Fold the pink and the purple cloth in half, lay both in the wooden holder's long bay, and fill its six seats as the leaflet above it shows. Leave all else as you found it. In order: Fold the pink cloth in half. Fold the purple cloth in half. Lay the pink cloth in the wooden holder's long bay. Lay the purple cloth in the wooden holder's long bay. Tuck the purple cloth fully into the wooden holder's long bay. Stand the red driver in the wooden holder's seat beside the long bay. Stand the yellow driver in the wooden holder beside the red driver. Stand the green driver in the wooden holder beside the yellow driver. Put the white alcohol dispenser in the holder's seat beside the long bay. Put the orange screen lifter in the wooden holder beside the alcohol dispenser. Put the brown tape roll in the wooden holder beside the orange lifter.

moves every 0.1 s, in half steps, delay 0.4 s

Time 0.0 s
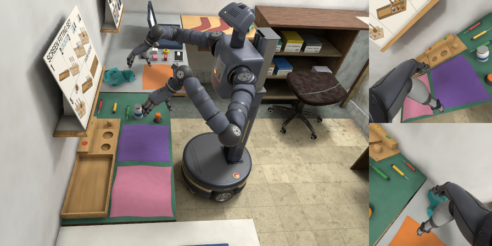C543 R451706589500600500403500478096t515488623i521606624m504606625r487607622l472604602e494691666 L487694477500600500598500522096t515512623i521394624m504394625r487393622l472396602e563687436

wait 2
Li501500500r500511501l500502501
Li502500500m501500500r500542494l502524507
Li502500500m502500500r502563467l506554496
Lr503551448l507561468
Ll504538454
Ll502511463
Ll500500483
Lr500500495l501500494
Ll500500498
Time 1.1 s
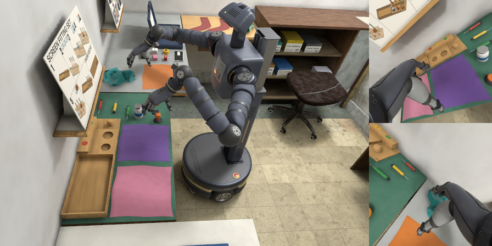C543 R451706589500600500403500478096t515488623i521606624m504606625r487607622l472604602e494691666 L487694477500600500598500522096t515512623i523394624m506394625r490459581l478458587e563687436

Ri501500500r500489501l500498501 Lr500499497
Ri502500500m501500500r500458494l502476507
Ri502500500m502500500r502437467l506446496
Rm502500500r503449447l507439468
Rr502476456l505461455
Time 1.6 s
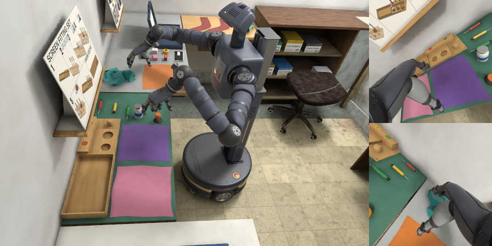C543 R451706589500600500403500478096t515488623i521606624m504606625r487606622l472604602e494691666 L487694477500600500598500522096t515512623i523394624m506394625r490460567l479461560e563687436

Rr501496479l501489465
Rl500501483
Rr500500498
Rr500501496l501500497
Re501498502 Le504496498
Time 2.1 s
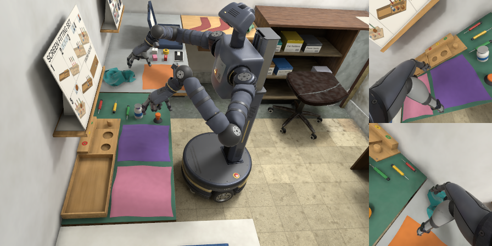C543 R451706589500600500403500478096t515488623i523606624m506606625r490539572l479538570e494691666 L487694477500600500598500522096t515512623i523394624m506394625r490459567l479461560e563687436

R500502500r500500498e504494503 L500502500e506492499
Rr500500499e504490505 Le510488497
Re505486506 Le512484497
Re507486505 Le513482498
Re507482505 Le514478497
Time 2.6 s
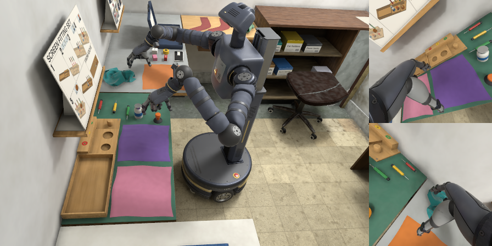C543 R451706589500600500403500478096t515488623i523606624m506606625r490540567l479539560e494690666 L487694477500600500598500522096t515512623i523394624m506394625r490459567l479461560e563686436

Re508480507 Le516474497
Re508480507 Le516474497
Re510480506 Le514474497
Re510478506 Le515472499
Re510474506 Le517468498
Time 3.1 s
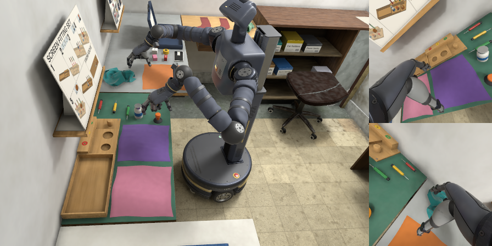C543 R451706589500600500403500478096t515488623i523606624m506606625r490540566l479539560e496685668 L487694477500600500598500522096t515512623i523394624m506394625r490459567l479461560e567680436

Re510474506 Le517466498
Re509474505 Le514466497
Re509476505 Le513470498
Re508480503 Le511474499
Re505482502 L500498500e509478500
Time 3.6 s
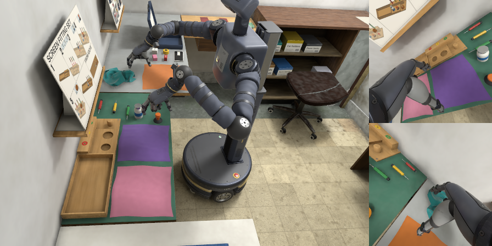C543 R451706589500600500403500478096t515488623i523606624m506606625r490540566l479539560e499679670 L487694477500600500598500522096t515512623i523394624m506394625r490459567l479461560e571672435

Re505484502 Le506482499
R500496500
Re503492501 Le504490500
hold
hold
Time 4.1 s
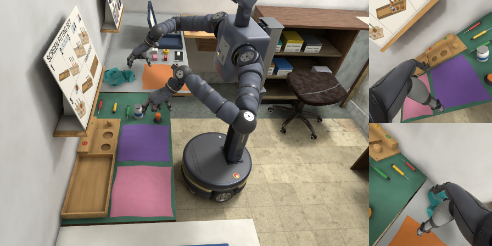C543 R451707589500600500403500478096t515488623i523606624m506606625r490540566l479539560e501673670 L487694477500600500598500522096t515512623i523394624m506394625r490459567l479461560e574665435

hold
hold
R517500472500498500500t500504501i500493501m500496500 L516516497500506500500t500496501i501507501m500504500
R536502442500494500500t500505501i500492501m500495500 L532536493500514500500t500495501i501508501m500505500
R550504420500492500500i501493501m500495500 L548550490500520500500i500507501m500505500
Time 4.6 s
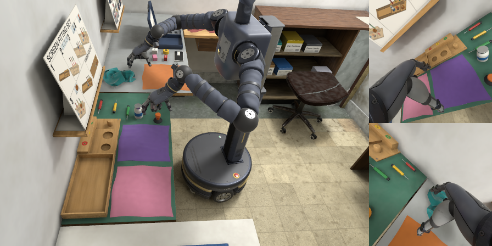C543 R451706589500600500403500478096t515488623i523606624m506606625r490540566l479539560e501672670 L487695477500600500598500522096t515512623i523394624m506394625r490459567l479461560e574664435

R556504410500492500500t500506500m500495500 L556558486500522500500t500494500m500505500
R558504405500492500500t500503500i501500500m501500500e467516423 L550554489500520500500t500497501m500501500
R557504408500492500500t500509501i500496500m500497500r500500499l500500499 L539542494500516500500t500491502i500504501m500504501r500500498l500500499
R557504408500492500500t500501500i499500500m500497500r500501500 L521524497t500499500i500500499m500502500r500500499l501500500
R557506408500492500500 L506508499t500492500i500502500m500504500l500500499
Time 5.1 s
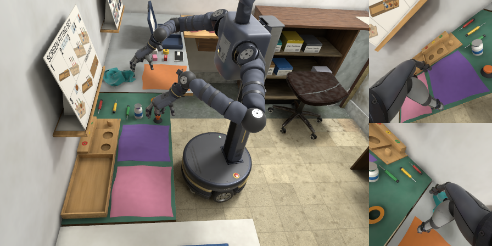C543 R458707578500600500403500474092t515492624i523598625m506602625r490540566l479539560e497675663 L493701476500600500599500513092t515508624i524402625m506398625r490459567l479461560e584662433

R556506406500490500500i500502500 Lt500486501i500505501m500507500r500500497l500499498
R557506408500490500500l500500501e491508404 L500498500500502500500t500503499i500499500m501500500r500500501l500500501
R557506408500492500500e496504404 Ll500500501
R556506410500492500500r500499500e503506405 Lm500496500
R551506417500492500500e507506414
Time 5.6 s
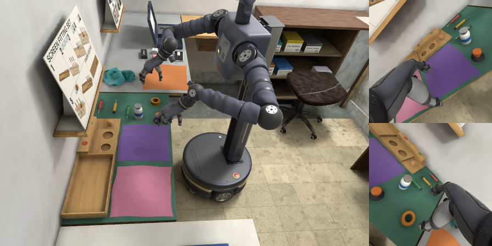C543 R475709551500600500406500466084t515498624i523597626m506597625r490541566l479539559e490681635 L501711474500600499600500502079t515499625i523405626m506404625r490459565l479461559e594656433

R543504432500494500500e509504431 Li500499500
R524502462e508502461
R508500489
hold
hold
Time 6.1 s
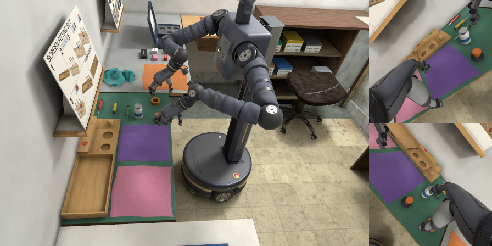C543 R490710527500600501409500459085t515497624i524597626m506597625r490540566l479539560e491683611 L501710474500600500600500501084t515503624i524404626m506403626r490459566l478461559e595656433

hold
hold
R500500500 B500500502
B500500507
B500500516
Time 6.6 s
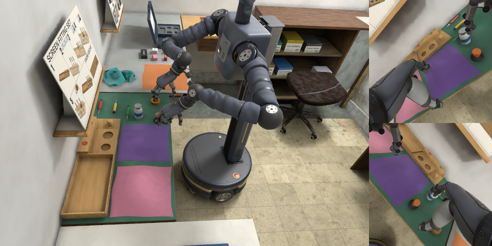C543 R492710524500600500409500459085t515497624i524597626m506597625r490540566l479539560e492683609 L501710474500600499600500501085t515503624i524403626m506403626r490459566l478461559e595656433

B500500525
R501500497500498500500 L503500496 B500500533
B500500540
R502500499 B500500547
B500500553
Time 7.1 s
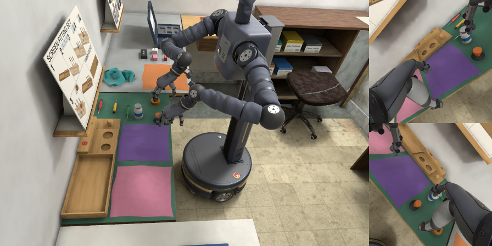C543 R493710521500600500410500456085t515497624i524597626m506597625r490540566l479539560e490683605 L504710472500600499600500504085t515503624i524403626m506403626r490459566l478461559e600656433

B500500559
L502500499501498502500 B500500565
B500500570
R502498499 L503500501500500500500 B500500574
B500500578
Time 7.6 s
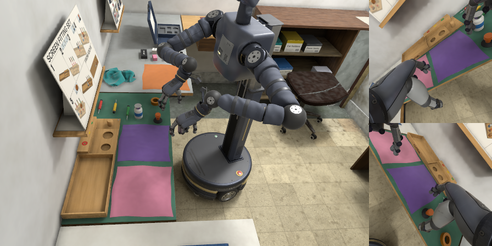C543 R504711504500600500420500440085t515497624i524597626m506597625r490540566l479539560e486683586 L523710457500600499598500521085t515503624i524403626m506403626r490459566l478461559e626656436

B500500580
B500500582
B500500583
R501500502 B500500583
B500500582
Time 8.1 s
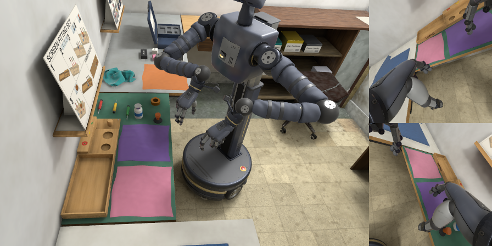C543 R527710482500600500439500421085t515497624i524597626m506597625r490540566l479539560e487683555 L558710442500600500588500548085t515503624i524403626m506403626r490459566l478461559e664655451

B500500581
B500500579
B500500575
B500500571
B500500566
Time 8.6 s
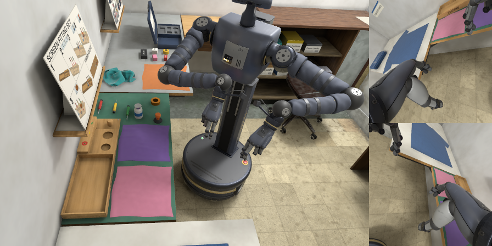C543 R558711466500600500466500406085t515497624i524597626m506597625r490540566l479539560e498683523 L600710438500600500569500572085t515503624i524403626m506403626r490459566l478461559e698655479

B500500560
B500500554
B500500548
B500500541
R497500499 L497500499 B500500533
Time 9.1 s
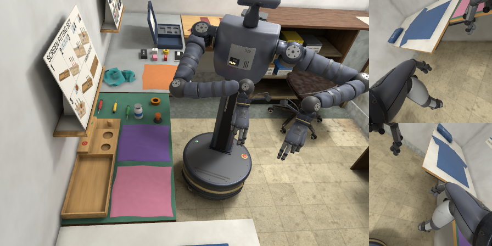C543 R588711460500600500493500400085t515497624i524597626m506597625r490540566l479539560e514683500 L636710444500600500547500588085t515503624i524403626m506403626r490459566l478461559e719655509

B500500526
B500500518
R496500500 L497498499 B500500509
B502500502
R498500501 B509500499
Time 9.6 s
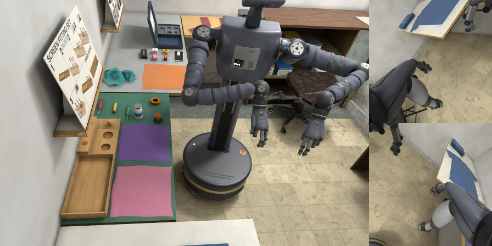C543 R606711461500600500509500400085t515497624i524597626m506597625r490540566l479539560e526683489 L656711453500600500533500595085t515503624i524403626m506403626r490459566l478461559e727655528

B519500499
B528500499
B537500500
B546500500
B553500499
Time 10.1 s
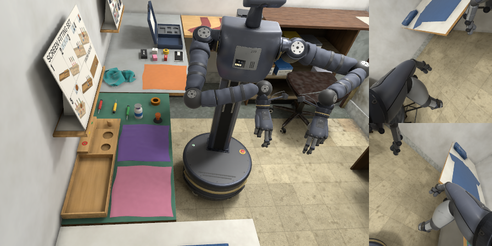C543 R608710459500600499511500401085t515497624i524597626m506597625r490540566l479539560e526683484 L658710452500600499530501595085t515503624i524403626m506403626r490459566l478461559e727656526

B558500499
B563500499
B567500499
B569500499
B569500499
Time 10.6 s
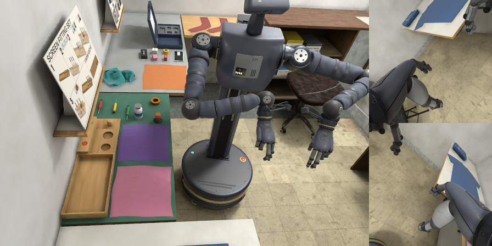C543 R605710435500600500511500401085t515497624i524597626m506597625r490540566l479539560e524683459 L656710428500600499530500595085t515503624i524403626m506403626r490459566l478461559e724656500

B567500499
B565500500
B561500500
B556500500
B550500499
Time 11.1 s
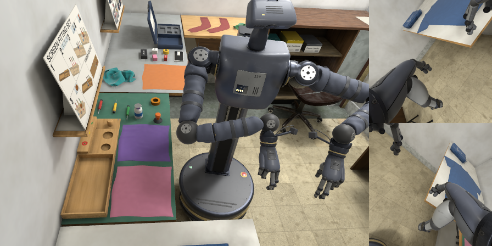C543 R601711398500600500511500401085t515497624i524597626m506597625r490540566l479539560e520683422 L651710391500600500531500595085t515503624i524403626m506403626r490459566l478461559e720656463

B543500499
B534500499
B524500500
B515500500
hold
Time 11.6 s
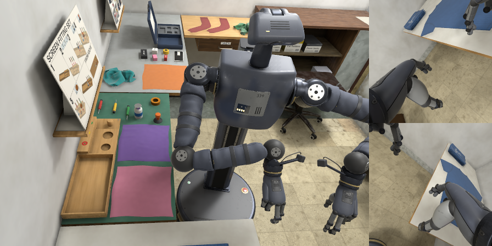C543 R598711368500600500511500401085t515497624i524597626m506597625r490540566l479539560e516683393 L648711360500600500531500595085t515503624i524403626m506403626r490459566l478461559e717656433

L500498504 B500500496
B499500489
B500500480
B500500473
L496502497 B500500466
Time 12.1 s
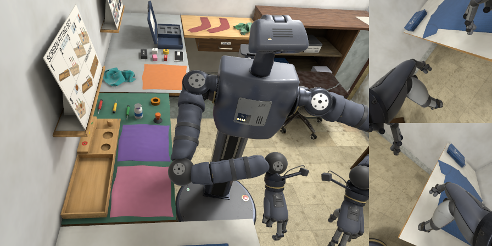C543 R597711358500600500511500401085t515497624i524597626m506597625r490540566l479539560e515683386 L647711351500600500531500595085t515503624i524403626m506403626r490459566l478461559e716656426

R497500499500502500500 B500500459
L498498501 B500500452
R498498501 B500500446
L497500499500502500500 B500500441
B500500436
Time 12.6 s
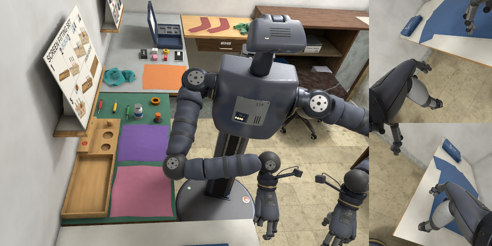C543 R586711358500600500501500400085t515497624i524597626m506597625r490540566l479539560e506683394 L635711346500600500540500592085t515503624i524403626m506403626r490459566l478461559e711656411

R498500501 B500500431
B500500427
L498498501 B500500424
B500500421
B500500418
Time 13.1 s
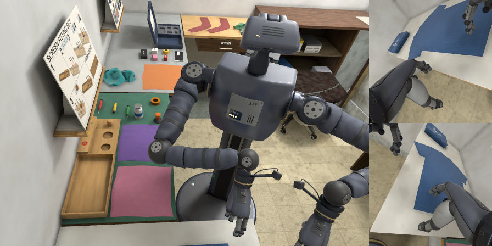C543 R564711359500600500481500402085t515497624i524597626m506597625r490540566l479539560e494683409 L610711338500600500557500582085t515503624i524403626m506403626r490459566l478461559e698656390

B500500417
R499500503 B500500416
B500500416
B500500416
B500500418
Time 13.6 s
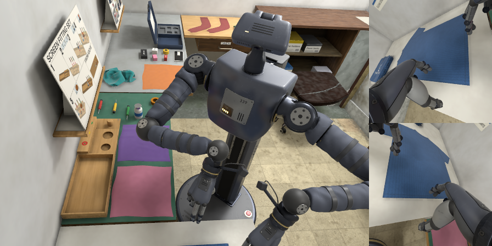C543 R529711371500600500451500413085t515497624i524597626m506597625r490540566l479539560e478683444 L566710336500600500581500559085t515503624i524403626m506403626r490459566l478461559e662656355

B500500420
B500500423
B500500427
B500500431
B500500435
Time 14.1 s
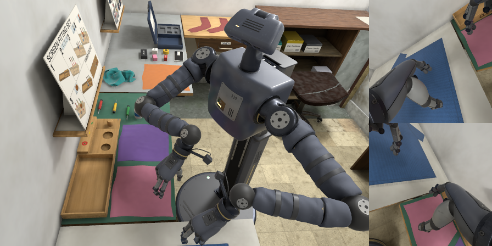C543 R501711393500600500426500433085t515497624i524597626m506597625r490540566l479539560e475683478 L525710349500600500595500531085t515503624i524403626m506403626r490459566l478461559e623656336

B500500440
B500500446
R502498499 L502500499 B500500452
B500500459
R501500497 B500500466
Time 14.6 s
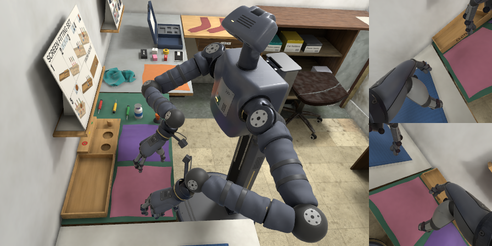C543 R484711418500600500411500454085t515497624i524597626m506597625r490540566l479539560e480683505 L495710368500600500600500505085t515503624i524403626m506403626r490459566l478461559e587656330

L502500499 B500500473
B500500480
B500500488
R502500499 L502500499500498500500
hold
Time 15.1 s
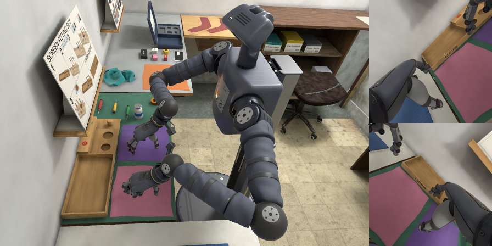C543 R476710434500600500405500469085t515497624i524597626m506597625r490540566l479539560e486683520 L479710384500600500599500489085t515503624i524403626m506403626r490459566l478461559e566656331

hold
hold
hold
R498532496500506500500 L500532496500496500500
R497566490500510500500 L500566491500492500500
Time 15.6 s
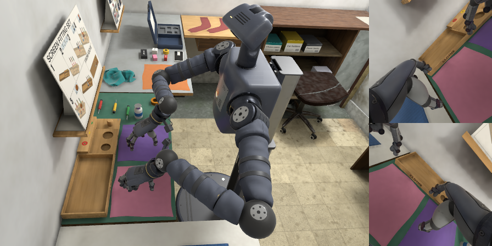C543 R475711437500600500404500472085t515497624i524597626m506597625r490540566l479539560e487683522 L477710387500600500599500487085t515503624i524403626m506403626r490459566l478461559e563656332

R496586487500512500500 L501586488500492500500
R496594487498512501500 L500594487501492502500
R497598486499512503500e523536489 L499598485501490502500
R498594487499510503500e522530485 L501594488500492500500
R498568492500506500500 L501568493
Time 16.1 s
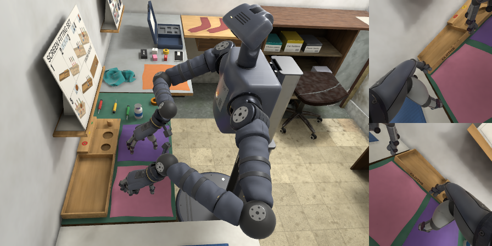C543 R475720436500600500403500477085t515497624i524597626m506597625r490540566l479539560e491688520 L477720385500600500600500491085t515503624i524403626m506403626r490459566l478461559e563659332

R498540496 L500540496498498501500
R500524500 L500526500
R501520502 L501520502
L500510500
hold
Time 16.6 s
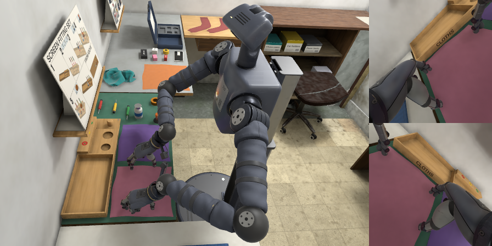C543 R474742432500600500401500485085t515497624i524597626m506597625r490540566l479539560e496696518 L477742382500600500600500497085t515503624i524403626m506403626r490459566l478461559e562667334

R500500500
hold
hold
hold
hold
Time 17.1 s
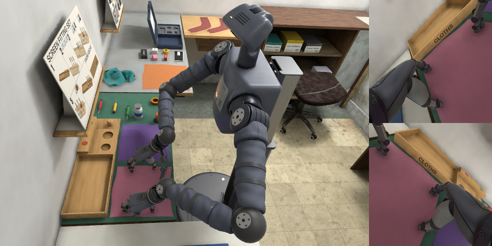C543 R474746433500600500401500485085t515497624i524597626m506597625r490540566l479539560e497697518 L477746382499600500600501497085t515503624i524403626m506403626r490459566l478461559e562669335

L498500501
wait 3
R500502500
R500504500 L501502502
hold
L500502500
hold
hold
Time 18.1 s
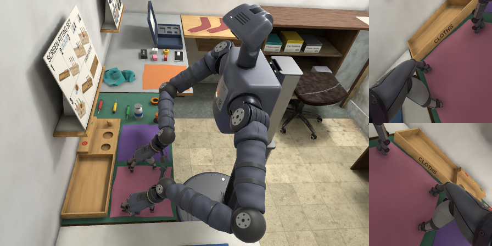C543 R474746433500600500401500485085t515497624i524597626m506597625r490540566l479539560e497697518 L477746382499600500600501497085t515503624i524403626m506403626r490459566l478461559e561669335

R500502500 L500502500
R500504500 L500504500
hold
hold
Rt500510500i500493500m500491500 L500502500t500490500i500508500m500508500
R500502500t500513500i500489500m500488500 Lt500486500i500511500m500512500
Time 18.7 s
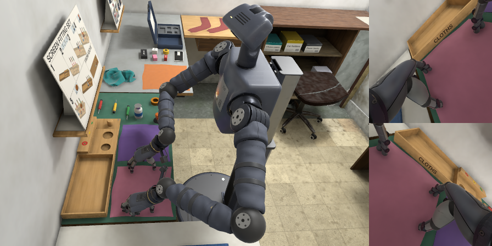C543 R474746432499600500401499485085t515497624i524597626m506597625r490540566l479539560e497697518 L477746382499600500600501497085t515503624i524403626m506403626r490459566l478461559e561670335

Rt500513500i500489499m500488500 Lt500487500i500511500
Rt500513500i500490499m500488500 Lt500487500i500511500m500512500
Rt500512500i500488500m500488500 Lt500488500i500511500m500512500
Rt500512500i500487500m500488500 Lt500489500i500511500m500512500
Rt500511500i500488500m500488500 Lt500490500i500512500m500512500
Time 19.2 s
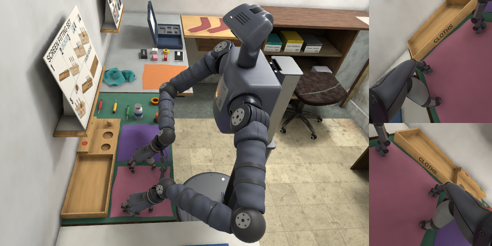C543 R474746432499600500401499485070t515505624i524588626m506590625r490540566l479539560e497697518 L477746382499600499600501497068t515494624i524412626m506409625r490459566l478461559e561670335

Rt500510500i500488500m500488500 L502502499t500491500i500513500m500513500
Rt500510500i500489500m500488500 Lt500491500i500512500m500513500
Rt500511500i500496500m500488500 Lt500490500i500507500m500513500
Rt501512500i500496500m500494500 Lt500499499i500503499m500503498r500500499
Rt501499499m500494499 Lt500494498i499506498m500506497r500500498l501500498
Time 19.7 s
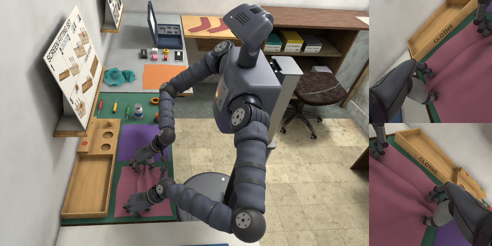C543 R474746432500600500401500485039t515517625i524569625m506574625r490540566l479539560e497697518 L477746382499600500600501497035t515479624i524431626m506425626r490459566l478461559e561670335

Rt501507498i500496499r500500499l500500499 Lt501492498i499507499m499506498r500500497
Rt501512497i499494499m500494498r500500497l501500497 Li499506499r500500497l501500497
Rt501514498i499494499 Lm500503500r500500497
Rr500500497l501501497 Lt500497499i500503499m500502499r500500497l501500497
Rm499498499r500500497l501500497 Li500503500m500502500r500500497
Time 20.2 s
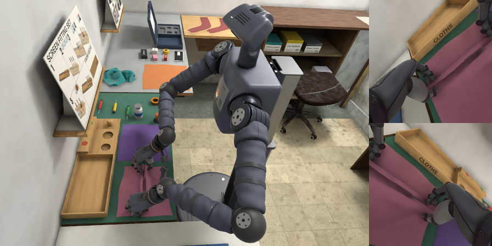C543 R474746432500600500401500485025t515521625i524561625m507563625r490540566l479539560e497697518 L477746382499600499600501497014t515468623i523442625m506436624r490460565l479461558e562670335

Rt500504499i500497499m499498499r500500497 Lt500498500r500500497l500500498
Ri500496499m500497499r500500497l500500498 Lr499500497l500500498
Rm500497500r500500497l500500498 Li500502499m500501500l500500498
Rl500500498 Lt499500500r499499498l500499499
Rt500501500r500501498l500501498 Lt499501500i500501500r500498499
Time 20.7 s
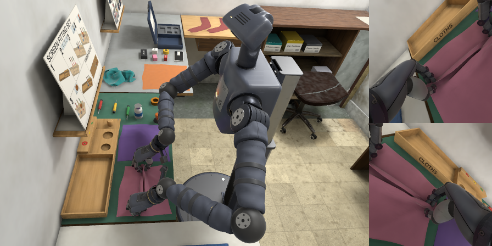C543 R474746432500600500401500485008t516535623i523557625m506558624r490540561l479539555e497697518 L477746382499600500600501497005t516463622i523446625m506440624r491460560l479461554e561670335

Rt500499501i499499500 Lt499502501i500500501m500499501r500498501l500499501
Rt500498501i500499500m500501501r499502500 Lt499503501r500500502l500500502
Rt500497501l500500501 Lr500501503l500500503
Ri500499500r500501502l500500502 Lr500501503
Rt499497501r500500503l500500503 Lr500500503l501501503
Rt500499500r500499503l501499503 Lt500499500m500501500r500500503
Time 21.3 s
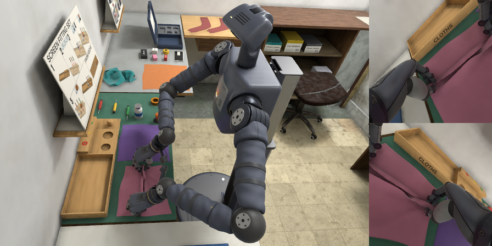C543 R474746432499600500401500485004t516537622i524555624m506556624r491540558l479540552e497697518 L477746382499600500600501497004t516464623i523447625m506441624r490458558l479460553e561670335

Rt500504499i499497499m500498499r500500501l501500501 Lt500495499i500502499m500502499r500500501l501500500
Rt500505499i499496499m500497499r500501498l500501498 Lt501493498i500503499m500503499r500500497l500500498
Rr500500497l500501498 Lr500500497
Rr500501497l500501498 Lr500500497l500500498
R501500502t500503499m500498500r500501497l500501498 L500498500m500501500r500499497l501499498
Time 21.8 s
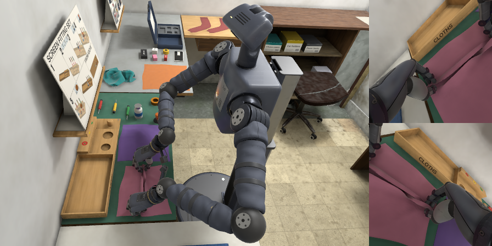C543 R474746432499600500401499485006t516534623i524555625m506556624r490541561l479540555e497697518 L477746382499600500600501497006t515465624i523447625m506441625r490459563l479461557e561670335

R501496502i500496499 L500496500l501499498
R501492502t500504499l500500498 L500490500i499503499r500499497l500499498
R500486500m500498499l500500499 L500484500l500499498
R502476499 L501476502t500496499r499499498
R504466498i499497499m500497499r499501499 L503468501l500499499
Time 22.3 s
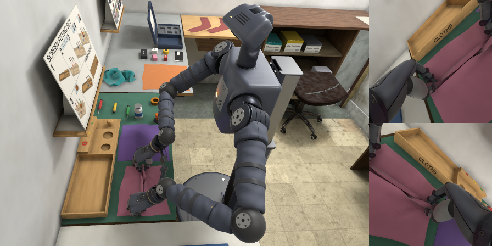C543 R474746433500600500401500485002t516537623i523553625m506554624r490542557l478542552e497697518 L477746382499600500600501497001t516462623i523448625m506444624r490459559l479460554e561669335

R504454500t500505499 L504456500r500499499
R509446500e485480496 L509446500
R513446500e487480495 L512444503
R513450500e490482494 L513450505
R507470501i499496499 L508470503
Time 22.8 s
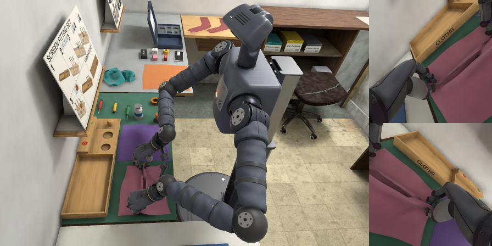C543 R475740432500600500401500485001t516537623i524552624m506554624r490543556l478542551e495695517 L478740382499600499600501497001t516461623i523448625m506444624r490458556l478458551e563665334

R503490501 L504490500m500501499
R500500500
Rt500506498m500497499 Lm500501500
hold
R503496501 L503496501502500499500
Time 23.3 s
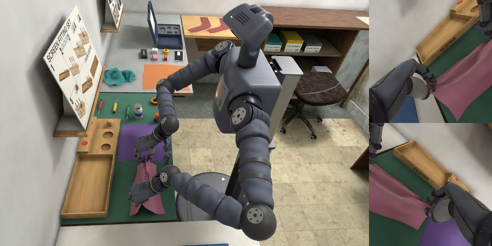C543 R477729433499600500401499485001t516537623i523552625m506554625r489543556l478542551e493692516 L480729383499600499600501497001t516461623i523448625m506444624r490457556l478458551e565659332

R516478501500500491500 L517478503502500490500
R532456502501498479500 L532456502502500481500
R541442502501496475500e480468490 L544442503501500475500i500504499
R546436502502496472500e469446491 L548436503501500470500
R544436503503498470500e470442493 L546440504502500468500
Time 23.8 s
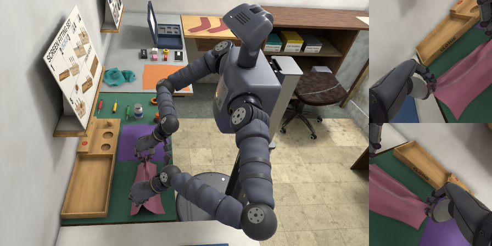C543 R478728433500600500401500485001t515536623i523551625m506553625r489543556l478542551e493691516 L481728383501600500600499497000t516461623i523448625m506444624r490457556l478458551e566658332

R537448502501498470500e473442495 L539450503503500470500
R509486500500498487500e478454506 L514486502500500487500m500502499
R482524500500498504500e486470516 L487524500500498504500
R467544501499498512500e494492516 L469546500499498512500
R462548499499498512500e502506513 L461548497499500512500
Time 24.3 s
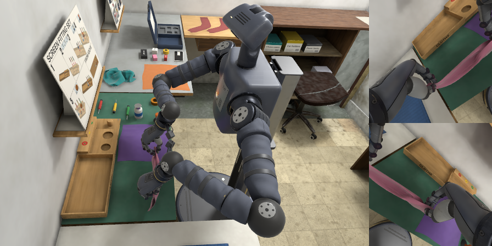C543 R490712433525597502405525483001t515536623i523551625m506553625r489543556l478542551e487679514 L493712384525597502597475497000t516462623i524449625m506444624r490457556l478458551e568651331

R456552497499500512500e504512509 L454552498500500513500
R449556496498500514500 L449556496499500516500
R445558496497500517500 L447558497497500517500
R445556496497500517500e511528504 L445556496497500517500
R445556498499500516500 L445556496499500516500
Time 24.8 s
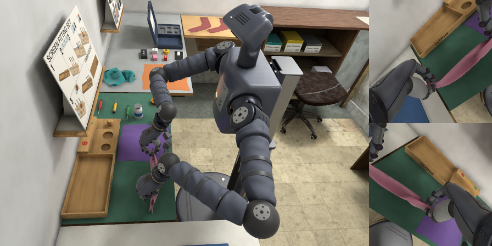C543 R484720433521598502404521481001t515536623i523551625m506553625r489543556l478542551e485677517 L488720383521598502598479498000t516462623i524449625m506445624r490457556l478458551e564658332

R445556498500500518500 L447556497500500518500
R452550497497500521500 L452550497499500521500
R460540495496500524500 L459540498498500523500
R470530497498500528500 L468528498498500528500e502522508
R479520499498500528500 L479518497497500530500m500501500
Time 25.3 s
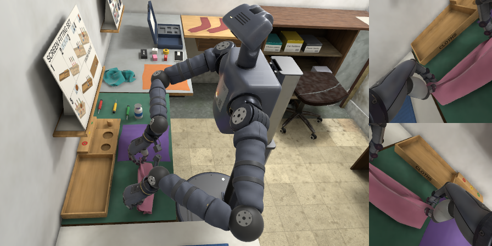C543 R468736432507600501402507481001t515536623i523551625m506553625r489543556l478542551e488683517 L472736382507600501600493498000t516462623i524449625m506445624r490457556l478458551e557670335

R489508501498500519500t500502499i500502500m500502499r500499502l501500501 L489508501499500521500t500501500i499498500m500497500r500501502l500501501
Rt500493501i501512501m500510501r500499504l501499503 Lt500509501i500488501m500490501r500502506l501503503
Rt500487501i500515501m500516501r501497507l501497506 Lt500514502i501483501m500486501l501502507
Ri500513500m500514501r500498507l501498507 Lt500513501i500484500
R500500500i500509500r500499505 Lr500500502l500500504
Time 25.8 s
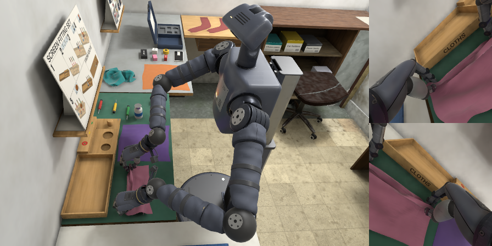C543 R458744431484599499403484481001t515537623i523551625m506553625r489543556l478542551e490686517 L462744381484599499599516498000t515462623i524449625m506444624r490457556l478458551e558676338

Ri500505500r500500502 Lr500500502
Rr500500502l500500501 Ll500500502
Lr500500502
Lr500500502
hold
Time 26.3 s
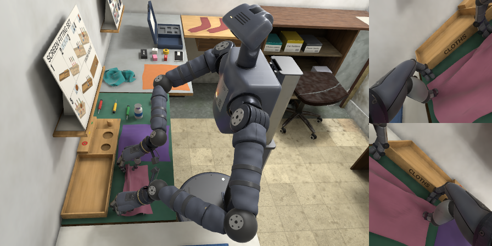C543 R458744431483598499403483481029t515525624i524567625m507570625r490540564l479539558e490686517 L462744381483598499598517498029t515475624i524431625m506430625r490459562l479461558e558676338

Lr500500502
hold
L500500500
hold
R500496500 L500496500
R503478501500502500500 L503480501
R505460506e488480508 L505460506
R508452530499502498500e484476532 L508450530499500498500
R508452558498502496500e486478558 L509450556500502496500
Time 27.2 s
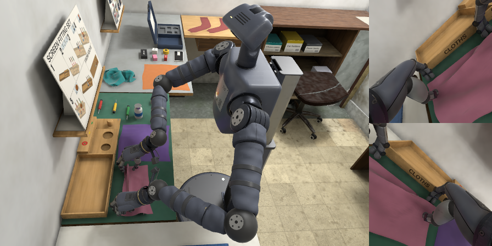C543 R458744431483599499403483481032t515524624i524570626m507570625r490540566l479539559e490686517 L462744381483598499598517498031t515477624i523430625m506430625r490459566l479461560e558676338

R511458582499502494500e490480580 L511458582499502494500
R511464597501502493500e495478591 L511464597499500494500
R511470601501502493500e503480597 L513470600501500493500
R512474603501502493500t500496500i500504500m500504500e511478599 L513474600500502491500t500505500i500495500m500495500
R515484604503502492500t500488500i500512500m500512500e519482599 L514484602500502491500t500513500i500487500m500486500
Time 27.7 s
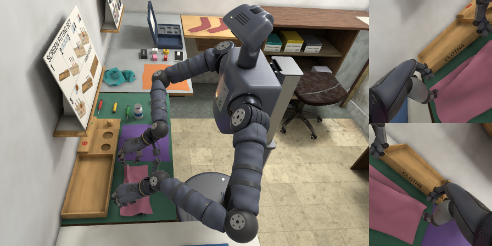C543 R460733439484599498403484483032t515524624i524570626m507570625r490540566l479539559e486681528 L464733389484599499599516497031t515477624i523430625m506430625r490459566l479461560e555676338

R515494604502502490500t500480500i500520500m500520500e528482600 L515492604501502493500t500521500i500479500m500479500
R515506604500502491500t500477500i500522500m500522500e537484600 L515504604501500493500t500522500i500480500m500479500
R515512604501502493500e544480599 L515512604501500493500i500486500
R515520604501502493500 L514520602501500493500
R515524599501502493500 L514524598501502493500e453540581
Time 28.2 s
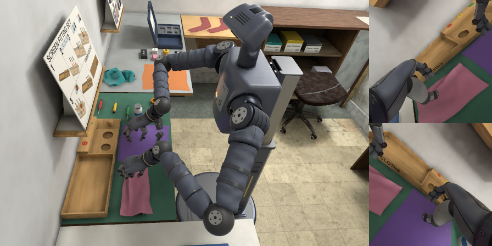C543 R464727467491600499402491484046t515517624i524578626m507578626r490540566l479539559e490676555 L468727417492600499600508496048t515484624i524421625m506421625r490459566l479461560e539689350

R514526589501502493500 L513524587499502494500e462532572
R510520571499502494500 L511518573500502496500e472524562
R506510539 L507510541
R502502513
hold
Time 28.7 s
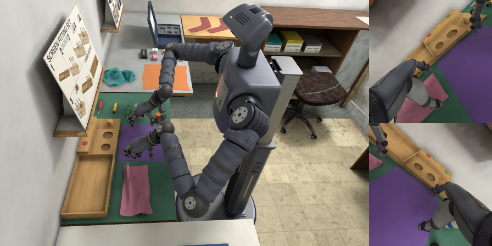C543 R468732495498600500401498486085t515496624i524596626m507597626r490540566l479539559e504671580 L471732444498600500600502496084t515503624i524403625m506404625r490459566l479461560e526701371

R499500498 L499500498
R498504501 L498504501
R495526503 L495526503
R490546503501500502500 L493548504
R490548503 L494550501500498500500
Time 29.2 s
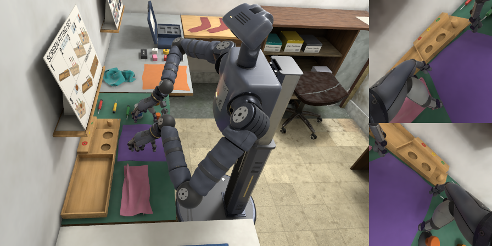C543 R469734502500600499401500487085t515496624i524596626m507597626r490540566l479539559e508670584 L473733452500600500600500495085t515503624i524403625m506404625r490459566l479461560e524703376

R494540501 L496540500
R498530501 L498530501
R501522502 L501522502
R500512500 L503512501
R500504500
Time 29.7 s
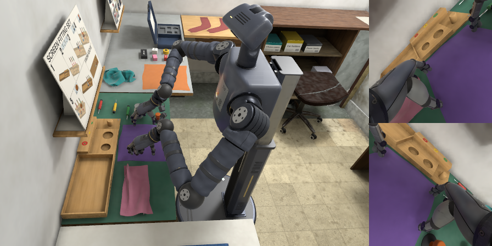C543 R466742503499600500401499487085t515496624i524596626m507597626r490540566l479539559e509674583 L471742452500600500600500496085t515503624i524403625m506404625r490459566l479461560e527706376

hold
hold
Rt500501500 Lm501500500
Rt500505500i500497500m500496500 Lt500494500i500504500m501504500
Rt500512500i500490500m500488500 L500502500t500486500i500512500m500512500
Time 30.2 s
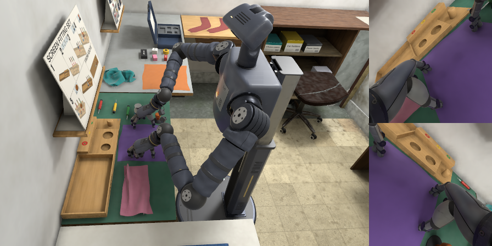C543 R466746503499600500401499487085t515496624i524596626m506597625r490540566l479539559e509676583 L471746452499600500600501496085t515503624i524403625m506403625r490459566l479461560e528707377

R500504500t500513500i500490500 L498504501
Rt500512500i500490500m500488500 Lt500487500i500511500m500512500
Rt500512500i500490500m500488500 Lt500487500i500512500m500512500
Rt500512500i500490500m500488500 Lt500488500i500512500m500512500
Rt500512500i500489500m500488500 L499504498t500489500i500512500m500512500
Rt500511500i500487500m500488500 Lt500502500i500513500m500512500
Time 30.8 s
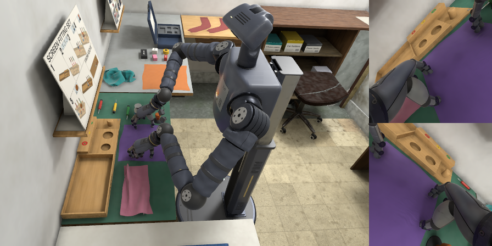C543 R466746503499600500401499487067t515505624i524585626m507588625r490540566l479539559e509676583 L471746452499600500600501496063t515492624i524416625m506411625r490459566l479461560e528707377

Rt500511500i500487500m500487500 Li500512500m500512500
R500504500502500499500t500511500i500493500m499487500 Li500507500m500512500
Rt501511500i500494499m499500499 Li500505499m500512500
R503506501t501512500 Lt500493500i499504499m500502499r500500499l500500499
Rt501502499i500497499m500495498 Lt501487499i499505499m499503498r500500497l500500497
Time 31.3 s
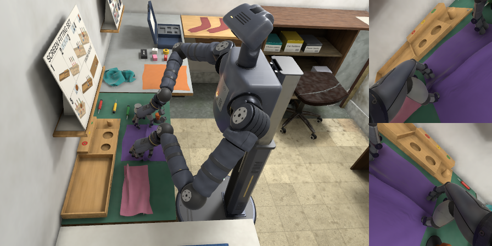C543 R466746503499600500401499487041t514516625i524568626m507575626r490540566l479539559e509676583 L471746452499600500600501496042t515487624i524433626m506426626r490459566l479461560e528707377

Rt501505498i499496499m500491499r500500498l500500499 Lt501486499i499505499m499503498l501500497
Rt501508498i499494499m500489499r500500497l501500497 Lt501489499i500505499m500504499r500500497
R498504501 Lt501490499i500504499m500504499r500500497l501499498
Rr500500497l501501497 Li500504499m500503499l500500498
Rt501508498i500497499m500497499r500500497 Lt501491499i500504500m500503500r500500497l500500498
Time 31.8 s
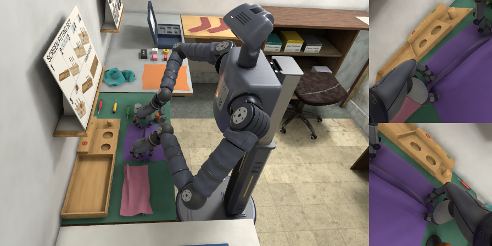C543 R467746503499600500401499487026t515524624i524562625m506568625r490540566l478539559e509676582 L471746452499600500600501496030t515482624i523441625m506432625r490459564l479461557e528707377

Ri500497499m500497499l500500498 Lt501492499m500503500r500500497l500500498
Rt501506499r500500497l500500498 Lt500492499i500504500m500503500l500499498
Ri500498500m500498500l500500498 Lt500491499i499504499m500503500r499499497l500499498
Rt500504500i500498500m500498500r500501497l500501498 Lt500492499i499504499m500503500l500499498
Ri500497500m500498500l500501498 Lt500493499i499504499m500503500l500499498
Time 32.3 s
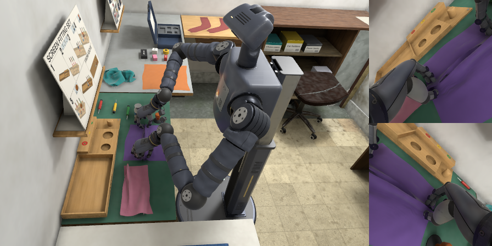C543 R467746503499600500401499487014t515530623i523556624m506562624r490540561l479540555e509676582 L471746452500600500600500496021t515477624i523445625m506437624r491460560l479460555e528707377

Rt500505499i499496500m500497500r500501498l500501498 Lt501494499i500504500m500503500r500499498
Rr500501498 Lt501494499i500504500m500503500
Rl500501499 Lt500497499r500498499
Rt500501500r499502500 Lt500499500r500499501l500500501
Rt499500501i500498500m500499500r500501501l501500501 Lt500501501m500500501r500500503l500501502
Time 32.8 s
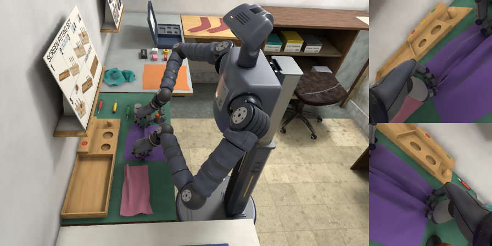C543 R466746503499600500401499487009t516533623i523554625m506559624r490541557l478541552e509676582 L471746452500600500600500496008t515469623i523449625m506442624r490459557l478458551e528707377

Rt499498501i501499500r500500503l501499503 Lt500502501i500501500r500501504l501501503
Rr500499504l501498504 Lr500501504l501501503
Rt500501500i500498500m500498500r500499504 Lt500499500i500503499m500501500r500501503l501501503
Rt500506499i499496499m500496499r500500501 L500502500t500495499i499505498m500503499l500501501
Rr500501498l500501499 Lt500494499m500504499r500500498l500500498
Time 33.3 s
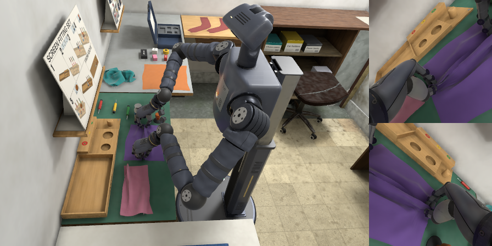C543 R466746503499600500401499487007t516533624i523553625m506558625r490542557l478542552e509676582 L471746452499600500600501496004t516467623i523451625m506444624r490458558l478459553e528707377

Rt500507498i499495498m500495498l500501498
R503502501t500507498r500501497 Lt500494498
R501500502m499496499l500501498 L500500500t500494498i499505498m500502499r500499497l500499498
R501498502r500501497l500501498 L500498500
R500494500e496492502 L500492500
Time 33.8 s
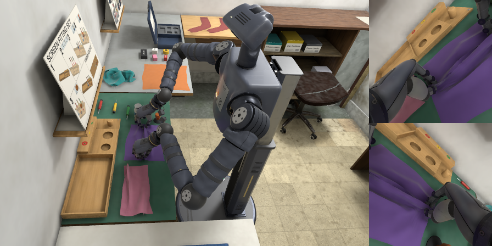C543 R466746503499600500401499487005t516534624i523552625m507557625r490542559l478541554e509676582 L471746452500600500600500496001t515467624i524453625m506447624r490459560l478460554e528707377

R502486499m500497499e495488503 L500484500t500494499r499499499l500499499
R502476499 L500476500
R503468501i499496499 L502468499e488488497
R504456500m500498499 L505456502t501494499m500502500e484484499
R509446500 L510448502r500500499e483486502
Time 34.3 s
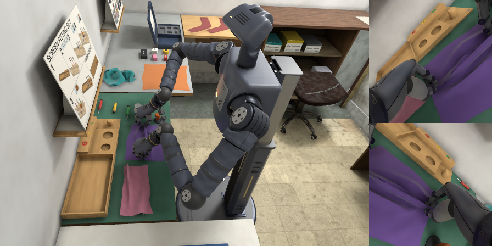C543 R467745503499600500401499487001t515536623i523551625m506555624r490543556l478542551e508674583 L471745452500600500600500496000t515466623i524453624m506448624r490458557l478459552e527707377

R513444500 L512444503t500493498e484490503
R513452500t500506498m500498499 L514450502m500502499e484492503
R507470501 L507470501
L503490501
Ri499496498
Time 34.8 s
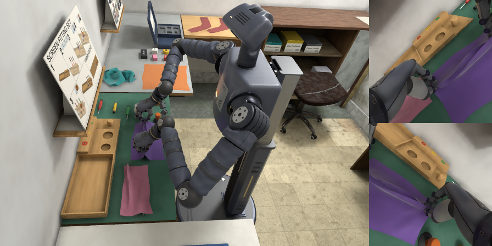C543 R469732503499600500401499487001t515536623i523550625m506554624r490543556l478542551e508669585 L473733453500600500600500496000t515465624i525453625m506448624r490457556l478458551e524704377

hold
hold
R502500499
hold
R502500499
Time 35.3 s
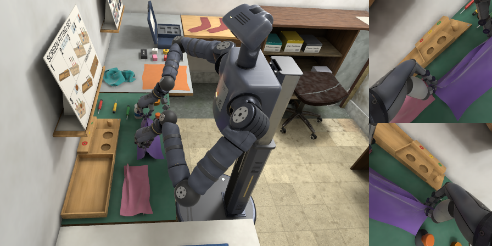C543 R469729503499600500401499487001t515536623i523550625m506554624r490543556l478542551e508668585 L474729453500600500600500496000t515465624i525453625m507449624r490457556l478458551e522703377

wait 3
R518478500500498491500 L516478501500500491500
R534454501501496479500 L535454503502498481500
R544438503501496475500 L545440505501498475500
R548436503501496470500 L549436505501498470500e462476523
R546438504502496468500 L546438504502498468500e452458512
R539448503501494470500 L538448501501498470500e453448503
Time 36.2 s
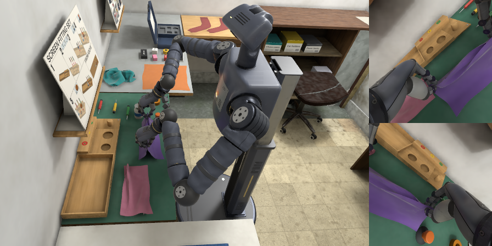C543 R473724503506600501401506485001t515536623i523551625m506554624r490543556l478542551e508665586 L478724453506600501600494497000t515465624i525453625m507449624r490457556l478458551e520702378

R512486501500494487500 L513484500500498487500e472456487
R484524499499496503500 L487522500499500503500e490468474
R470544497498498510500 L470544497498500510500e499480471
R462548496499500512500 L461548497499498512500e507494479
R455552495498500514500 L454552498500500513500e513506485
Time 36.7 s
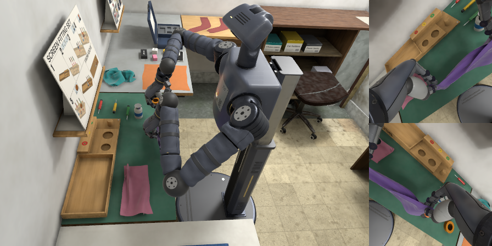C543 R484711504528596503406528482001t515536623i523550625m506554624r490543556l478542551e508657588 L489711454528596503596472498000t515465624i525453625m507449624r490457556l478458551e511695381

R449556496499500516500 L449556496499500516500e516510488
R447558497500500518500 L446558495500500518500
R445556496500500518500 L445558496500500518500e519522498
R445558496497500517500e492526484 L444558494499500516500e519526502
R445556496497502517500 L446556495499500516500
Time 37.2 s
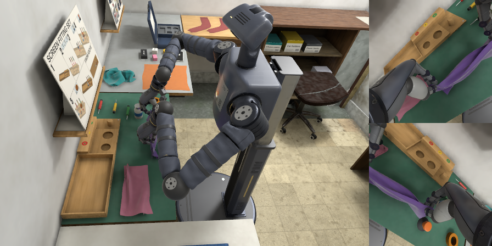C543 R474723503519598502404519480001t515536623i523551625m506554624r490543556l478542551e508662586 L479723453519598501598481499000t515465624i525453625m507449624r490457556l478458551e511691376

R452550497499500521500 L452548497499500521500
R459540498498500523500 L459540498499500525500
R470530497498500528500 L470530497498500528500
R479520497497500530500i499496499 L479520497499500530500i498504498
R490508498498500519500t500501500i500501500m500502500r500499502l501499501 L488510499501500520500t500498499i499498500m500497500r500501502l500501501
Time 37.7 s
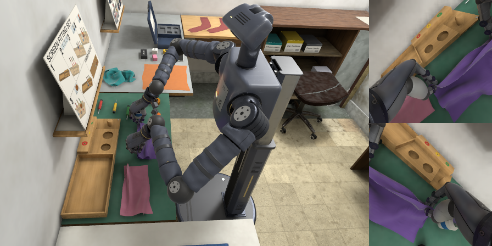C543 R457740501501600500402501480001t515536623i523551625m506554624r490543556l478542551e506671581 L462740452501600500600499499000t515465624i525453625m507449624r490457556l478458551e516696376

R497500499499500507500t500493501i501512501m500510501r500499504l501497503 Lt500506500i501487501m500488501r500502506l501501503
Rt500488501i500516501m500515501r500497507l501498507 Lt500512501i499479501m500483501l501502507
Rt500488501m500513501r500498507 L500500500t500512501i500481501m500485501r500501508l501501504
Ri500510499l500500504 Li499488500
Rm500503500l500500502 Lr500501503l500500502
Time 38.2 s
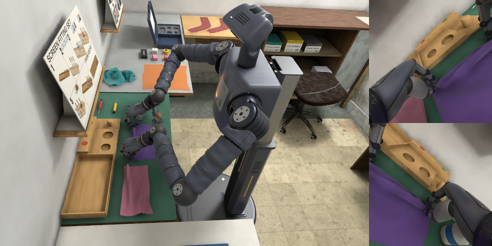C543 R452744501483599499404483480005t515535623i524553625m506557624r490542558l479540552e508677581 L456744451483598499598517498002t515465623i524450625m507445624r490458558l478459552e520700376

Rr500500502 Lr500500501
Rl500500501 Li500499500
Ll500500501
hold
hold
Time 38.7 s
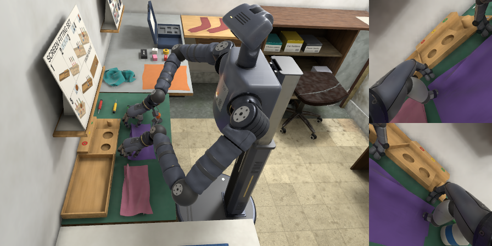C543 R452744501483598498404483480031t515524624i524569625m506570625r490540565l479539559e508677581 L456744451483599499599517499031t515477624i524430625m507430625r490460566l478460557e520700376

hold
hold
R498500501 Ll501501501
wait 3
R502478499500498500500 L503478501498502501500
R505458493500496500500 L505458496498504501500e488480488
R508450471502494499500e480478492 L507450474499506498500
R510452444503494496500e464486471 L510454446500506496500
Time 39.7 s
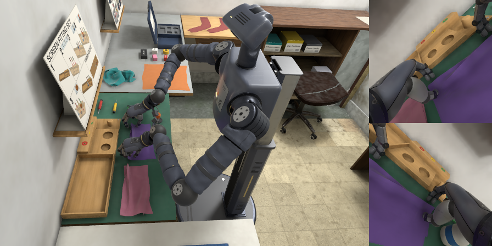C543 R451744501483598498404483480032t515523624i524570625m506570625r490540566l479539560e508677581 L456744451483599499599517498032t515477624i524430625m507430625r490460566l479461560e520700376

R509458418502494495500e450496448 L510458424499506494500
R510464402501494493500e444502431 L511464408498506492500
R510468397501494493500e444502421 L511468404501506493500
R513474398501494493500t500496500i500504500m500504500e449504414 L512474401501506493500t500504500i500496500m500496500
R515484397501494493500e455506408 L512484401500506491500
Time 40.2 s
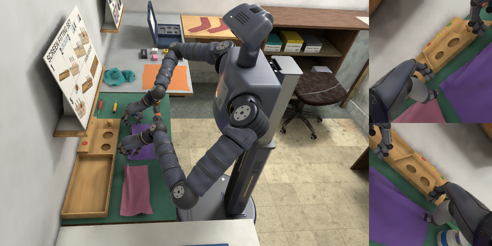C543 R454733490485599499404485475032t515523624i524570625m506570625r490540566l479539560e501674575 L458733441485599498599515493032t515477624i524430625m507430625r490460566l479461560e521691365

R514492395501494493500 L512492401500506491500
R513502394501492493500 L514504400501506493500
R514512395501492493500 L514514400501506493500
R515520397501494493500e486512402 L514520400499508494500
R514524402501494493500e491510404 L514524404499508494500
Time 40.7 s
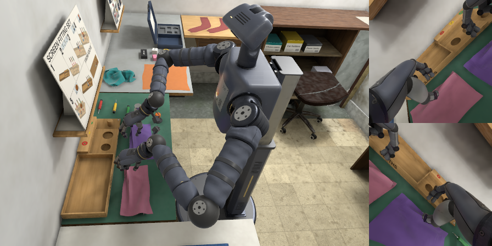C543 R457727462492600499405492470039t515520624i524574625m506574625r490540566l479539560e488675551 L462727415492600499599508488039t515480624i524426625m507426625r490460566l479461560e536677345

R513524412499494494500e499512416 L513524416501506493500
R510520429500494496500e503510434 L509520431501504493500
R505510460499496498500 L505510460
hold
R501500502
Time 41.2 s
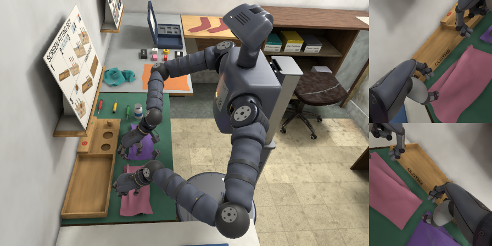C543 R462732435499600500407499464039t515520624i524574625m506574625r490540566l479539560e485679525 L466732389499600500598501481040t515481624i524426625m507426625r490460566l479461560e552665335

hold
R500500500
hold
L500500500
R498500501
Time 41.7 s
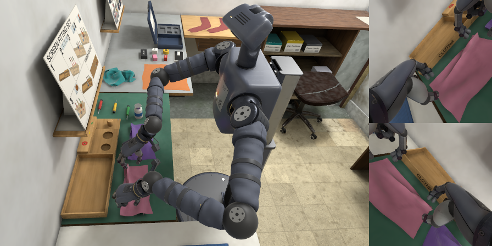C543 R463734430500600500408500462039t515520624i524574625m506574625r490540566l479539560e486680521 L467734384500600500598500480040t515481624i524426625m507426625r490460566l479461560e554663334

hold
hold
hold
R486516503 L487520500
R474534506 L473536500
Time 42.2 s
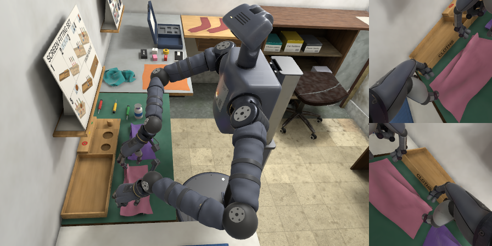C543 R462734430500600500408500462039t515520624i524574625m506574625r490540566l479539560e486680521 L467734384500600500598500480040t515481624i524426625m507426625r490460566l479461560e554664334

R474540506500498500500 L475540499
R480534505 L483534497
R493526504 L493528499
R499522503 L499522498
R500520500 L500518500
R500518500 L500518500
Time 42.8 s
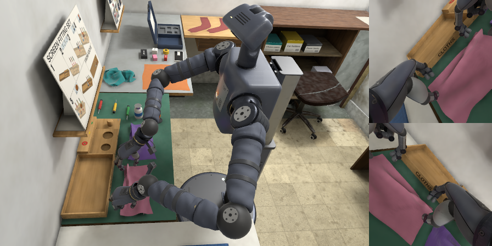C543 R457740430500600500408500461039t515520624i524574625m506574625r490540566l479539560e487682521 L462741383500600500598500480040t515481624i524426625m507426625r490460566l479461560e550668337

R500510500 L500512500
hold
hold
R502502499t500505500i500497500m500496500 L502504499t500496500i500504500m500504500
R503502501t500512500i500489500m500488500 L504504498t500488500i500512500m500512500
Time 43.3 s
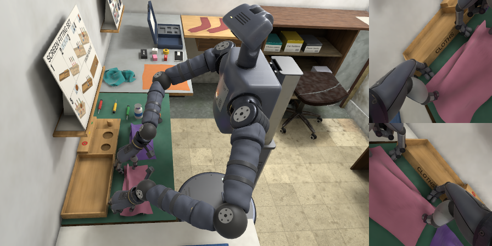C543 R457746431500600500408500461040t515519624i524574625m506574625r490540566l479539560e488685520 L461746383500600500598500480040t515481624i524426625m507426625r490460566l479461560e549671337

R503500501t500512500m500488500 L504506500i500512500m500512500
R501502502t501502500i500498501m500499500 L504506498t500489500i500506500m500505500
R501502502t501506499i499498500m500498499r500500499l500500499 L504506498t501497499i499502499m500501499
R501502502t501509498i499497499m500496499r500500497l501500497 Lt501493498i499504499m500503499r500500499l500500499
R503502501 L502506499t501491498i499506499m499506499r500500497l501500497
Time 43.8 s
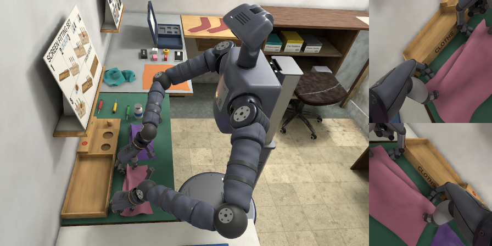C543 R458746431500600500408500461022t515528625i524566625m506565625r490540566l479539560e488685521 L462746383500600500598500481026t514476625i524435626m507435626r490460566l479461560e549670337

R503500501i500497499r500500497 L504504498
Rt500504499i500497500m500498499r500500497l500500498 Lr500500497l501499497
Rl500500498 Lt501494499i500502500m500502500r500500497l501500497
Ri500497500m500498500r500500497l500500498 Li500502499m500502499
Rt500502500r500500497l501501498 L500504500t501495499i500503499r500500497l500500498
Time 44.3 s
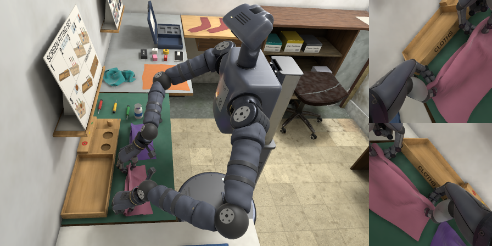C543 R458746431500600500408500461009t516537623i523563624m506560624r491540563l479539557e489685521 L463746383500600500598500481012t515468623i523442625m506441624r490460564l479461557e550670337

Ri500497499m500498500l500501498 Lm500503499r500499497l500500498
Rt500502499r499501498l500501498 Ll500500498
Rt500503499i499497499m500498499r499501498l500501498 Lt501496499r500499497l500499498
L500502500i500502500
R500500500m500499500r500501499l500501499 L500500500r500499498
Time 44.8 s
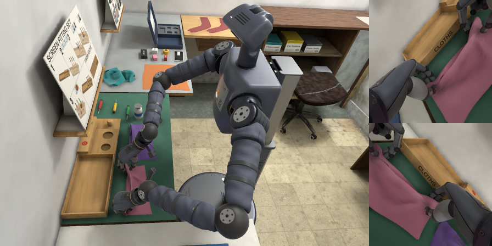C543 R458746431500600500408500461005t516539623i524560625m506558624r491540559l479540553e489685521 L463746383500600500598500481007t515465623i523444624m506443624r490460560l479461554e550670337

R500494500e496490502 L500496500l500499499
R501490502t500501500r500502499 L500490500t500496499i499503499m500502500r500499499
R501482502t500501500 L500482500t500496499r499498499l500499499
R500474500i500499500m500499500 L500472500
R500462500t500501500 L500460500
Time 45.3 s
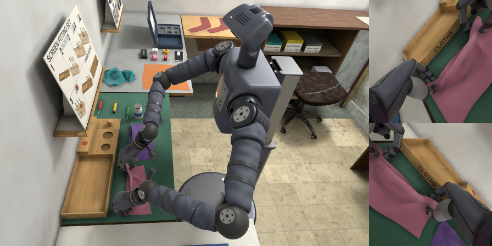C543 R458745431500600500408500461002t516541622i523559624m506557624r490541557l478542551e488684521 L463746383500600500598500480005t516464623i524444625m506444624r490459557l478459551e550670337

R500450500i500499500m500499500 L500450500t500497500i500502500
R500446500t500502500m500499500 L501444502m500501500
R499448498i500498500e486468503 L501446502m500502500
R499460498m500498499e489474501 L500458500t500497499i500503499
R500480500t500502499 Lt500496499m500503499
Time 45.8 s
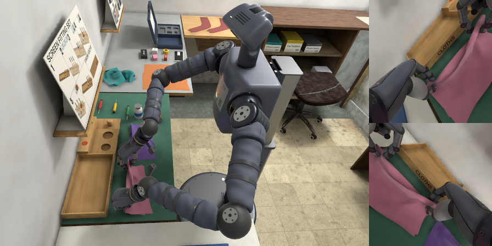C543 R458737431500600500408500461000t516542622i523558624m506556624r490543556l478542551e486681522 L463737383500600500598500481001t516462623i523446624m506445624r490457556l478458551e552666336

hold
Ri500498499
L501500502
Ri500498500
Li499503500
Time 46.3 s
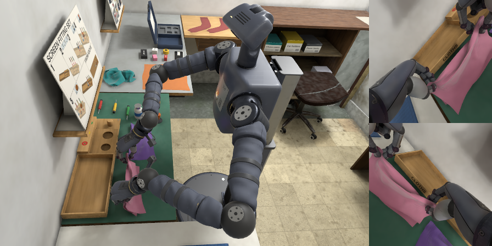C543 R458728431500600500408500461000t516542622i523557624m506556624r490543556l478542551e484676522 L463729383500600500598500480000t516461623i523447624m506447624r490457556l478458551e553663335

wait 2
Lt500495499i500503499m500503500
R499492503 L496492502499498503500
R490470512499500507500 L487470511499500507500i500503499m500503499
R477448520498500514500 L477448520500500513500t500494498i499504499m500504498
R465438524498500519500 L466436526498500519500
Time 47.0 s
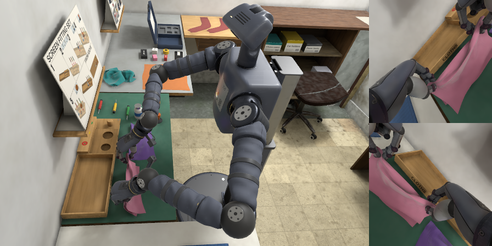C543 R458729431500600500408500461000t516542622i523556625m506555624r490543556l478542551e484676522 L463729383500600500598500480000t516461623i523447625m506447624r490457556l478458551e553663335

R452444521498500519500 L453442523499500521500
R436472511499500521500e494480510 L436470511499502521500t500493498e466510512
R425500501499502521500e496492497 L425500501498502519500e461518517
R424522495498502519500e501506488 L422522496498500519500e463528520
R430536494498500519500 L428536495498500519500
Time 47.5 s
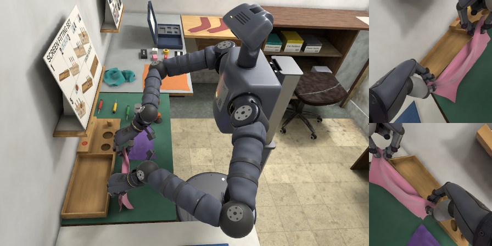C543 R452718435489599499408489461000t516542622i523556625m506555624r490543556l478542551e483671527 L457718387489599499598511481000t516462624i523448625m506448625r490457556l478458551e550663335

R440546496498500519500 L437544495498500519500
R445552496497500517500 L443548497498500519500
R444552494499500516500 L445552496498500519500
R445554496499500516500 L444554494498500519500
R445554496498500519500e513526467 L444552494498500519500
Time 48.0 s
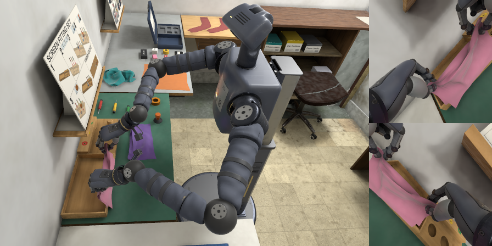C543 R434719435473596498411474462000t516542622i523556625m506555624r490543556l478542551e483671526 L438720387474596498595525480000t516462624i523448625m507448625r489457556l478458551e541669340

R447552497497500517500 L446548495499500516500
R458540496499500512500 L456540497499500512500
R467530496499500507500e516526468 L467532496
R472524498e516526472 L472522498
R479520499 L479516499l500500501
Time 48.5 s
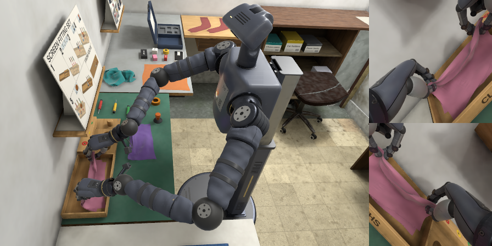C543 R418733433459591496416460463000t516542622i523556625m506555624r490543556l478542551e486679518 L422733386458591496589540479000t516462624i523448625m507448625r489457556l478458551e535682348

Rt499497501i500503500m500503501r500499502l500500501 Lt499499499i500498500m500497500r500502502l500500502
Rt499489502i500509501m500509502r500499504l501498503 Lt499508500i501489500m500489500r500501503l501501503
R504498500t499484502i500511501m500512502r500499506l501498505 L504498500t499512501i500487501m500485501r500501506l501501505
R507498501r500499504l500499504 L507498501t499512501i500487500r500501505l501501504
R507498501m500505500l500499503 L507498501
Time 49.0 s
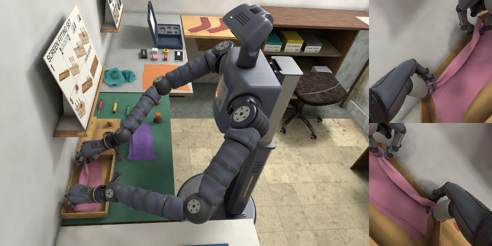C543 R408741432453588496419455463000t516542622i523556625m506555624r490543556l478542551e490685510 L412741385454589496587545479000t516462624i523448625m507447625r489457556l478458551e529688356

R507498501r500500502 L507498501r500500502l500500502
Rr500500502l500500502 Li500499500r500500502
R501500502r500500502l500500502 Ll500500502
Rr500500502 Lr500500502
hold
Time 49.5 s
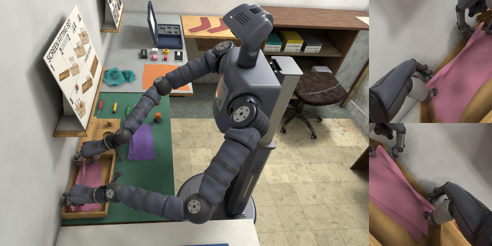C543 R409741432453588496419455463026t515526624i523567626m507568626r490541562l478539557e490685511 L414741385454588496587545479026t515474624i523433625m507432626r490459562l478460556e530688355

Rr500500502l501500501 Lr500501501
Rr500499501 Lr500501501l501501501
hold
R501500502
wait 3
R504478500 L503478501
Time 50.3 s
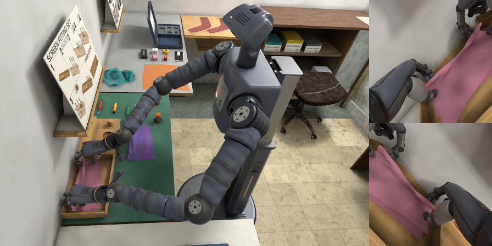C543 R410741432453588496419455463027t515526624i523567626m507568626r490540566l479539560e490685511 L414741385454588496587545479027t515475624i524432625m507432626r490460566l479461559e530688355

R510456502 L511456504
R529444515500500496500 L533446513500500496500
R555448527501500488500 L559450525500500491500
R574454537501500484500e487478573 L577452536500500487500e533462462
R584458544501500484500t500496500i500504500m500503500e490478576 L587460547503500483500t500504500i500496500m500496500e528464466
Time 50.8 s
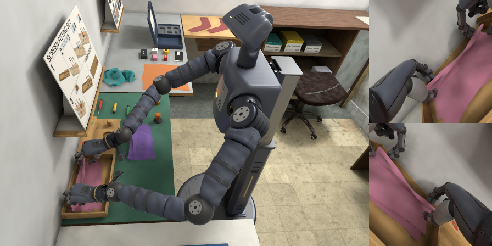C543 R411737433453588496419455463027t515526624i523567626m507568626r490540566l479539560e489684514 L415736385453588496587545479027t515475624i524432625m507432626r490460566l479461559e531686353

R583470557502500481500t500491500i500510500m500509500e498484579 L584470559502500481500t500512500i500488500m500488500e518476478
R578482569502500481500e504488582 L579482571501500479500t500518500i500482500m500482500e505490493
R563494583502500481500e512488588 L565494584501500479500t500514500i500486500e486504509
R553506594501500479500e520490592 L554506594502500481500
R544516599501500479500e528490593 L544514599502500481500
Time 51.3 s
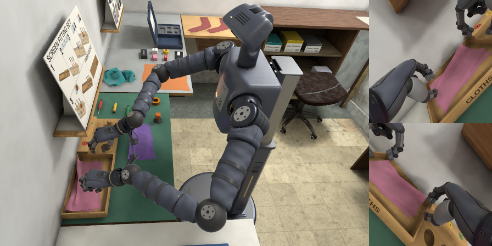C543 R430725444465594496414466462034t515522624i523571626m507572626r490540566l479539560e486679534 L435725396465593497592534479036t515479624i524428626m507428626r490460566l479461559e538678344

R538522601502500481500e533488591 L538520601502500481500
R536522602502500481500e539488590 L538520601503500483500
R536520601502500481500e542482586 L538520601501502484500
R536520601502500481500e547478582 L538518601501502484500
R535520599503500483500e551476577 L537520598500500482500
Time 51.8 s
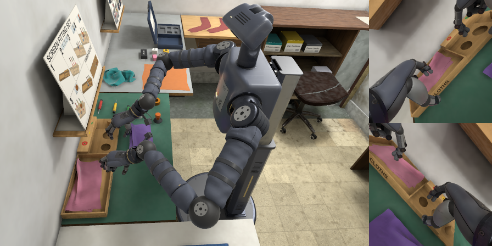C543 R444727468481598498409481462046t515517624i523577626m507577626r490540566l479539560e492676559 L450727421481598498596518480064t515492624i524414626m507413626r490460566l479461559e531683351

R532520589501500484500e550478567 L532518589501500484500
R527516574500500487500e543480552 L528514575501500488500
R517508543501500493500 L517508543501500493500
R504502513 L506504513
hold
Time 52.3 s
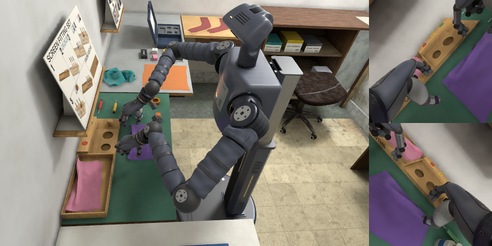C543 R454732495497600499408497462046t515517624i523577626m507577626r490540566l479539560e505671581 L460732448497600500598503480064t515492624i524414626m507413626r490460566l479461559e519692369

hold
hold
hold
R492520497500498500500 L491518504500498500500
R483538493500496500500 L485538505500496500500
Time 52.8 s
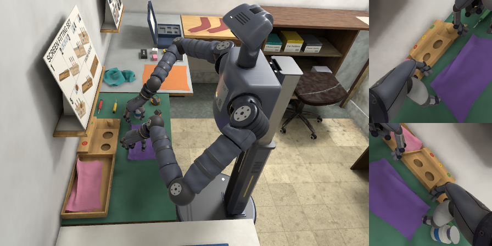C543 R456734500500600500408500462046t515517624i523577626m507577626r490540566l479539560e508669585 L462734453500600500598500480064t515492624i524414626m507413626r490460566l479461559e517694373

R484542490502496499500 L486542507500494500500
R489532492500496500500 L490532507
R497524495500496500500 L495524504500498500500
R500520500 L501520502
R500520500 L502520499
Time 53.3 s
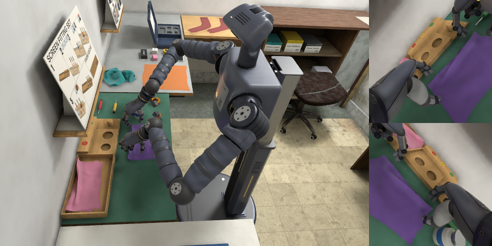C543 R453740499500600500408500460046t515517624i523577626m507577626r490540566l479539560e507672582 L460740454500600500598500482064t515492624i524414626m507413626r490460566l479461559e517697376

R500518500 L499518498
R500510500 L499512498
hold
hold
R500502500
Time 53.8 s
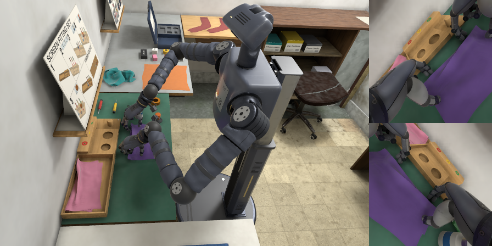C543 R453746499500600500409500458046t515517624i523577626m507577626r490540566l479539560e506675581 L459746455500600500599500483064t515492624i524414626m507413626r490460566l479461559e518699377

Lt500495500i500503500m500505500
Lt500487500i500511500m500512500
L498502501i500511500m500512500
Lt500488500i500512500m500513500
Rt500499500 Lt501490500i500513500m500513500
L496502500t501490500i500513500m500512500
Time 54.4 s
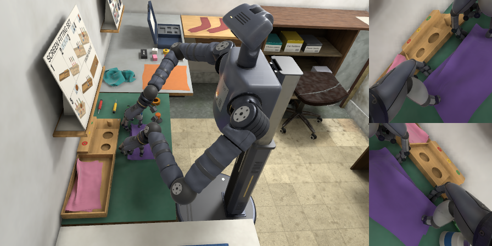C543 R453746499500600500409500458046t515517624i523577626m507577626r490540566l479539560e506675580 L460746455500600500599500483056t515490625i524417626m507418626r490460566l479461559e518699377

Rt500504500i500495500m500495500 Lt501488499i500506499m500507499
Rt500512500i500487499m500487499 L496504500i500503499m500502499
Ri500487500m500487500 Lt501495498i500504499m500504498
Rt500512500m500492500 Lt501493498i499506499m499506498r500500497l500500497
R498502501t500504500i500495500m500495500 Lt501494498l501500497
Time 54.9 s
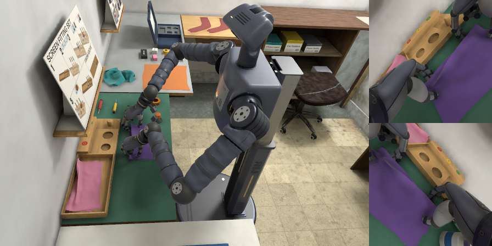C543 R453746499500600500409500458045t515517624i523577626m507577626r490540566l479539560e506675580 L459746455500600500599500483028t515479625i524436626m507436626r490460566l479461559e518699377

Rt500505500 Lt501494499i500503499r500500497
Rt500506500 Li500502500m500502500r500500497l501499498
Rt501506498i500497499m500498499 Lt500497500i500502500l501500498
Rt501511497i500494498m500495498r500500497l500500498 Lt500497500i500502500m500502500r500500497l500500498
Rt501511497i499494499 Lt500496500i500503500m500503500r500500497l500500498
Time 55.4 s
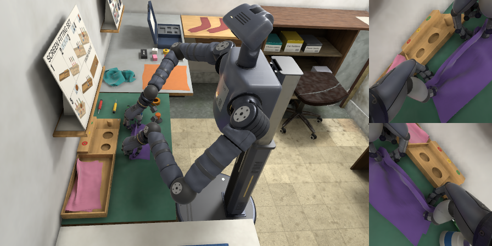C543 R453746499500600500409501458021t515526625i523562626m507562625r490540566l479539560e506675581 L459746455500600500599500483011t516468623i523442624m506443623r490460563l479461557e518699377

Rr500500497l501500497 Lt500496499i500503500l500500498
Rr500500497 Lm500503500r500499497l500499498
R503500501t500501500i500498500m499498500r500500497l501501497 L497500499t500499500i500502500r500499498
Rt500498501i500499500m500499501r500500497 Lt499501500i500501500m500501500r500498500l500499500
Rt500497501m500500501r500501498l500500498 L498500501t499502501l500500501
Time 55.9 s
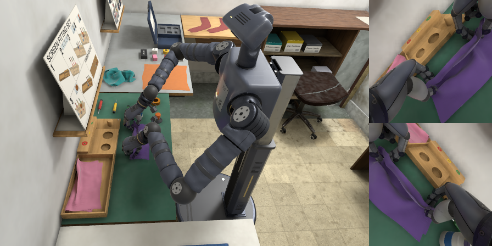C543 R453746499500600500409500458004t516538622i523557625m507558624r490540563l479539557e507675581 L459746455500600500599500483005t516466623i523445624m506446624r490460559l479460553e518699377

R501500502l499501499 Lm500500501r500500503l501500502
Rt500497501i501500500r499501500l499500500 L498500501r500500503l501501503
R503500501r499501502l500500502 Lt500501501r500501503l501501503
Rr500500503 L497502499r500500503l500501503
Rl501499502 Li500500501
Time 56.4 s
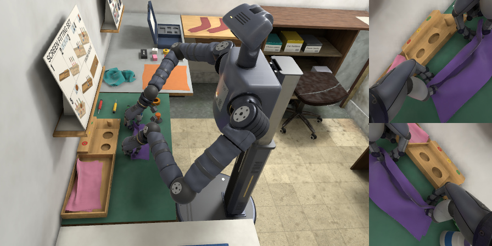C543 R453746499500600500409500458004t516537623i523556625m506557625r491540560l479540554e507675581 L458746455500600500599500483005t516467623i523446625m506447624r490458559l478459553e518699377

Rt500498500r500500502l501499502 L500502500r500500502l500500502
Rr500500502 Li500501500m500501500
hold
Rt500500501l500500501 Lt500498500i500502500m500502500r500500501
Rt500505499i499498499m500497499r500500499l500501499 Lt500493498i500503499m500504498r500500499l500500499
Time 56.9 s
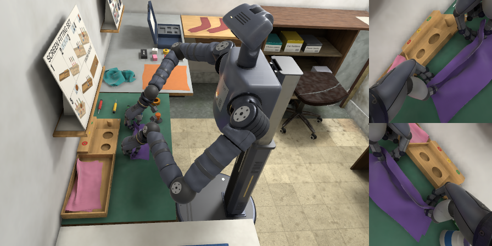C543 R454746499500600500409500458007t516535623i524556625m506557625r490541563l479539557e507675581 L458746455500600500599500483006t516468624i523445626m506447625r490459564l479461558e518699378

Rt500506498i499497499r500500497l500500498 Lt500491498i499505499m500505498r500500497l500500498
Rt500506498m500497499 Ll501500497
Rr500500497l501501498 L499500498r500500497
R500498500i500498500r500500497l501501498 L499498498t500492498i499504499r500500497l501499498
R500496500l501501498 L500496500m500505498l500499498
R500492500r500501497l500500498 L500492500t500492498r500499497l500500498
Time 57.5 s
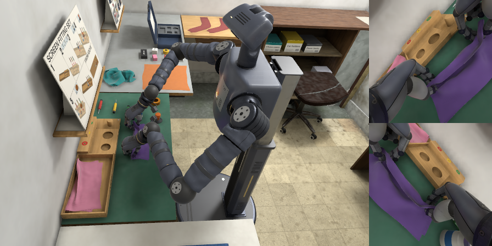C543 R454746499500600500409500458001t516539622i523555624m507555624r490541562l479539556e507675581 L458746455500600500599500483002t516466624i523448625m506449625r490459562l479461556e518699378

R500486500i499497499m499498499l500500498 L500486500i499505498l500500498
R500476500l500500498 L500476500t500492498m499505498r499499498l500499498
R500466500r499501498l500501498e496478506 L500468500r499499498
R500456500m500499500e495474507 L500456500
R500448500r499501499e497474508 L502448499m500505498r500499499l500499499e482478495
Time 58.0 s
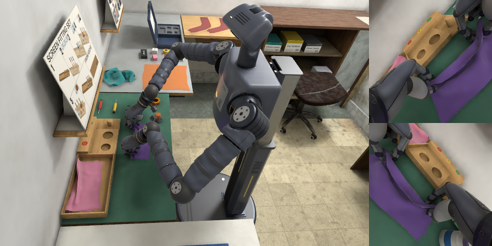C543 R454745499500600500409500458001t516539622i523554625m507555624r490541558l479540553e507675581 L458745455500600500599500483001t516465624i523449625m507449625r491459558l479460553e518699378

R500446500l500501500e497476508 L500446500e480476496
R500450500t500503499e496474506 L500450500t500491498
R500470500r500501500e500488504 L501470502
Re500498500 Li499505499
L500500500m499506498
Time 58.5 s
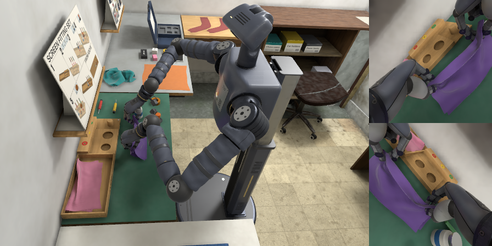C543 R454732499500600500409500458000t515539623i523554625m506554624r490542556l478541551e506668583 L458732455500600500599500483000t515465624i523450625m507450625r490457556l478458551e514694376

R499500498 Lt501490497
Li499506498m499506497
Lt501489497m499506497
hold
hold
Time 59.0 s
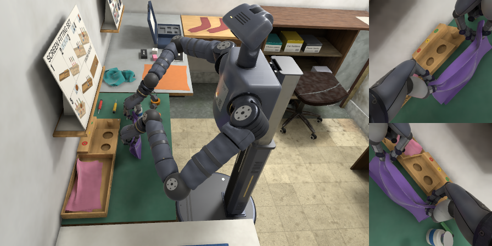C543 R454729499500600500409500458000t515539623i523554625m506554624r490543556l478542551e506667584 L458729455500600500599500483000t515465625i523450626m507451626r490457556l478458551e513693377

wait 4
R503470488500502504500 L503470488500500504500
R504440471499502507500 L504440471499502507500
R505426451499502512500 L505426451499502512500
R506430430500502513500e457490457 L506432430500502513500
R505454409500502513500e443500434 L505456409500502513500
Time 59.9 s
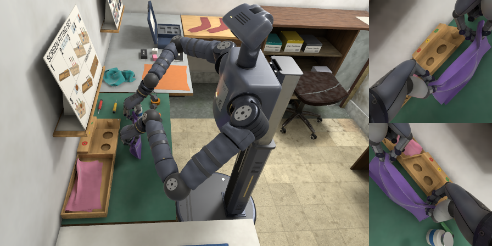C543 R454728499500600500409500459000t515539623i523554625m506554624r490543556l478542551e505666583 L458728455500600500599500483000t515465625i524451625m506451626r490457556l478458551e513692376

R502480394499502512500e441516415 L503480396497502512500
R502496390499502512500e445522405 L502494390497502512500
R503498392498502514500e452520397 L500498391499502512500
R503496392498502514500e460520395 L503498392499502512500
R501496393497502512500e469520391 L503496392499502512500
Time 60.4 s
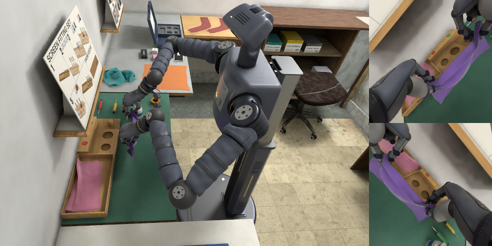C543 R455712481489599499409489460000t515539623i523554625m506554624r490543556l478542551e494666569 L459712437488599499598511482000t515465625i524451625m506451626r490457556l478458551e522684358

R495500394499500512500e476514392 L495500394500502513500
R484504399500500513500e484510399 L484504399498500514500
R461510421498500514500e493508421 L461512419497500512500
R438520446498500514500e499508447 L437518444499500512500
R423530469499500512500e501508466 L424526468499500512500
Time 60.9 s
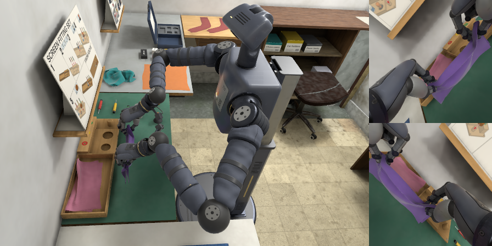C543 R455711451477597498410478462000t515539623i523554625m506554624r490543556l478542551e484671540 L459711408477597498595522479000t515465625i524451625m506451626r490457556l478458551e546671339

R421534483498500510500e502510477 L421534480499500512500
R424538490498500510500e505514482 L427540487499498512500
R430544494499498512500e506518481 L433542490499498512500
R434548497499498512500e508520480 L435546494498500510500
R435550498498500510500e510522475 L437550498500500509500
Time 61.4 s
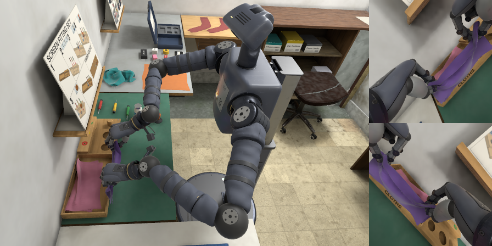C543 R441716434466594498413468463000t515539622i523554625m506554624r490543556l478542551e483673525 L445716390466594497592533479000t515465625i524451625m506451626r490457556l478458551e547672339

R433550499498500510500e510522471 L437550498500500509500
R436550500498500510500e513522467 L438548497498500510500
R445542500499500507500 L447540497500500509500
R456534501498500505500 L459532498
R465528501e516524474 L468524498499498503500
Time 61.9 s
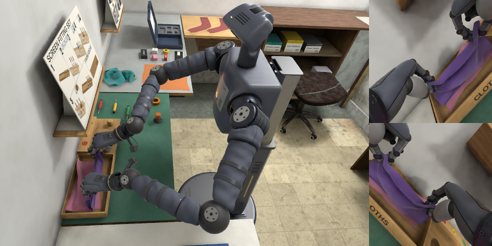C543 R422728431458591496416460463000t515539622i523554625m506554624r490543556l478542551e485678517 L426728388458591496589541479000t515465625i524451625m506451626r490457556l478458551e537683348

R472520502e514520478 L475518499
R486512503t500499500i500502500m500502500r500499502l501499501 L486508498t500493498i500499500m500500499r500501502l500501501
Rt500492502i501509501m500509501r500496504l501499503 L497502499t500502499i501489502m501489500r500501504l501501503
R505500502t500487502i501513501m500513501r500498508l501497506 L504498500t500508499i500483500m500483499r500502508l501503506
R508498503r500499507l501498507 L507498501t500510499i501482500m500484499l501502507
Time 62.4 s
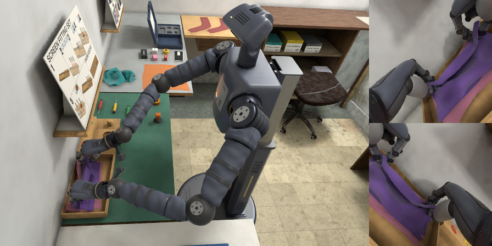C543 R410737430454588495418455463000t515539622i523554625m506554624r490543556l478542551e489682510 L414737387454588496587545479000t515465625i524451625m506451626r490457556l478458551e530688355

R508498503i500506500 L507496501t500508500i500487499m500490500
R505498502r500500502l500500502 L507498501t500503500i500494499r500500502
R504500500r500500501l500500501 Lr500500502l500500501
Rr500500501 Ll500500501
hold
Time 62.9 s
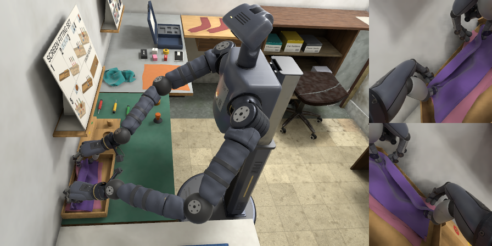C543 R409738430453588495418455463024t515527624i524566626m506567625r490540564l479539558e489683510 L413738387453588495587545479022t515473624i524436626m506435625r490460564l479461558e530689355

hold
hold
hold
L501498502
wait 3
R508482503500504491500 L508484498503496492500
R519468506498510483500t500505500i500496500m500496500 L519470498506492484500t500497500i500504500m500504500
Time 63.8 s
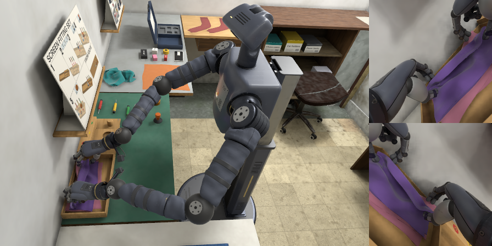C543 R410738430453588495418455463027t515526624i524568625m506568625r490540566l479539560e489684510 L414738387453588495587545479027t515474624i524432625m506432625r490460566l479461560e530689355

R531474509496512478500i500495500m500495500 L533472495507488477500t500496500m500505500
R539490512497514475500t500505500i500495500 L543490492507486474500i500504500m500505500
R530508507498512479500t500502500i500498500 L534508492507488479500t500497500i500505500m500504500
R517520503498508483500t500507498i500497499m500497499r500500499l500500499 L518520496506492484500t500497500m500503500
R507518501499506489500t500502500i500498500m500497500r500500501l501500500 L505516497502496490500t499497500
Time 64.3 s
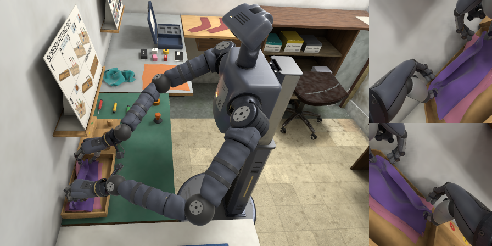C543 R414734431463593496412464469020t515529624i524565625m506565625r490540566l479539560e488681513 L418734386463593496592536485022t515472624i524435625m506435625r490460566l479461560e530684352

Rt500508498i499496499m500497499r500500499l500500499 L500506500500498496500t500496499i500502499m500503499
Rt501515495i499492498m500493497r500500497l500500498 Lt501486496i499507498m499507497r500500498l500500498
Rt500501500i500499500m500499500r500500499l500501500 Lt500498500i500501500m500501500r500501500l501500500
Rt499493502i501503501m500502501r500500501l500500501 Lt500494498i499503499m500503499r500500498l500500498
R500504500 L500506500t499507502i500496501m500496501r500500501l500500501e499496498
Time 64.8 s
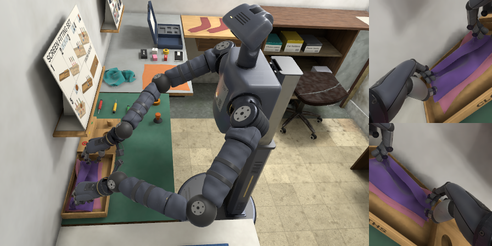C543 R419737433475597498406475476011t515534624i524561625m506561625r490540566l479539559e488682513 L423737385475597498597525493013t515468624i524440625m506440625r490460566l479461560e531682350

R500510500m500502501 L500512500m500497501
R500514500 L502514499
R502514499 L503514501t500502501
R503514501 L503514501
R501514502 L501512502
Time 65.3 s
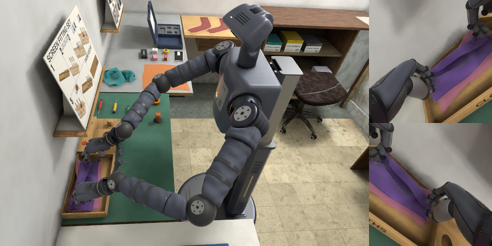C543 R419738433475597498406475476011t515534624i524560625m506560625r490540566l478539559e488683512 L424738385475597498597525493008t515465623i523441625m506441624r490460565l478461559e530682350

L500508500
R500502500500498500500
hold
hold
R503502501500500509500e500500504 L501502502
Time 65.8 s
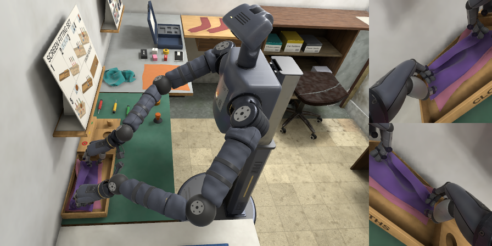C543 R419741433475597498406475476012t515533624i524560625m506561625r490540566l478539559e489684512 L424741385475597498597525493011t515467624i523440625m506440625r490460566l478461560e531683351

R503504501499500516500 L500504500
R503502501499500512500 L500504500
hold
hold
hold
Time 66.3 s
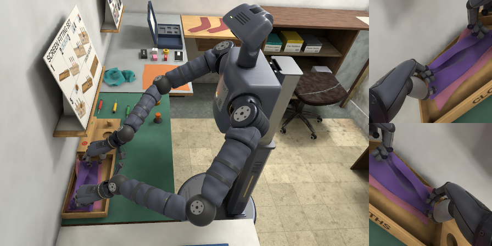C543 R419742433469595497408470475012t515533624i524561625m506561625r490540566l478539559e489685512 L424742385475597498597525493011t515467624i523440625m506440625r490460566l478461560e531684351

hold
Rt500497500i500502500m500503500 L500502500t500502500i500497500m500497500
R500498500500500496500 L498502501
R497498499501500493500t500496500i500504500m500504500 L496500502501500497500t500504500i500496500m500496500
R496498497500500491500t500496500i500504500m500503500 L496500502500500496500t500505500m500497500
R497498499501500493500t500496500i500504500m500504500 L496500502500500496500t500507500i500496500m500496500
R498498501499500494500t500496500i500504500m500504500 L498498501500500496500t501507500
R497498499500500496500t501496500i500504500m500504500 L498498501t501508500i500496500m500496500
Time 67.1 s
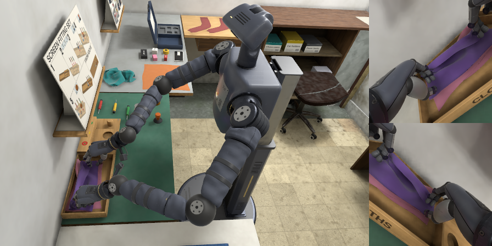C543 R419742433470595497408470475017t515531624i524562625m506563625r490540566l478539559e489685512 L424742385475597498597524493015t515468624i523438625m506438625r490460566l478461560e530684352

R497498499500500496500t501496500i500505500m500504500 Lt501508500i500496500m500496500
R497498499500500496500t500496500m500503500 L497500499501500497500t500509500i500495500m500495500
R498500501500502496500t500495500i500505500m500505500 L497500499
R499500498 L496500502t500508500i500495500m500495500
R499498498501500497500t500495500i500505500m500505500 L498500501499500498500m500497500
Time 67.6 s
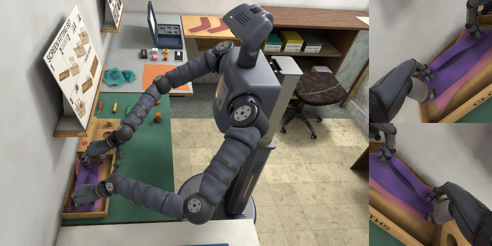C543 R419741432475597498406476475029t515525624i524569625m506569625r490540566l478539559e489683511 L423742386479598498598521493028t515476624i523432625m506432625r490460566l478461560e528683352

L498500501t500507500i500495500m500495500
R497500499501500497500t500495500i500505500m500505500 L498500501t500505501m500497500
Ri500503500 L498500501t500506501i500496500m500496500
R499498498501500497500t500494500i500505500m500505500 L498500501501500497500m500497500
R500498500500500496500 L498500501
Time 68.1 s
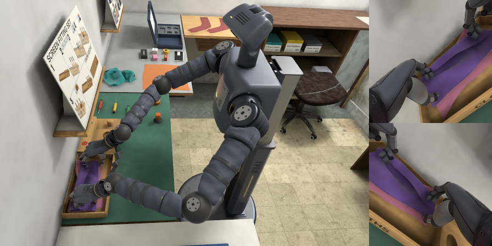C543 R418741432479598498405479475042t515519624i524576625m506575625r490540566l478539559e489683510 L422742386481598498598519493044t515485624i523426625m506426625r490460566l478461560e527682353

R498498501
R498500501 Lt501500500m500501500
L498500501500500500500t501493499i500502500m500503499r500500499l501500499
Lt501488499i500505500m500505499r500500497l501500497
Lt501486499i500506500m500506499
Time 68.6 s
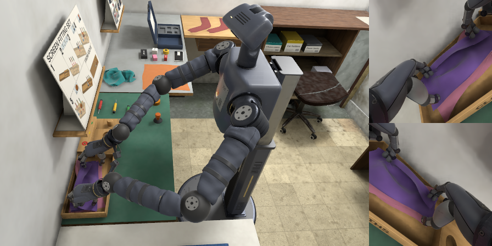C543 R418741432482598498405482475055t515512624i524582625m506582625r490540566l478539559e489682509 L422742386482598498598518493053t515489625i523421625m506421625r490460566l478461560e526682353

L500500500i500505500r500500497l501500497
Lt500496500i500503500m500503500r500500497l501500497
Lt499500500i500503500m500503500
Lt499511501i500493500m500493501r500500502l500500502
hold
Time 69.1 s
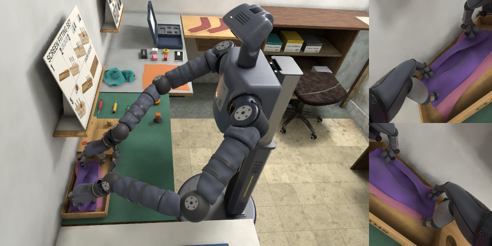C543 R418741432482598498405482476056t515511624i524582625m506582625r490540566l478539559e489682509 L422742386482598498598517493035t516477624i523426625m506426624r490460563l479461557e526682353

Lr500501503
Lr500500502l500500502
Lr500500502
Lt500502500l500500502
hold
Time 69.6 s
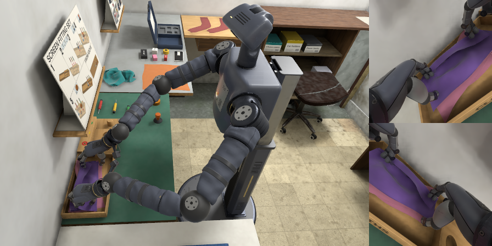C543 R418741432482598498405482475056t515511624i524582625m506582625r490540566l478539559e489682509 L422742386482598499598518493046t515483624i523422625m506422625r490460563l479461557e526682353

hold
R500494500 Lt500502500
R500486500t500505500i500497500m500497500
R501484502t500507500i500495500m500495500
R503486501i500495500
R504490500501498502500t500505500i500495500m500495500
R504496500500498504500t500504500i500495500m500495500
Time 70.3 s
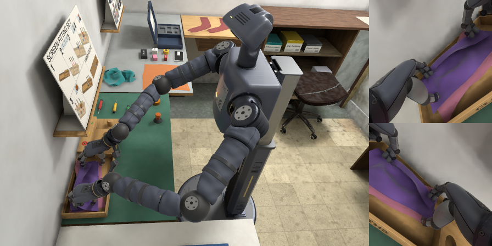C543 R418740432482598498405482476056t515511624i524582625m506582625r490540566l478539559e489682509 L422742386482598498598518493049t515485624i523421625m506421625r490460566l479461560e526682353

R504500500500498504500i500495500m500495500
R504502500500498504500t500503500i500495500m500495500
R504500500t500504500i500495500m500495500 Lt499501500
R504500500500500504500t500504500i500495500m500495500
R504500500500498504500t500504500i500495500m500495500
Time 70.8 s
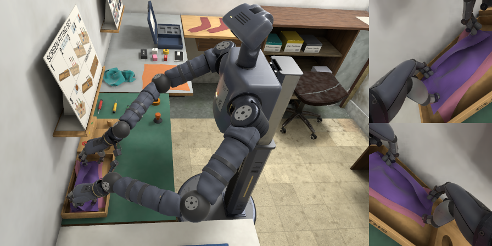C543 R419738432479598498406480474038t515520624i524573625m506573625r490540566l478539559e488681511 L422742386482598498598518493050t515486624i523421625m506421625r490460566l479461560e526682353

R505500502500498504500t500504500i500495500m500495500
R505500502500498504500t500504500i500495500m500495500
R504500500500498504500t500504500i500495500m500495500
R504500500500498504500t500505500i500495500m500495500
R506502499t500505500i500495500m500495500 Lt500501500
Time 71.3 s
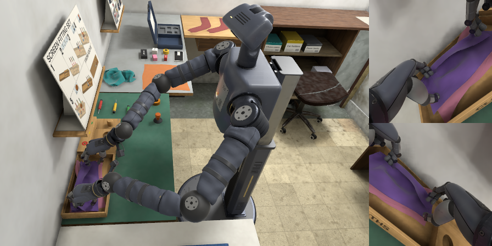C543 R420738432475597498407476473025t515525624i524566625m506565625r490540566l478539559e488682513 L422742386482598499598518493050t515486624i523421625m506421625r490460566l479461560e526682353

R504506500499500503500t500505500i500495500m500495500 Lt500500501
R501510502t500505500e499500498 Lt500500501
R498514501t500505500 Lt501500500
R498514501t500502499i499498499 Lt500500499
R502516499t501508497i499495498m500496498r500500499l501500499
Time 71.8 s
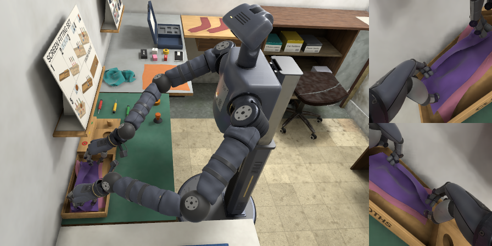C543 R421738432472596497408472472011t515532624i524558625m506558625r490540566l478539559e489684514 L422742386482598498598518493050t515486624i523421625m506421625r490460566l479461560e526682353

R502512499t500502500i500499500m500499500r500500501l501500500
R500508500t500507498i500498499m500497498r500500499l500500499 L500500500
R500504500t501512496i499495498m500495497r500500497l500500497
R500502500t499498501i500502501m500502501r500500501l500500501
Rr500500502
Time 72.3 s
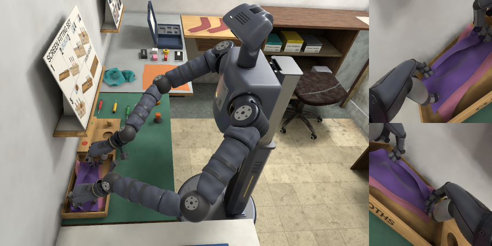C543 R421742432472596497408472472000t516540623i523553624m506554624r490540565l479539559e489685513 L422742386482598498598518493049t515485624i523421625m506421625r490460566l479461560e526682353

Rr500500502l500500502
Rt500497501
hold
R500502500
Rt500495501i500503500m500503500
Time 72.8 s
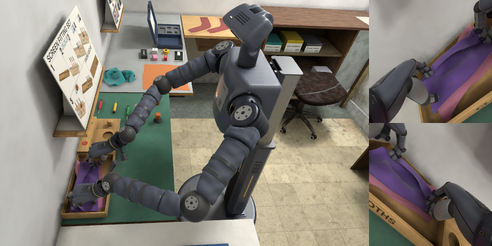C543 R421743432472596497408472472002t515539624i524555625m506556625r490540566l479539560e490685513 L422742386482598498598518493049t515486624i523421625m506421625r490460566l479461560e526682353

R500502500501500493500 Lt500501500
R500500500503500488500t500494501i500503500m500503500 Lt500501501
R497500499502500486500t501491500i500504500m500504500
R497500499501500488500i500503500m500502500
R498500501500500491500t501489500i500505500m500505500 Lt500499500
R501500502499500494500t500491500 Lt500500499
R500500500500500496500t500489500i500506500m500506500
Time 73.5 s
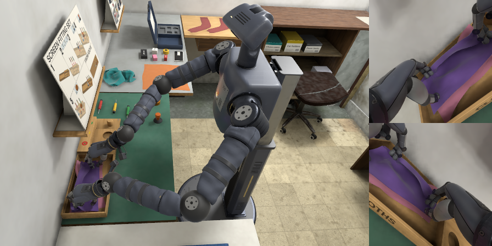C543 R421743432477597498407478472008t515536624i524558625m506559625r490540566l479539560e489684512 L422742386482598498598518493050t515486624i523421625m506421625r490460566l479461560e526682353

R500500500500500496500
Rt500491500i500505500m500505500
R501500502501500497500t500492500i500505500m500505500
Rt499492500i500505500m500505500
Rt499492500i500505500m500505500
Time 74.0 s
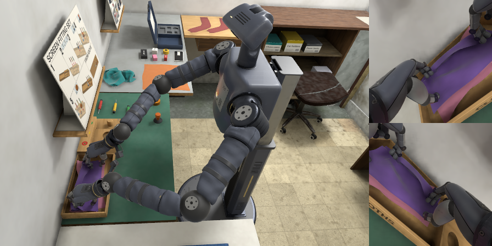C543 R421743432485599498405485472029t516523624i524566625m506566625r490540566l479539560e489682510 L422742386482598498598518493049t515486624i523421625m506421625r490460566l479461560e526682353

R500500500499500498500t499493500i500505500m500505500 Lt500500501
Rt499493500i500505500m500505500
R500500500501500497500i500504500m500505500
Ri500503500m500503500 Lt499500500
Rt500498501
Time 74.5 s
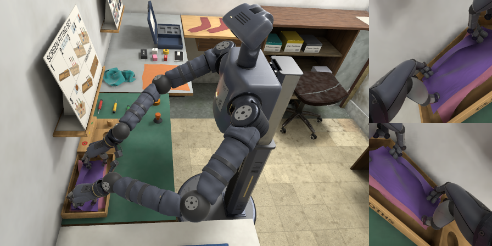C543 R421743432487599499405487472045t515514624i524574625m506574625r490540566l479539560e489682510 L422742386482598499598518493049t515486624i523421625m506421625r490460566l479461560e526682353

Rt500501501
Rt500505501i500498500m500498500
Rt501512499i500495499m500495499r500500498l500500498
Rt501519498i499492499m500492498r500500497l501500497
Rt501518497i499492499m500492498r500500497
Rt500509499r500500497l501501497
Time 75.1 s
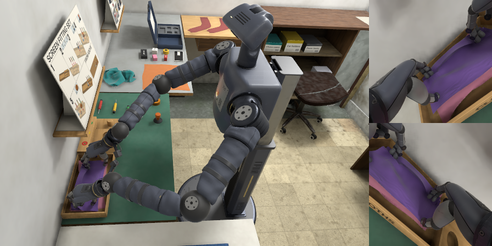C543 R421743432488599499405488472052t515511625i524578625m506578625r490540566l479539560e489682510 L422742386482598498598518493049t515485625i523421625m506421625r490460566l479461560e526682353

Rt500501500i500496500m500497500r500500497
Rt500497501m500499501r500500497l500500498
Rt500496501r500501497l500500498
Ri501500501m500499501r500501499l500501499
Rl500501500 Lt500501499
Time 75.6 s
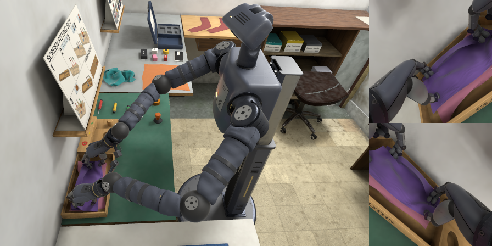C543 R421743432488599499405488472024t516530622i523569624m506569623r490540562l479540556e489682510 L422742386482598498598518493049t515485625i523421625m506421625r490460566l479461560e526682353

Rr500500502l500500501
Ri500499500r500500502l500499502
Rt500499501l500500502
R498500501t499496501i500503500m500503501r500500502l500500502
R496500502499500503500i500504500m500504501r500500502l501499502 L500500500t500500501
R496500502t500488500i500514500m500513500r500499503l501499503
R496500502t500496500i500504500m500504500r500499503
R496500500t500489500i500509500m500509500r500500502
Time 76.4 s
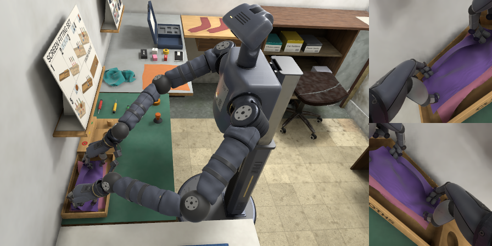C543 R421743432488599499405488472026t516526624i524567625m506567625r490541561l478540556e489682510 L422742386482598498598518493050t515486624i523421625m506421625r490460566l479461560e526682353

R496500500t499494500i500502500m500502500l500500501
R496498500t500485500i500511500m500511500r500500501
R496498500t500492500i500502500m500502500 Lt500502500i500498500m500498500
R496500500t500485499i500509500m500509500 L497500499499500498500
R496500500t500492499i500504500m500504500 Lt500505500i500496500m500496500
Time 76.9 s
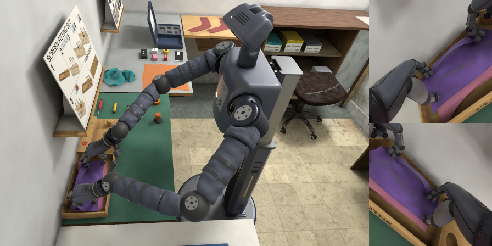C543 R420743432487599499405487472044t515517624i524576625m506576625r490540565l479539559e489682509 L422742386482598498598518493049t515486625i523421625m506421625r490460566l479461560e526682353

R496500500t500486499i500510500m500510500 L496500500501500497500t499505500
R496500500t499491499i500505500m500506500 L496500500t499506500i500497500m500496500
R496500500t499490499i500507500m500508500 L496500500t499506499i500497500m500497500
R496498500t500493499i500506500m500506500 L495500498499500498500t499507499i500496500m500496500
R496498500t500500501i500506500m500506500 L495500498t499507499m500497500
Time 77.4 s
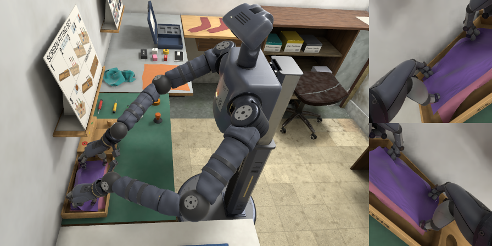C543 R419742432487599499405487472073t515500624i524588626m506588625r490540566l479539560e489681508 L421742386483599498598517493055t516488625i523418625m506418625r490460566l479461560e525681354

R496500500t500505502m500503500 L496500500
L496500502t500503500i500499500
hold
Rt500508502i500497501m500496500r500500499l500500499 Lt500500501
Rt501516502i499493501m500493500r500500497l500500497
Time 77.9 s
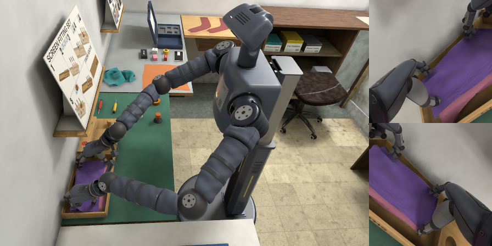C543 R418742432487599499405487472094t515489623i524598626m506598626r490540566l479539560e489681508 L420742385485599498599515494068t514496624i523413625m506413625r490460566l479461560e524681355

Rt501522502i499490501m500489500l501500497 Lt501498500
Rr500500497 Lt501499500i500502500m500501500
R500500500t500506500m500496500r500500497l501501497 Lt501494500i500504500m500503500l500500499
Rt500497499 Lt501488500i500507500m500506499r500500497l500500497
Rt500493498i501501499m500502499r500500497 Lt501490500l501500497
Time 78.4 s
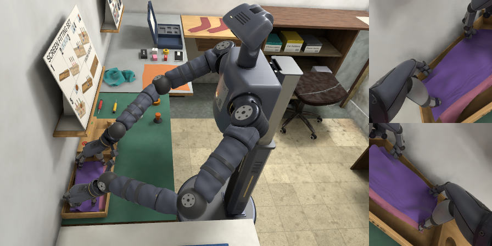C543 R417742432487599499405487472081t515499626i524596627m506595626r491540565l479539559e489681507 L419742386485599498599515494070t514498624i523413625m506413625r490460566l479461560e524681355

Rt500492499i501502499r500500497l500500498 Lt500494500i500505500m500504500r500500497
Rt500494499r499501498l500501498 Lt500498500i500504500m500504501r500500497l501499498
Ri500500499m500499500r499502500l500501500
Rt500498499m500499501l500500502 Li500502500r500499499l500499499
Rm500500501r500500503 Li500502500m500502500
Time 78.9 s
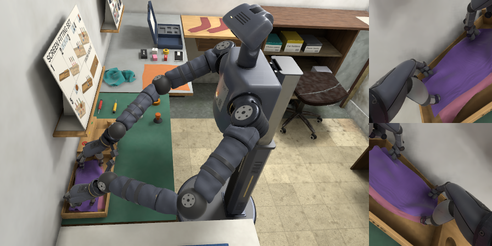C543 R417742432487599499405487472064t515510626i523589626m506589625r491540560l479540554e489681507 L419742386485599498599515494053t516487624i523419625m506418624r490460563l479461557e524681355

Rm500500501l500499502 Lr499499501l500500501
R500498500i500499500m500499500r500500503l500499502 L500498500r499500502
R500494500r500500502l500499502 L501494502i500501500m500501500l500501502
R503486501r500500502 L503486501r500500502
R504476500l501500502 L504476500t499500500i500496500m500497500r500500502l500500502
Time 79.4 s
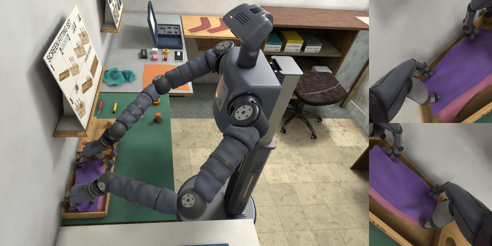C543 R417742432487599499405487472070t515505625i524590625m506589626r490541561l479540555e489681507 L419742386485599498599515494048t516486624i523423625m506422625r491460561l479460555e524681355

R510464502t500498500i500502500m500503500r500500502e489484519 L509464500t499508500i500488500m500489500r500500502l500500502
R520454504501500506500t500490500i500509500m500511500r500500502l500500502e487484533 L521454501501500506500r500500502
R532446507499500512500e487488542 L534448501499500512500t500507500
R546446507498500514500i500507500r500500501l500500501 L546448502498500514500r500500501
R543456506499500512500 L543454501499500512500
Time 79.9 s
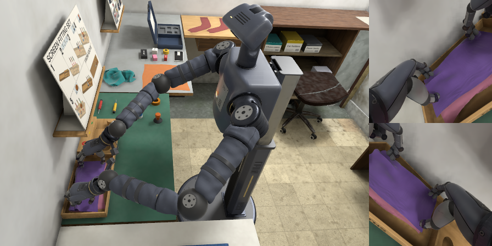C543 R418737432487599498405487472069t515504625i524589625m506589625r490541564l479539558e487679510 L420737386485599498599515493052t515487624i523420625m506419625r490460564l479461558e525679353

R524478504 L525478501
L504494500
hold
R497502499500500500500
hold
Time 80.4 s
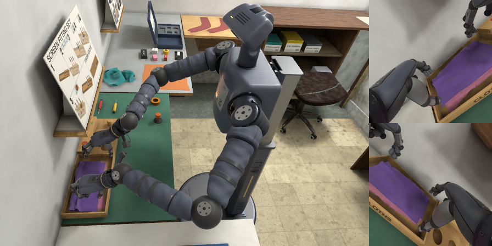C543 R427725433477597498407477472089t515495625i524599625m506599625r490541566l479539560e485677519 L429725386475597498597525493066t515494624i523413625m506412625r490460566l478461559e534676345

hold
hold
hold
L499502498
R500500500
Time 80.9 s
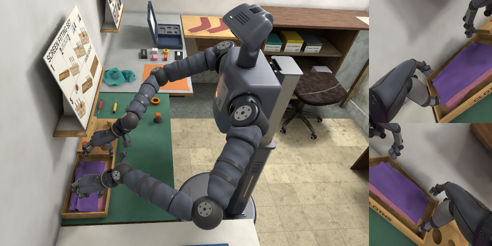C543 R427726433477597498407477472089t515495625i524599625m506599625r490541566l479539560e485678519 L429725386476597498597524493066t515494624i523413625m506412625r490460566l478461559e534676345

hold
hold
R496504533500502500500 L495478509506510504500t500497500i500503500m500502500
R492506566 L493454517512522505500t500489500i500512500m500511500
R487508588498504501500e501500580 L490440520514528506500t500488500i500513500m500512500
R487510597498504501500 L491440522514528506500t500489500i500512500m500512500
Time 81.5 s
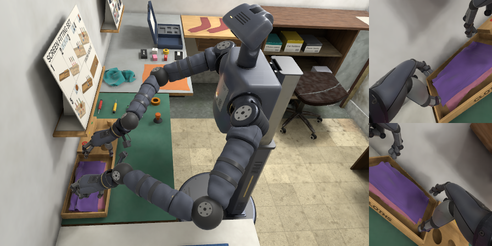C543 R427726433477597498407477472089t515495625i524599625m506599625r490541566l479539560e485678519 L429726386476597498597524493066t515494624i523413625m506412625r490460566l478461559e534676345

R486510600498504501500 L490446520516528506500t500490500m500511500
R487510597498506501500 L488454521516530506500t500492500i500504500m500505500e488470497
R486508598500506500500 L487468520517530507500t500497500i500504500m500504500e486484503
R486508600500504500500 L489484519517528507500t500501500i501500500m500501500e489512510
R486510600500504500500 L490504520517528507500t500494499i500503500m500505499r500500499e486532518
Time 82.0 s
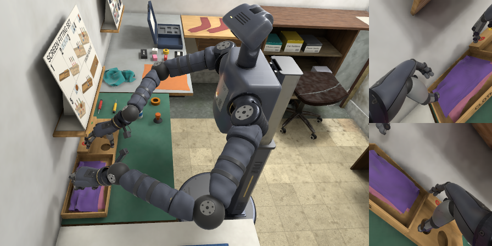C543 R424727450476597498406477475089t515495625i524599625m506599625r490541566l479539560e486678534 L427714390472595512593530478043t515483625i523425625m506424625r490460566l479461559e534670343

R487510597498504501500 L489520523517530507500t500498500i500501500m500501500r500500501
R487510597497504499500e528488566 L488536521517530507500t500492498i499504499m500503499r500500499
R486510600497506499500e531486563 L488550521514530506500t500501500i500501500m500498500r500500501
R486508600500506500500e532486558 L487558520515530508500
R487510597500504500500e533486553 L487562520515528508500m500498501
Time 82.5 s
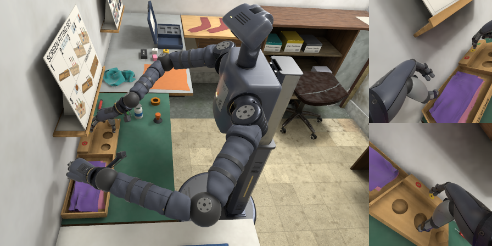C543 R420730480476597498405476479089t515495625i524599625m506599625r490541566l479539560e493678560 L423708397473589535581541458027t515475624i524431625m506433625r490460566l479461559e530673346

R486510598498504501500e533486550 L489562519514526506500i500499500
R486510600498506501500e531486545 L490554516512524505500
R486510600 L494532510507516505500
R488510599500504500500
R488508599498506501500 L501500497500500500500
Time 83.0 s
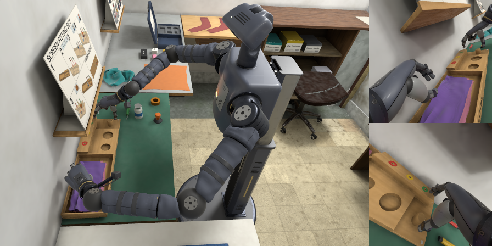C543 R416733507476597498404475484089t515495625i524599625m506599625r490541566l479539560e501674575 L420722403480581555565553445027t515474624i524432625m506431625r490460566l479461559e520687363

R489508596
R487508588501504502500 L500500500
R488506575500504500500e512484516
R494504543e507488510
R498500514e501498502
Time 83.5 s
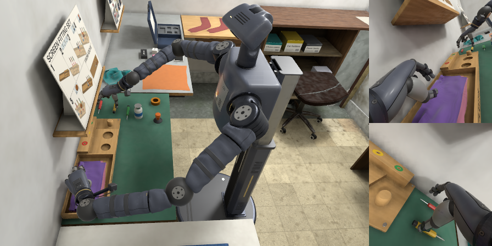C543 R412736534475597497404475489089t515495625i524599625m506599625r490541566l479539560e510670585 L419728405483578561558558442028t515474624i524431625m506431625r490460566l479461559e514688369

R502500499
hold
L500500500
hold
Rt505503501i500503499
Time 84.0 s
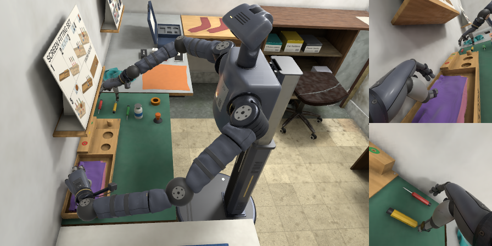C543 R410737547475597498404475491089t515495625i524599625m506599625r490541566l479539560e511668588 L419728405483578560558558442028t515474624i524431625m506431625r490460566l479461559e514688369

Rt531520500i501513496m500509500r500499507l500500501
Rt554549488i502526488m499521497r498507532l499501516
Rt552574469i502534479m498544484r494547553l492522540
Rt519583454i502530478m498540482r491592533l483565536
Rt487565460m499529481r490594499l480580509
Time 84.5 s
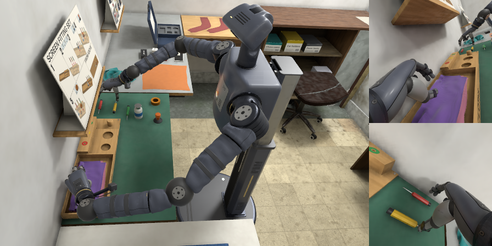C543 R410737547475597498404475491089t518496625i524601625m506599625r490541566l479539560e511669588 L419728405483578560558558442028t515474624i524431625m506431625r490460566l479461559e514688369

Ri501508491r499560478l487557489
Rt487513492i500501498m500508493l497520488
Rt496499504i501494506m499489506r503495504
Rt494489513i502484513m500433511r504446522l502482510
Rt485483517i502475517m500400478r507403498l511439507
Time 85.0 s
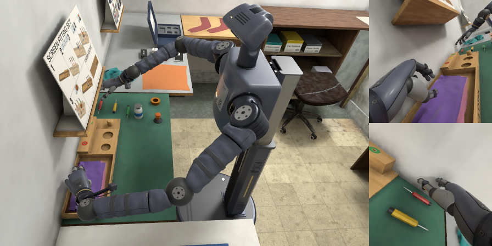C543 R411737547475597498404475491031t566595579i527642600m505642613r480633609l460609598e512669588 L419728405483578560558558442028t515474624i524431625m506431625r490460566l479461559e514688369

Rt478481514i502480512m501417447r507410455l517422475
Rt481486506i501488505m500463446r504449442l514444454
Rt490493502i500495501l508481458
Rt497497501i500500499r501500488l503500482
Rt500498500i500503498m500501494r500501494l501501495
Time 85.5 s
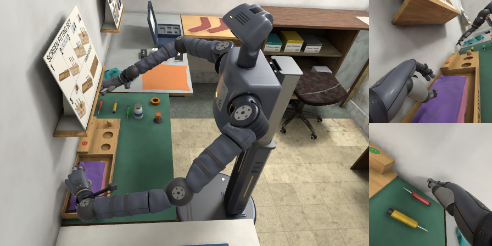C543 R410737547475597498404475491000t548589591i528617619m505556610r488564614l467575603e511669588 L419728405483578560558558442028t515474624i524431625m506431625r490460566l479461559e514688369

R497512499t500499500i501504497r500501495
R496532497i501504497
R495546498i501504497
R493548499t499500500
R495540498i500504497
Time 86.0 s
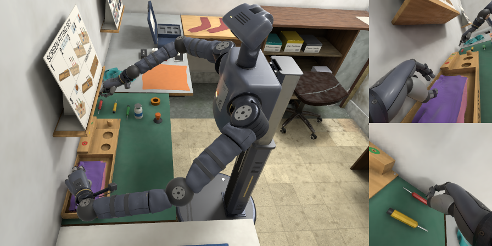C543 R410737547475597498404475491000t534579595i528606624m505540566r490537561l478538555e511669587 L419728405483578560558558442028t515474624i524431625m506431625r490460566l479461559e514688369

R498528501i500504497
R500518500i500504497e496510493
R503516501i501504497e498506496
R507512501i501504497e502508499
R513508500i501504497e510504506
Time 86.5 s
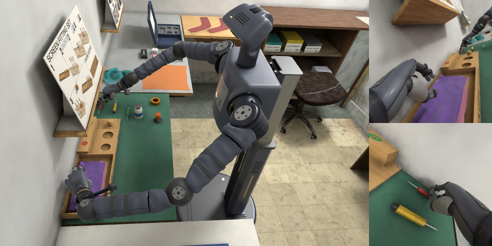C543 R408748546475597498404475490000t533578595i528606624m505540564r491537558l478538555e509675583 L419728405483578560558558442028t515474624i524431625m506431625r490460566l479461559e514688369

R519504502i501503497e514500511
R521504503500500500500e515498513
R521504501i500500498
R519500502
R519498502i500500501
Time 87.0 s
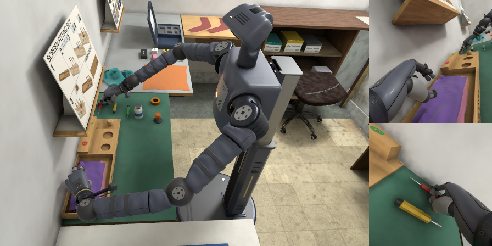C543 R410751546474597498404474491000t533578595i528609623m505540564r491537558l478538555e511676584 L419728405483578560558558442028t515474624i524431625m506431625r490460566l479461559e514688369

R521500501i500500501
R516494501
R508484503i500499500
R505470502
R508456498
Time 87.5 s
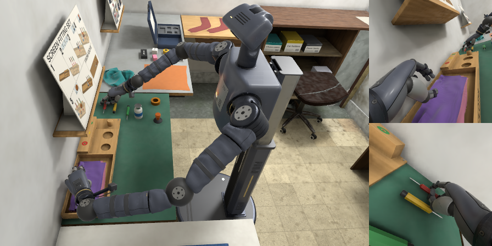C543 R416751547474597497404474491000t533578595i529611621m505540564r491537558l478538555e515677587 L419728405483578561558558442028t515474624i524431625m506431625r490460566l479461559e514688369

R513446500
R519442502
R516454501
R509478500
hold
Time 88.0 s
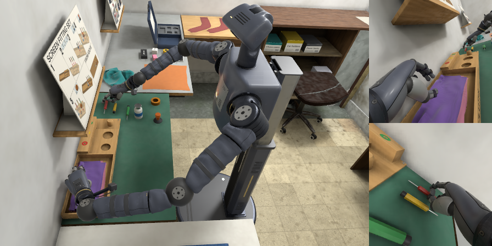C543 R418745547474597497404474491000t533578595i529610621m505540564r491537558l478538555e517673590 L419728405483578560558558442028t515474624i524431625m506431625r490460566l479461559e514688369

hold
hold
Rt500498502m500500501
Rt499484516i498499501m500498512r500500501
Rt494458529i497498502m500510541r500501503l500500501
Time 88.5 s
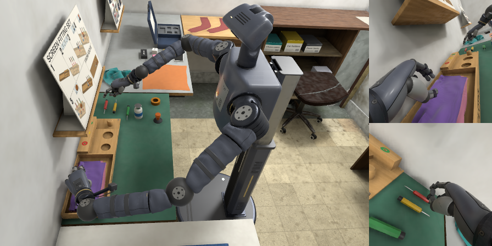C543 R421736547474597498404474491000t533578595i529610621m505540564r491537558l478538555e520668594 L419728405483578561558558442028t515474624i524431625m506431625r490460566l479461559e514688369

Rt489432528i495494503m500541557l501500502
Rt487433515i496496502m501565546r500502506l501501504
Rt488449501i498498501m501556521
Rt492472496r500500502l500500501
Rm501511499r499501502l500501501
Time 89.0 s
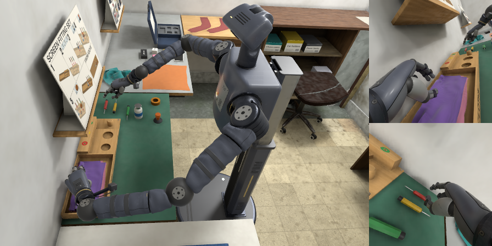C543 R421736547474597497404474491022t528541623i526608623m505549604r491538561l478538556e520668594 L419728405483578560558558442028t515474624i524431625m506431625r490460566l479461559e514688369

Rt498495498
Rm500502500r500501501
hold
Rt500499500
hold
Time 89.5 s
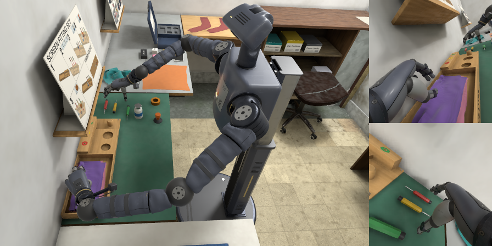C543 R421736547474597497404474491096t515489623i524606624m506606625r490540566l479539559e520668594 L419728405483578560558558442028t515474624i524431625m506431625r490460566l479461559e514688369

hold
hold
R490470503498498492500t500505501i500491501m500495500
R477444507496496482500t500512501i500484501m500488500
R453452508500496478500m500488500
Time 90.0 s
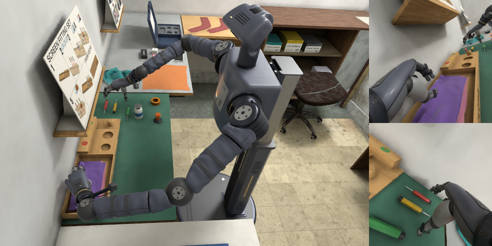C543 R421736547474597497404474491096t515487623i524606624m506607625r490540566l479539559e520668594 L419728405483578560558558442028t515474624i524431625m506431625r490460566l479461559e514688369

R436484505506498475500t500513500i500488500m500488500
R431516500506502475500t500513500i500488500m500488500e421490438
R439534498505504478500t500514500i500488500m500488500e430502434
R466526499503504488500t500513500i500488500m500488500e458510456
R491508500t500512500i500489500m500488500
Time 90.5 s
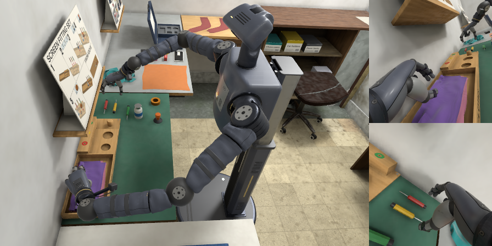C543 R412728549490599498401489489076t515501624i524589625m506593625r490540566l479539559e510662589 L419728405483578560558558442028t515474624i524431625m506431625r490460566l479461559e514688369

Rt500510500i500495500m500488500
Rt500507500i500496500m500495500
Rt500502500m500495500
Rt500499500i500499500m500499500
Rt501506499i500496499m500495499r500500499
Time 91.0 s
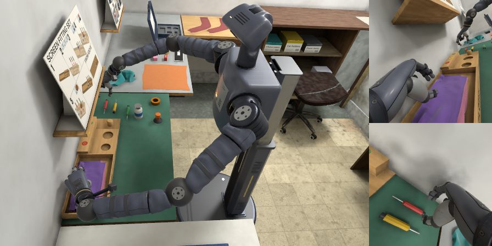C543 R405733548500600500400500491038t515520624i524571625m506574626r490540566l479539559e501662579 L419728405483578560558558442028t515474624i524431625m506431625r490460566l479461559e514688369

R502514499t500502500i500499500m500498500r499500500
R502540499t500507499i500496500m500496499r500500499l500500499
R499552498t500499500i500502500m500501500r500500501l500499500
R499542498500498500500
R500530500i500502500l500500501
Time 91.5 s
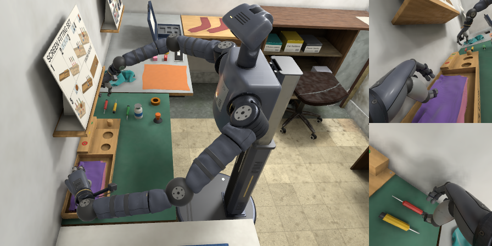C543 R405733549500600500400500491029t515525624i524568625m506569625r490540566l479539559e501662579 L419728405483578560558558442028t515474624i524431625m506431625r490460566l479461559e514688369

R501528502
R502522499
hold
hold
hold
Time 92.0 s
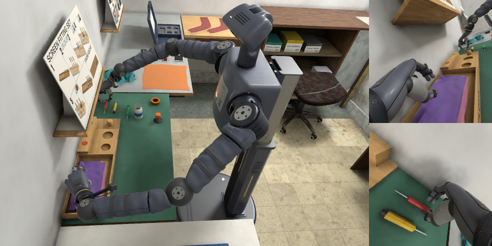C543 R405745548500600500401500490029t515525624i524569625m506569625r490540566l478539560e500668576 L419728405483578560558558442028t515474624i524431625m506431625r490460566l479461559e514688369

Rt500504500i500496500m500496500
hold
Rm500495500
Rt500503500i500495500m500495500
Ri500495500m500496500
Rt500503501i500495500m500495500
Ri500494499m500495500
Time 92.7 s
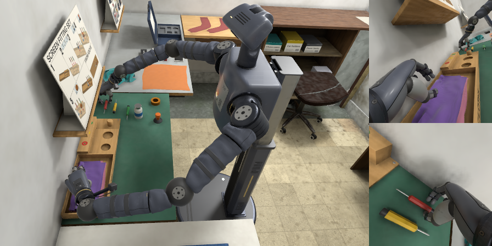C543 R405746548500600500400500490023t515528624i524567625m506566625r490540566l478539560e499669576 L419728405483578560558558442028t515474624i524431625m506431625r490460566l479461559e514688369

Rt500503500i500493499m500495500
Rt499500500i500494500m501500500
Rt500502499i500501500m500499499
Rt500506499i499500500m500497499r500500498l501500498
Ri499500499r500500497
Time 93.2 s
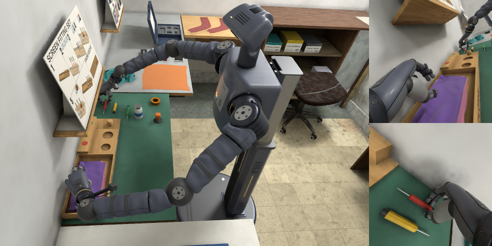C543 R405746548500600500401500490015t515531625i524562626m506560625r490540566l478539560e499669576 L419728405483578560558558442028t515474624i524431625m506431625r490460566l479461559e514688369

Rl501500497
Ri500498499r500500497
hold
Rr500501498l500501498
hold
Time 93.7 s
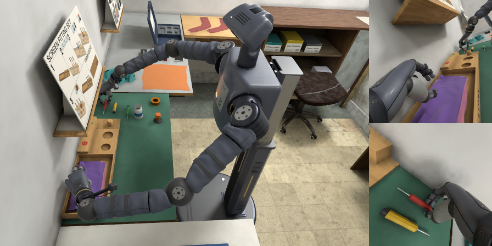C543 R405746548500600500401500490013t515532625i524560626m506559626r490540565l479539558e499669576 L419728405483578560558558442028t515474624i524431625m506431625r490460566l479461559e514688369

R498494501
R498478501
R500456496501500502500
R502438486504498505500
R503440470512492510500
R505458446519486515500e495478503
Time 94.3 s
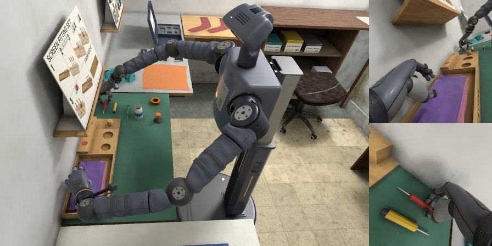C543 R405745548500600500401500490013t515532625i524560625m506559626r490541561l479540555e500668576 L419728405483578560558558442028t515474624i524431625m506431625r490460566l479461559e514688369

R505476433525482519500
R504478427526480521500
R507478428526480521500
R507478428526482521500
R507480428526482521500
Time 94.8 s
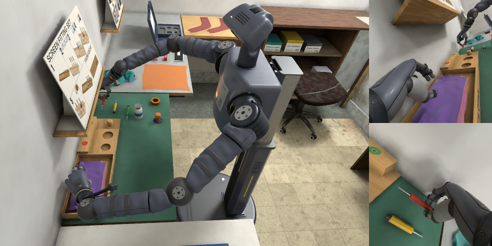C543 R405732540491599510402493482013t515532625i524560625m506559626r490541561l479540555e500663578 L419728405483578560558558442028t515474624i524431625m506431625r490460566l479461559e514688369

R507482428524480522500
R508482429526480521500e479504470
R508480429526480521500e477502467
R505478428526482521500e478504464
R506482430526482521500e480508463
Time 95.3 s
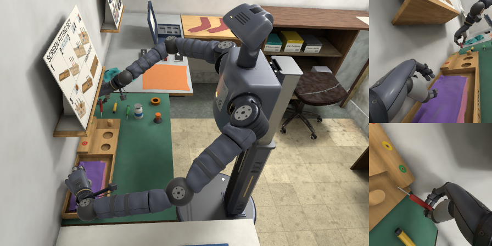C543 R406726521468590529410480462013t515532625i524560625m506559626r490541561l479540555e496665573 L419728405483578560558558442028t515474624i524431625m506431625r490460566l479461559e514688369

R506482430526480521500e479506461
R507482432526480521500e482506462
R507482432524482522500e480502459
R507482432524482522500
R506480430526480521500
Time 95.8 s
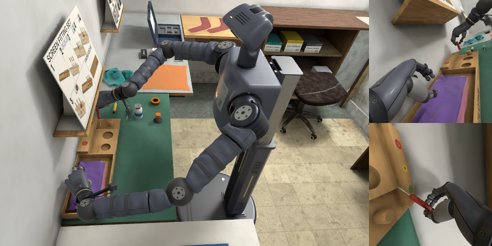C543 R407720502445573541423475441013t515532625i524560625m506559626r490541561l479540555e490666563 L419728405483578560558558442028t515474624i524431625m506431625r490460566l479461559e514688369

R504482431526480521500
R505482433526482521500
R507482432526482521500e484498450
R505482433526480521500e486492453
R506482435526480521500e487492455
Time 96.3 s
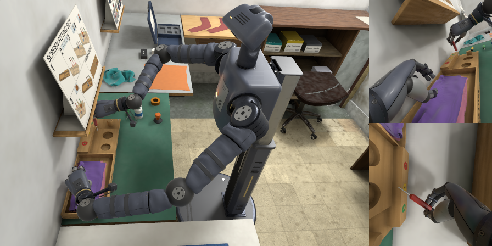C543 R409714483424549543441477423013t515532625i524560625m506559626r490541561l479540555e486667551 L419728405483578560558558442028t515474624i524431625m506431625r490460566l479461559e515688369

R502486437524480522500e490494456
R498488441524480522500
R486498453526482521500
R468514476525482519500
R467520492518486514500
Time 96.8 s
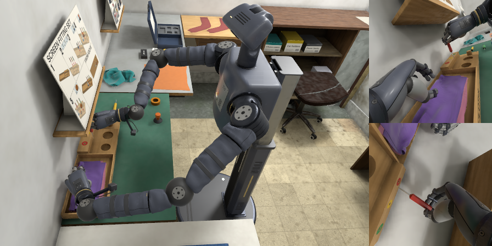C543 R409709467411525538458486410013t515532625i524560625m506559626r490541561l479540555e483666541 L419728405483578561558558442028t515474624i524431625m506431625r490460566l479461559e514688369

R482512500
R496502502501498502500
hold
hold
R502506504503500501500
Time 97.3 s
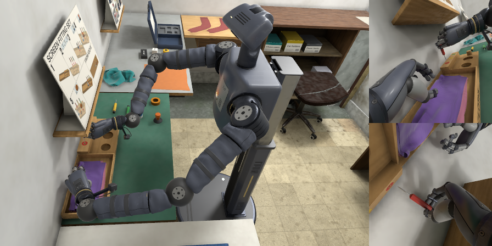C543 R404710456403500526474500403013t515532625i524560625m506559626r490541561l479540555e482667532 L419728405483578560558558442028t515474624i524431625m506431625r490460566l479461559e514688369

R502512508504500503500
R502514508504500503500
R503512505
R501510502
R500508500
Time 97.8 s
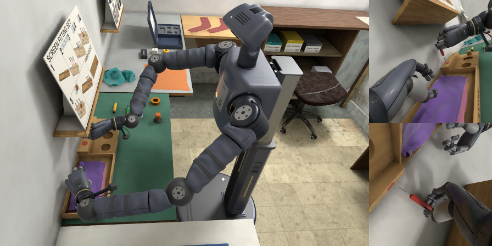C543 R404710457403499525475501403013t515532625i524560625m506559626r490541561l479540555e482668532 L419728405483578560558558442028t515474624i524431625m506431625r490460566l479461559e514688369

R500508500
R502508499
hold
hold
hold
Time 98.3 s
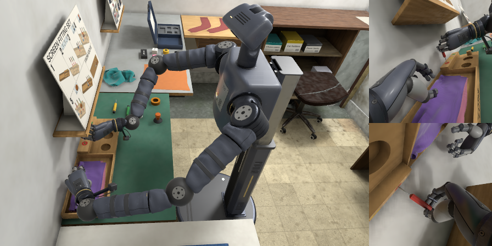C543 R404713457403498525475502403013t515532625i524560625m506559626r490541561l479540555e482670532 L419728405483578560558558442028t515474624i524431625m506431625r490460566l479461559e514688369

hold
hold
R501498502
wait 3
R500512500e499504489
R500524500e501510488
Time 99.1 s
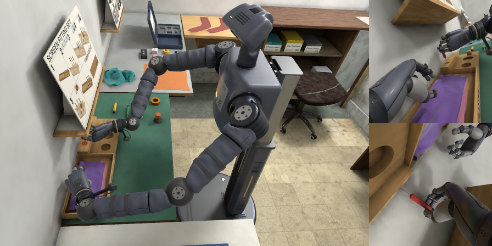C543 R404714458403498525475502403013t515532625i524560625m506559626r490541561l479540555e483670532 L419728405483578560558558442028t515474624i524431625m506431625r490460566l479461559e514688369

R500528500t501505499i500499500m500496498r500501499e504516489
R500526500e505518491
R498522501e505514491
R501518502t500504499m499498499
R501510502t500501500i500499500m500499500
Rt500499500i500501500m500501500
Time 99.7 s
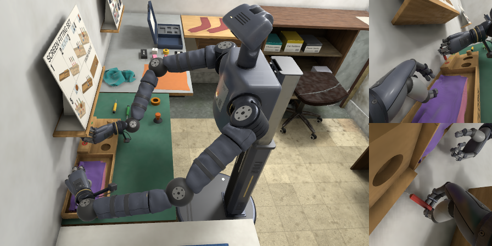C543 R404719458403498525475502403013t516532625i524560625m507559626r490541561l479540555e483673530 L419728405483578560558558442028t515474624i524431625m506431625r490460566l479461559e514688369

Rt500498500i500502500m500502500
Rt500497500i500504500m500504500
Rt500496500i500505500m500505500
Rt500494500i500507500m500509500r500500502l500500502
Rr500498503
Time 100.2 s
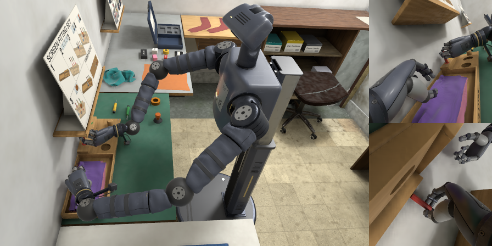C543 R404722458403498525475502403015t516530625i524561626m507559626r490542561l479540555e484675529 L419728405483578560558558442028t515474624i524431625m506431625r490460566l479461559e514688369

Rr500498503
Rr500499503l500500502
Rt500500499
hold
Rr500500501l500499501
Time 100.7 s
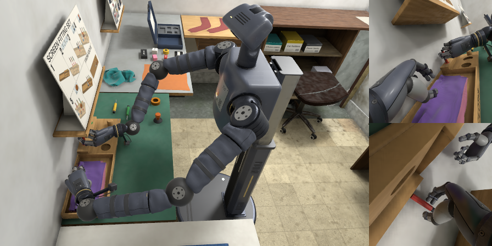C543 R404722458403498525475502403030t515524625i524568625m506569626r491540563l479540557e484675529 L419728405483578560558558442028t515474624i524431625m506431625r490460566l479461559e514688369

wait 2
R522494494l501500501
R544490490500502500500
R549490501494504496500
R542494517489508492500
R526496539482514486500e501492535
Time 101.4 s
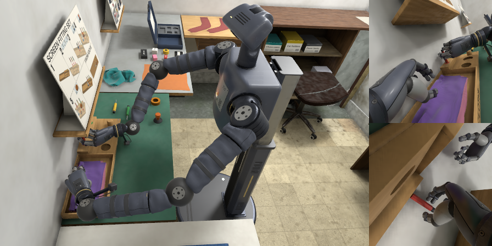C543 R404722458403498525475502403030t516524624i524569625m506570626r491540566l478539559e484674530 L419728405483578560558558442028t515474624i524431625m506431625r490460566l479461559e514688369

R511500555478518482500
R502502564474520479500
R502504564474520479500
R502502564474518479500
R503502565474518479500e511492550
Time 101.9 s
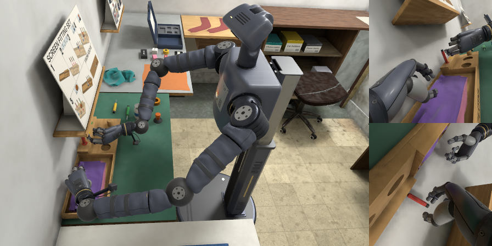C543 R414720463406508532467495406030t516524624i524569625m506570626r491540566l479539560e484674538 L419728405483578561558558442028t515474624i524431625m506431625r490460566l479461559e514688369

R503502565474520479500e512490548
R500502564475520481500e515490548
R500502564475520481500e517490549
R501502566474518479500e520490550
R501502566474518479500e522490549
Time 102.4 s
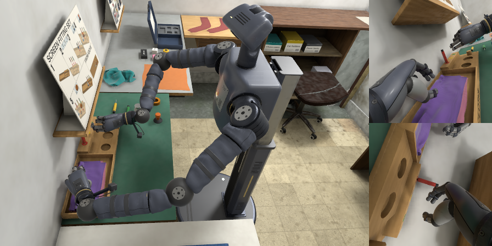C543 R415722481417536543449482416030t516524624i524569625m506570626r491540566l479539560e487673552 L419728405483578561558558442028t515474624i524431625m506431625r490460566l479461559e514688369

R502504568474520479500e521486548
R502504568474520479500
R501502566474518479500
R501502566474518479500
R500504569474520479500
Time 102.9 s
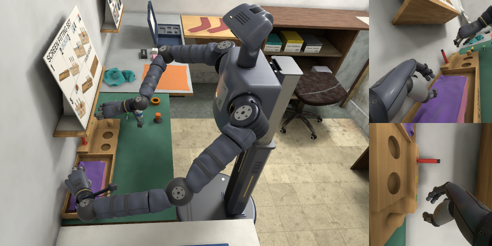C543 R416724497432559545433475430030t516524624i524569625m506570626r491540566l479539560e492670563 L419728405483578560558558442028t515474624i524431625m506431625r490460566l479461559e514688369

R500504569474520479500
R500504569474520479500e525478537
R500502569475518481500e526478536
R500504569475518481500e527480533
R502506568474518479500
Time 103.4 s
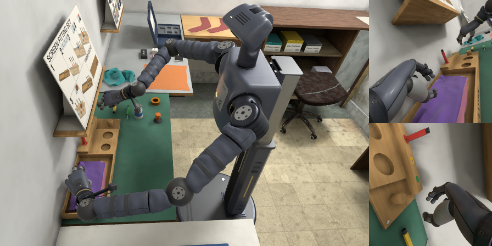C543 R417726515454580538417476450030t516524624i524569625m506570626r491540566l479539560e499667575 L419728405483578561558558442028t515474624i524431625m506431625r490460566l479461559e514688369

R500504569474520479500
R500504569474520479500
R501506571474518479500
R500506569474518479500
R502506564477518480500
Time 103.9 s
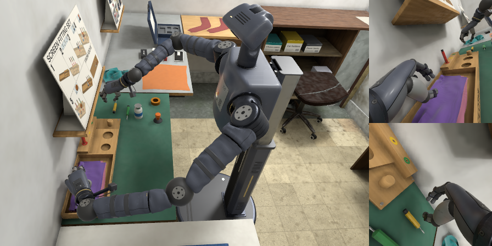C543 R418728535479596521405485473030t516524624i524569625m506570626r491540566l479539560e507661586 L419728405483578560558558442028t515474624i524431625m506431625r490460566l479461559e514688369

R501502539486510489500
hold
hold
hold
hold
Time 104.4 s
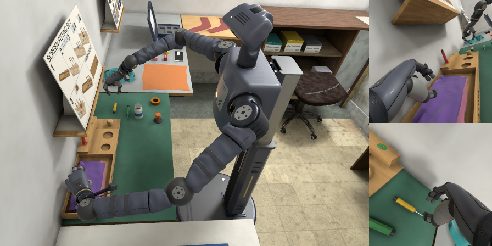C543 R418730552500600501400500491030t516524624i524569625m506570626r491540566l479539560e511659591 L419728405483578560558558442028t515474624i524431625m506431625r490460566l479461559e514688369

hold
R502502499
hold
hold
hold
R501512475
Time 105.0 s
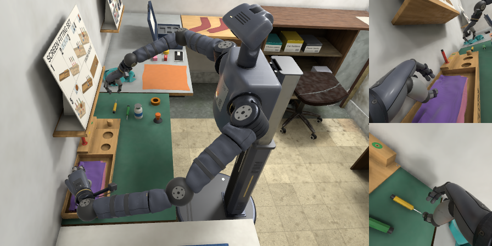C543 R418730552500600500400500491030t516524624i524569625m506570626r491540566l479539560e512659591 L419728405483578560558558442028t515474624i524431625m506431625r490460566l479461559e514688369

R503524452e478508482
R502530437
R502530435500500500500
R504536436
R504536445
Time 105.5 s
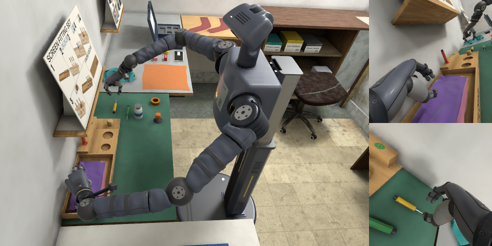C543 R419732549500600500400500491030t516524624i524569625m506570626r491540566l479539560e511659590 L419728405483578560558558442028t515474624i524431625m506431625r490460566l479461559e514688369

R501532466
R500528487
R501526497
R501524502
R501516502
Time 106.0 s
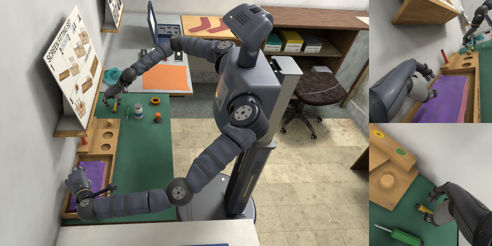C543 R420741532500600500400500491030t516524624i524569625m506570626r491540566l479539560e504666582 L419728405483578560558558442028t515474624i524431625m506431625r490460566l479461559e514688369

hold
hold
Rt499503500i500496500m500495500
Rt499504500i500495500
Ri500494500m500494500
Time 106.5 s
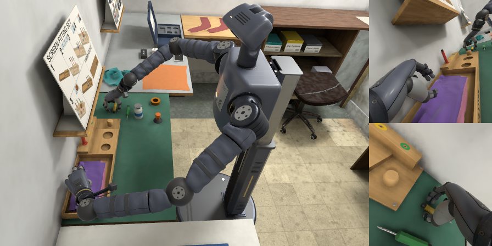C543 R420746532500600500400500491030t516524624i524569625m506570625r491540566l479539560e504668581 L419728405483578560558558442028t515474624i524431625m506431625r490460566l479461559e514688369

Rt500503501i500495500m500494500
Rt500503501i500494500m500494500
Rt500504500i500494500m500494500
Rt500506500i500494500m500494500
Rt500507500i500494500m500494500
Rt500502499i499499499m500494499
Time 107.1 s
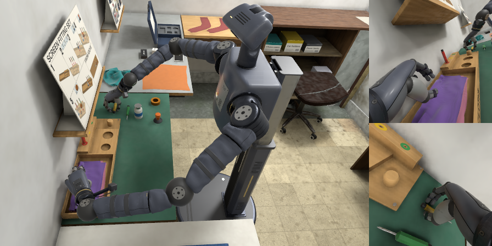C543 R420746532500600500400500491020t515528625i524562626m506563626r491540566l479539560e504668581 L419728405483578560558558442028t515474624i524431625m506431625r490460566l479461559e514688369

Rt501506498i499497499m500498499l500500499
Rt501507497m500498498r500500498l500500498
Rt501508498m500499499r500500497l500500497
hold
Ri499497499m499498499r499500498l500500498
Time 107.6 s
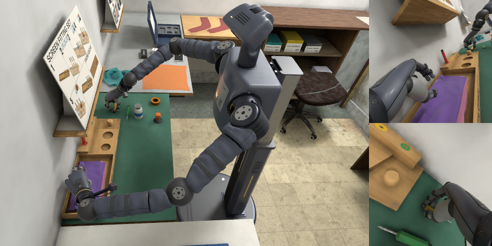C543 R420746532500600500400500491013t515529625i524557626m507557626r491540566l479539560e503668581 L419728405483578561558558442028t515474624i524431625m506431625r490460566l479461559e514688369

hold
R500500500r500501498l500501498
R500486500
R500468500e499478507
R506446495
R521434483500502500500
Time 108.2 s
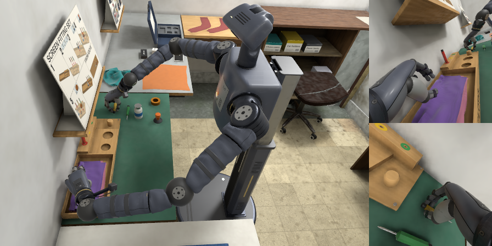C543 R420746532500600500400500491012t514530625i524557626m506558626r490540562l479539556e504668581 L419728405483578560558558442028t515474624i524431625m506431625r490460566l479461559e514688369

R544438463499506498500
R566452448499510498500
R575462439500512500500
R576464436500512500500
R578464436500510500500e489492492
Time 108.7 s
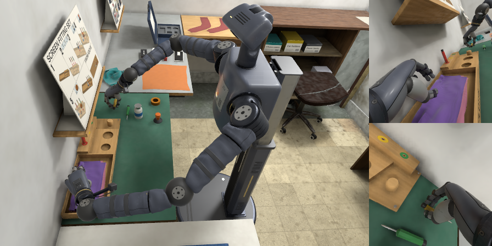C543 R423734529500600500400500493012t514530625i524557626m506558626r491541561l479540555e505662584 L419728405483578560558558442028t515474624i524431625m506431625r490460566l479461559e514688369

R578466436501510497500
R578480436501512497500
R576502436499514498500
R561542448500514500500
R546574462502512499500
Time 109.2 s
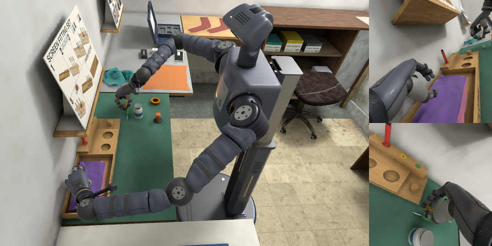C543 R444724513499600500400499503012t514530625i524557626m506558626r491541561l479540555e504661584 L419728405483578561558558442028t515474624i524431625m506431625r490460566l479461559e514688369

R532584475501508497500e491548467
R521578483499506498500e494536474
R512560492500504500500
R504542498
R500528500
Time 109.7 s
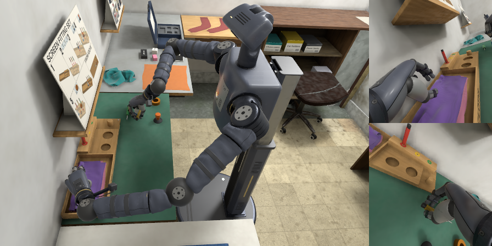C543 R460733500500600500401500515012t514530625i524557626m506558626r491541561l479540555e499672574 L419728405483578560558558442028t515474624i524431625m506431625r490460566l479461559e514688369

R500518500t500506499
hold
hold
hold
Rt500503499i500498499m500499499
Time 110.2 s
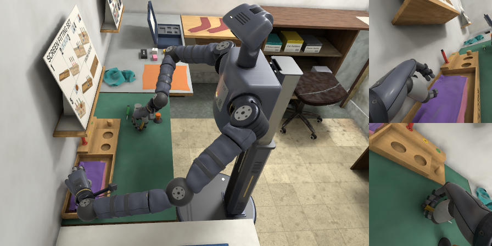C543 R462746498501600500401500517012t514530625i524557626m506558626r491541561l479540555e500677572 L419728405483578560558558442028t515474624i524431625m506431625r490460566l479461559e514688369

Rt501500500i500499500m500499500
Rt500498500i500502500m500501500
Rt500497500i500503500m500503500
Rt500496500i500505500m500505500
Rt500493500i500511500m500510500r500500501l500500501
Rt501494500i500510500m500509500r500500502l500499502
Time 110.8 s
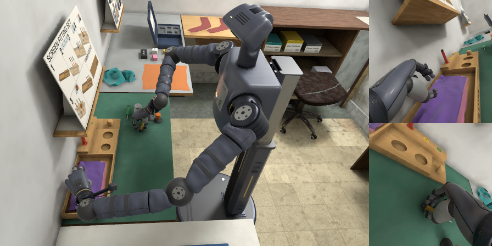C543 R462746498500600500401500517013t514529625i524557626m506558626r491541561l479540555e500677572 L419728405483578560558558442028t515474624i524431625m506431625r490460566l479461559e514688369

Ri500509500r500500503l500498503
Rt501500500i500504500
Rt500503500i500501500r500500502l500500502
R500492500i500499500r499500502
R500476500l501500501
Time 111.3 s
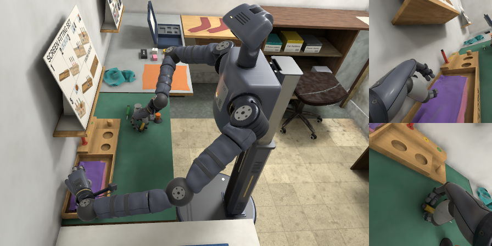C543 R462746498500600500401500517031t514522625i524568626m506568626r491540562l478540556e500677572 L419728405483578560558558442028t515474624i524431625m506431625r490460566l479461559e514688369

R500464500r500500501l501500501
R502458499
R500458500
R500460500
R500470500500492500500e498478510
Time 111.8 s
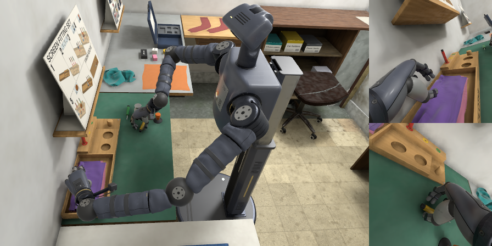C543 R462743498500600500401500517030t515524625i524569626m506570626r490540565l479539559e500675572 L419728405483578560558558442028t515474624i524431625m506431625r490460566l479461559e514688369

R500484500500476500500e505474520
R500498500500458500500
R501502502500440500500
R501500502498424501500
R500500500497408499500e531454545
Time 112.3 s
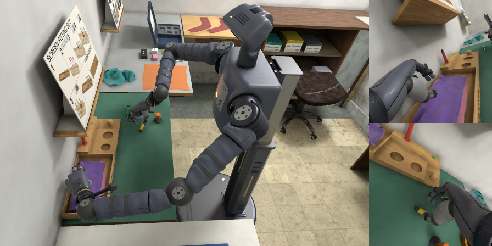C543 R462733498500600500401500512030t515524625i524569626m506570626r490540566l479539559e499670575 L419728405483578561558558442028t515474624i524431625m506431625r490460566l479461559e514688369

R500500500499408498500
R500498500498420501500e502444513
R500498500498430501500
R498498501500438500500
R498500501500444500500
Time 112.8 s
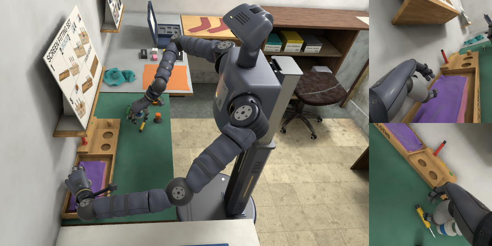C543 R462733498501600501415501448030t515524625i524569626m506570626r490540566l479539559e506660586 L419728405483578560558558442028t515474624i524431625m506431625r490460566l479461559e514688369

R498500501500448500500
R500500500500450500500e495512494
R502500499500444500500e504550500
R503500501499432498500e500568491
R500500500499422498500
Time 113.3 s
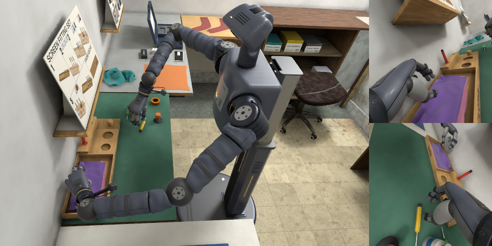C543 R462733498500600501460501409030t515524625i524569626m506570626r490540566l479539559e502648584 L419728405483578560558558442028t515474624i524431625m506431625r490460566l479461559e514688369

R501500497498410501500
R501500497498402501500
R502500499500398500500
R500500500500398500500
R500500500500406500500e453500423
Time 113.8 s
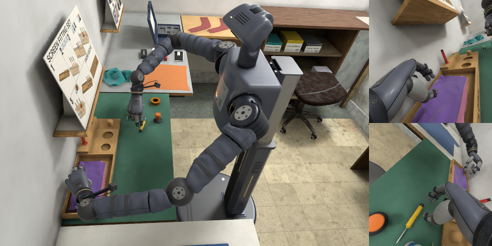C543 R462733499501600501512501401030t515524625i524569626m506570626r490540566l479539559e501659581 L419728406483578560558558442028t515474624i524431625m506431625r490460566l479461559e515688369

R500500500503418501500
R500500500503436501500
R499500503503454501500
R499498503500474500500
R500500500500490500500
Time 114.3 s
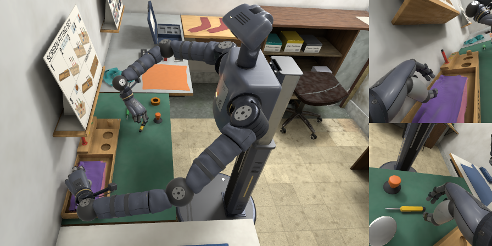C543 R462733498500600499586499448030t515524625i524569626m506570626r490540566l479539559e490664563 L419728405483578560558558442028t515474624i524431625m506431625r490460566l479461559e515688369

hold
hold
R506500499
R511500499
hold
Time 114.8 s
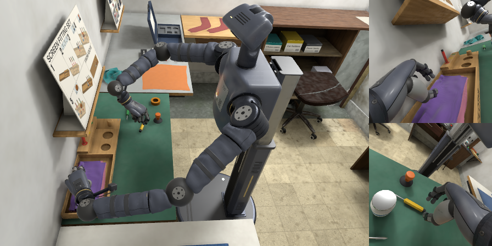C543 R462733498500600500599499483030t515524625i524569626m506570626r490540566l479539559e486663554 L419728405483578560558558442028t515474624i524431625m506431625r490460566l479461559e514688369

R503500501
hold
hold
R502526499
R503550501e502520490
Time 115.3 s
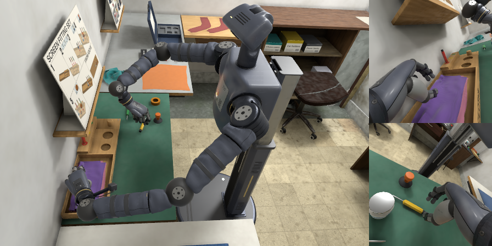C543 R464733498500600500599500483030t515524625i524569626m506570626r490540566l479539559e486663555 L419728405483578560558558442028t515474624i524431625m506431625r490460566l479461559e514688369

R503550501e502518490
R500536500e500514491
R500528500
R500526500
R500516500
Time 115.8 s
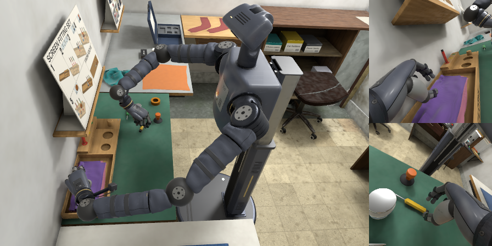C543 R464740498501600500599499483030t515524625i524569626m506570626r490540566l479539559e486666554 L419728405483578560558558442028t515474624i524431625m506431625r490460566l479461559e514688369

hold
hold
R501502502t500506500i500495500m500495500
Ri500494500m500494500
Rt500507500i500494500m500494500
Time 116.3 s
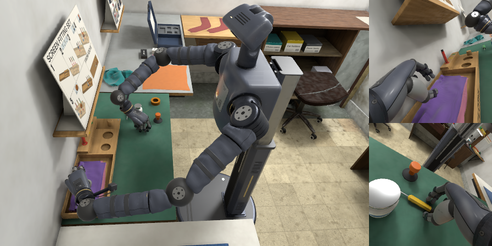C543 R464746498500600500599500483030t515524625i524569626m506570626r490540566l479539559e486669552 L419728405483578560558558442028t515474624i524431625m506431625r490460566l479461559e515688369

Rt500508499i500494499m500494499
Rt500509499i500494500m500494500
Rt500509499i500494500m500494500
Rt501508499i500495500m500495500
Rt501504499i500498500m500499500
Rt501508498i499498499m500498499r500500499l500500499
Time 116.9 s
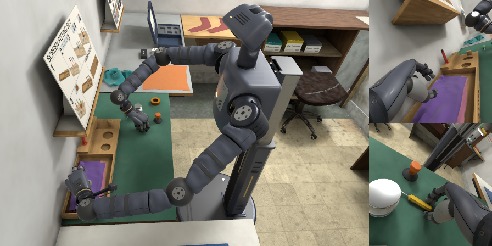C543 R464746498500600500599500483018t515528625i524561625m506562625r490540566l479539559e486669552 L419728405483578560558558442028t515474624i524431625m506431625r490460566l479461559e515688369

Rr500500497l500500498
Rt501509498i499496499m500497499l500500497
Rr500500497
hold
Rr500501498l500501498
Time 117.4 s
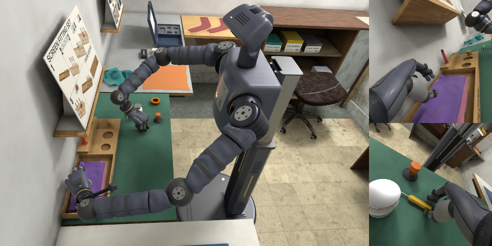C543 R464746498500600500599500483013t515530625i524558626m506558626r490540565l479539559e486669552 L419728405483578560558558442028t515474624i524431625m506431625r490460566l479461559e515688369

hold
R503500501
R503486501
R502468499500500500500
R502444499499502503500
R508430498496504506500e506462535
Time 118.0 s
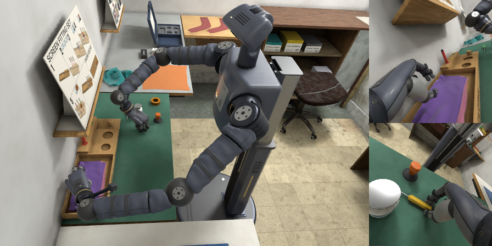C543 R464746498500600500599500483012t515531625i524558626m506558626r490541561l478540555e486669552 L419728405483578560558558442028t515474624i524431625m506431625r490460566l479461559e515688369

R520432499489510514500e517460558
R528440498483518519500e533468577
R530446497480522523500e540476578
R522450494478522524500e540476568
R511460490480520523500e539486557
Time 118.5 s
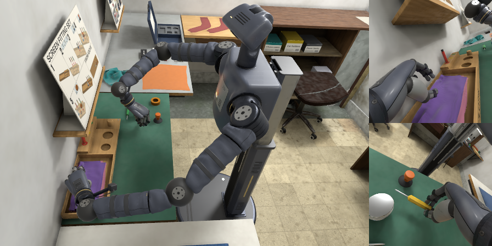C543 R466732498494600496598505479012t515531625i524558626m506558626r490541561l479540555e488662561 L419728405483578561558558442028t515474624i524431625m506431625r490460566l479461559e514688369

R497468488481520525500e532490542
R480482485481520525500e526498532
R464490482481520525500
R455496480478520524500
R447502479478522524500
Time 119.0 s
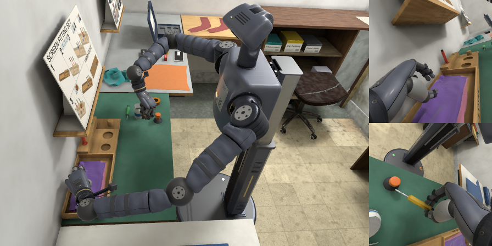C543 R469720495470594482589520458012t515531625i524558626m506558626r490541561l479540555e498656578 L419728405483578561558558442028t515474624i524431625m506431625r490460566l479461559e514688369

R445504478481522525500
R445504478482520527500
R444502476480520528500
R446502475479522526500e500516496
R447500477481522525500e497512495
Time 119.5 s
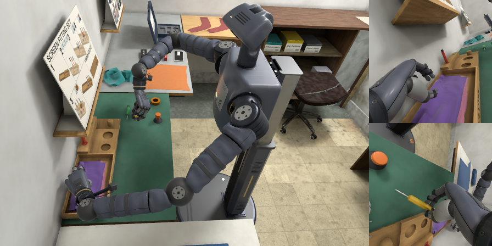C543 R456718489446580474572529437012t515531625i524558626m506558626r490541561l479540555e502660581 L419728405483578560558558442028t515474624i524431625m506431625r490460566l479461559e514688369

R446500480481520525500
R446496480481520525500
R447492482479520526500t500508498m500496498
R445488482479522526500
R446488484482522527500
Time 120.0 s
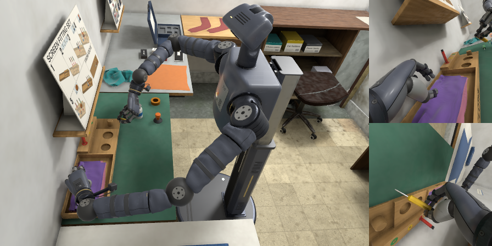C543 R440717483424559474551530419012t515531625i524558626m506558626r490541561l479540555e502664580 L419728405483578560558558442028t515474624i524431625m506431625r490460566l479461559e515688369

R446484484482522527500
R446480484481522525500
R445478487479522526500
R444478490480522528500
R444482490482522527500
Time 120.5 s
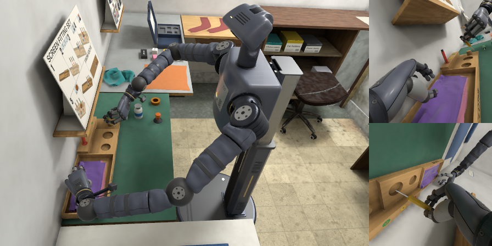C543 R426714478409538480530524408012t514531625i524558626m506558626r490541561l479540555e502674576 L419728405483578560558558442028t515474624i524431625m506431625r490460566l479461559e515688369

R445488487481522525500
R446506490481522525500
R453522494485520523500
R472522498491512513500
hold
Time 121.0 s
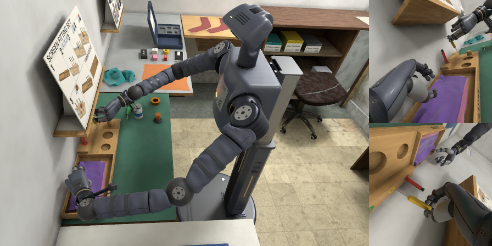C543 R409706475401511496505508400012t514531625i524558626m506558626r490541561l479540555e509701559 L419728405483578560558558442028t515474624i524431625m506431625r490460566l479461559e515688369

hold
R500502500500502500500
hold
hold
hold
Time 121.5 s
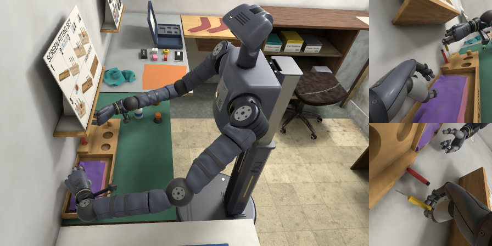C543 R403709474400500504496500400012t514531625i524558626m506558626r490541561l479540555e514711546 L419728405483578560558558442028t515474624i524431625m506431625r490460566l479461559e514688369

hold
R501508502496500500500
R504516503494500501500
R503516501
R500512500
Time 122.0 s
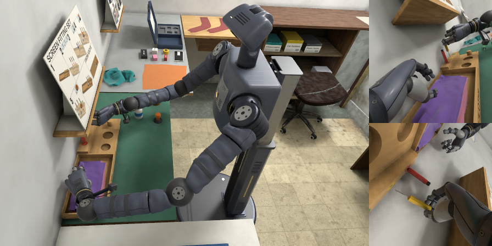C543 R402709474400500505495500400012t514531625i524558626m506558626r490541561l479540555e514711545 L419728405483578560558558442028t515474624i524431625m506431625r490460566l479461559e514688369

R501512502
R501510502
R500506500
hold
hold
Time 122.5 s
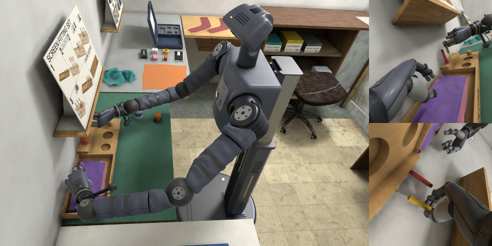C543 R403713474400500505495497400012t514531625i524558626m506558626r490541561l479540555e516713543 L419728405483578560558558442028t515474624i524431625m506431625r490460566l479461559e514688369

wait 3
R500498500t502508498
hold
R500498500
hold
hold
R501510502
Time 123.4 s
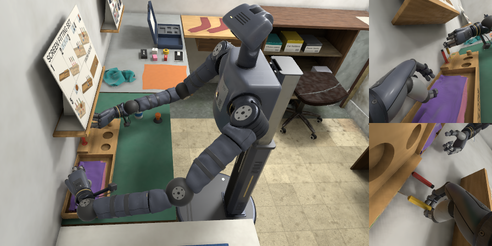C543 R403714474400500505495497400012t515531625i524558626m506558626r490541561l479540555e516714543 L419728405483578560558558442028t515474624i524431625m506431625r490460566l479461559e514688369

R501522502
R500530500
R500528500
R501524502
R501518502t500506499i500497499m500497499
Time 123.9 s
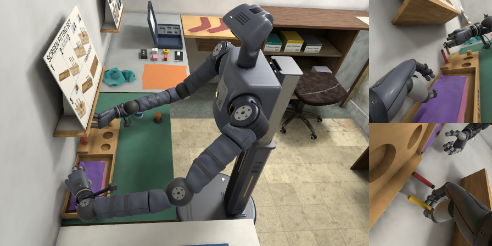C543 R403716475400500505495497400012t515531625i524558626m506558626r490541561l479540555e517714542 L419728405483578560558558442028t515474624i524431625m506431625r490460566l479461559e514688369

R500510500t500502500i500499500m500499500
Rt500499500i500501500m500501500
Rt501498500i500502500m500502500
Rt501497500i500504500m500503500
Rt501496500i500505500m500505500
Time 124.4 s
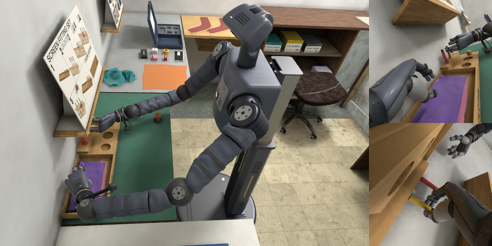C543 R403721475400500505495497400012t514530625i524558626m506558626r490541561l479540555e518715540 L419728405483578560558558442028t515474624i524431625m506431625r490460566l479461559e514688369

Rt500493499i499511499m500510499r500500502l500500502
Rt500496499i500508499m500508499r500499503
Rt500498499
Ri500501500r500499503l500500502
Rt500501500
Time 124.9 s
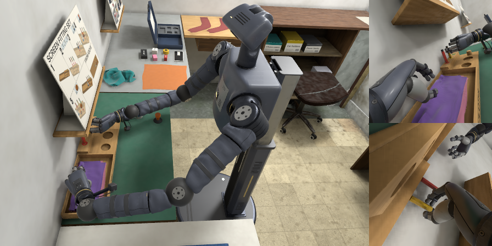C543 R403722475400500505495497400024t515525625i524564626m506564626r490541561l478540555e518715540 L419728405483578560558558442028t515474624i524431625m506431625r490460566l479461559e514688369

hold
Rl501499502
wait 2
R522494500
R545488500499500498500
R551488504497500495500
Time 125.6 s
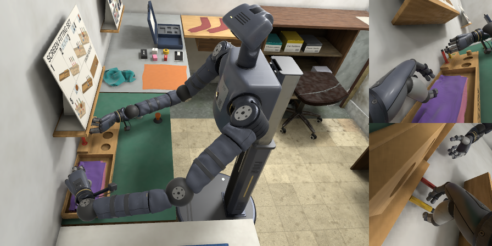C543 R403722475400500505495497400030t515524625i524569625m506569625r491540565l479539559e518715540 L419728405483578560558558442028t515474624i524431625m506431625r490460566l479461559e514688369

R545488511493498490500
R531490518486498480500
R519492524482498471500
R511490528479498470500
R512492530478498468500
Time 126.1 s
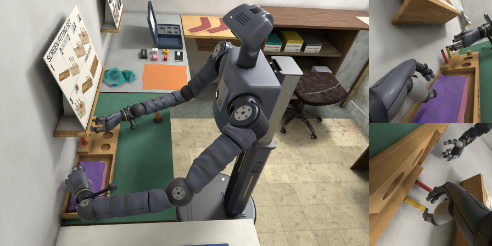C543 R412719476400504504495495400030t515524625i524569625m506569625r491540566l479539560e525718546 L419728405483578561558558442028t515474624i524431625m506431625r490460566l479461559e514688369

R511494532479502470500
R513500536482508471500e510492526
R515504540482516473500
R515506540483520475500
R516506541484524477500
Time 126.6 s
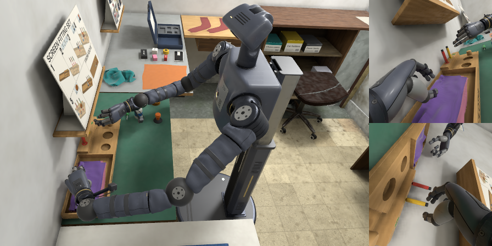C543 R417719483405532500492478403030t515524625i524569625m506570625r491540566l479539560e523711560 L419728405483578561558558442028t515474624i524431625m506431625r490460566l479461559e514688369

R516508541484526477500
R516510541483526475500
R514508542483524475500
R514508542484524477500
R514508542484524477500
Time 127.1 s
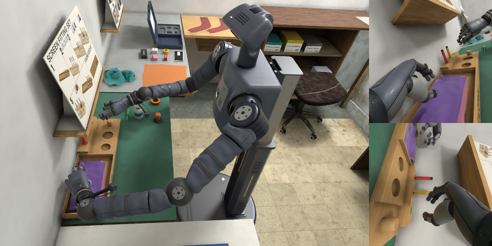C543 R421721495417555510468468411030t515524625i524569625m506570625r491540566l479539560e531716558 L419728405483578560558558442028t515474624i524431625m506431625r490460566l479461559e514688369

R514508542484524477500
R515510544483524475500
R515510544485526474500
R514508542486526476500
R514508542484524477500
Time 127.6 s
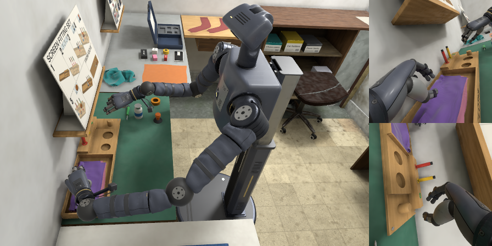C543 R425724506435574517442465427030t515524625i524569625m506570625r491540566l479539560e536719555 L419728405483578561558558442028t515474624i524431625m506431625r490460566l479461559e514688369

R515510544483524475500
R513510545483524475500
R513510545484524477500e496502491
R513510545486524476500
R513510545485524474500
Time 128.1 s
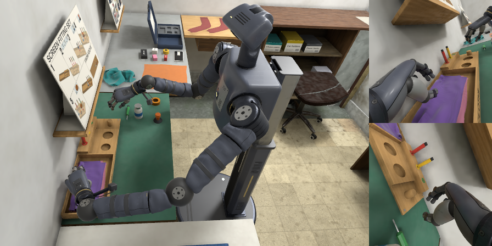C543 R430728519459590516419472448030t515524625i524569625m506570625r491540566l479539560e537720554 L419728405483578561558558442028t515474624i524431625m506431625r490460566l479461559e514688369

R513510545483524475500
R514512547484524477500
R514512547484524477500
R512510543486524476500
R508506525490514485500
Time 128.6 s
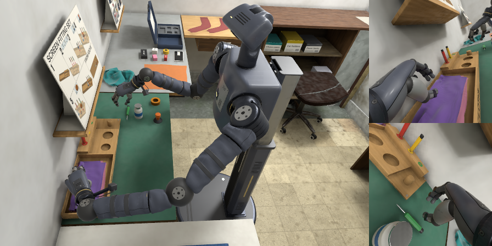C543 R435731530484598508405487471030t515524625i524569625m506570625r491540566l479539560e535720553 L419728405483578560558558442028t515474624i524431625m506431625r490460566l479461559e514688369

hold
R501500502
hold
R500504500
R502526499502506499500
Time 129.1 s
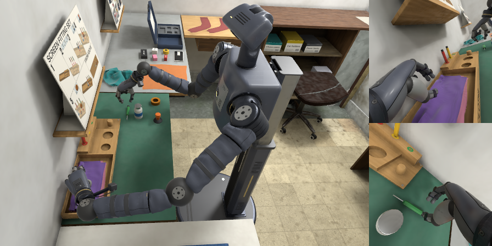C543 R438733538500600499401500486030t515524625i524569625m506570625r491540566l479539560e533719553 L419728405483578560558558442028t515474624i524431625m506431625r490460566l479461559e514688369

R506548499502510499500
R506546499
R502534499
R499528498
R500528500
R500518500
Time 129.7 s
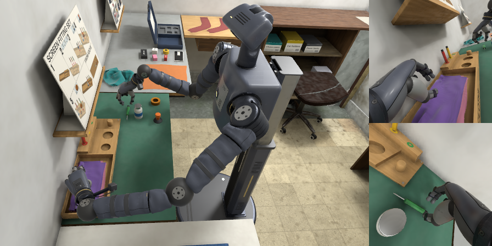C543 R438740539501600500400501491030t515524625i524569625m506570625r491540566l479539560e536720552 L419728405483578560558558442028t515474624i524431625m506431625r490460566l479461559e514688369

hold
hold
Rt500505500i500496500m500496500
Rt500506500i500495500m500495500
Ri500495500m500495500
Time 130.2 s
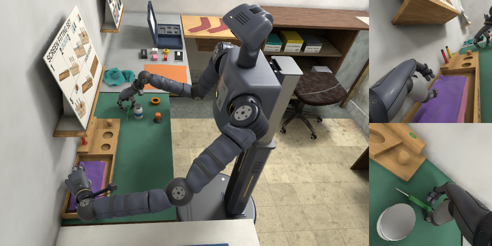C543 R438746538500600500400500491030t515524625i524569625m506570625r491540566l479539560e537721551 L419728405483578560558558442028t515474624i524431625m506431625r490460566l479461559e514688369

Rt500507499i500495500m500495500
Rt500506500i500495500m500495500
Ri500495500m500495500
Rt500505500i500494500m500495500
Rt500502499i500494500m500495500
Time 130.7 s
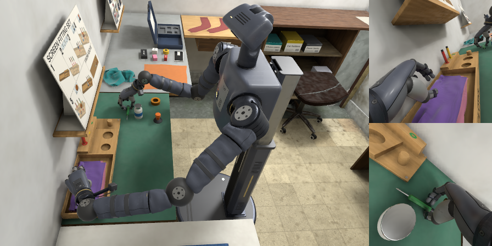C543 R438746538500600500400500491022t515528625i524564625m506564625r491540566l479539560e537721551 L419728405483578560558558442028t515474624i524431625m506431625r490460566l479461559e514688369

Rt501505498i500498499m500499499
Rt501508498m500499499r499501498l500500498
Rr500500497
Rt501507499l500500497
Ri499497499r500500497
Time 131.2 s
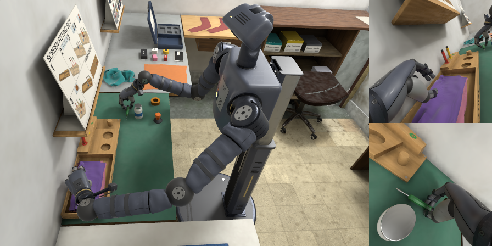C543 R438746538500600500400500491013t515531625i524558626m507559626r491540566l479539560e537721551 L419728405483578560558558442028t515474624i524431625m506431625r490460566l479461559e514688369

hold
Rl500501498
R500500500
R500486500
R500468500
R496448495502498504500
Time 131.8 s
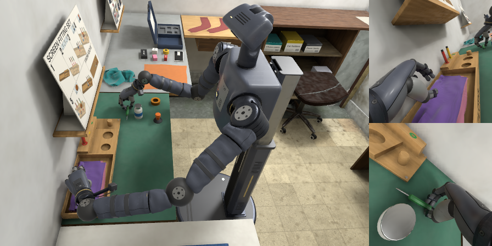C543 R438746538500600500400500491012t515532625i524560625m507560626r490540561l479539556e537721551 L419728405483578560558558442028t515474624i524431625m506431625r490460566l479461559e514688369

R495440489505496506500
R489448478512488512500
R483466470518482518500
R481476465522480523500t501505498m499497498r500501500
R481480465522480523500
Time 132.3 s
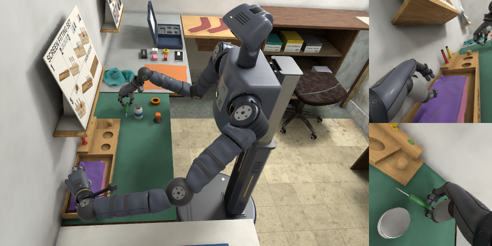C543 R438738538499600501401499490012t515533625i524560625m507560626r490540561l479540555e536720552 L419728405483578560558558442028t515474624i524431625m506431625r490460566l479461559e514688369

R482480464522480523500
R481480465520478523500
R481480465520478523500
R482480467522480523500
R482480467522480523500
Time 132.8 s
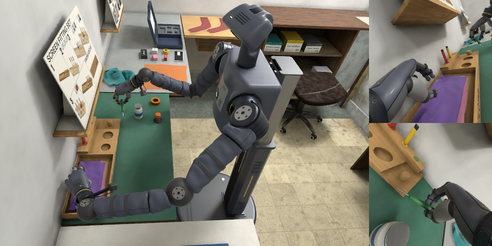C543 R432729529477595519406483470012t515532624i524560625m506559625r490541561l479540555e534720552 L419728405483578560558558442028t515474624i524431625m506431625r490460566l479461559e514688369

R481482465522478523500
R481482465522478523500
R482482467519480522500
R482482467519480522500
R482482467522480523500
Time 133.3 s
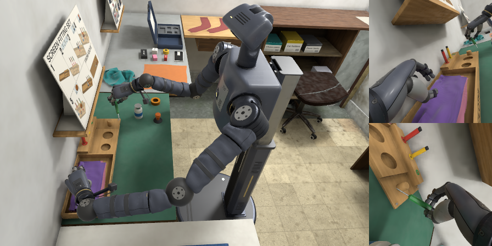C543 R426723520453583530419473448012t515532624i524560625m506559625r490541561l479540555e533719553 L419728405483578560558558442028t515474624i524431625m506431625r490460566l479461559e514688369

R480482468522478523500
R480482468522478523500t500505499m500498500
R480482468520480523500
R481484469520480523500
R481484469522478523500
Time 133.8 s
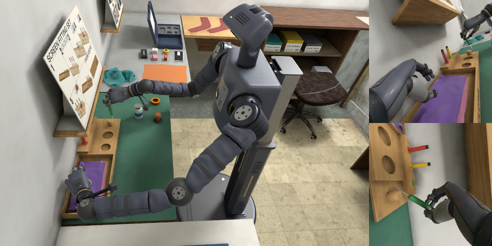C543 R420717511431564534438471428012t515532624i524560625m506559625r490541561l479540555e531717554 L419728405483578560558558442028t515474624i524431625m506431625r490460566l479461559e514688369

R481482469521478521500
R478482468521480521500
R478482468522480523500
R479482470522478523500
R480486472519478522500
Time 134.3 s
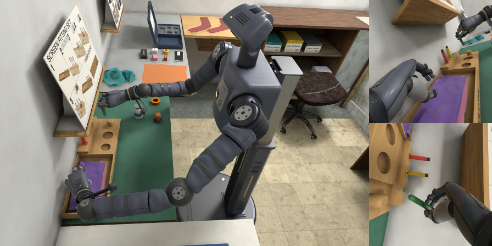C543 R414712502413540529459476412012t515532624i524560625m506560625r490541561l479540555e526714557 L419728405483578560558558442028t515474624i524431625m506431625r490460566l479461559e514688369

R475494476519478522500
R470502484522480523500
R465510492522480523500
R467518496519480520500
R479514499512488512500
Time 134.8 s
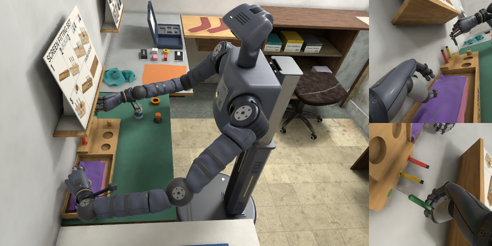C543 R407707493403516516482488402012t515532624i524560625m506560625r490541561l479540555e519709559 L419728405483578560558558442028t515474624i524431625m506431625r490460566l479461559e514688369

R494504501
hold
hold
R501508502497498504500
R503518505495500507500
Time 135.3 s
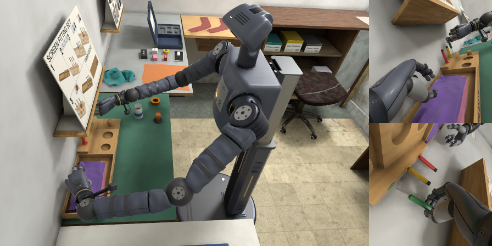C543 R401709492400500505495500400012t515532624i524560625m506560625r490541561l479540555e514705560 L419728405483578560558558442028t515474624i524431625m506431625r490460566l479461559e515688369

R503518505
R502514504
R502510499
R502510499
R500506500
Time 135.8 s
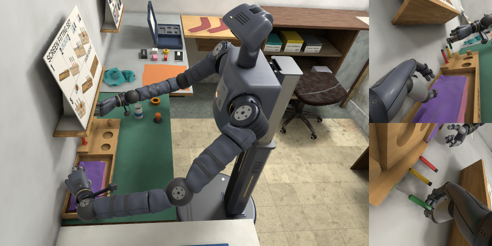C543 R401712492400498505495498400012t515532624i524560625m506560625r490541561l479540555e516708558 L419728405483578560558558442028t515474624i524431625m506431625r490460566l479461559e514688369

hold
hold
hold
R500510500
R501522502
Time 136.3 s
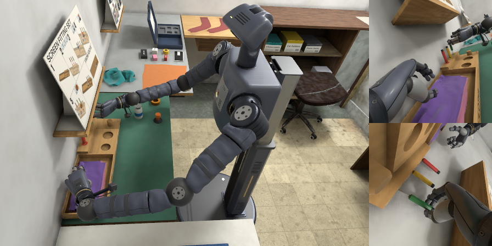C543 R401714492400497505495498400012t515532624i524560625m506560625r490541561l479540555e518710556 L419728405483578560558558442028t515474624i524431625m506431625r490460566l479461559e514688369

R501528502
R500526500
R500522500
R500518500t500504499
Rt500501500i500499500m500499500
Rt500499500i500501500m500501500
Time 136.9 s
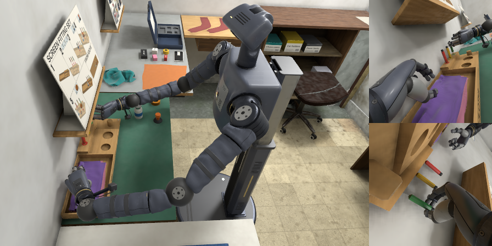C543 R401719493400497505495498400012t515532624i524560625m506560625r490541561l479540555e519712553 L419728405483578560558558442028t515474624i524431625m506431625r490460566l479461559e514688369

Rt500498500i500502500m500502500
Rt500497500i500504500m500504500
Rt500496500i500505500m500505500
Rt500494500i500508500m500508500r500500502l500500502
Ri500506500
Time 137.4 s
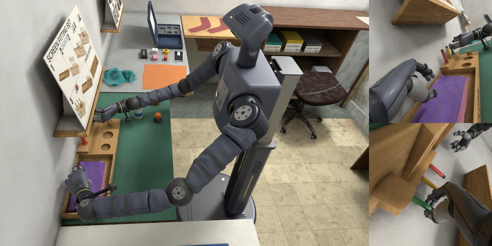C543 R401721492400497505495498400014t514531625i524560626m506560626r490541561l479540555e520713552 L419728405483578560558558442028t515474624i524431625m506431625r490460566l479461559e514688369

Rt501497500l500500503
Rr500500502
hold
Rr500500502l500500501
hold
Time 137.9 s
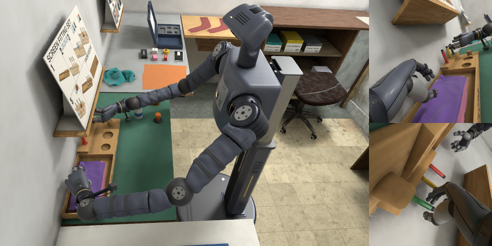C543 R401721492400497505495498400029t514525625i524569625m506569626r490541563l478540557e520713552 L419728405483578560558558442028t515474624i524431625m506431625r490460566l479461559e514688369

Rr500499501
Rr500499501l501499501
R504498500
R522496500
R541492498t500497500i500504500m500503500
R549488496499500498500t500488500i500512500m500512500
R544486499496502493500t500483500i500517500m500517500
R526488498491504482500
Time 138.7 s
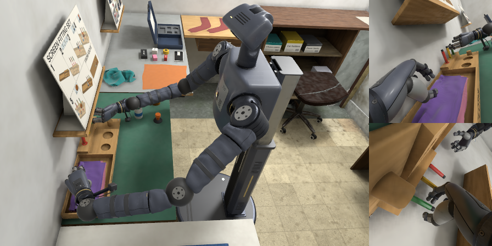C543 R401721492400497505495498400030t515524625i524569626m506570626r490540566l479539559e520713552 L419728405483578560558558442028t515474624i524431625m506431625r490460566l479461559e514688369

R511490499489508472500
R504490498487510469500
R504490498486510467500
R503490501486508467500
R504490503486508467500
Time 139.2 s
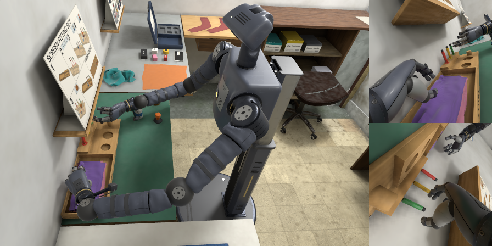C543 R412719492401507507492494400063t515508625i524586626m506586626r490540566l479539560e525712560 L419728405483578561558558442028t515474624i524431625m506431625r490460566l479461559e514688369

R511492508487510469500
R521492512489510468500
R534494524488510466500
R543494534486512467500e513484531
R548498539487512469500
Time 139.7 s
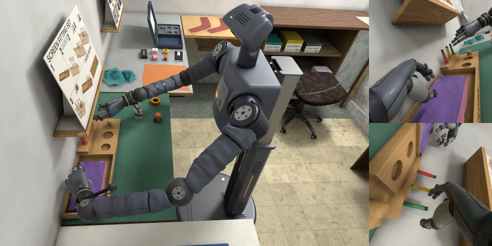C543 R413718493407535513482487403065t515506625i524587626m506587626r490540566l479539560e519706565 L419728405483578560558558442028t515474624i524431625m506431625r490460566l479461559e514688369

R548498539489512468500
R547498537489512468500
R547498537488512466500
R546498540488512466500
R546498540489512468500
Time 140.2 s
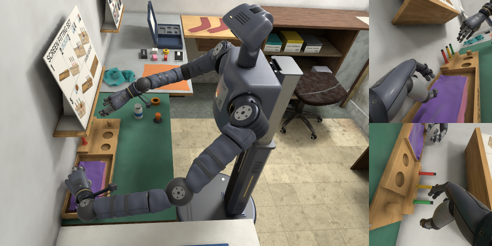C543 R424718501426565516466484407066t515506625i524587626m506587626r490540566l479539560e521699574 L419728405483578561558558442028t515474624i524431625m506431625r490460566l479461559e514688369

R547500537489512468500
R547500537488512466500
R545500538486512467500
R544500536487510469500
R537502531489510468500
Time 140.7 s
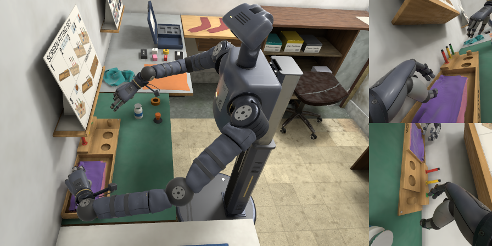C543 R438718511452586514451487414066t515506625i524587626m506587626r490540566l479539560e525693584 L419728405483578561558558442028t515474624i524431625m506431625r490460566l479461559e514688369

R532504524488508466500
R528504522486508467500
R526504521487506469500
R518502514492504479500
hold
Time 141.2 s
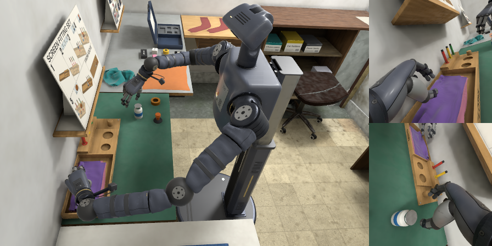C543 R451719520482598507440494420066t515506625i524587626m506587626r490540566l479539560e530686591 L419728405483578560558558442028t515474624i524431625m506431625r490460566l479461559e514688369

hold
hold
hold
R498520501
R496536502
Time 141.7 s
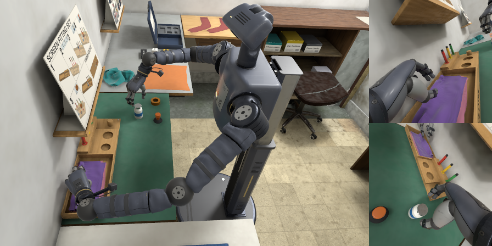C543 R456720524500600500436500423066t515506625i524587626m506587626r490540566l479539560e531684592 L419728405483578560558558442028t515474624i524431625m506431625r490460566l479461559e514688369

R498540501
R500538500
R500536500
R500534500
R500534500
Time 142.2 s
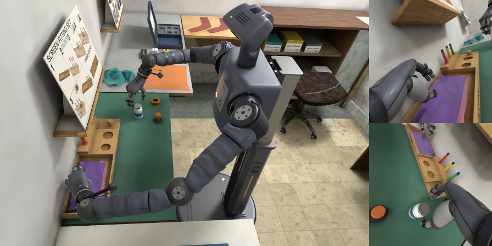C543 R456724524500600500436500423066t515506625i524587626m506587626r490540566l479539560e532686592 L419728405483578560558558442028t515474624i524431625m506431625r490460566l479461559e514688369

R500532500
R502520499
hold
R500500500
Rt500504500i500496500m500496500
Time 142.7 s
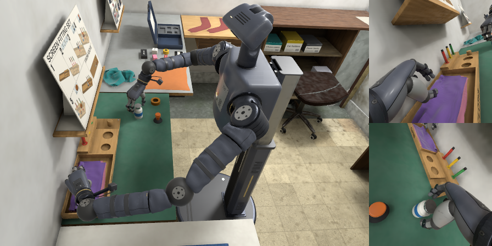C543 R455734524500600500436500423066t515506625i524587626m506587626r490540566l479539560e533689590 L419728405483578560558558442028t515474624i524431625m506431625r490460566l479461559e514688369

Rm500495500
Rt500504500i500496500m500495500
Rt500504500i500495500m500495500
Rt500504500i500495500m500495500
Rt500504500i500495500m500495500
Rt500504500i500495500m500494500
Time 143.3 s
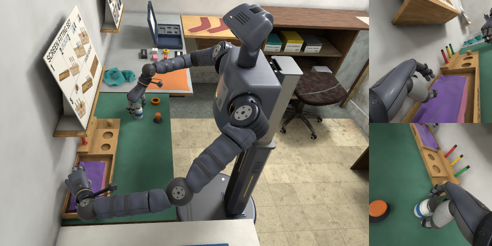C543 R456736524500600500436500423059t515510625i524584626m506583626r490540566l479539560e533690590 L419728405483578560558558442028t515474624i524431625m506431625r490460566l479461559e514688369

Rt500504500i500495500m500494500
Rt500504500i500495500m500494500
Rt500504500i500494500m500494500
Rt500505500i500494500m500494500
Rt500501500i500499500m500499500
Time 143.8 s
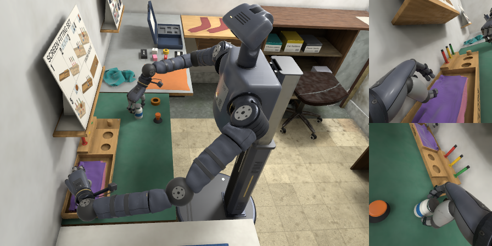C543 R455736524500600500436500423046t515515625i524576626m506575626r490540566l479539560e533690590 L419728405483578560558558442028t515474624i524431625m506431625r490460566l479461559e514688369

Rt500506499i500498499m500498499
Rt500511498i499497499m500496498r500500498l500500498
Rt501513498i499495499m500494498r500500497
Ri499494499m500494498l501500497
Rt501513498i499493499m500493498r500500497
Rr500500497l501501497
hold
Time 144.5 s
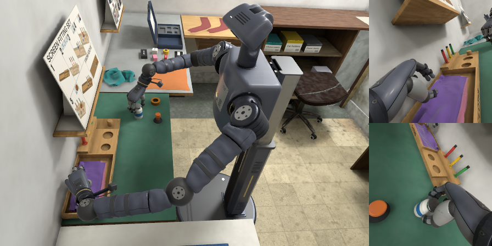C543 R456736524500600500436500423038t515518624i524571625m506570626r490540565l479539559e533690590 L419728405483578560558558442028t515474624i524431625m506431625r490460566l479461559e514688369

R500498500r500500497l500500498
R500486500l500500498
R498474496r500501497l500500498
R489464478
R481462456r499501498l500501498
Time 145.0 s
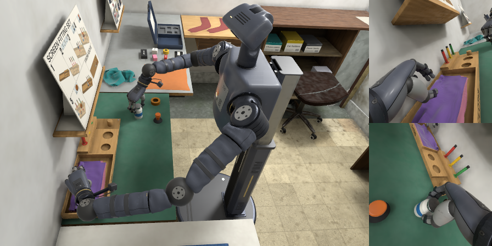C543 R456736524500600500436500423037t515518625i524571626m506570626r491540560l479540554e533690590 L419728405483578560558558442028t515474624i524431625m506431625r490460566l479461559e514688369

R468472433
R460488417
R457496412r500502499l500501499
R457494412
R457492412
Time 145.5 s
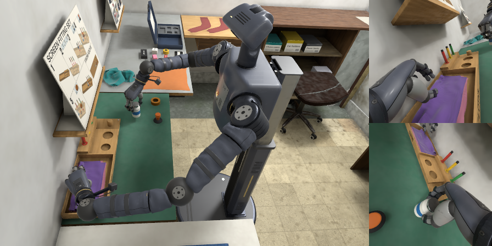C543 R451728515500600500436500423037t515518625i524571626m506570626r490541557l479541552e526691585 L419728405483578560558558442028t515474624i524431625m506431625r490460566l479461559e514688369

R457492412
R457490412
R457488412
R459488411
R458488414
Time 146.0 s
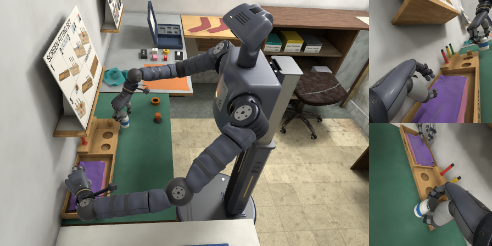C543 R440727491500600500436501423037t515518625i524571626m506570626r490543556l478542551e509697564 L419728405483578560558558442028t515474624i524431625m506431625r490460566l479461559e514688369

R458488414
R461492419
R476516445
R489534477
R496528497
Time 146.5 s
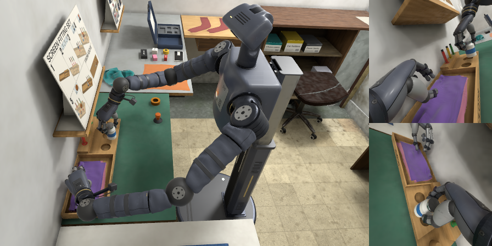C543 R429724469501600500436501423037t515518625i524571626m506570626r490543556l478542551e498695547 L419728405483578560558558442028t515474624i524431625m506431625r490460566l479461559e514688369

R501510502
hold
hold
R501504502
R503508505
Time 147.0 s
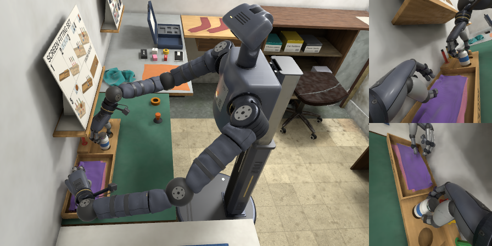C543 R425728459500600500436500423037t515518625i524571626m506570626r490543556l478542551e494694534 L419728405483578560558558442028t515474624i524431625m506431625r490460566l479461559e514688369

R503512505
R501510502
R500512500
R501512497
R502512499
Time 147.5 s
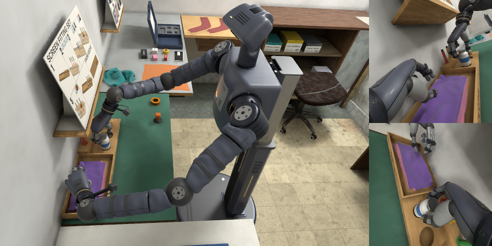C543 R425730460500600500436500423037t515518625i524571626m506570626r490543556l478542551e495695535 L419728405483578560558558442028t515474624i524431625m506431625r490460566l479461559e514688369

R500512500
hold
hold
hold
Rt500510499i500495499m500495499
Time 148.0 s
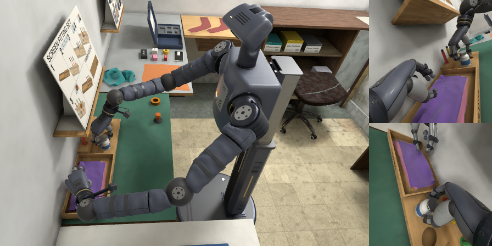C543 R425734460500600500436500423037t515518625i524571626m506570626r490543556l478542551e496696534 L419728405483578560558558442028t515474624i524431625m506431625r490460566l479461559e514688369

Rt500503500i500498500m500498500
Rt500499500i500501500m500501500
R501502502t500498500i500502500m500502500
Rt500497500i500504500m500504500
Rt500496500i500505500m500504500
Rt500491500i500512500m500513500r500500503l500499504
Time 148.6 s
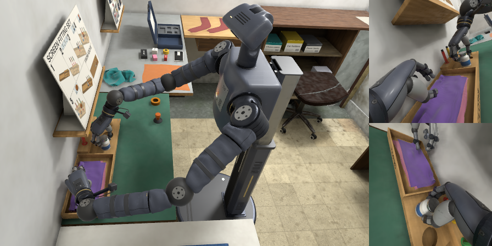C543 R425734460500600500436500423038t515517625i524571626m506570626r490543556l478542551e496696534 L419728405483578560558558442028t515474624i524431625m506431625r490460566l479461559e514688369

Rt500494500i500510500r500499504l500499503
Rm500508499r500498507l501498506
Rt500500499r500499504l500500503
R500494500t500501500r500500504l500500503
R500474500r500500502l500500502
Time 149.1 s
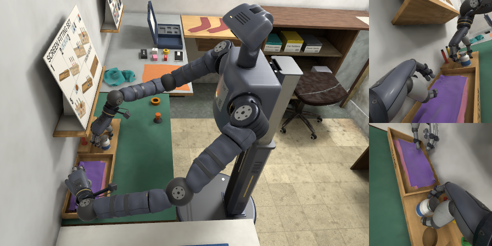C543 R425734460500600500436500423059t515509625i524583626m506582626r490542558l478541553e496696534 L419728405483578560558558442028t515474624i524431625m506431625r490460566l479461559e514688369

R503450501t500505500i500497500m500496500r500499503l501499503
R512438510i500496500m500495500
R525438524500496500500i500496500
R547456546500494500500t500502500i500499500m500499500
R565478566500492500500t501511499i499495499m500495499r500500499l500500499
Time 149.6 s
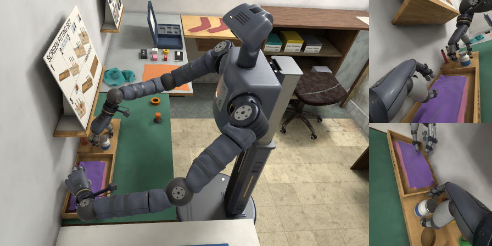C543 R425729460500600500436500423059t515510625i524584626m506584625r490541564l478540558e495694535 L419728405483578560558558442028t515474624i524431625m506431625r490460566l479461559e514688369

R577498576499490498500t500504500i500498500m500498500r499500500l500500499
R578508578499490498500t500498500i500499500m501500500r500500501l500500501
R579514575501490497500r500500501l500500501
R578516573502490499500
R577518576500488500500
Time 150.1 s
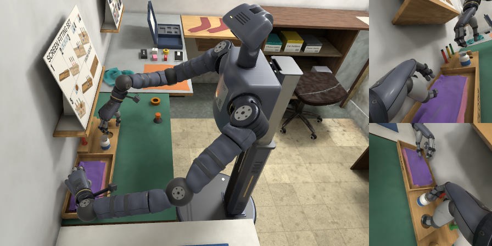C543 R436719471499600500440499420045t516519624i523579625m506578625r490540565l479539559e498695547 L419728405483578561558558442028t515474624i524431625m506431625r490460566l479461559e514688369

R577516576499490498500
R577516576501490497500
R577516576501490497500
R576516574499490498500
R575514572500490500500
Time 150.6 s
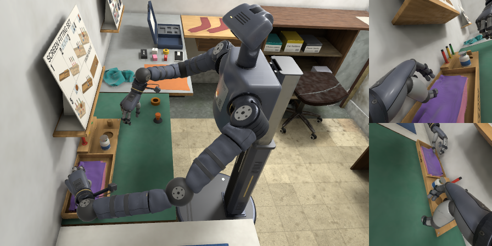C543 R459723494499600500448499414050t515514624i524579626m507579625r490540566l479539560e518697575 L419728405483578561558558442028t515474624i524431625m506431625r490460566l479461559e514688369

R570512566500490500500
R558510556501492497500
R532508533501496497500
R509504509
hold
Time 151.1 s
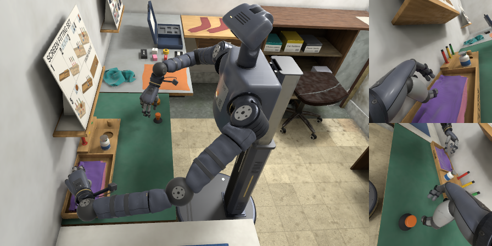C543 R479727514499600500457499410050t515514624i524579626m507579625r490540566l479539560e540684596 L419728405483578561558558442028t515474624i524431625m506431625r490460566l479461559e514688369

hold
hold
hold
R501516502
R502532504
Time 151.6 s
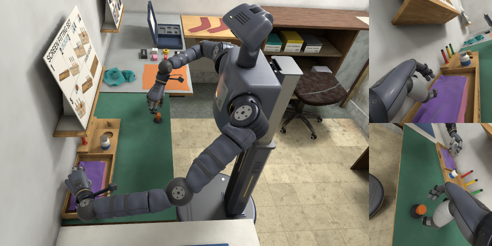C543 R483728518500600500458500409050t515514624i524579626m507579625r490540566l479539560e544678600 L419728405483578560558558442028t515474624i524431625m506431625r490460566l479461559e514688369

R503536501
R502530499
R500526500
R500524500
R500514500
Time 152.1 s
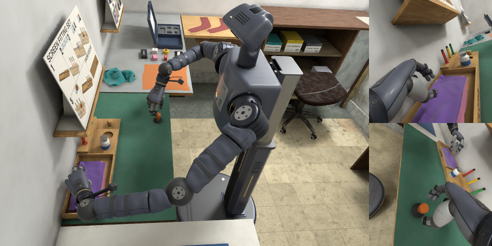C543 R484733519500600500458500409050t515514624i524579626m507579625r490540566l479539560e545680599 L419728405483578560558558442028t515474624i524431625m506431625r490460566l479461559e514688369

hold
hold
Rt500505500i500496500m499496500
Rt500506500i500495500
Ri500495500m500495500
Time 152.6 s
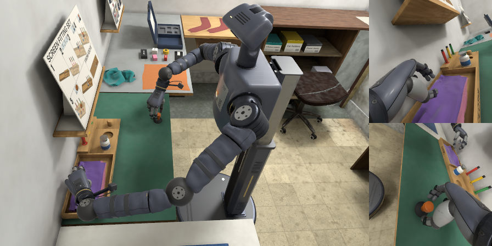C543 R484738518500600500458500409050t515514624i524579626m507579625r490540566l479539560e546682599 L419728405483578560558558442028t515474624i524431625m506431625r490460566l479461559e514688369

Rt500504500i500494500m500496500
Rt500504500i500494500m500496500
Ri500494500m500496500
Rt500504500i500494500m500496500
Rt500504500i500494500m500496500
Rt500504500i500494500m500496500
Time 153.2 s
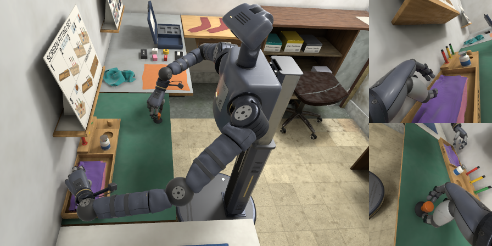C543 R484738518500600500458500409036t515521624i524571626m506573625r490540566l479539560e546682599 L419728405483578560558558442028t515474624i524431625m506431625r490460566l479461559e514688369

Rt500504500i500494500m500496501
Rt500499500i500499500m500496501
Rm500495500
Rm500494500
Rt500503499i499497499m500499499
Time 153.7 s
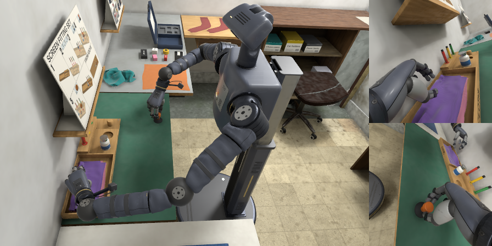C543 R484738518500600500458500409025t515525625i524564626m506566625r490540566l479539560e546682599 L419728405483578560558558442028t515474624i524431625m506431625r490460566l479461559e514688369

Rt500508499i499495499m500498499r500500499l500500499
Rt500511498i499494498m500498498r500500497l501500497
Rt500508499i500495499
Rr500500497
Rt501507499r500500497l500500498
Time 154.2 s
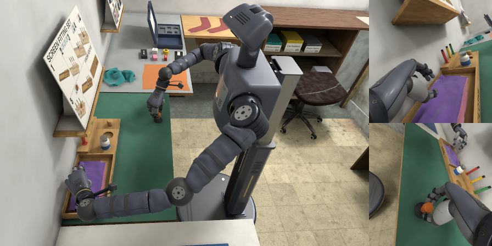C543 R484738518500600500458500409024t515524624i524563626m506563626r490540566l478539560e546682599 L419728405483578560558558442028t515474624i524431625m506431625r490460566l479461559e514688369

Rl500500498
hold
Rr500501498l500501498
R500488500
R497474499
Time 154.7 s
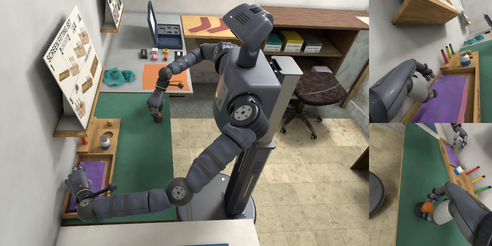C543 R484738518500600500458500409023t514525625i524562626m506563625r490540561l479539555e546682599 L419728405483578560558558442028t515474624i524431625m506431625r490460566l479461559e514688369

R480464487500502500500t502507498r499501499l500501499
R458462474500504500500
R437472462500508500500
R424486453500510500500
R418492446500510500500
R416494447501510502500
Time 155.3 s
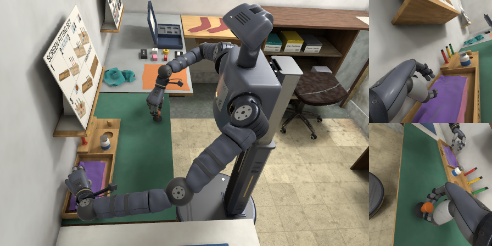C543 R482733518500600500458500409023t515525625i525562626m506563625r490541559l478540554e544682598 L419728405483578560558558442028t515474624i524431625m506431625r490460566l479461559e514688369

R416494447499510503500t501509498i498494498r500501499
R416492447498508501500t501510498m500497499r500501498l501500499
R417492449500508500500
R417492449501510502500r500501498l500501498
R417492449501510502500
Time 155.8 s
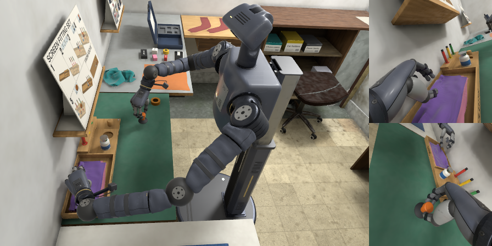C543 R460729503500600500450501414023t515525624i525562626m506563625r490541559l478541553e522696579 L419728405483578560558558442028t515474624i524431625m506431625r490460566l479461559e514688369

R417490449499510503500
R419484448499510503500
R425482452501510502500
R449504469501510502500
R476530487
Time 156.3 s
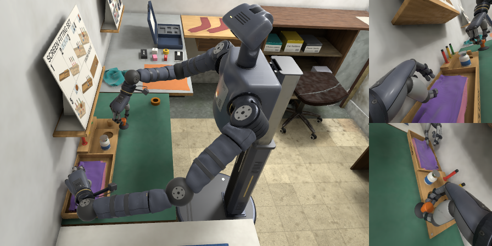C543 R437727489501600500443501418022t515525624i524562626m506563625r490543556l478542551e505696559 L419728405483578560558558442028t515474624i524431625m506431625r490460566l479461559e514688369

R496528500498504501500
Rt501507499i499495498m500498500
R501500502r500500501l501499501
hold
R500502500499500503500l501499502
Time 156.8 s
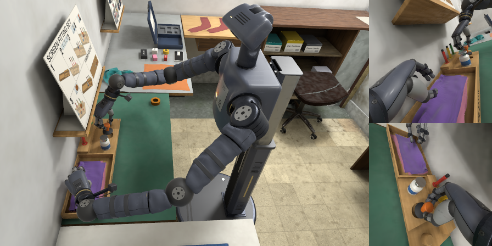C543 R423728480500600501437501423022t515525624i524563626m506563625r490543556l478542551e498695548 L419728405483578560558558442028t515474624i524431625m506431625r490460566l479461559e514688369

R501504502493500508500
R503508505485500514500
R505510506483500515500t500507499r500499501
R505510506484500512500
R504510503490500507500
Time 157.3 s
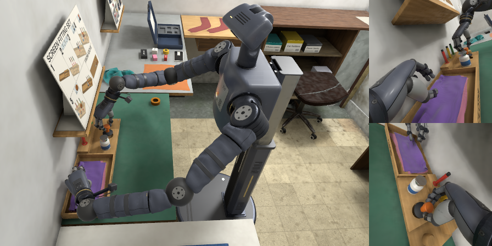C543 R423729480499600499436498423023t515525624i524563625m506563626r490543557l479541552e500696549 L419728405483578561558558442028t515474624i524431625m506431625r490460566l479461559e514688369

R501510502
R500506500503500496500
R500506500506500495500
R498506496510500493500
R497508495511500490500
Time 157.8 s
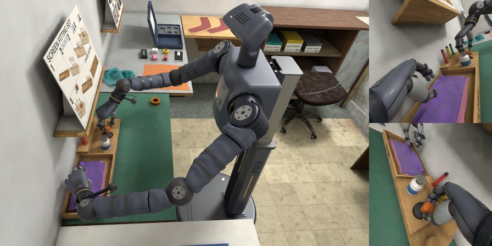C543 R424732481489598487437483424023t515525625i523562625m506563626r490542558l479541553e506701554 L419728405483578560558558442028t515474624i524431625m506431625r490460566l479461559e514688369

R495506494511500490500
R495508494510500493500
R496510495508500494500
R498512496506500495500
R498506496
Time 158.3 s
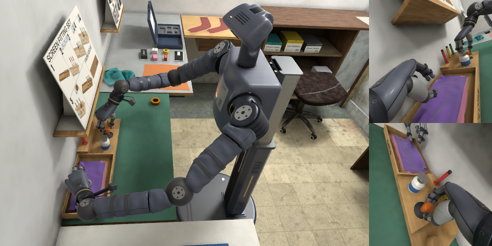C543 R424734481495600494436492423023t515525625i523562625m506563626r490542559l479541553e502698550 L419728405483578560558558442028t515474624i524431625m506431625r490460566l479461559e514688369

R500502500502500499500
hold
R498502501
hold
Rt501508498i500495499
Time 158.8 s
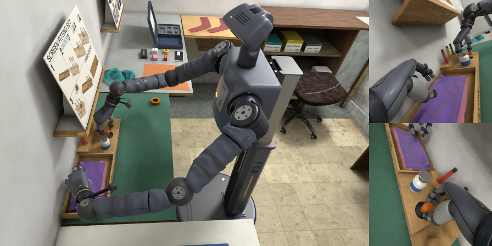C543 R423736479499600500436499423023t515525625i523562625m506563626r490542559l479541553e500697547 L419728405483578560558558442028t515474624i524431625m506431625r490460566l479461559e514688369

Rt501507498i500496499
Rt500502500i500499500m500499500
Rt500499500i499501500m500501500
Rt500498500i499502500m500502500
Rt500497500i499504500m500504500
Rt500496500i500504500m500505500
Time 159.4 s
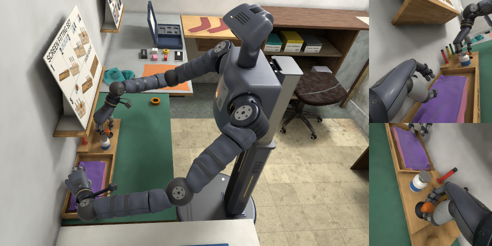C543 R423736480500600500436500423023t515525624i524562625m506563626r490542559l479541553e500697547 L419728405483578560558558442028t515474624i524431625m506431625r490460566l479461559e514688369

Rt500491500i500512500m500513500r500499503l500500502
Rt500494500r500498503
Rt500497500r500498504
Rr500499503l500500502
hold
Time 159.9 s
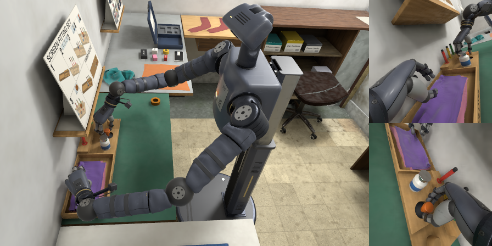C543 R423736480500600500436500423032t515520625i523567626m506568626r490542559l479541553e500697547 L419728405483578560558558442028t515474624i524431625m506431625r490460566l479461559e514688369

Rr500500502
R502496499r500500502l500500502
R504476503
R507458510500502500500t500497500i500504500m500503500
R524462535500514500500t500488500i500513500m500512500r500501501l501498502
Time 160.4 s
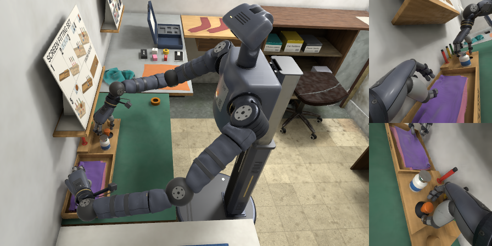C543 R423736480500600500436500423046t515516625i523577626m506578626r490540564l478541556e500697547 L419728405483578560558558442028t515474624i524431625m506431625r490460566l479461559e514688369

R544478563500526500500t500485500i500516500m500515500
R555490580500530500500l500499501
R556492584499530498500
R558496583499532498500
R557498581502532499500l501500500e563496574
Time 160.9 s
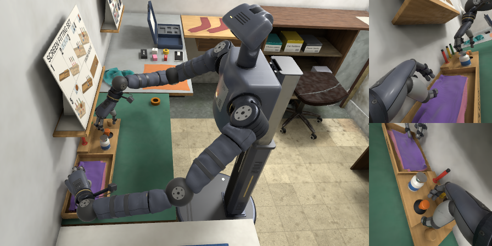C543 R426729485499600500431500428061t515509625i523585626m506585626r490540566l479539559e501696551 L419728405483578561558558442028t515474624i524431625m506431625r490460566l479461559e514688369

R557500581502532499500
R558500583499532498500
R558504583499532498500
R555506582502530499500
R557510581502530499500
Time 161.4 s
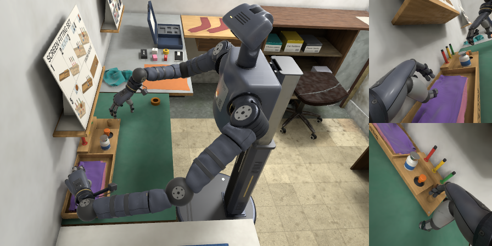C543 R442728507499600500413499451078t515500625i523593626m506593626r490540566l479539560e517699572 L419728405483578561558558442028t515474624i524431625m506431625r490460566l479461559e514688369

R557512581500532500500
R557516581500532500500
R555518582501532497500
R556518584501532497500
R555518580502530499500
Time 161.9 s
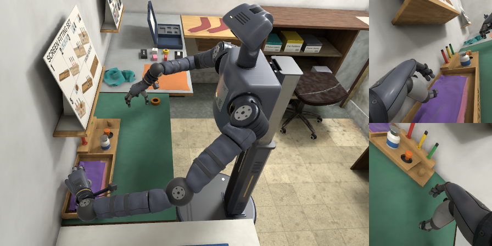C543 R457729530499600500402499479078t515500625i523593626m506593626r490540566l479539560e537693589 L419728405483578561558558442028t515474624i524431625m506431625r490460566l479461559e514688369

R551516569500528500500
R543514557500522500500
R525508532502512499500
R508504512
hold
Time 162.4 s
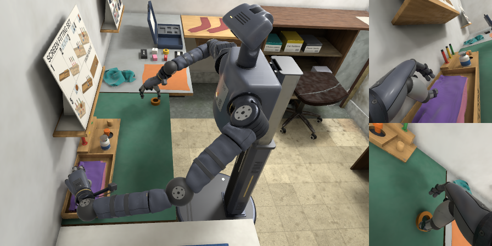C543 R473734554499600500401499511078t515500625i523593626m506593626r490540566l479539560e558673604 L419728405483578561558558442028t515474624i524431625m506431625r490460566l479461559e514688369

hold
hold
hold
hold
R503502501
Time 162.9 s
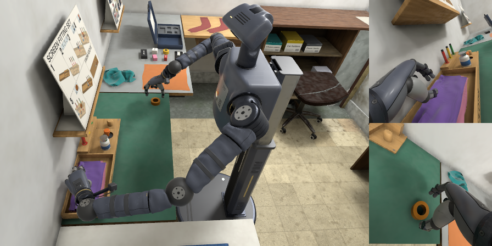C543 R476735558500600500401499516078t515500625i523593626m506593626r490540566l479539560e561668605 L419728405483578560558558442028t515474624i524431625m506431625r490460566l479461559e514688369

hold
R502500499
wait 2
R496516497
R496532495
R496534497
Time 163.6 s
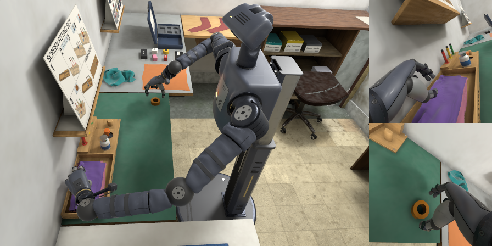C543 R476735558500600500401500516078t515500625i523593626m506593626r490540566l479539560e561668605 L419728405483578560558558442028t515474624i524431625m506431625r490460566l479461559e514688369

R499530498
R502526499
R502524499
R500516500
hold
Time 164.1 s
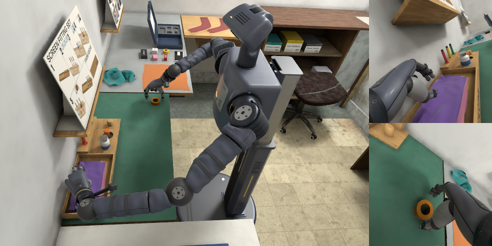C543 R476742558500600500401500516078t515500625i523593626m506593626r490540566l479539560e562675603 L419728405483578560558558442028t515474624i524431625m506431625r490460566l479461559e514688369

hold
Rt500504500i500497500m500496500
Ri500496500m500495500
Rt500504500
Rt500504500i500496500m500495500
Rt500504500i500496500m500495500
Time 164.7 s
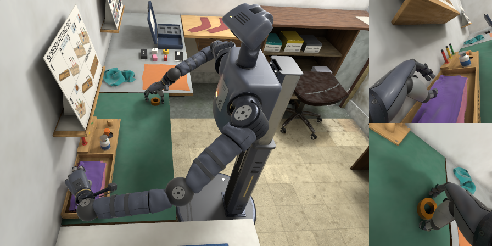C543 R476746557500600500401500516078t515500625i523593626m506593626r490540566l479539560e562678602 L419728405483578560558558442028t515474624i524431625m506431625r490460566l479461559e514688369

Rt500504500i500496500m500495500
Rt500504500i500496500m500495500
Rt500504500i500496500m500495500
Rt500504500i500496500m500495500
Rt500504500i500496500m500494500
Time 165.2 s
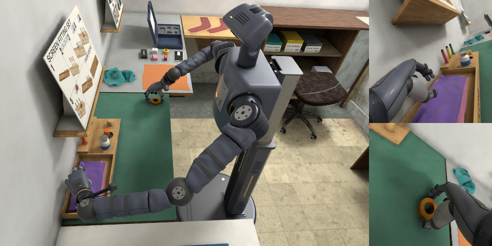C543 R476745557500600500401500516065t515506625i523587626m506586626r490540566l479539560e562678602 L419728405483578560558558442028t515474624i524431625m506431625r490460566l479461559e514688369

Rt500504500i500495500m500494500
Rt500499500i500495500m500499500
Ri500495500
Ri500495500
Rt500503500i500499500m500497499
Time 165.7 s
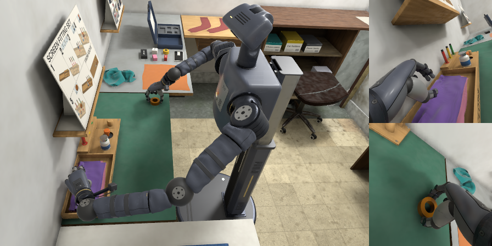C543 R476745557500600500401500516053t515511625i523581626m506578626r490540566l479539560e562678602 L419728405483578560558558442028t515474624i524431625m506431625r490460566l479461559e514688369

Rt501509500i500498500m500495499r500500498l500500499
Rt501511499i500497499m500495499r500500497l500500497
hold
Rt500510499i500495499m500494499r500500497l501500497
Rr500500497
Rl501501498
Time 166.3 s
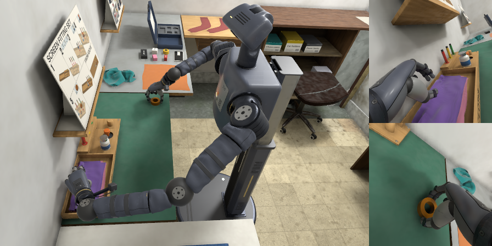C543 R476745557500600500401500516050t515511625i523576626m506576625r490540565l479539559e562678602 L419728405483578560558558442028t515474624i524431625m506431625r490460566l479461559e514688369

Rr500500497l500500498
hold
Rr500501497l500500498
R500498500
hold
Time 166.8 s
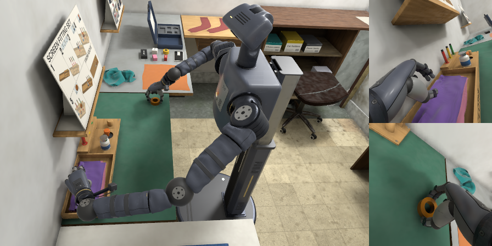C543 R476745557500600500401500516049t515512624i524576625m506576626r490540560l479540554e562678602 L419728405483578560558558442028t515474624i524431625m506431625r490460566l479461559e514688369

Rr499501498l500501499
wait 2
R500484500r500501499l500501499
R496468495497502499500
R480456481490504498500
R460452464483506497500
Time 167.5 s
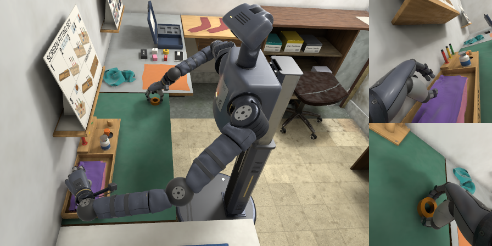C543 R476745557500600500401500516049t515512624i524576625m506576626r490542557l478541552e562678602 L419728405483578560558558442028t515474624i524431625m506431625r490460566l479461559e514688369

R442458448476508496500
R428468439470510497500
R424472435467510496500
R425474432469508495500
R427476431473508495500
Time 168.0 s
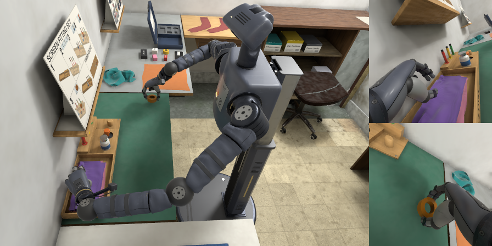C543 R468735550502599489402504521049t515512624i524576625m506576626r490542556l478542551e555681600 L419728405483578560558558442028t515474624i524431625m506431625r490460566l479461559e514688369

R426482429480510496500
R424486426500510500500
R425490423519510502500
R424492421528510502500
R424496421530510501500
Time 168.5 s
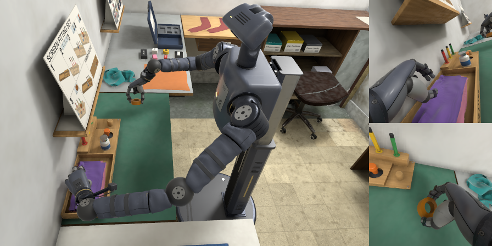C543 R450729532504593465404514526049t515512624i524576625m506576626r490542556l478542551e540695589 L419728405483578560558558442028t515474624i524431625m506431625r490460566l479461559e514688369

R424498421530508501500
R428504426530508501500
R453522449526508503500
R479538475521506503500
R495532494
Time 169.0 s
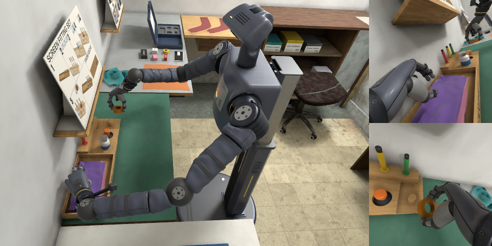C543 R427727509501599485407507537049t515512624i524576625m506576626r490542556l478542551e509701559 L419728405483578560558558442028t515474624i524431625m506431625r490460566l479461559e515688369

hold
R502502504500500500500
R501500502
Rt501510499i499495499
R503506501
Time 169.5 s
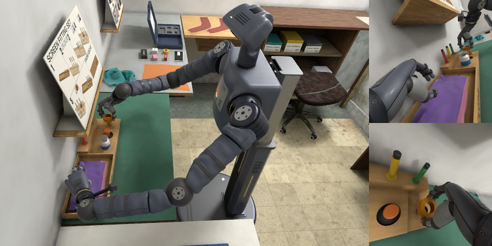C543 R420733503500600500409500541049t515512624i524576625m506576626r490542556l478542551e502700546 L419728405483578560558558442028t515474624i524431625m506431625r490460566l479461559e514688369

R505514502
R503518501e502502504
R502520499
R500524500
R500530500
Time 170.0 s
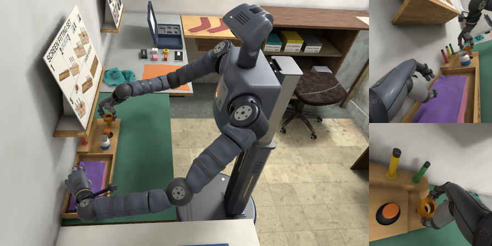C543 R421734503500600500409500541049t516511624i524576625m506576626r490542556l478542551e503700547 L419728405483578560558558442028t515474624i524431625m506431625r490460566l479461559e514688369

R500532500
R502530499
R502518499
hold
hold
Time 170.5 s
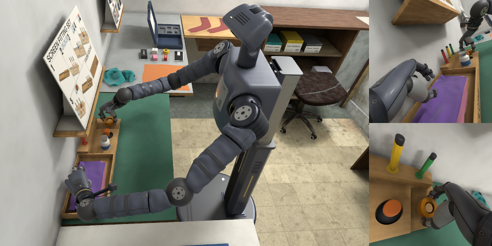C543 R421740503500600500409500541049t516511624i524576625m506576626r490542556l478542551e504702547 L419728405483578560558558442028t515474624i524431625m506431625r490460566l479461559e514688369

Rt501508500i499497500m500496499 L528490498t500505500i500496500m500496500
R501496502t500503500i500499500m500499500 L560480495t500513500i500487500m500487500
R503474501t500499500i500501500m500501500 L586472494t500516500i500485500m500485500
R506450499t500498500i500502500m500502500 L596466496e597492421
R524436504498496501500t500497500i500503500m500503500 L601464498t500506500
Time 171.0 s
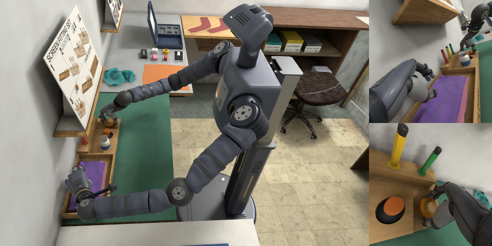C543 R421744503500600500409500541049t516511624i523576625m506575625r490542556l478542551e505703546 L421727405483578560558558442029t515475624i524431625m506431626r490460566l479461559e517689366

R548434508496490502500t500496500i500504500m500504500 L599466498
R570438515494488501500t500494500i500510500m500511500r500500503l500500503e526498558 L587468500
R580440519493490499500t499497500r500499504l500499503e529496559 L572474501
R573438522493506490500r500498507l501498506 L540486500
R563440525495520485500m500502500r500499504
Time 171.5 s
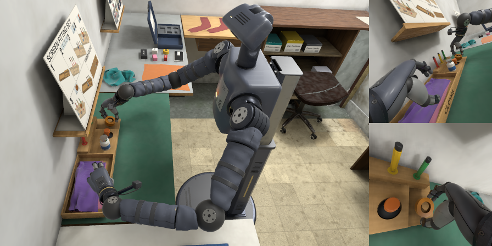C543 R424733503499600499408500540055t516509624i524579625m506579626r490542556l478542551e504701549 L444720404482578560558557442059t515491624i524416625m506416626r490460566l479461559e538688350

R554458520504514494500r500500504l500500503 L499502498
R551480513512502505500r500500502l500500502
R535494508511498508500r500500502
Rr500500502
Rl501500501
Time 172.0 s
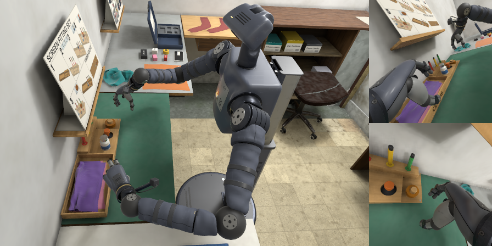C543 R445716509503600495410505543069t515505624i524588625m506589626r490541563l479540557e509700561 L456716404483578560558558442060t515491624i524416625m506416626r490460566l479461559e552683342

Rr500499501
hold
hold
L503498501
L502498499
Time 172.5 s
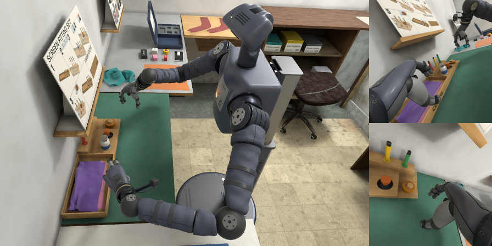C543 R449715510500600500409500542069t515505624i524588625m506589626r490541566l479540559e511701562 L456716404483578561558558442060t515491624i524416625m506416626r490460566l479461559e552683342

R500500500
hold
hold
hold
hold
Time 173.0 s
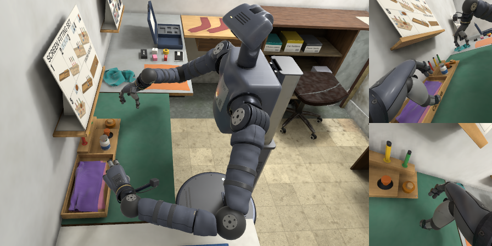C543 R449715510500600500409500542069t515505624i524588625m506589626r490540566l479540559e511701562 L456715404483578561558558442060t515491624i524416625m506416626r490460566l479461559e552682342

hold
hold
hold
hold
hold
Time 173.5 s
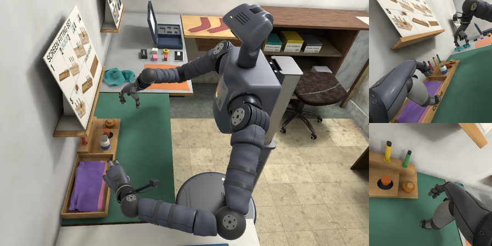C543 R449715510500600500409500542069t515505624i524588625m506589626r490540566l479540559e511701562 L456715404483578561558558442060t515491624i524416625m506416626r490460566l479461559e552682342

hold
hold
hold
hold
hold
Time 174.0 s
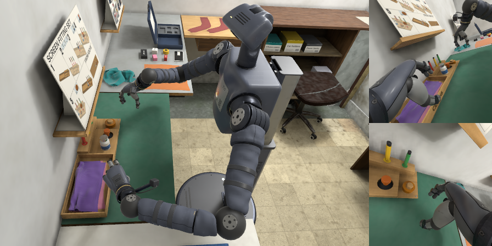C543 R449715510500600500409500542069t515505624i524588625m506589626r490540566l479540559e511701562 L456715404483578561558558442060t515491624i524416625m506416626r490460566l479461559e552682342

done
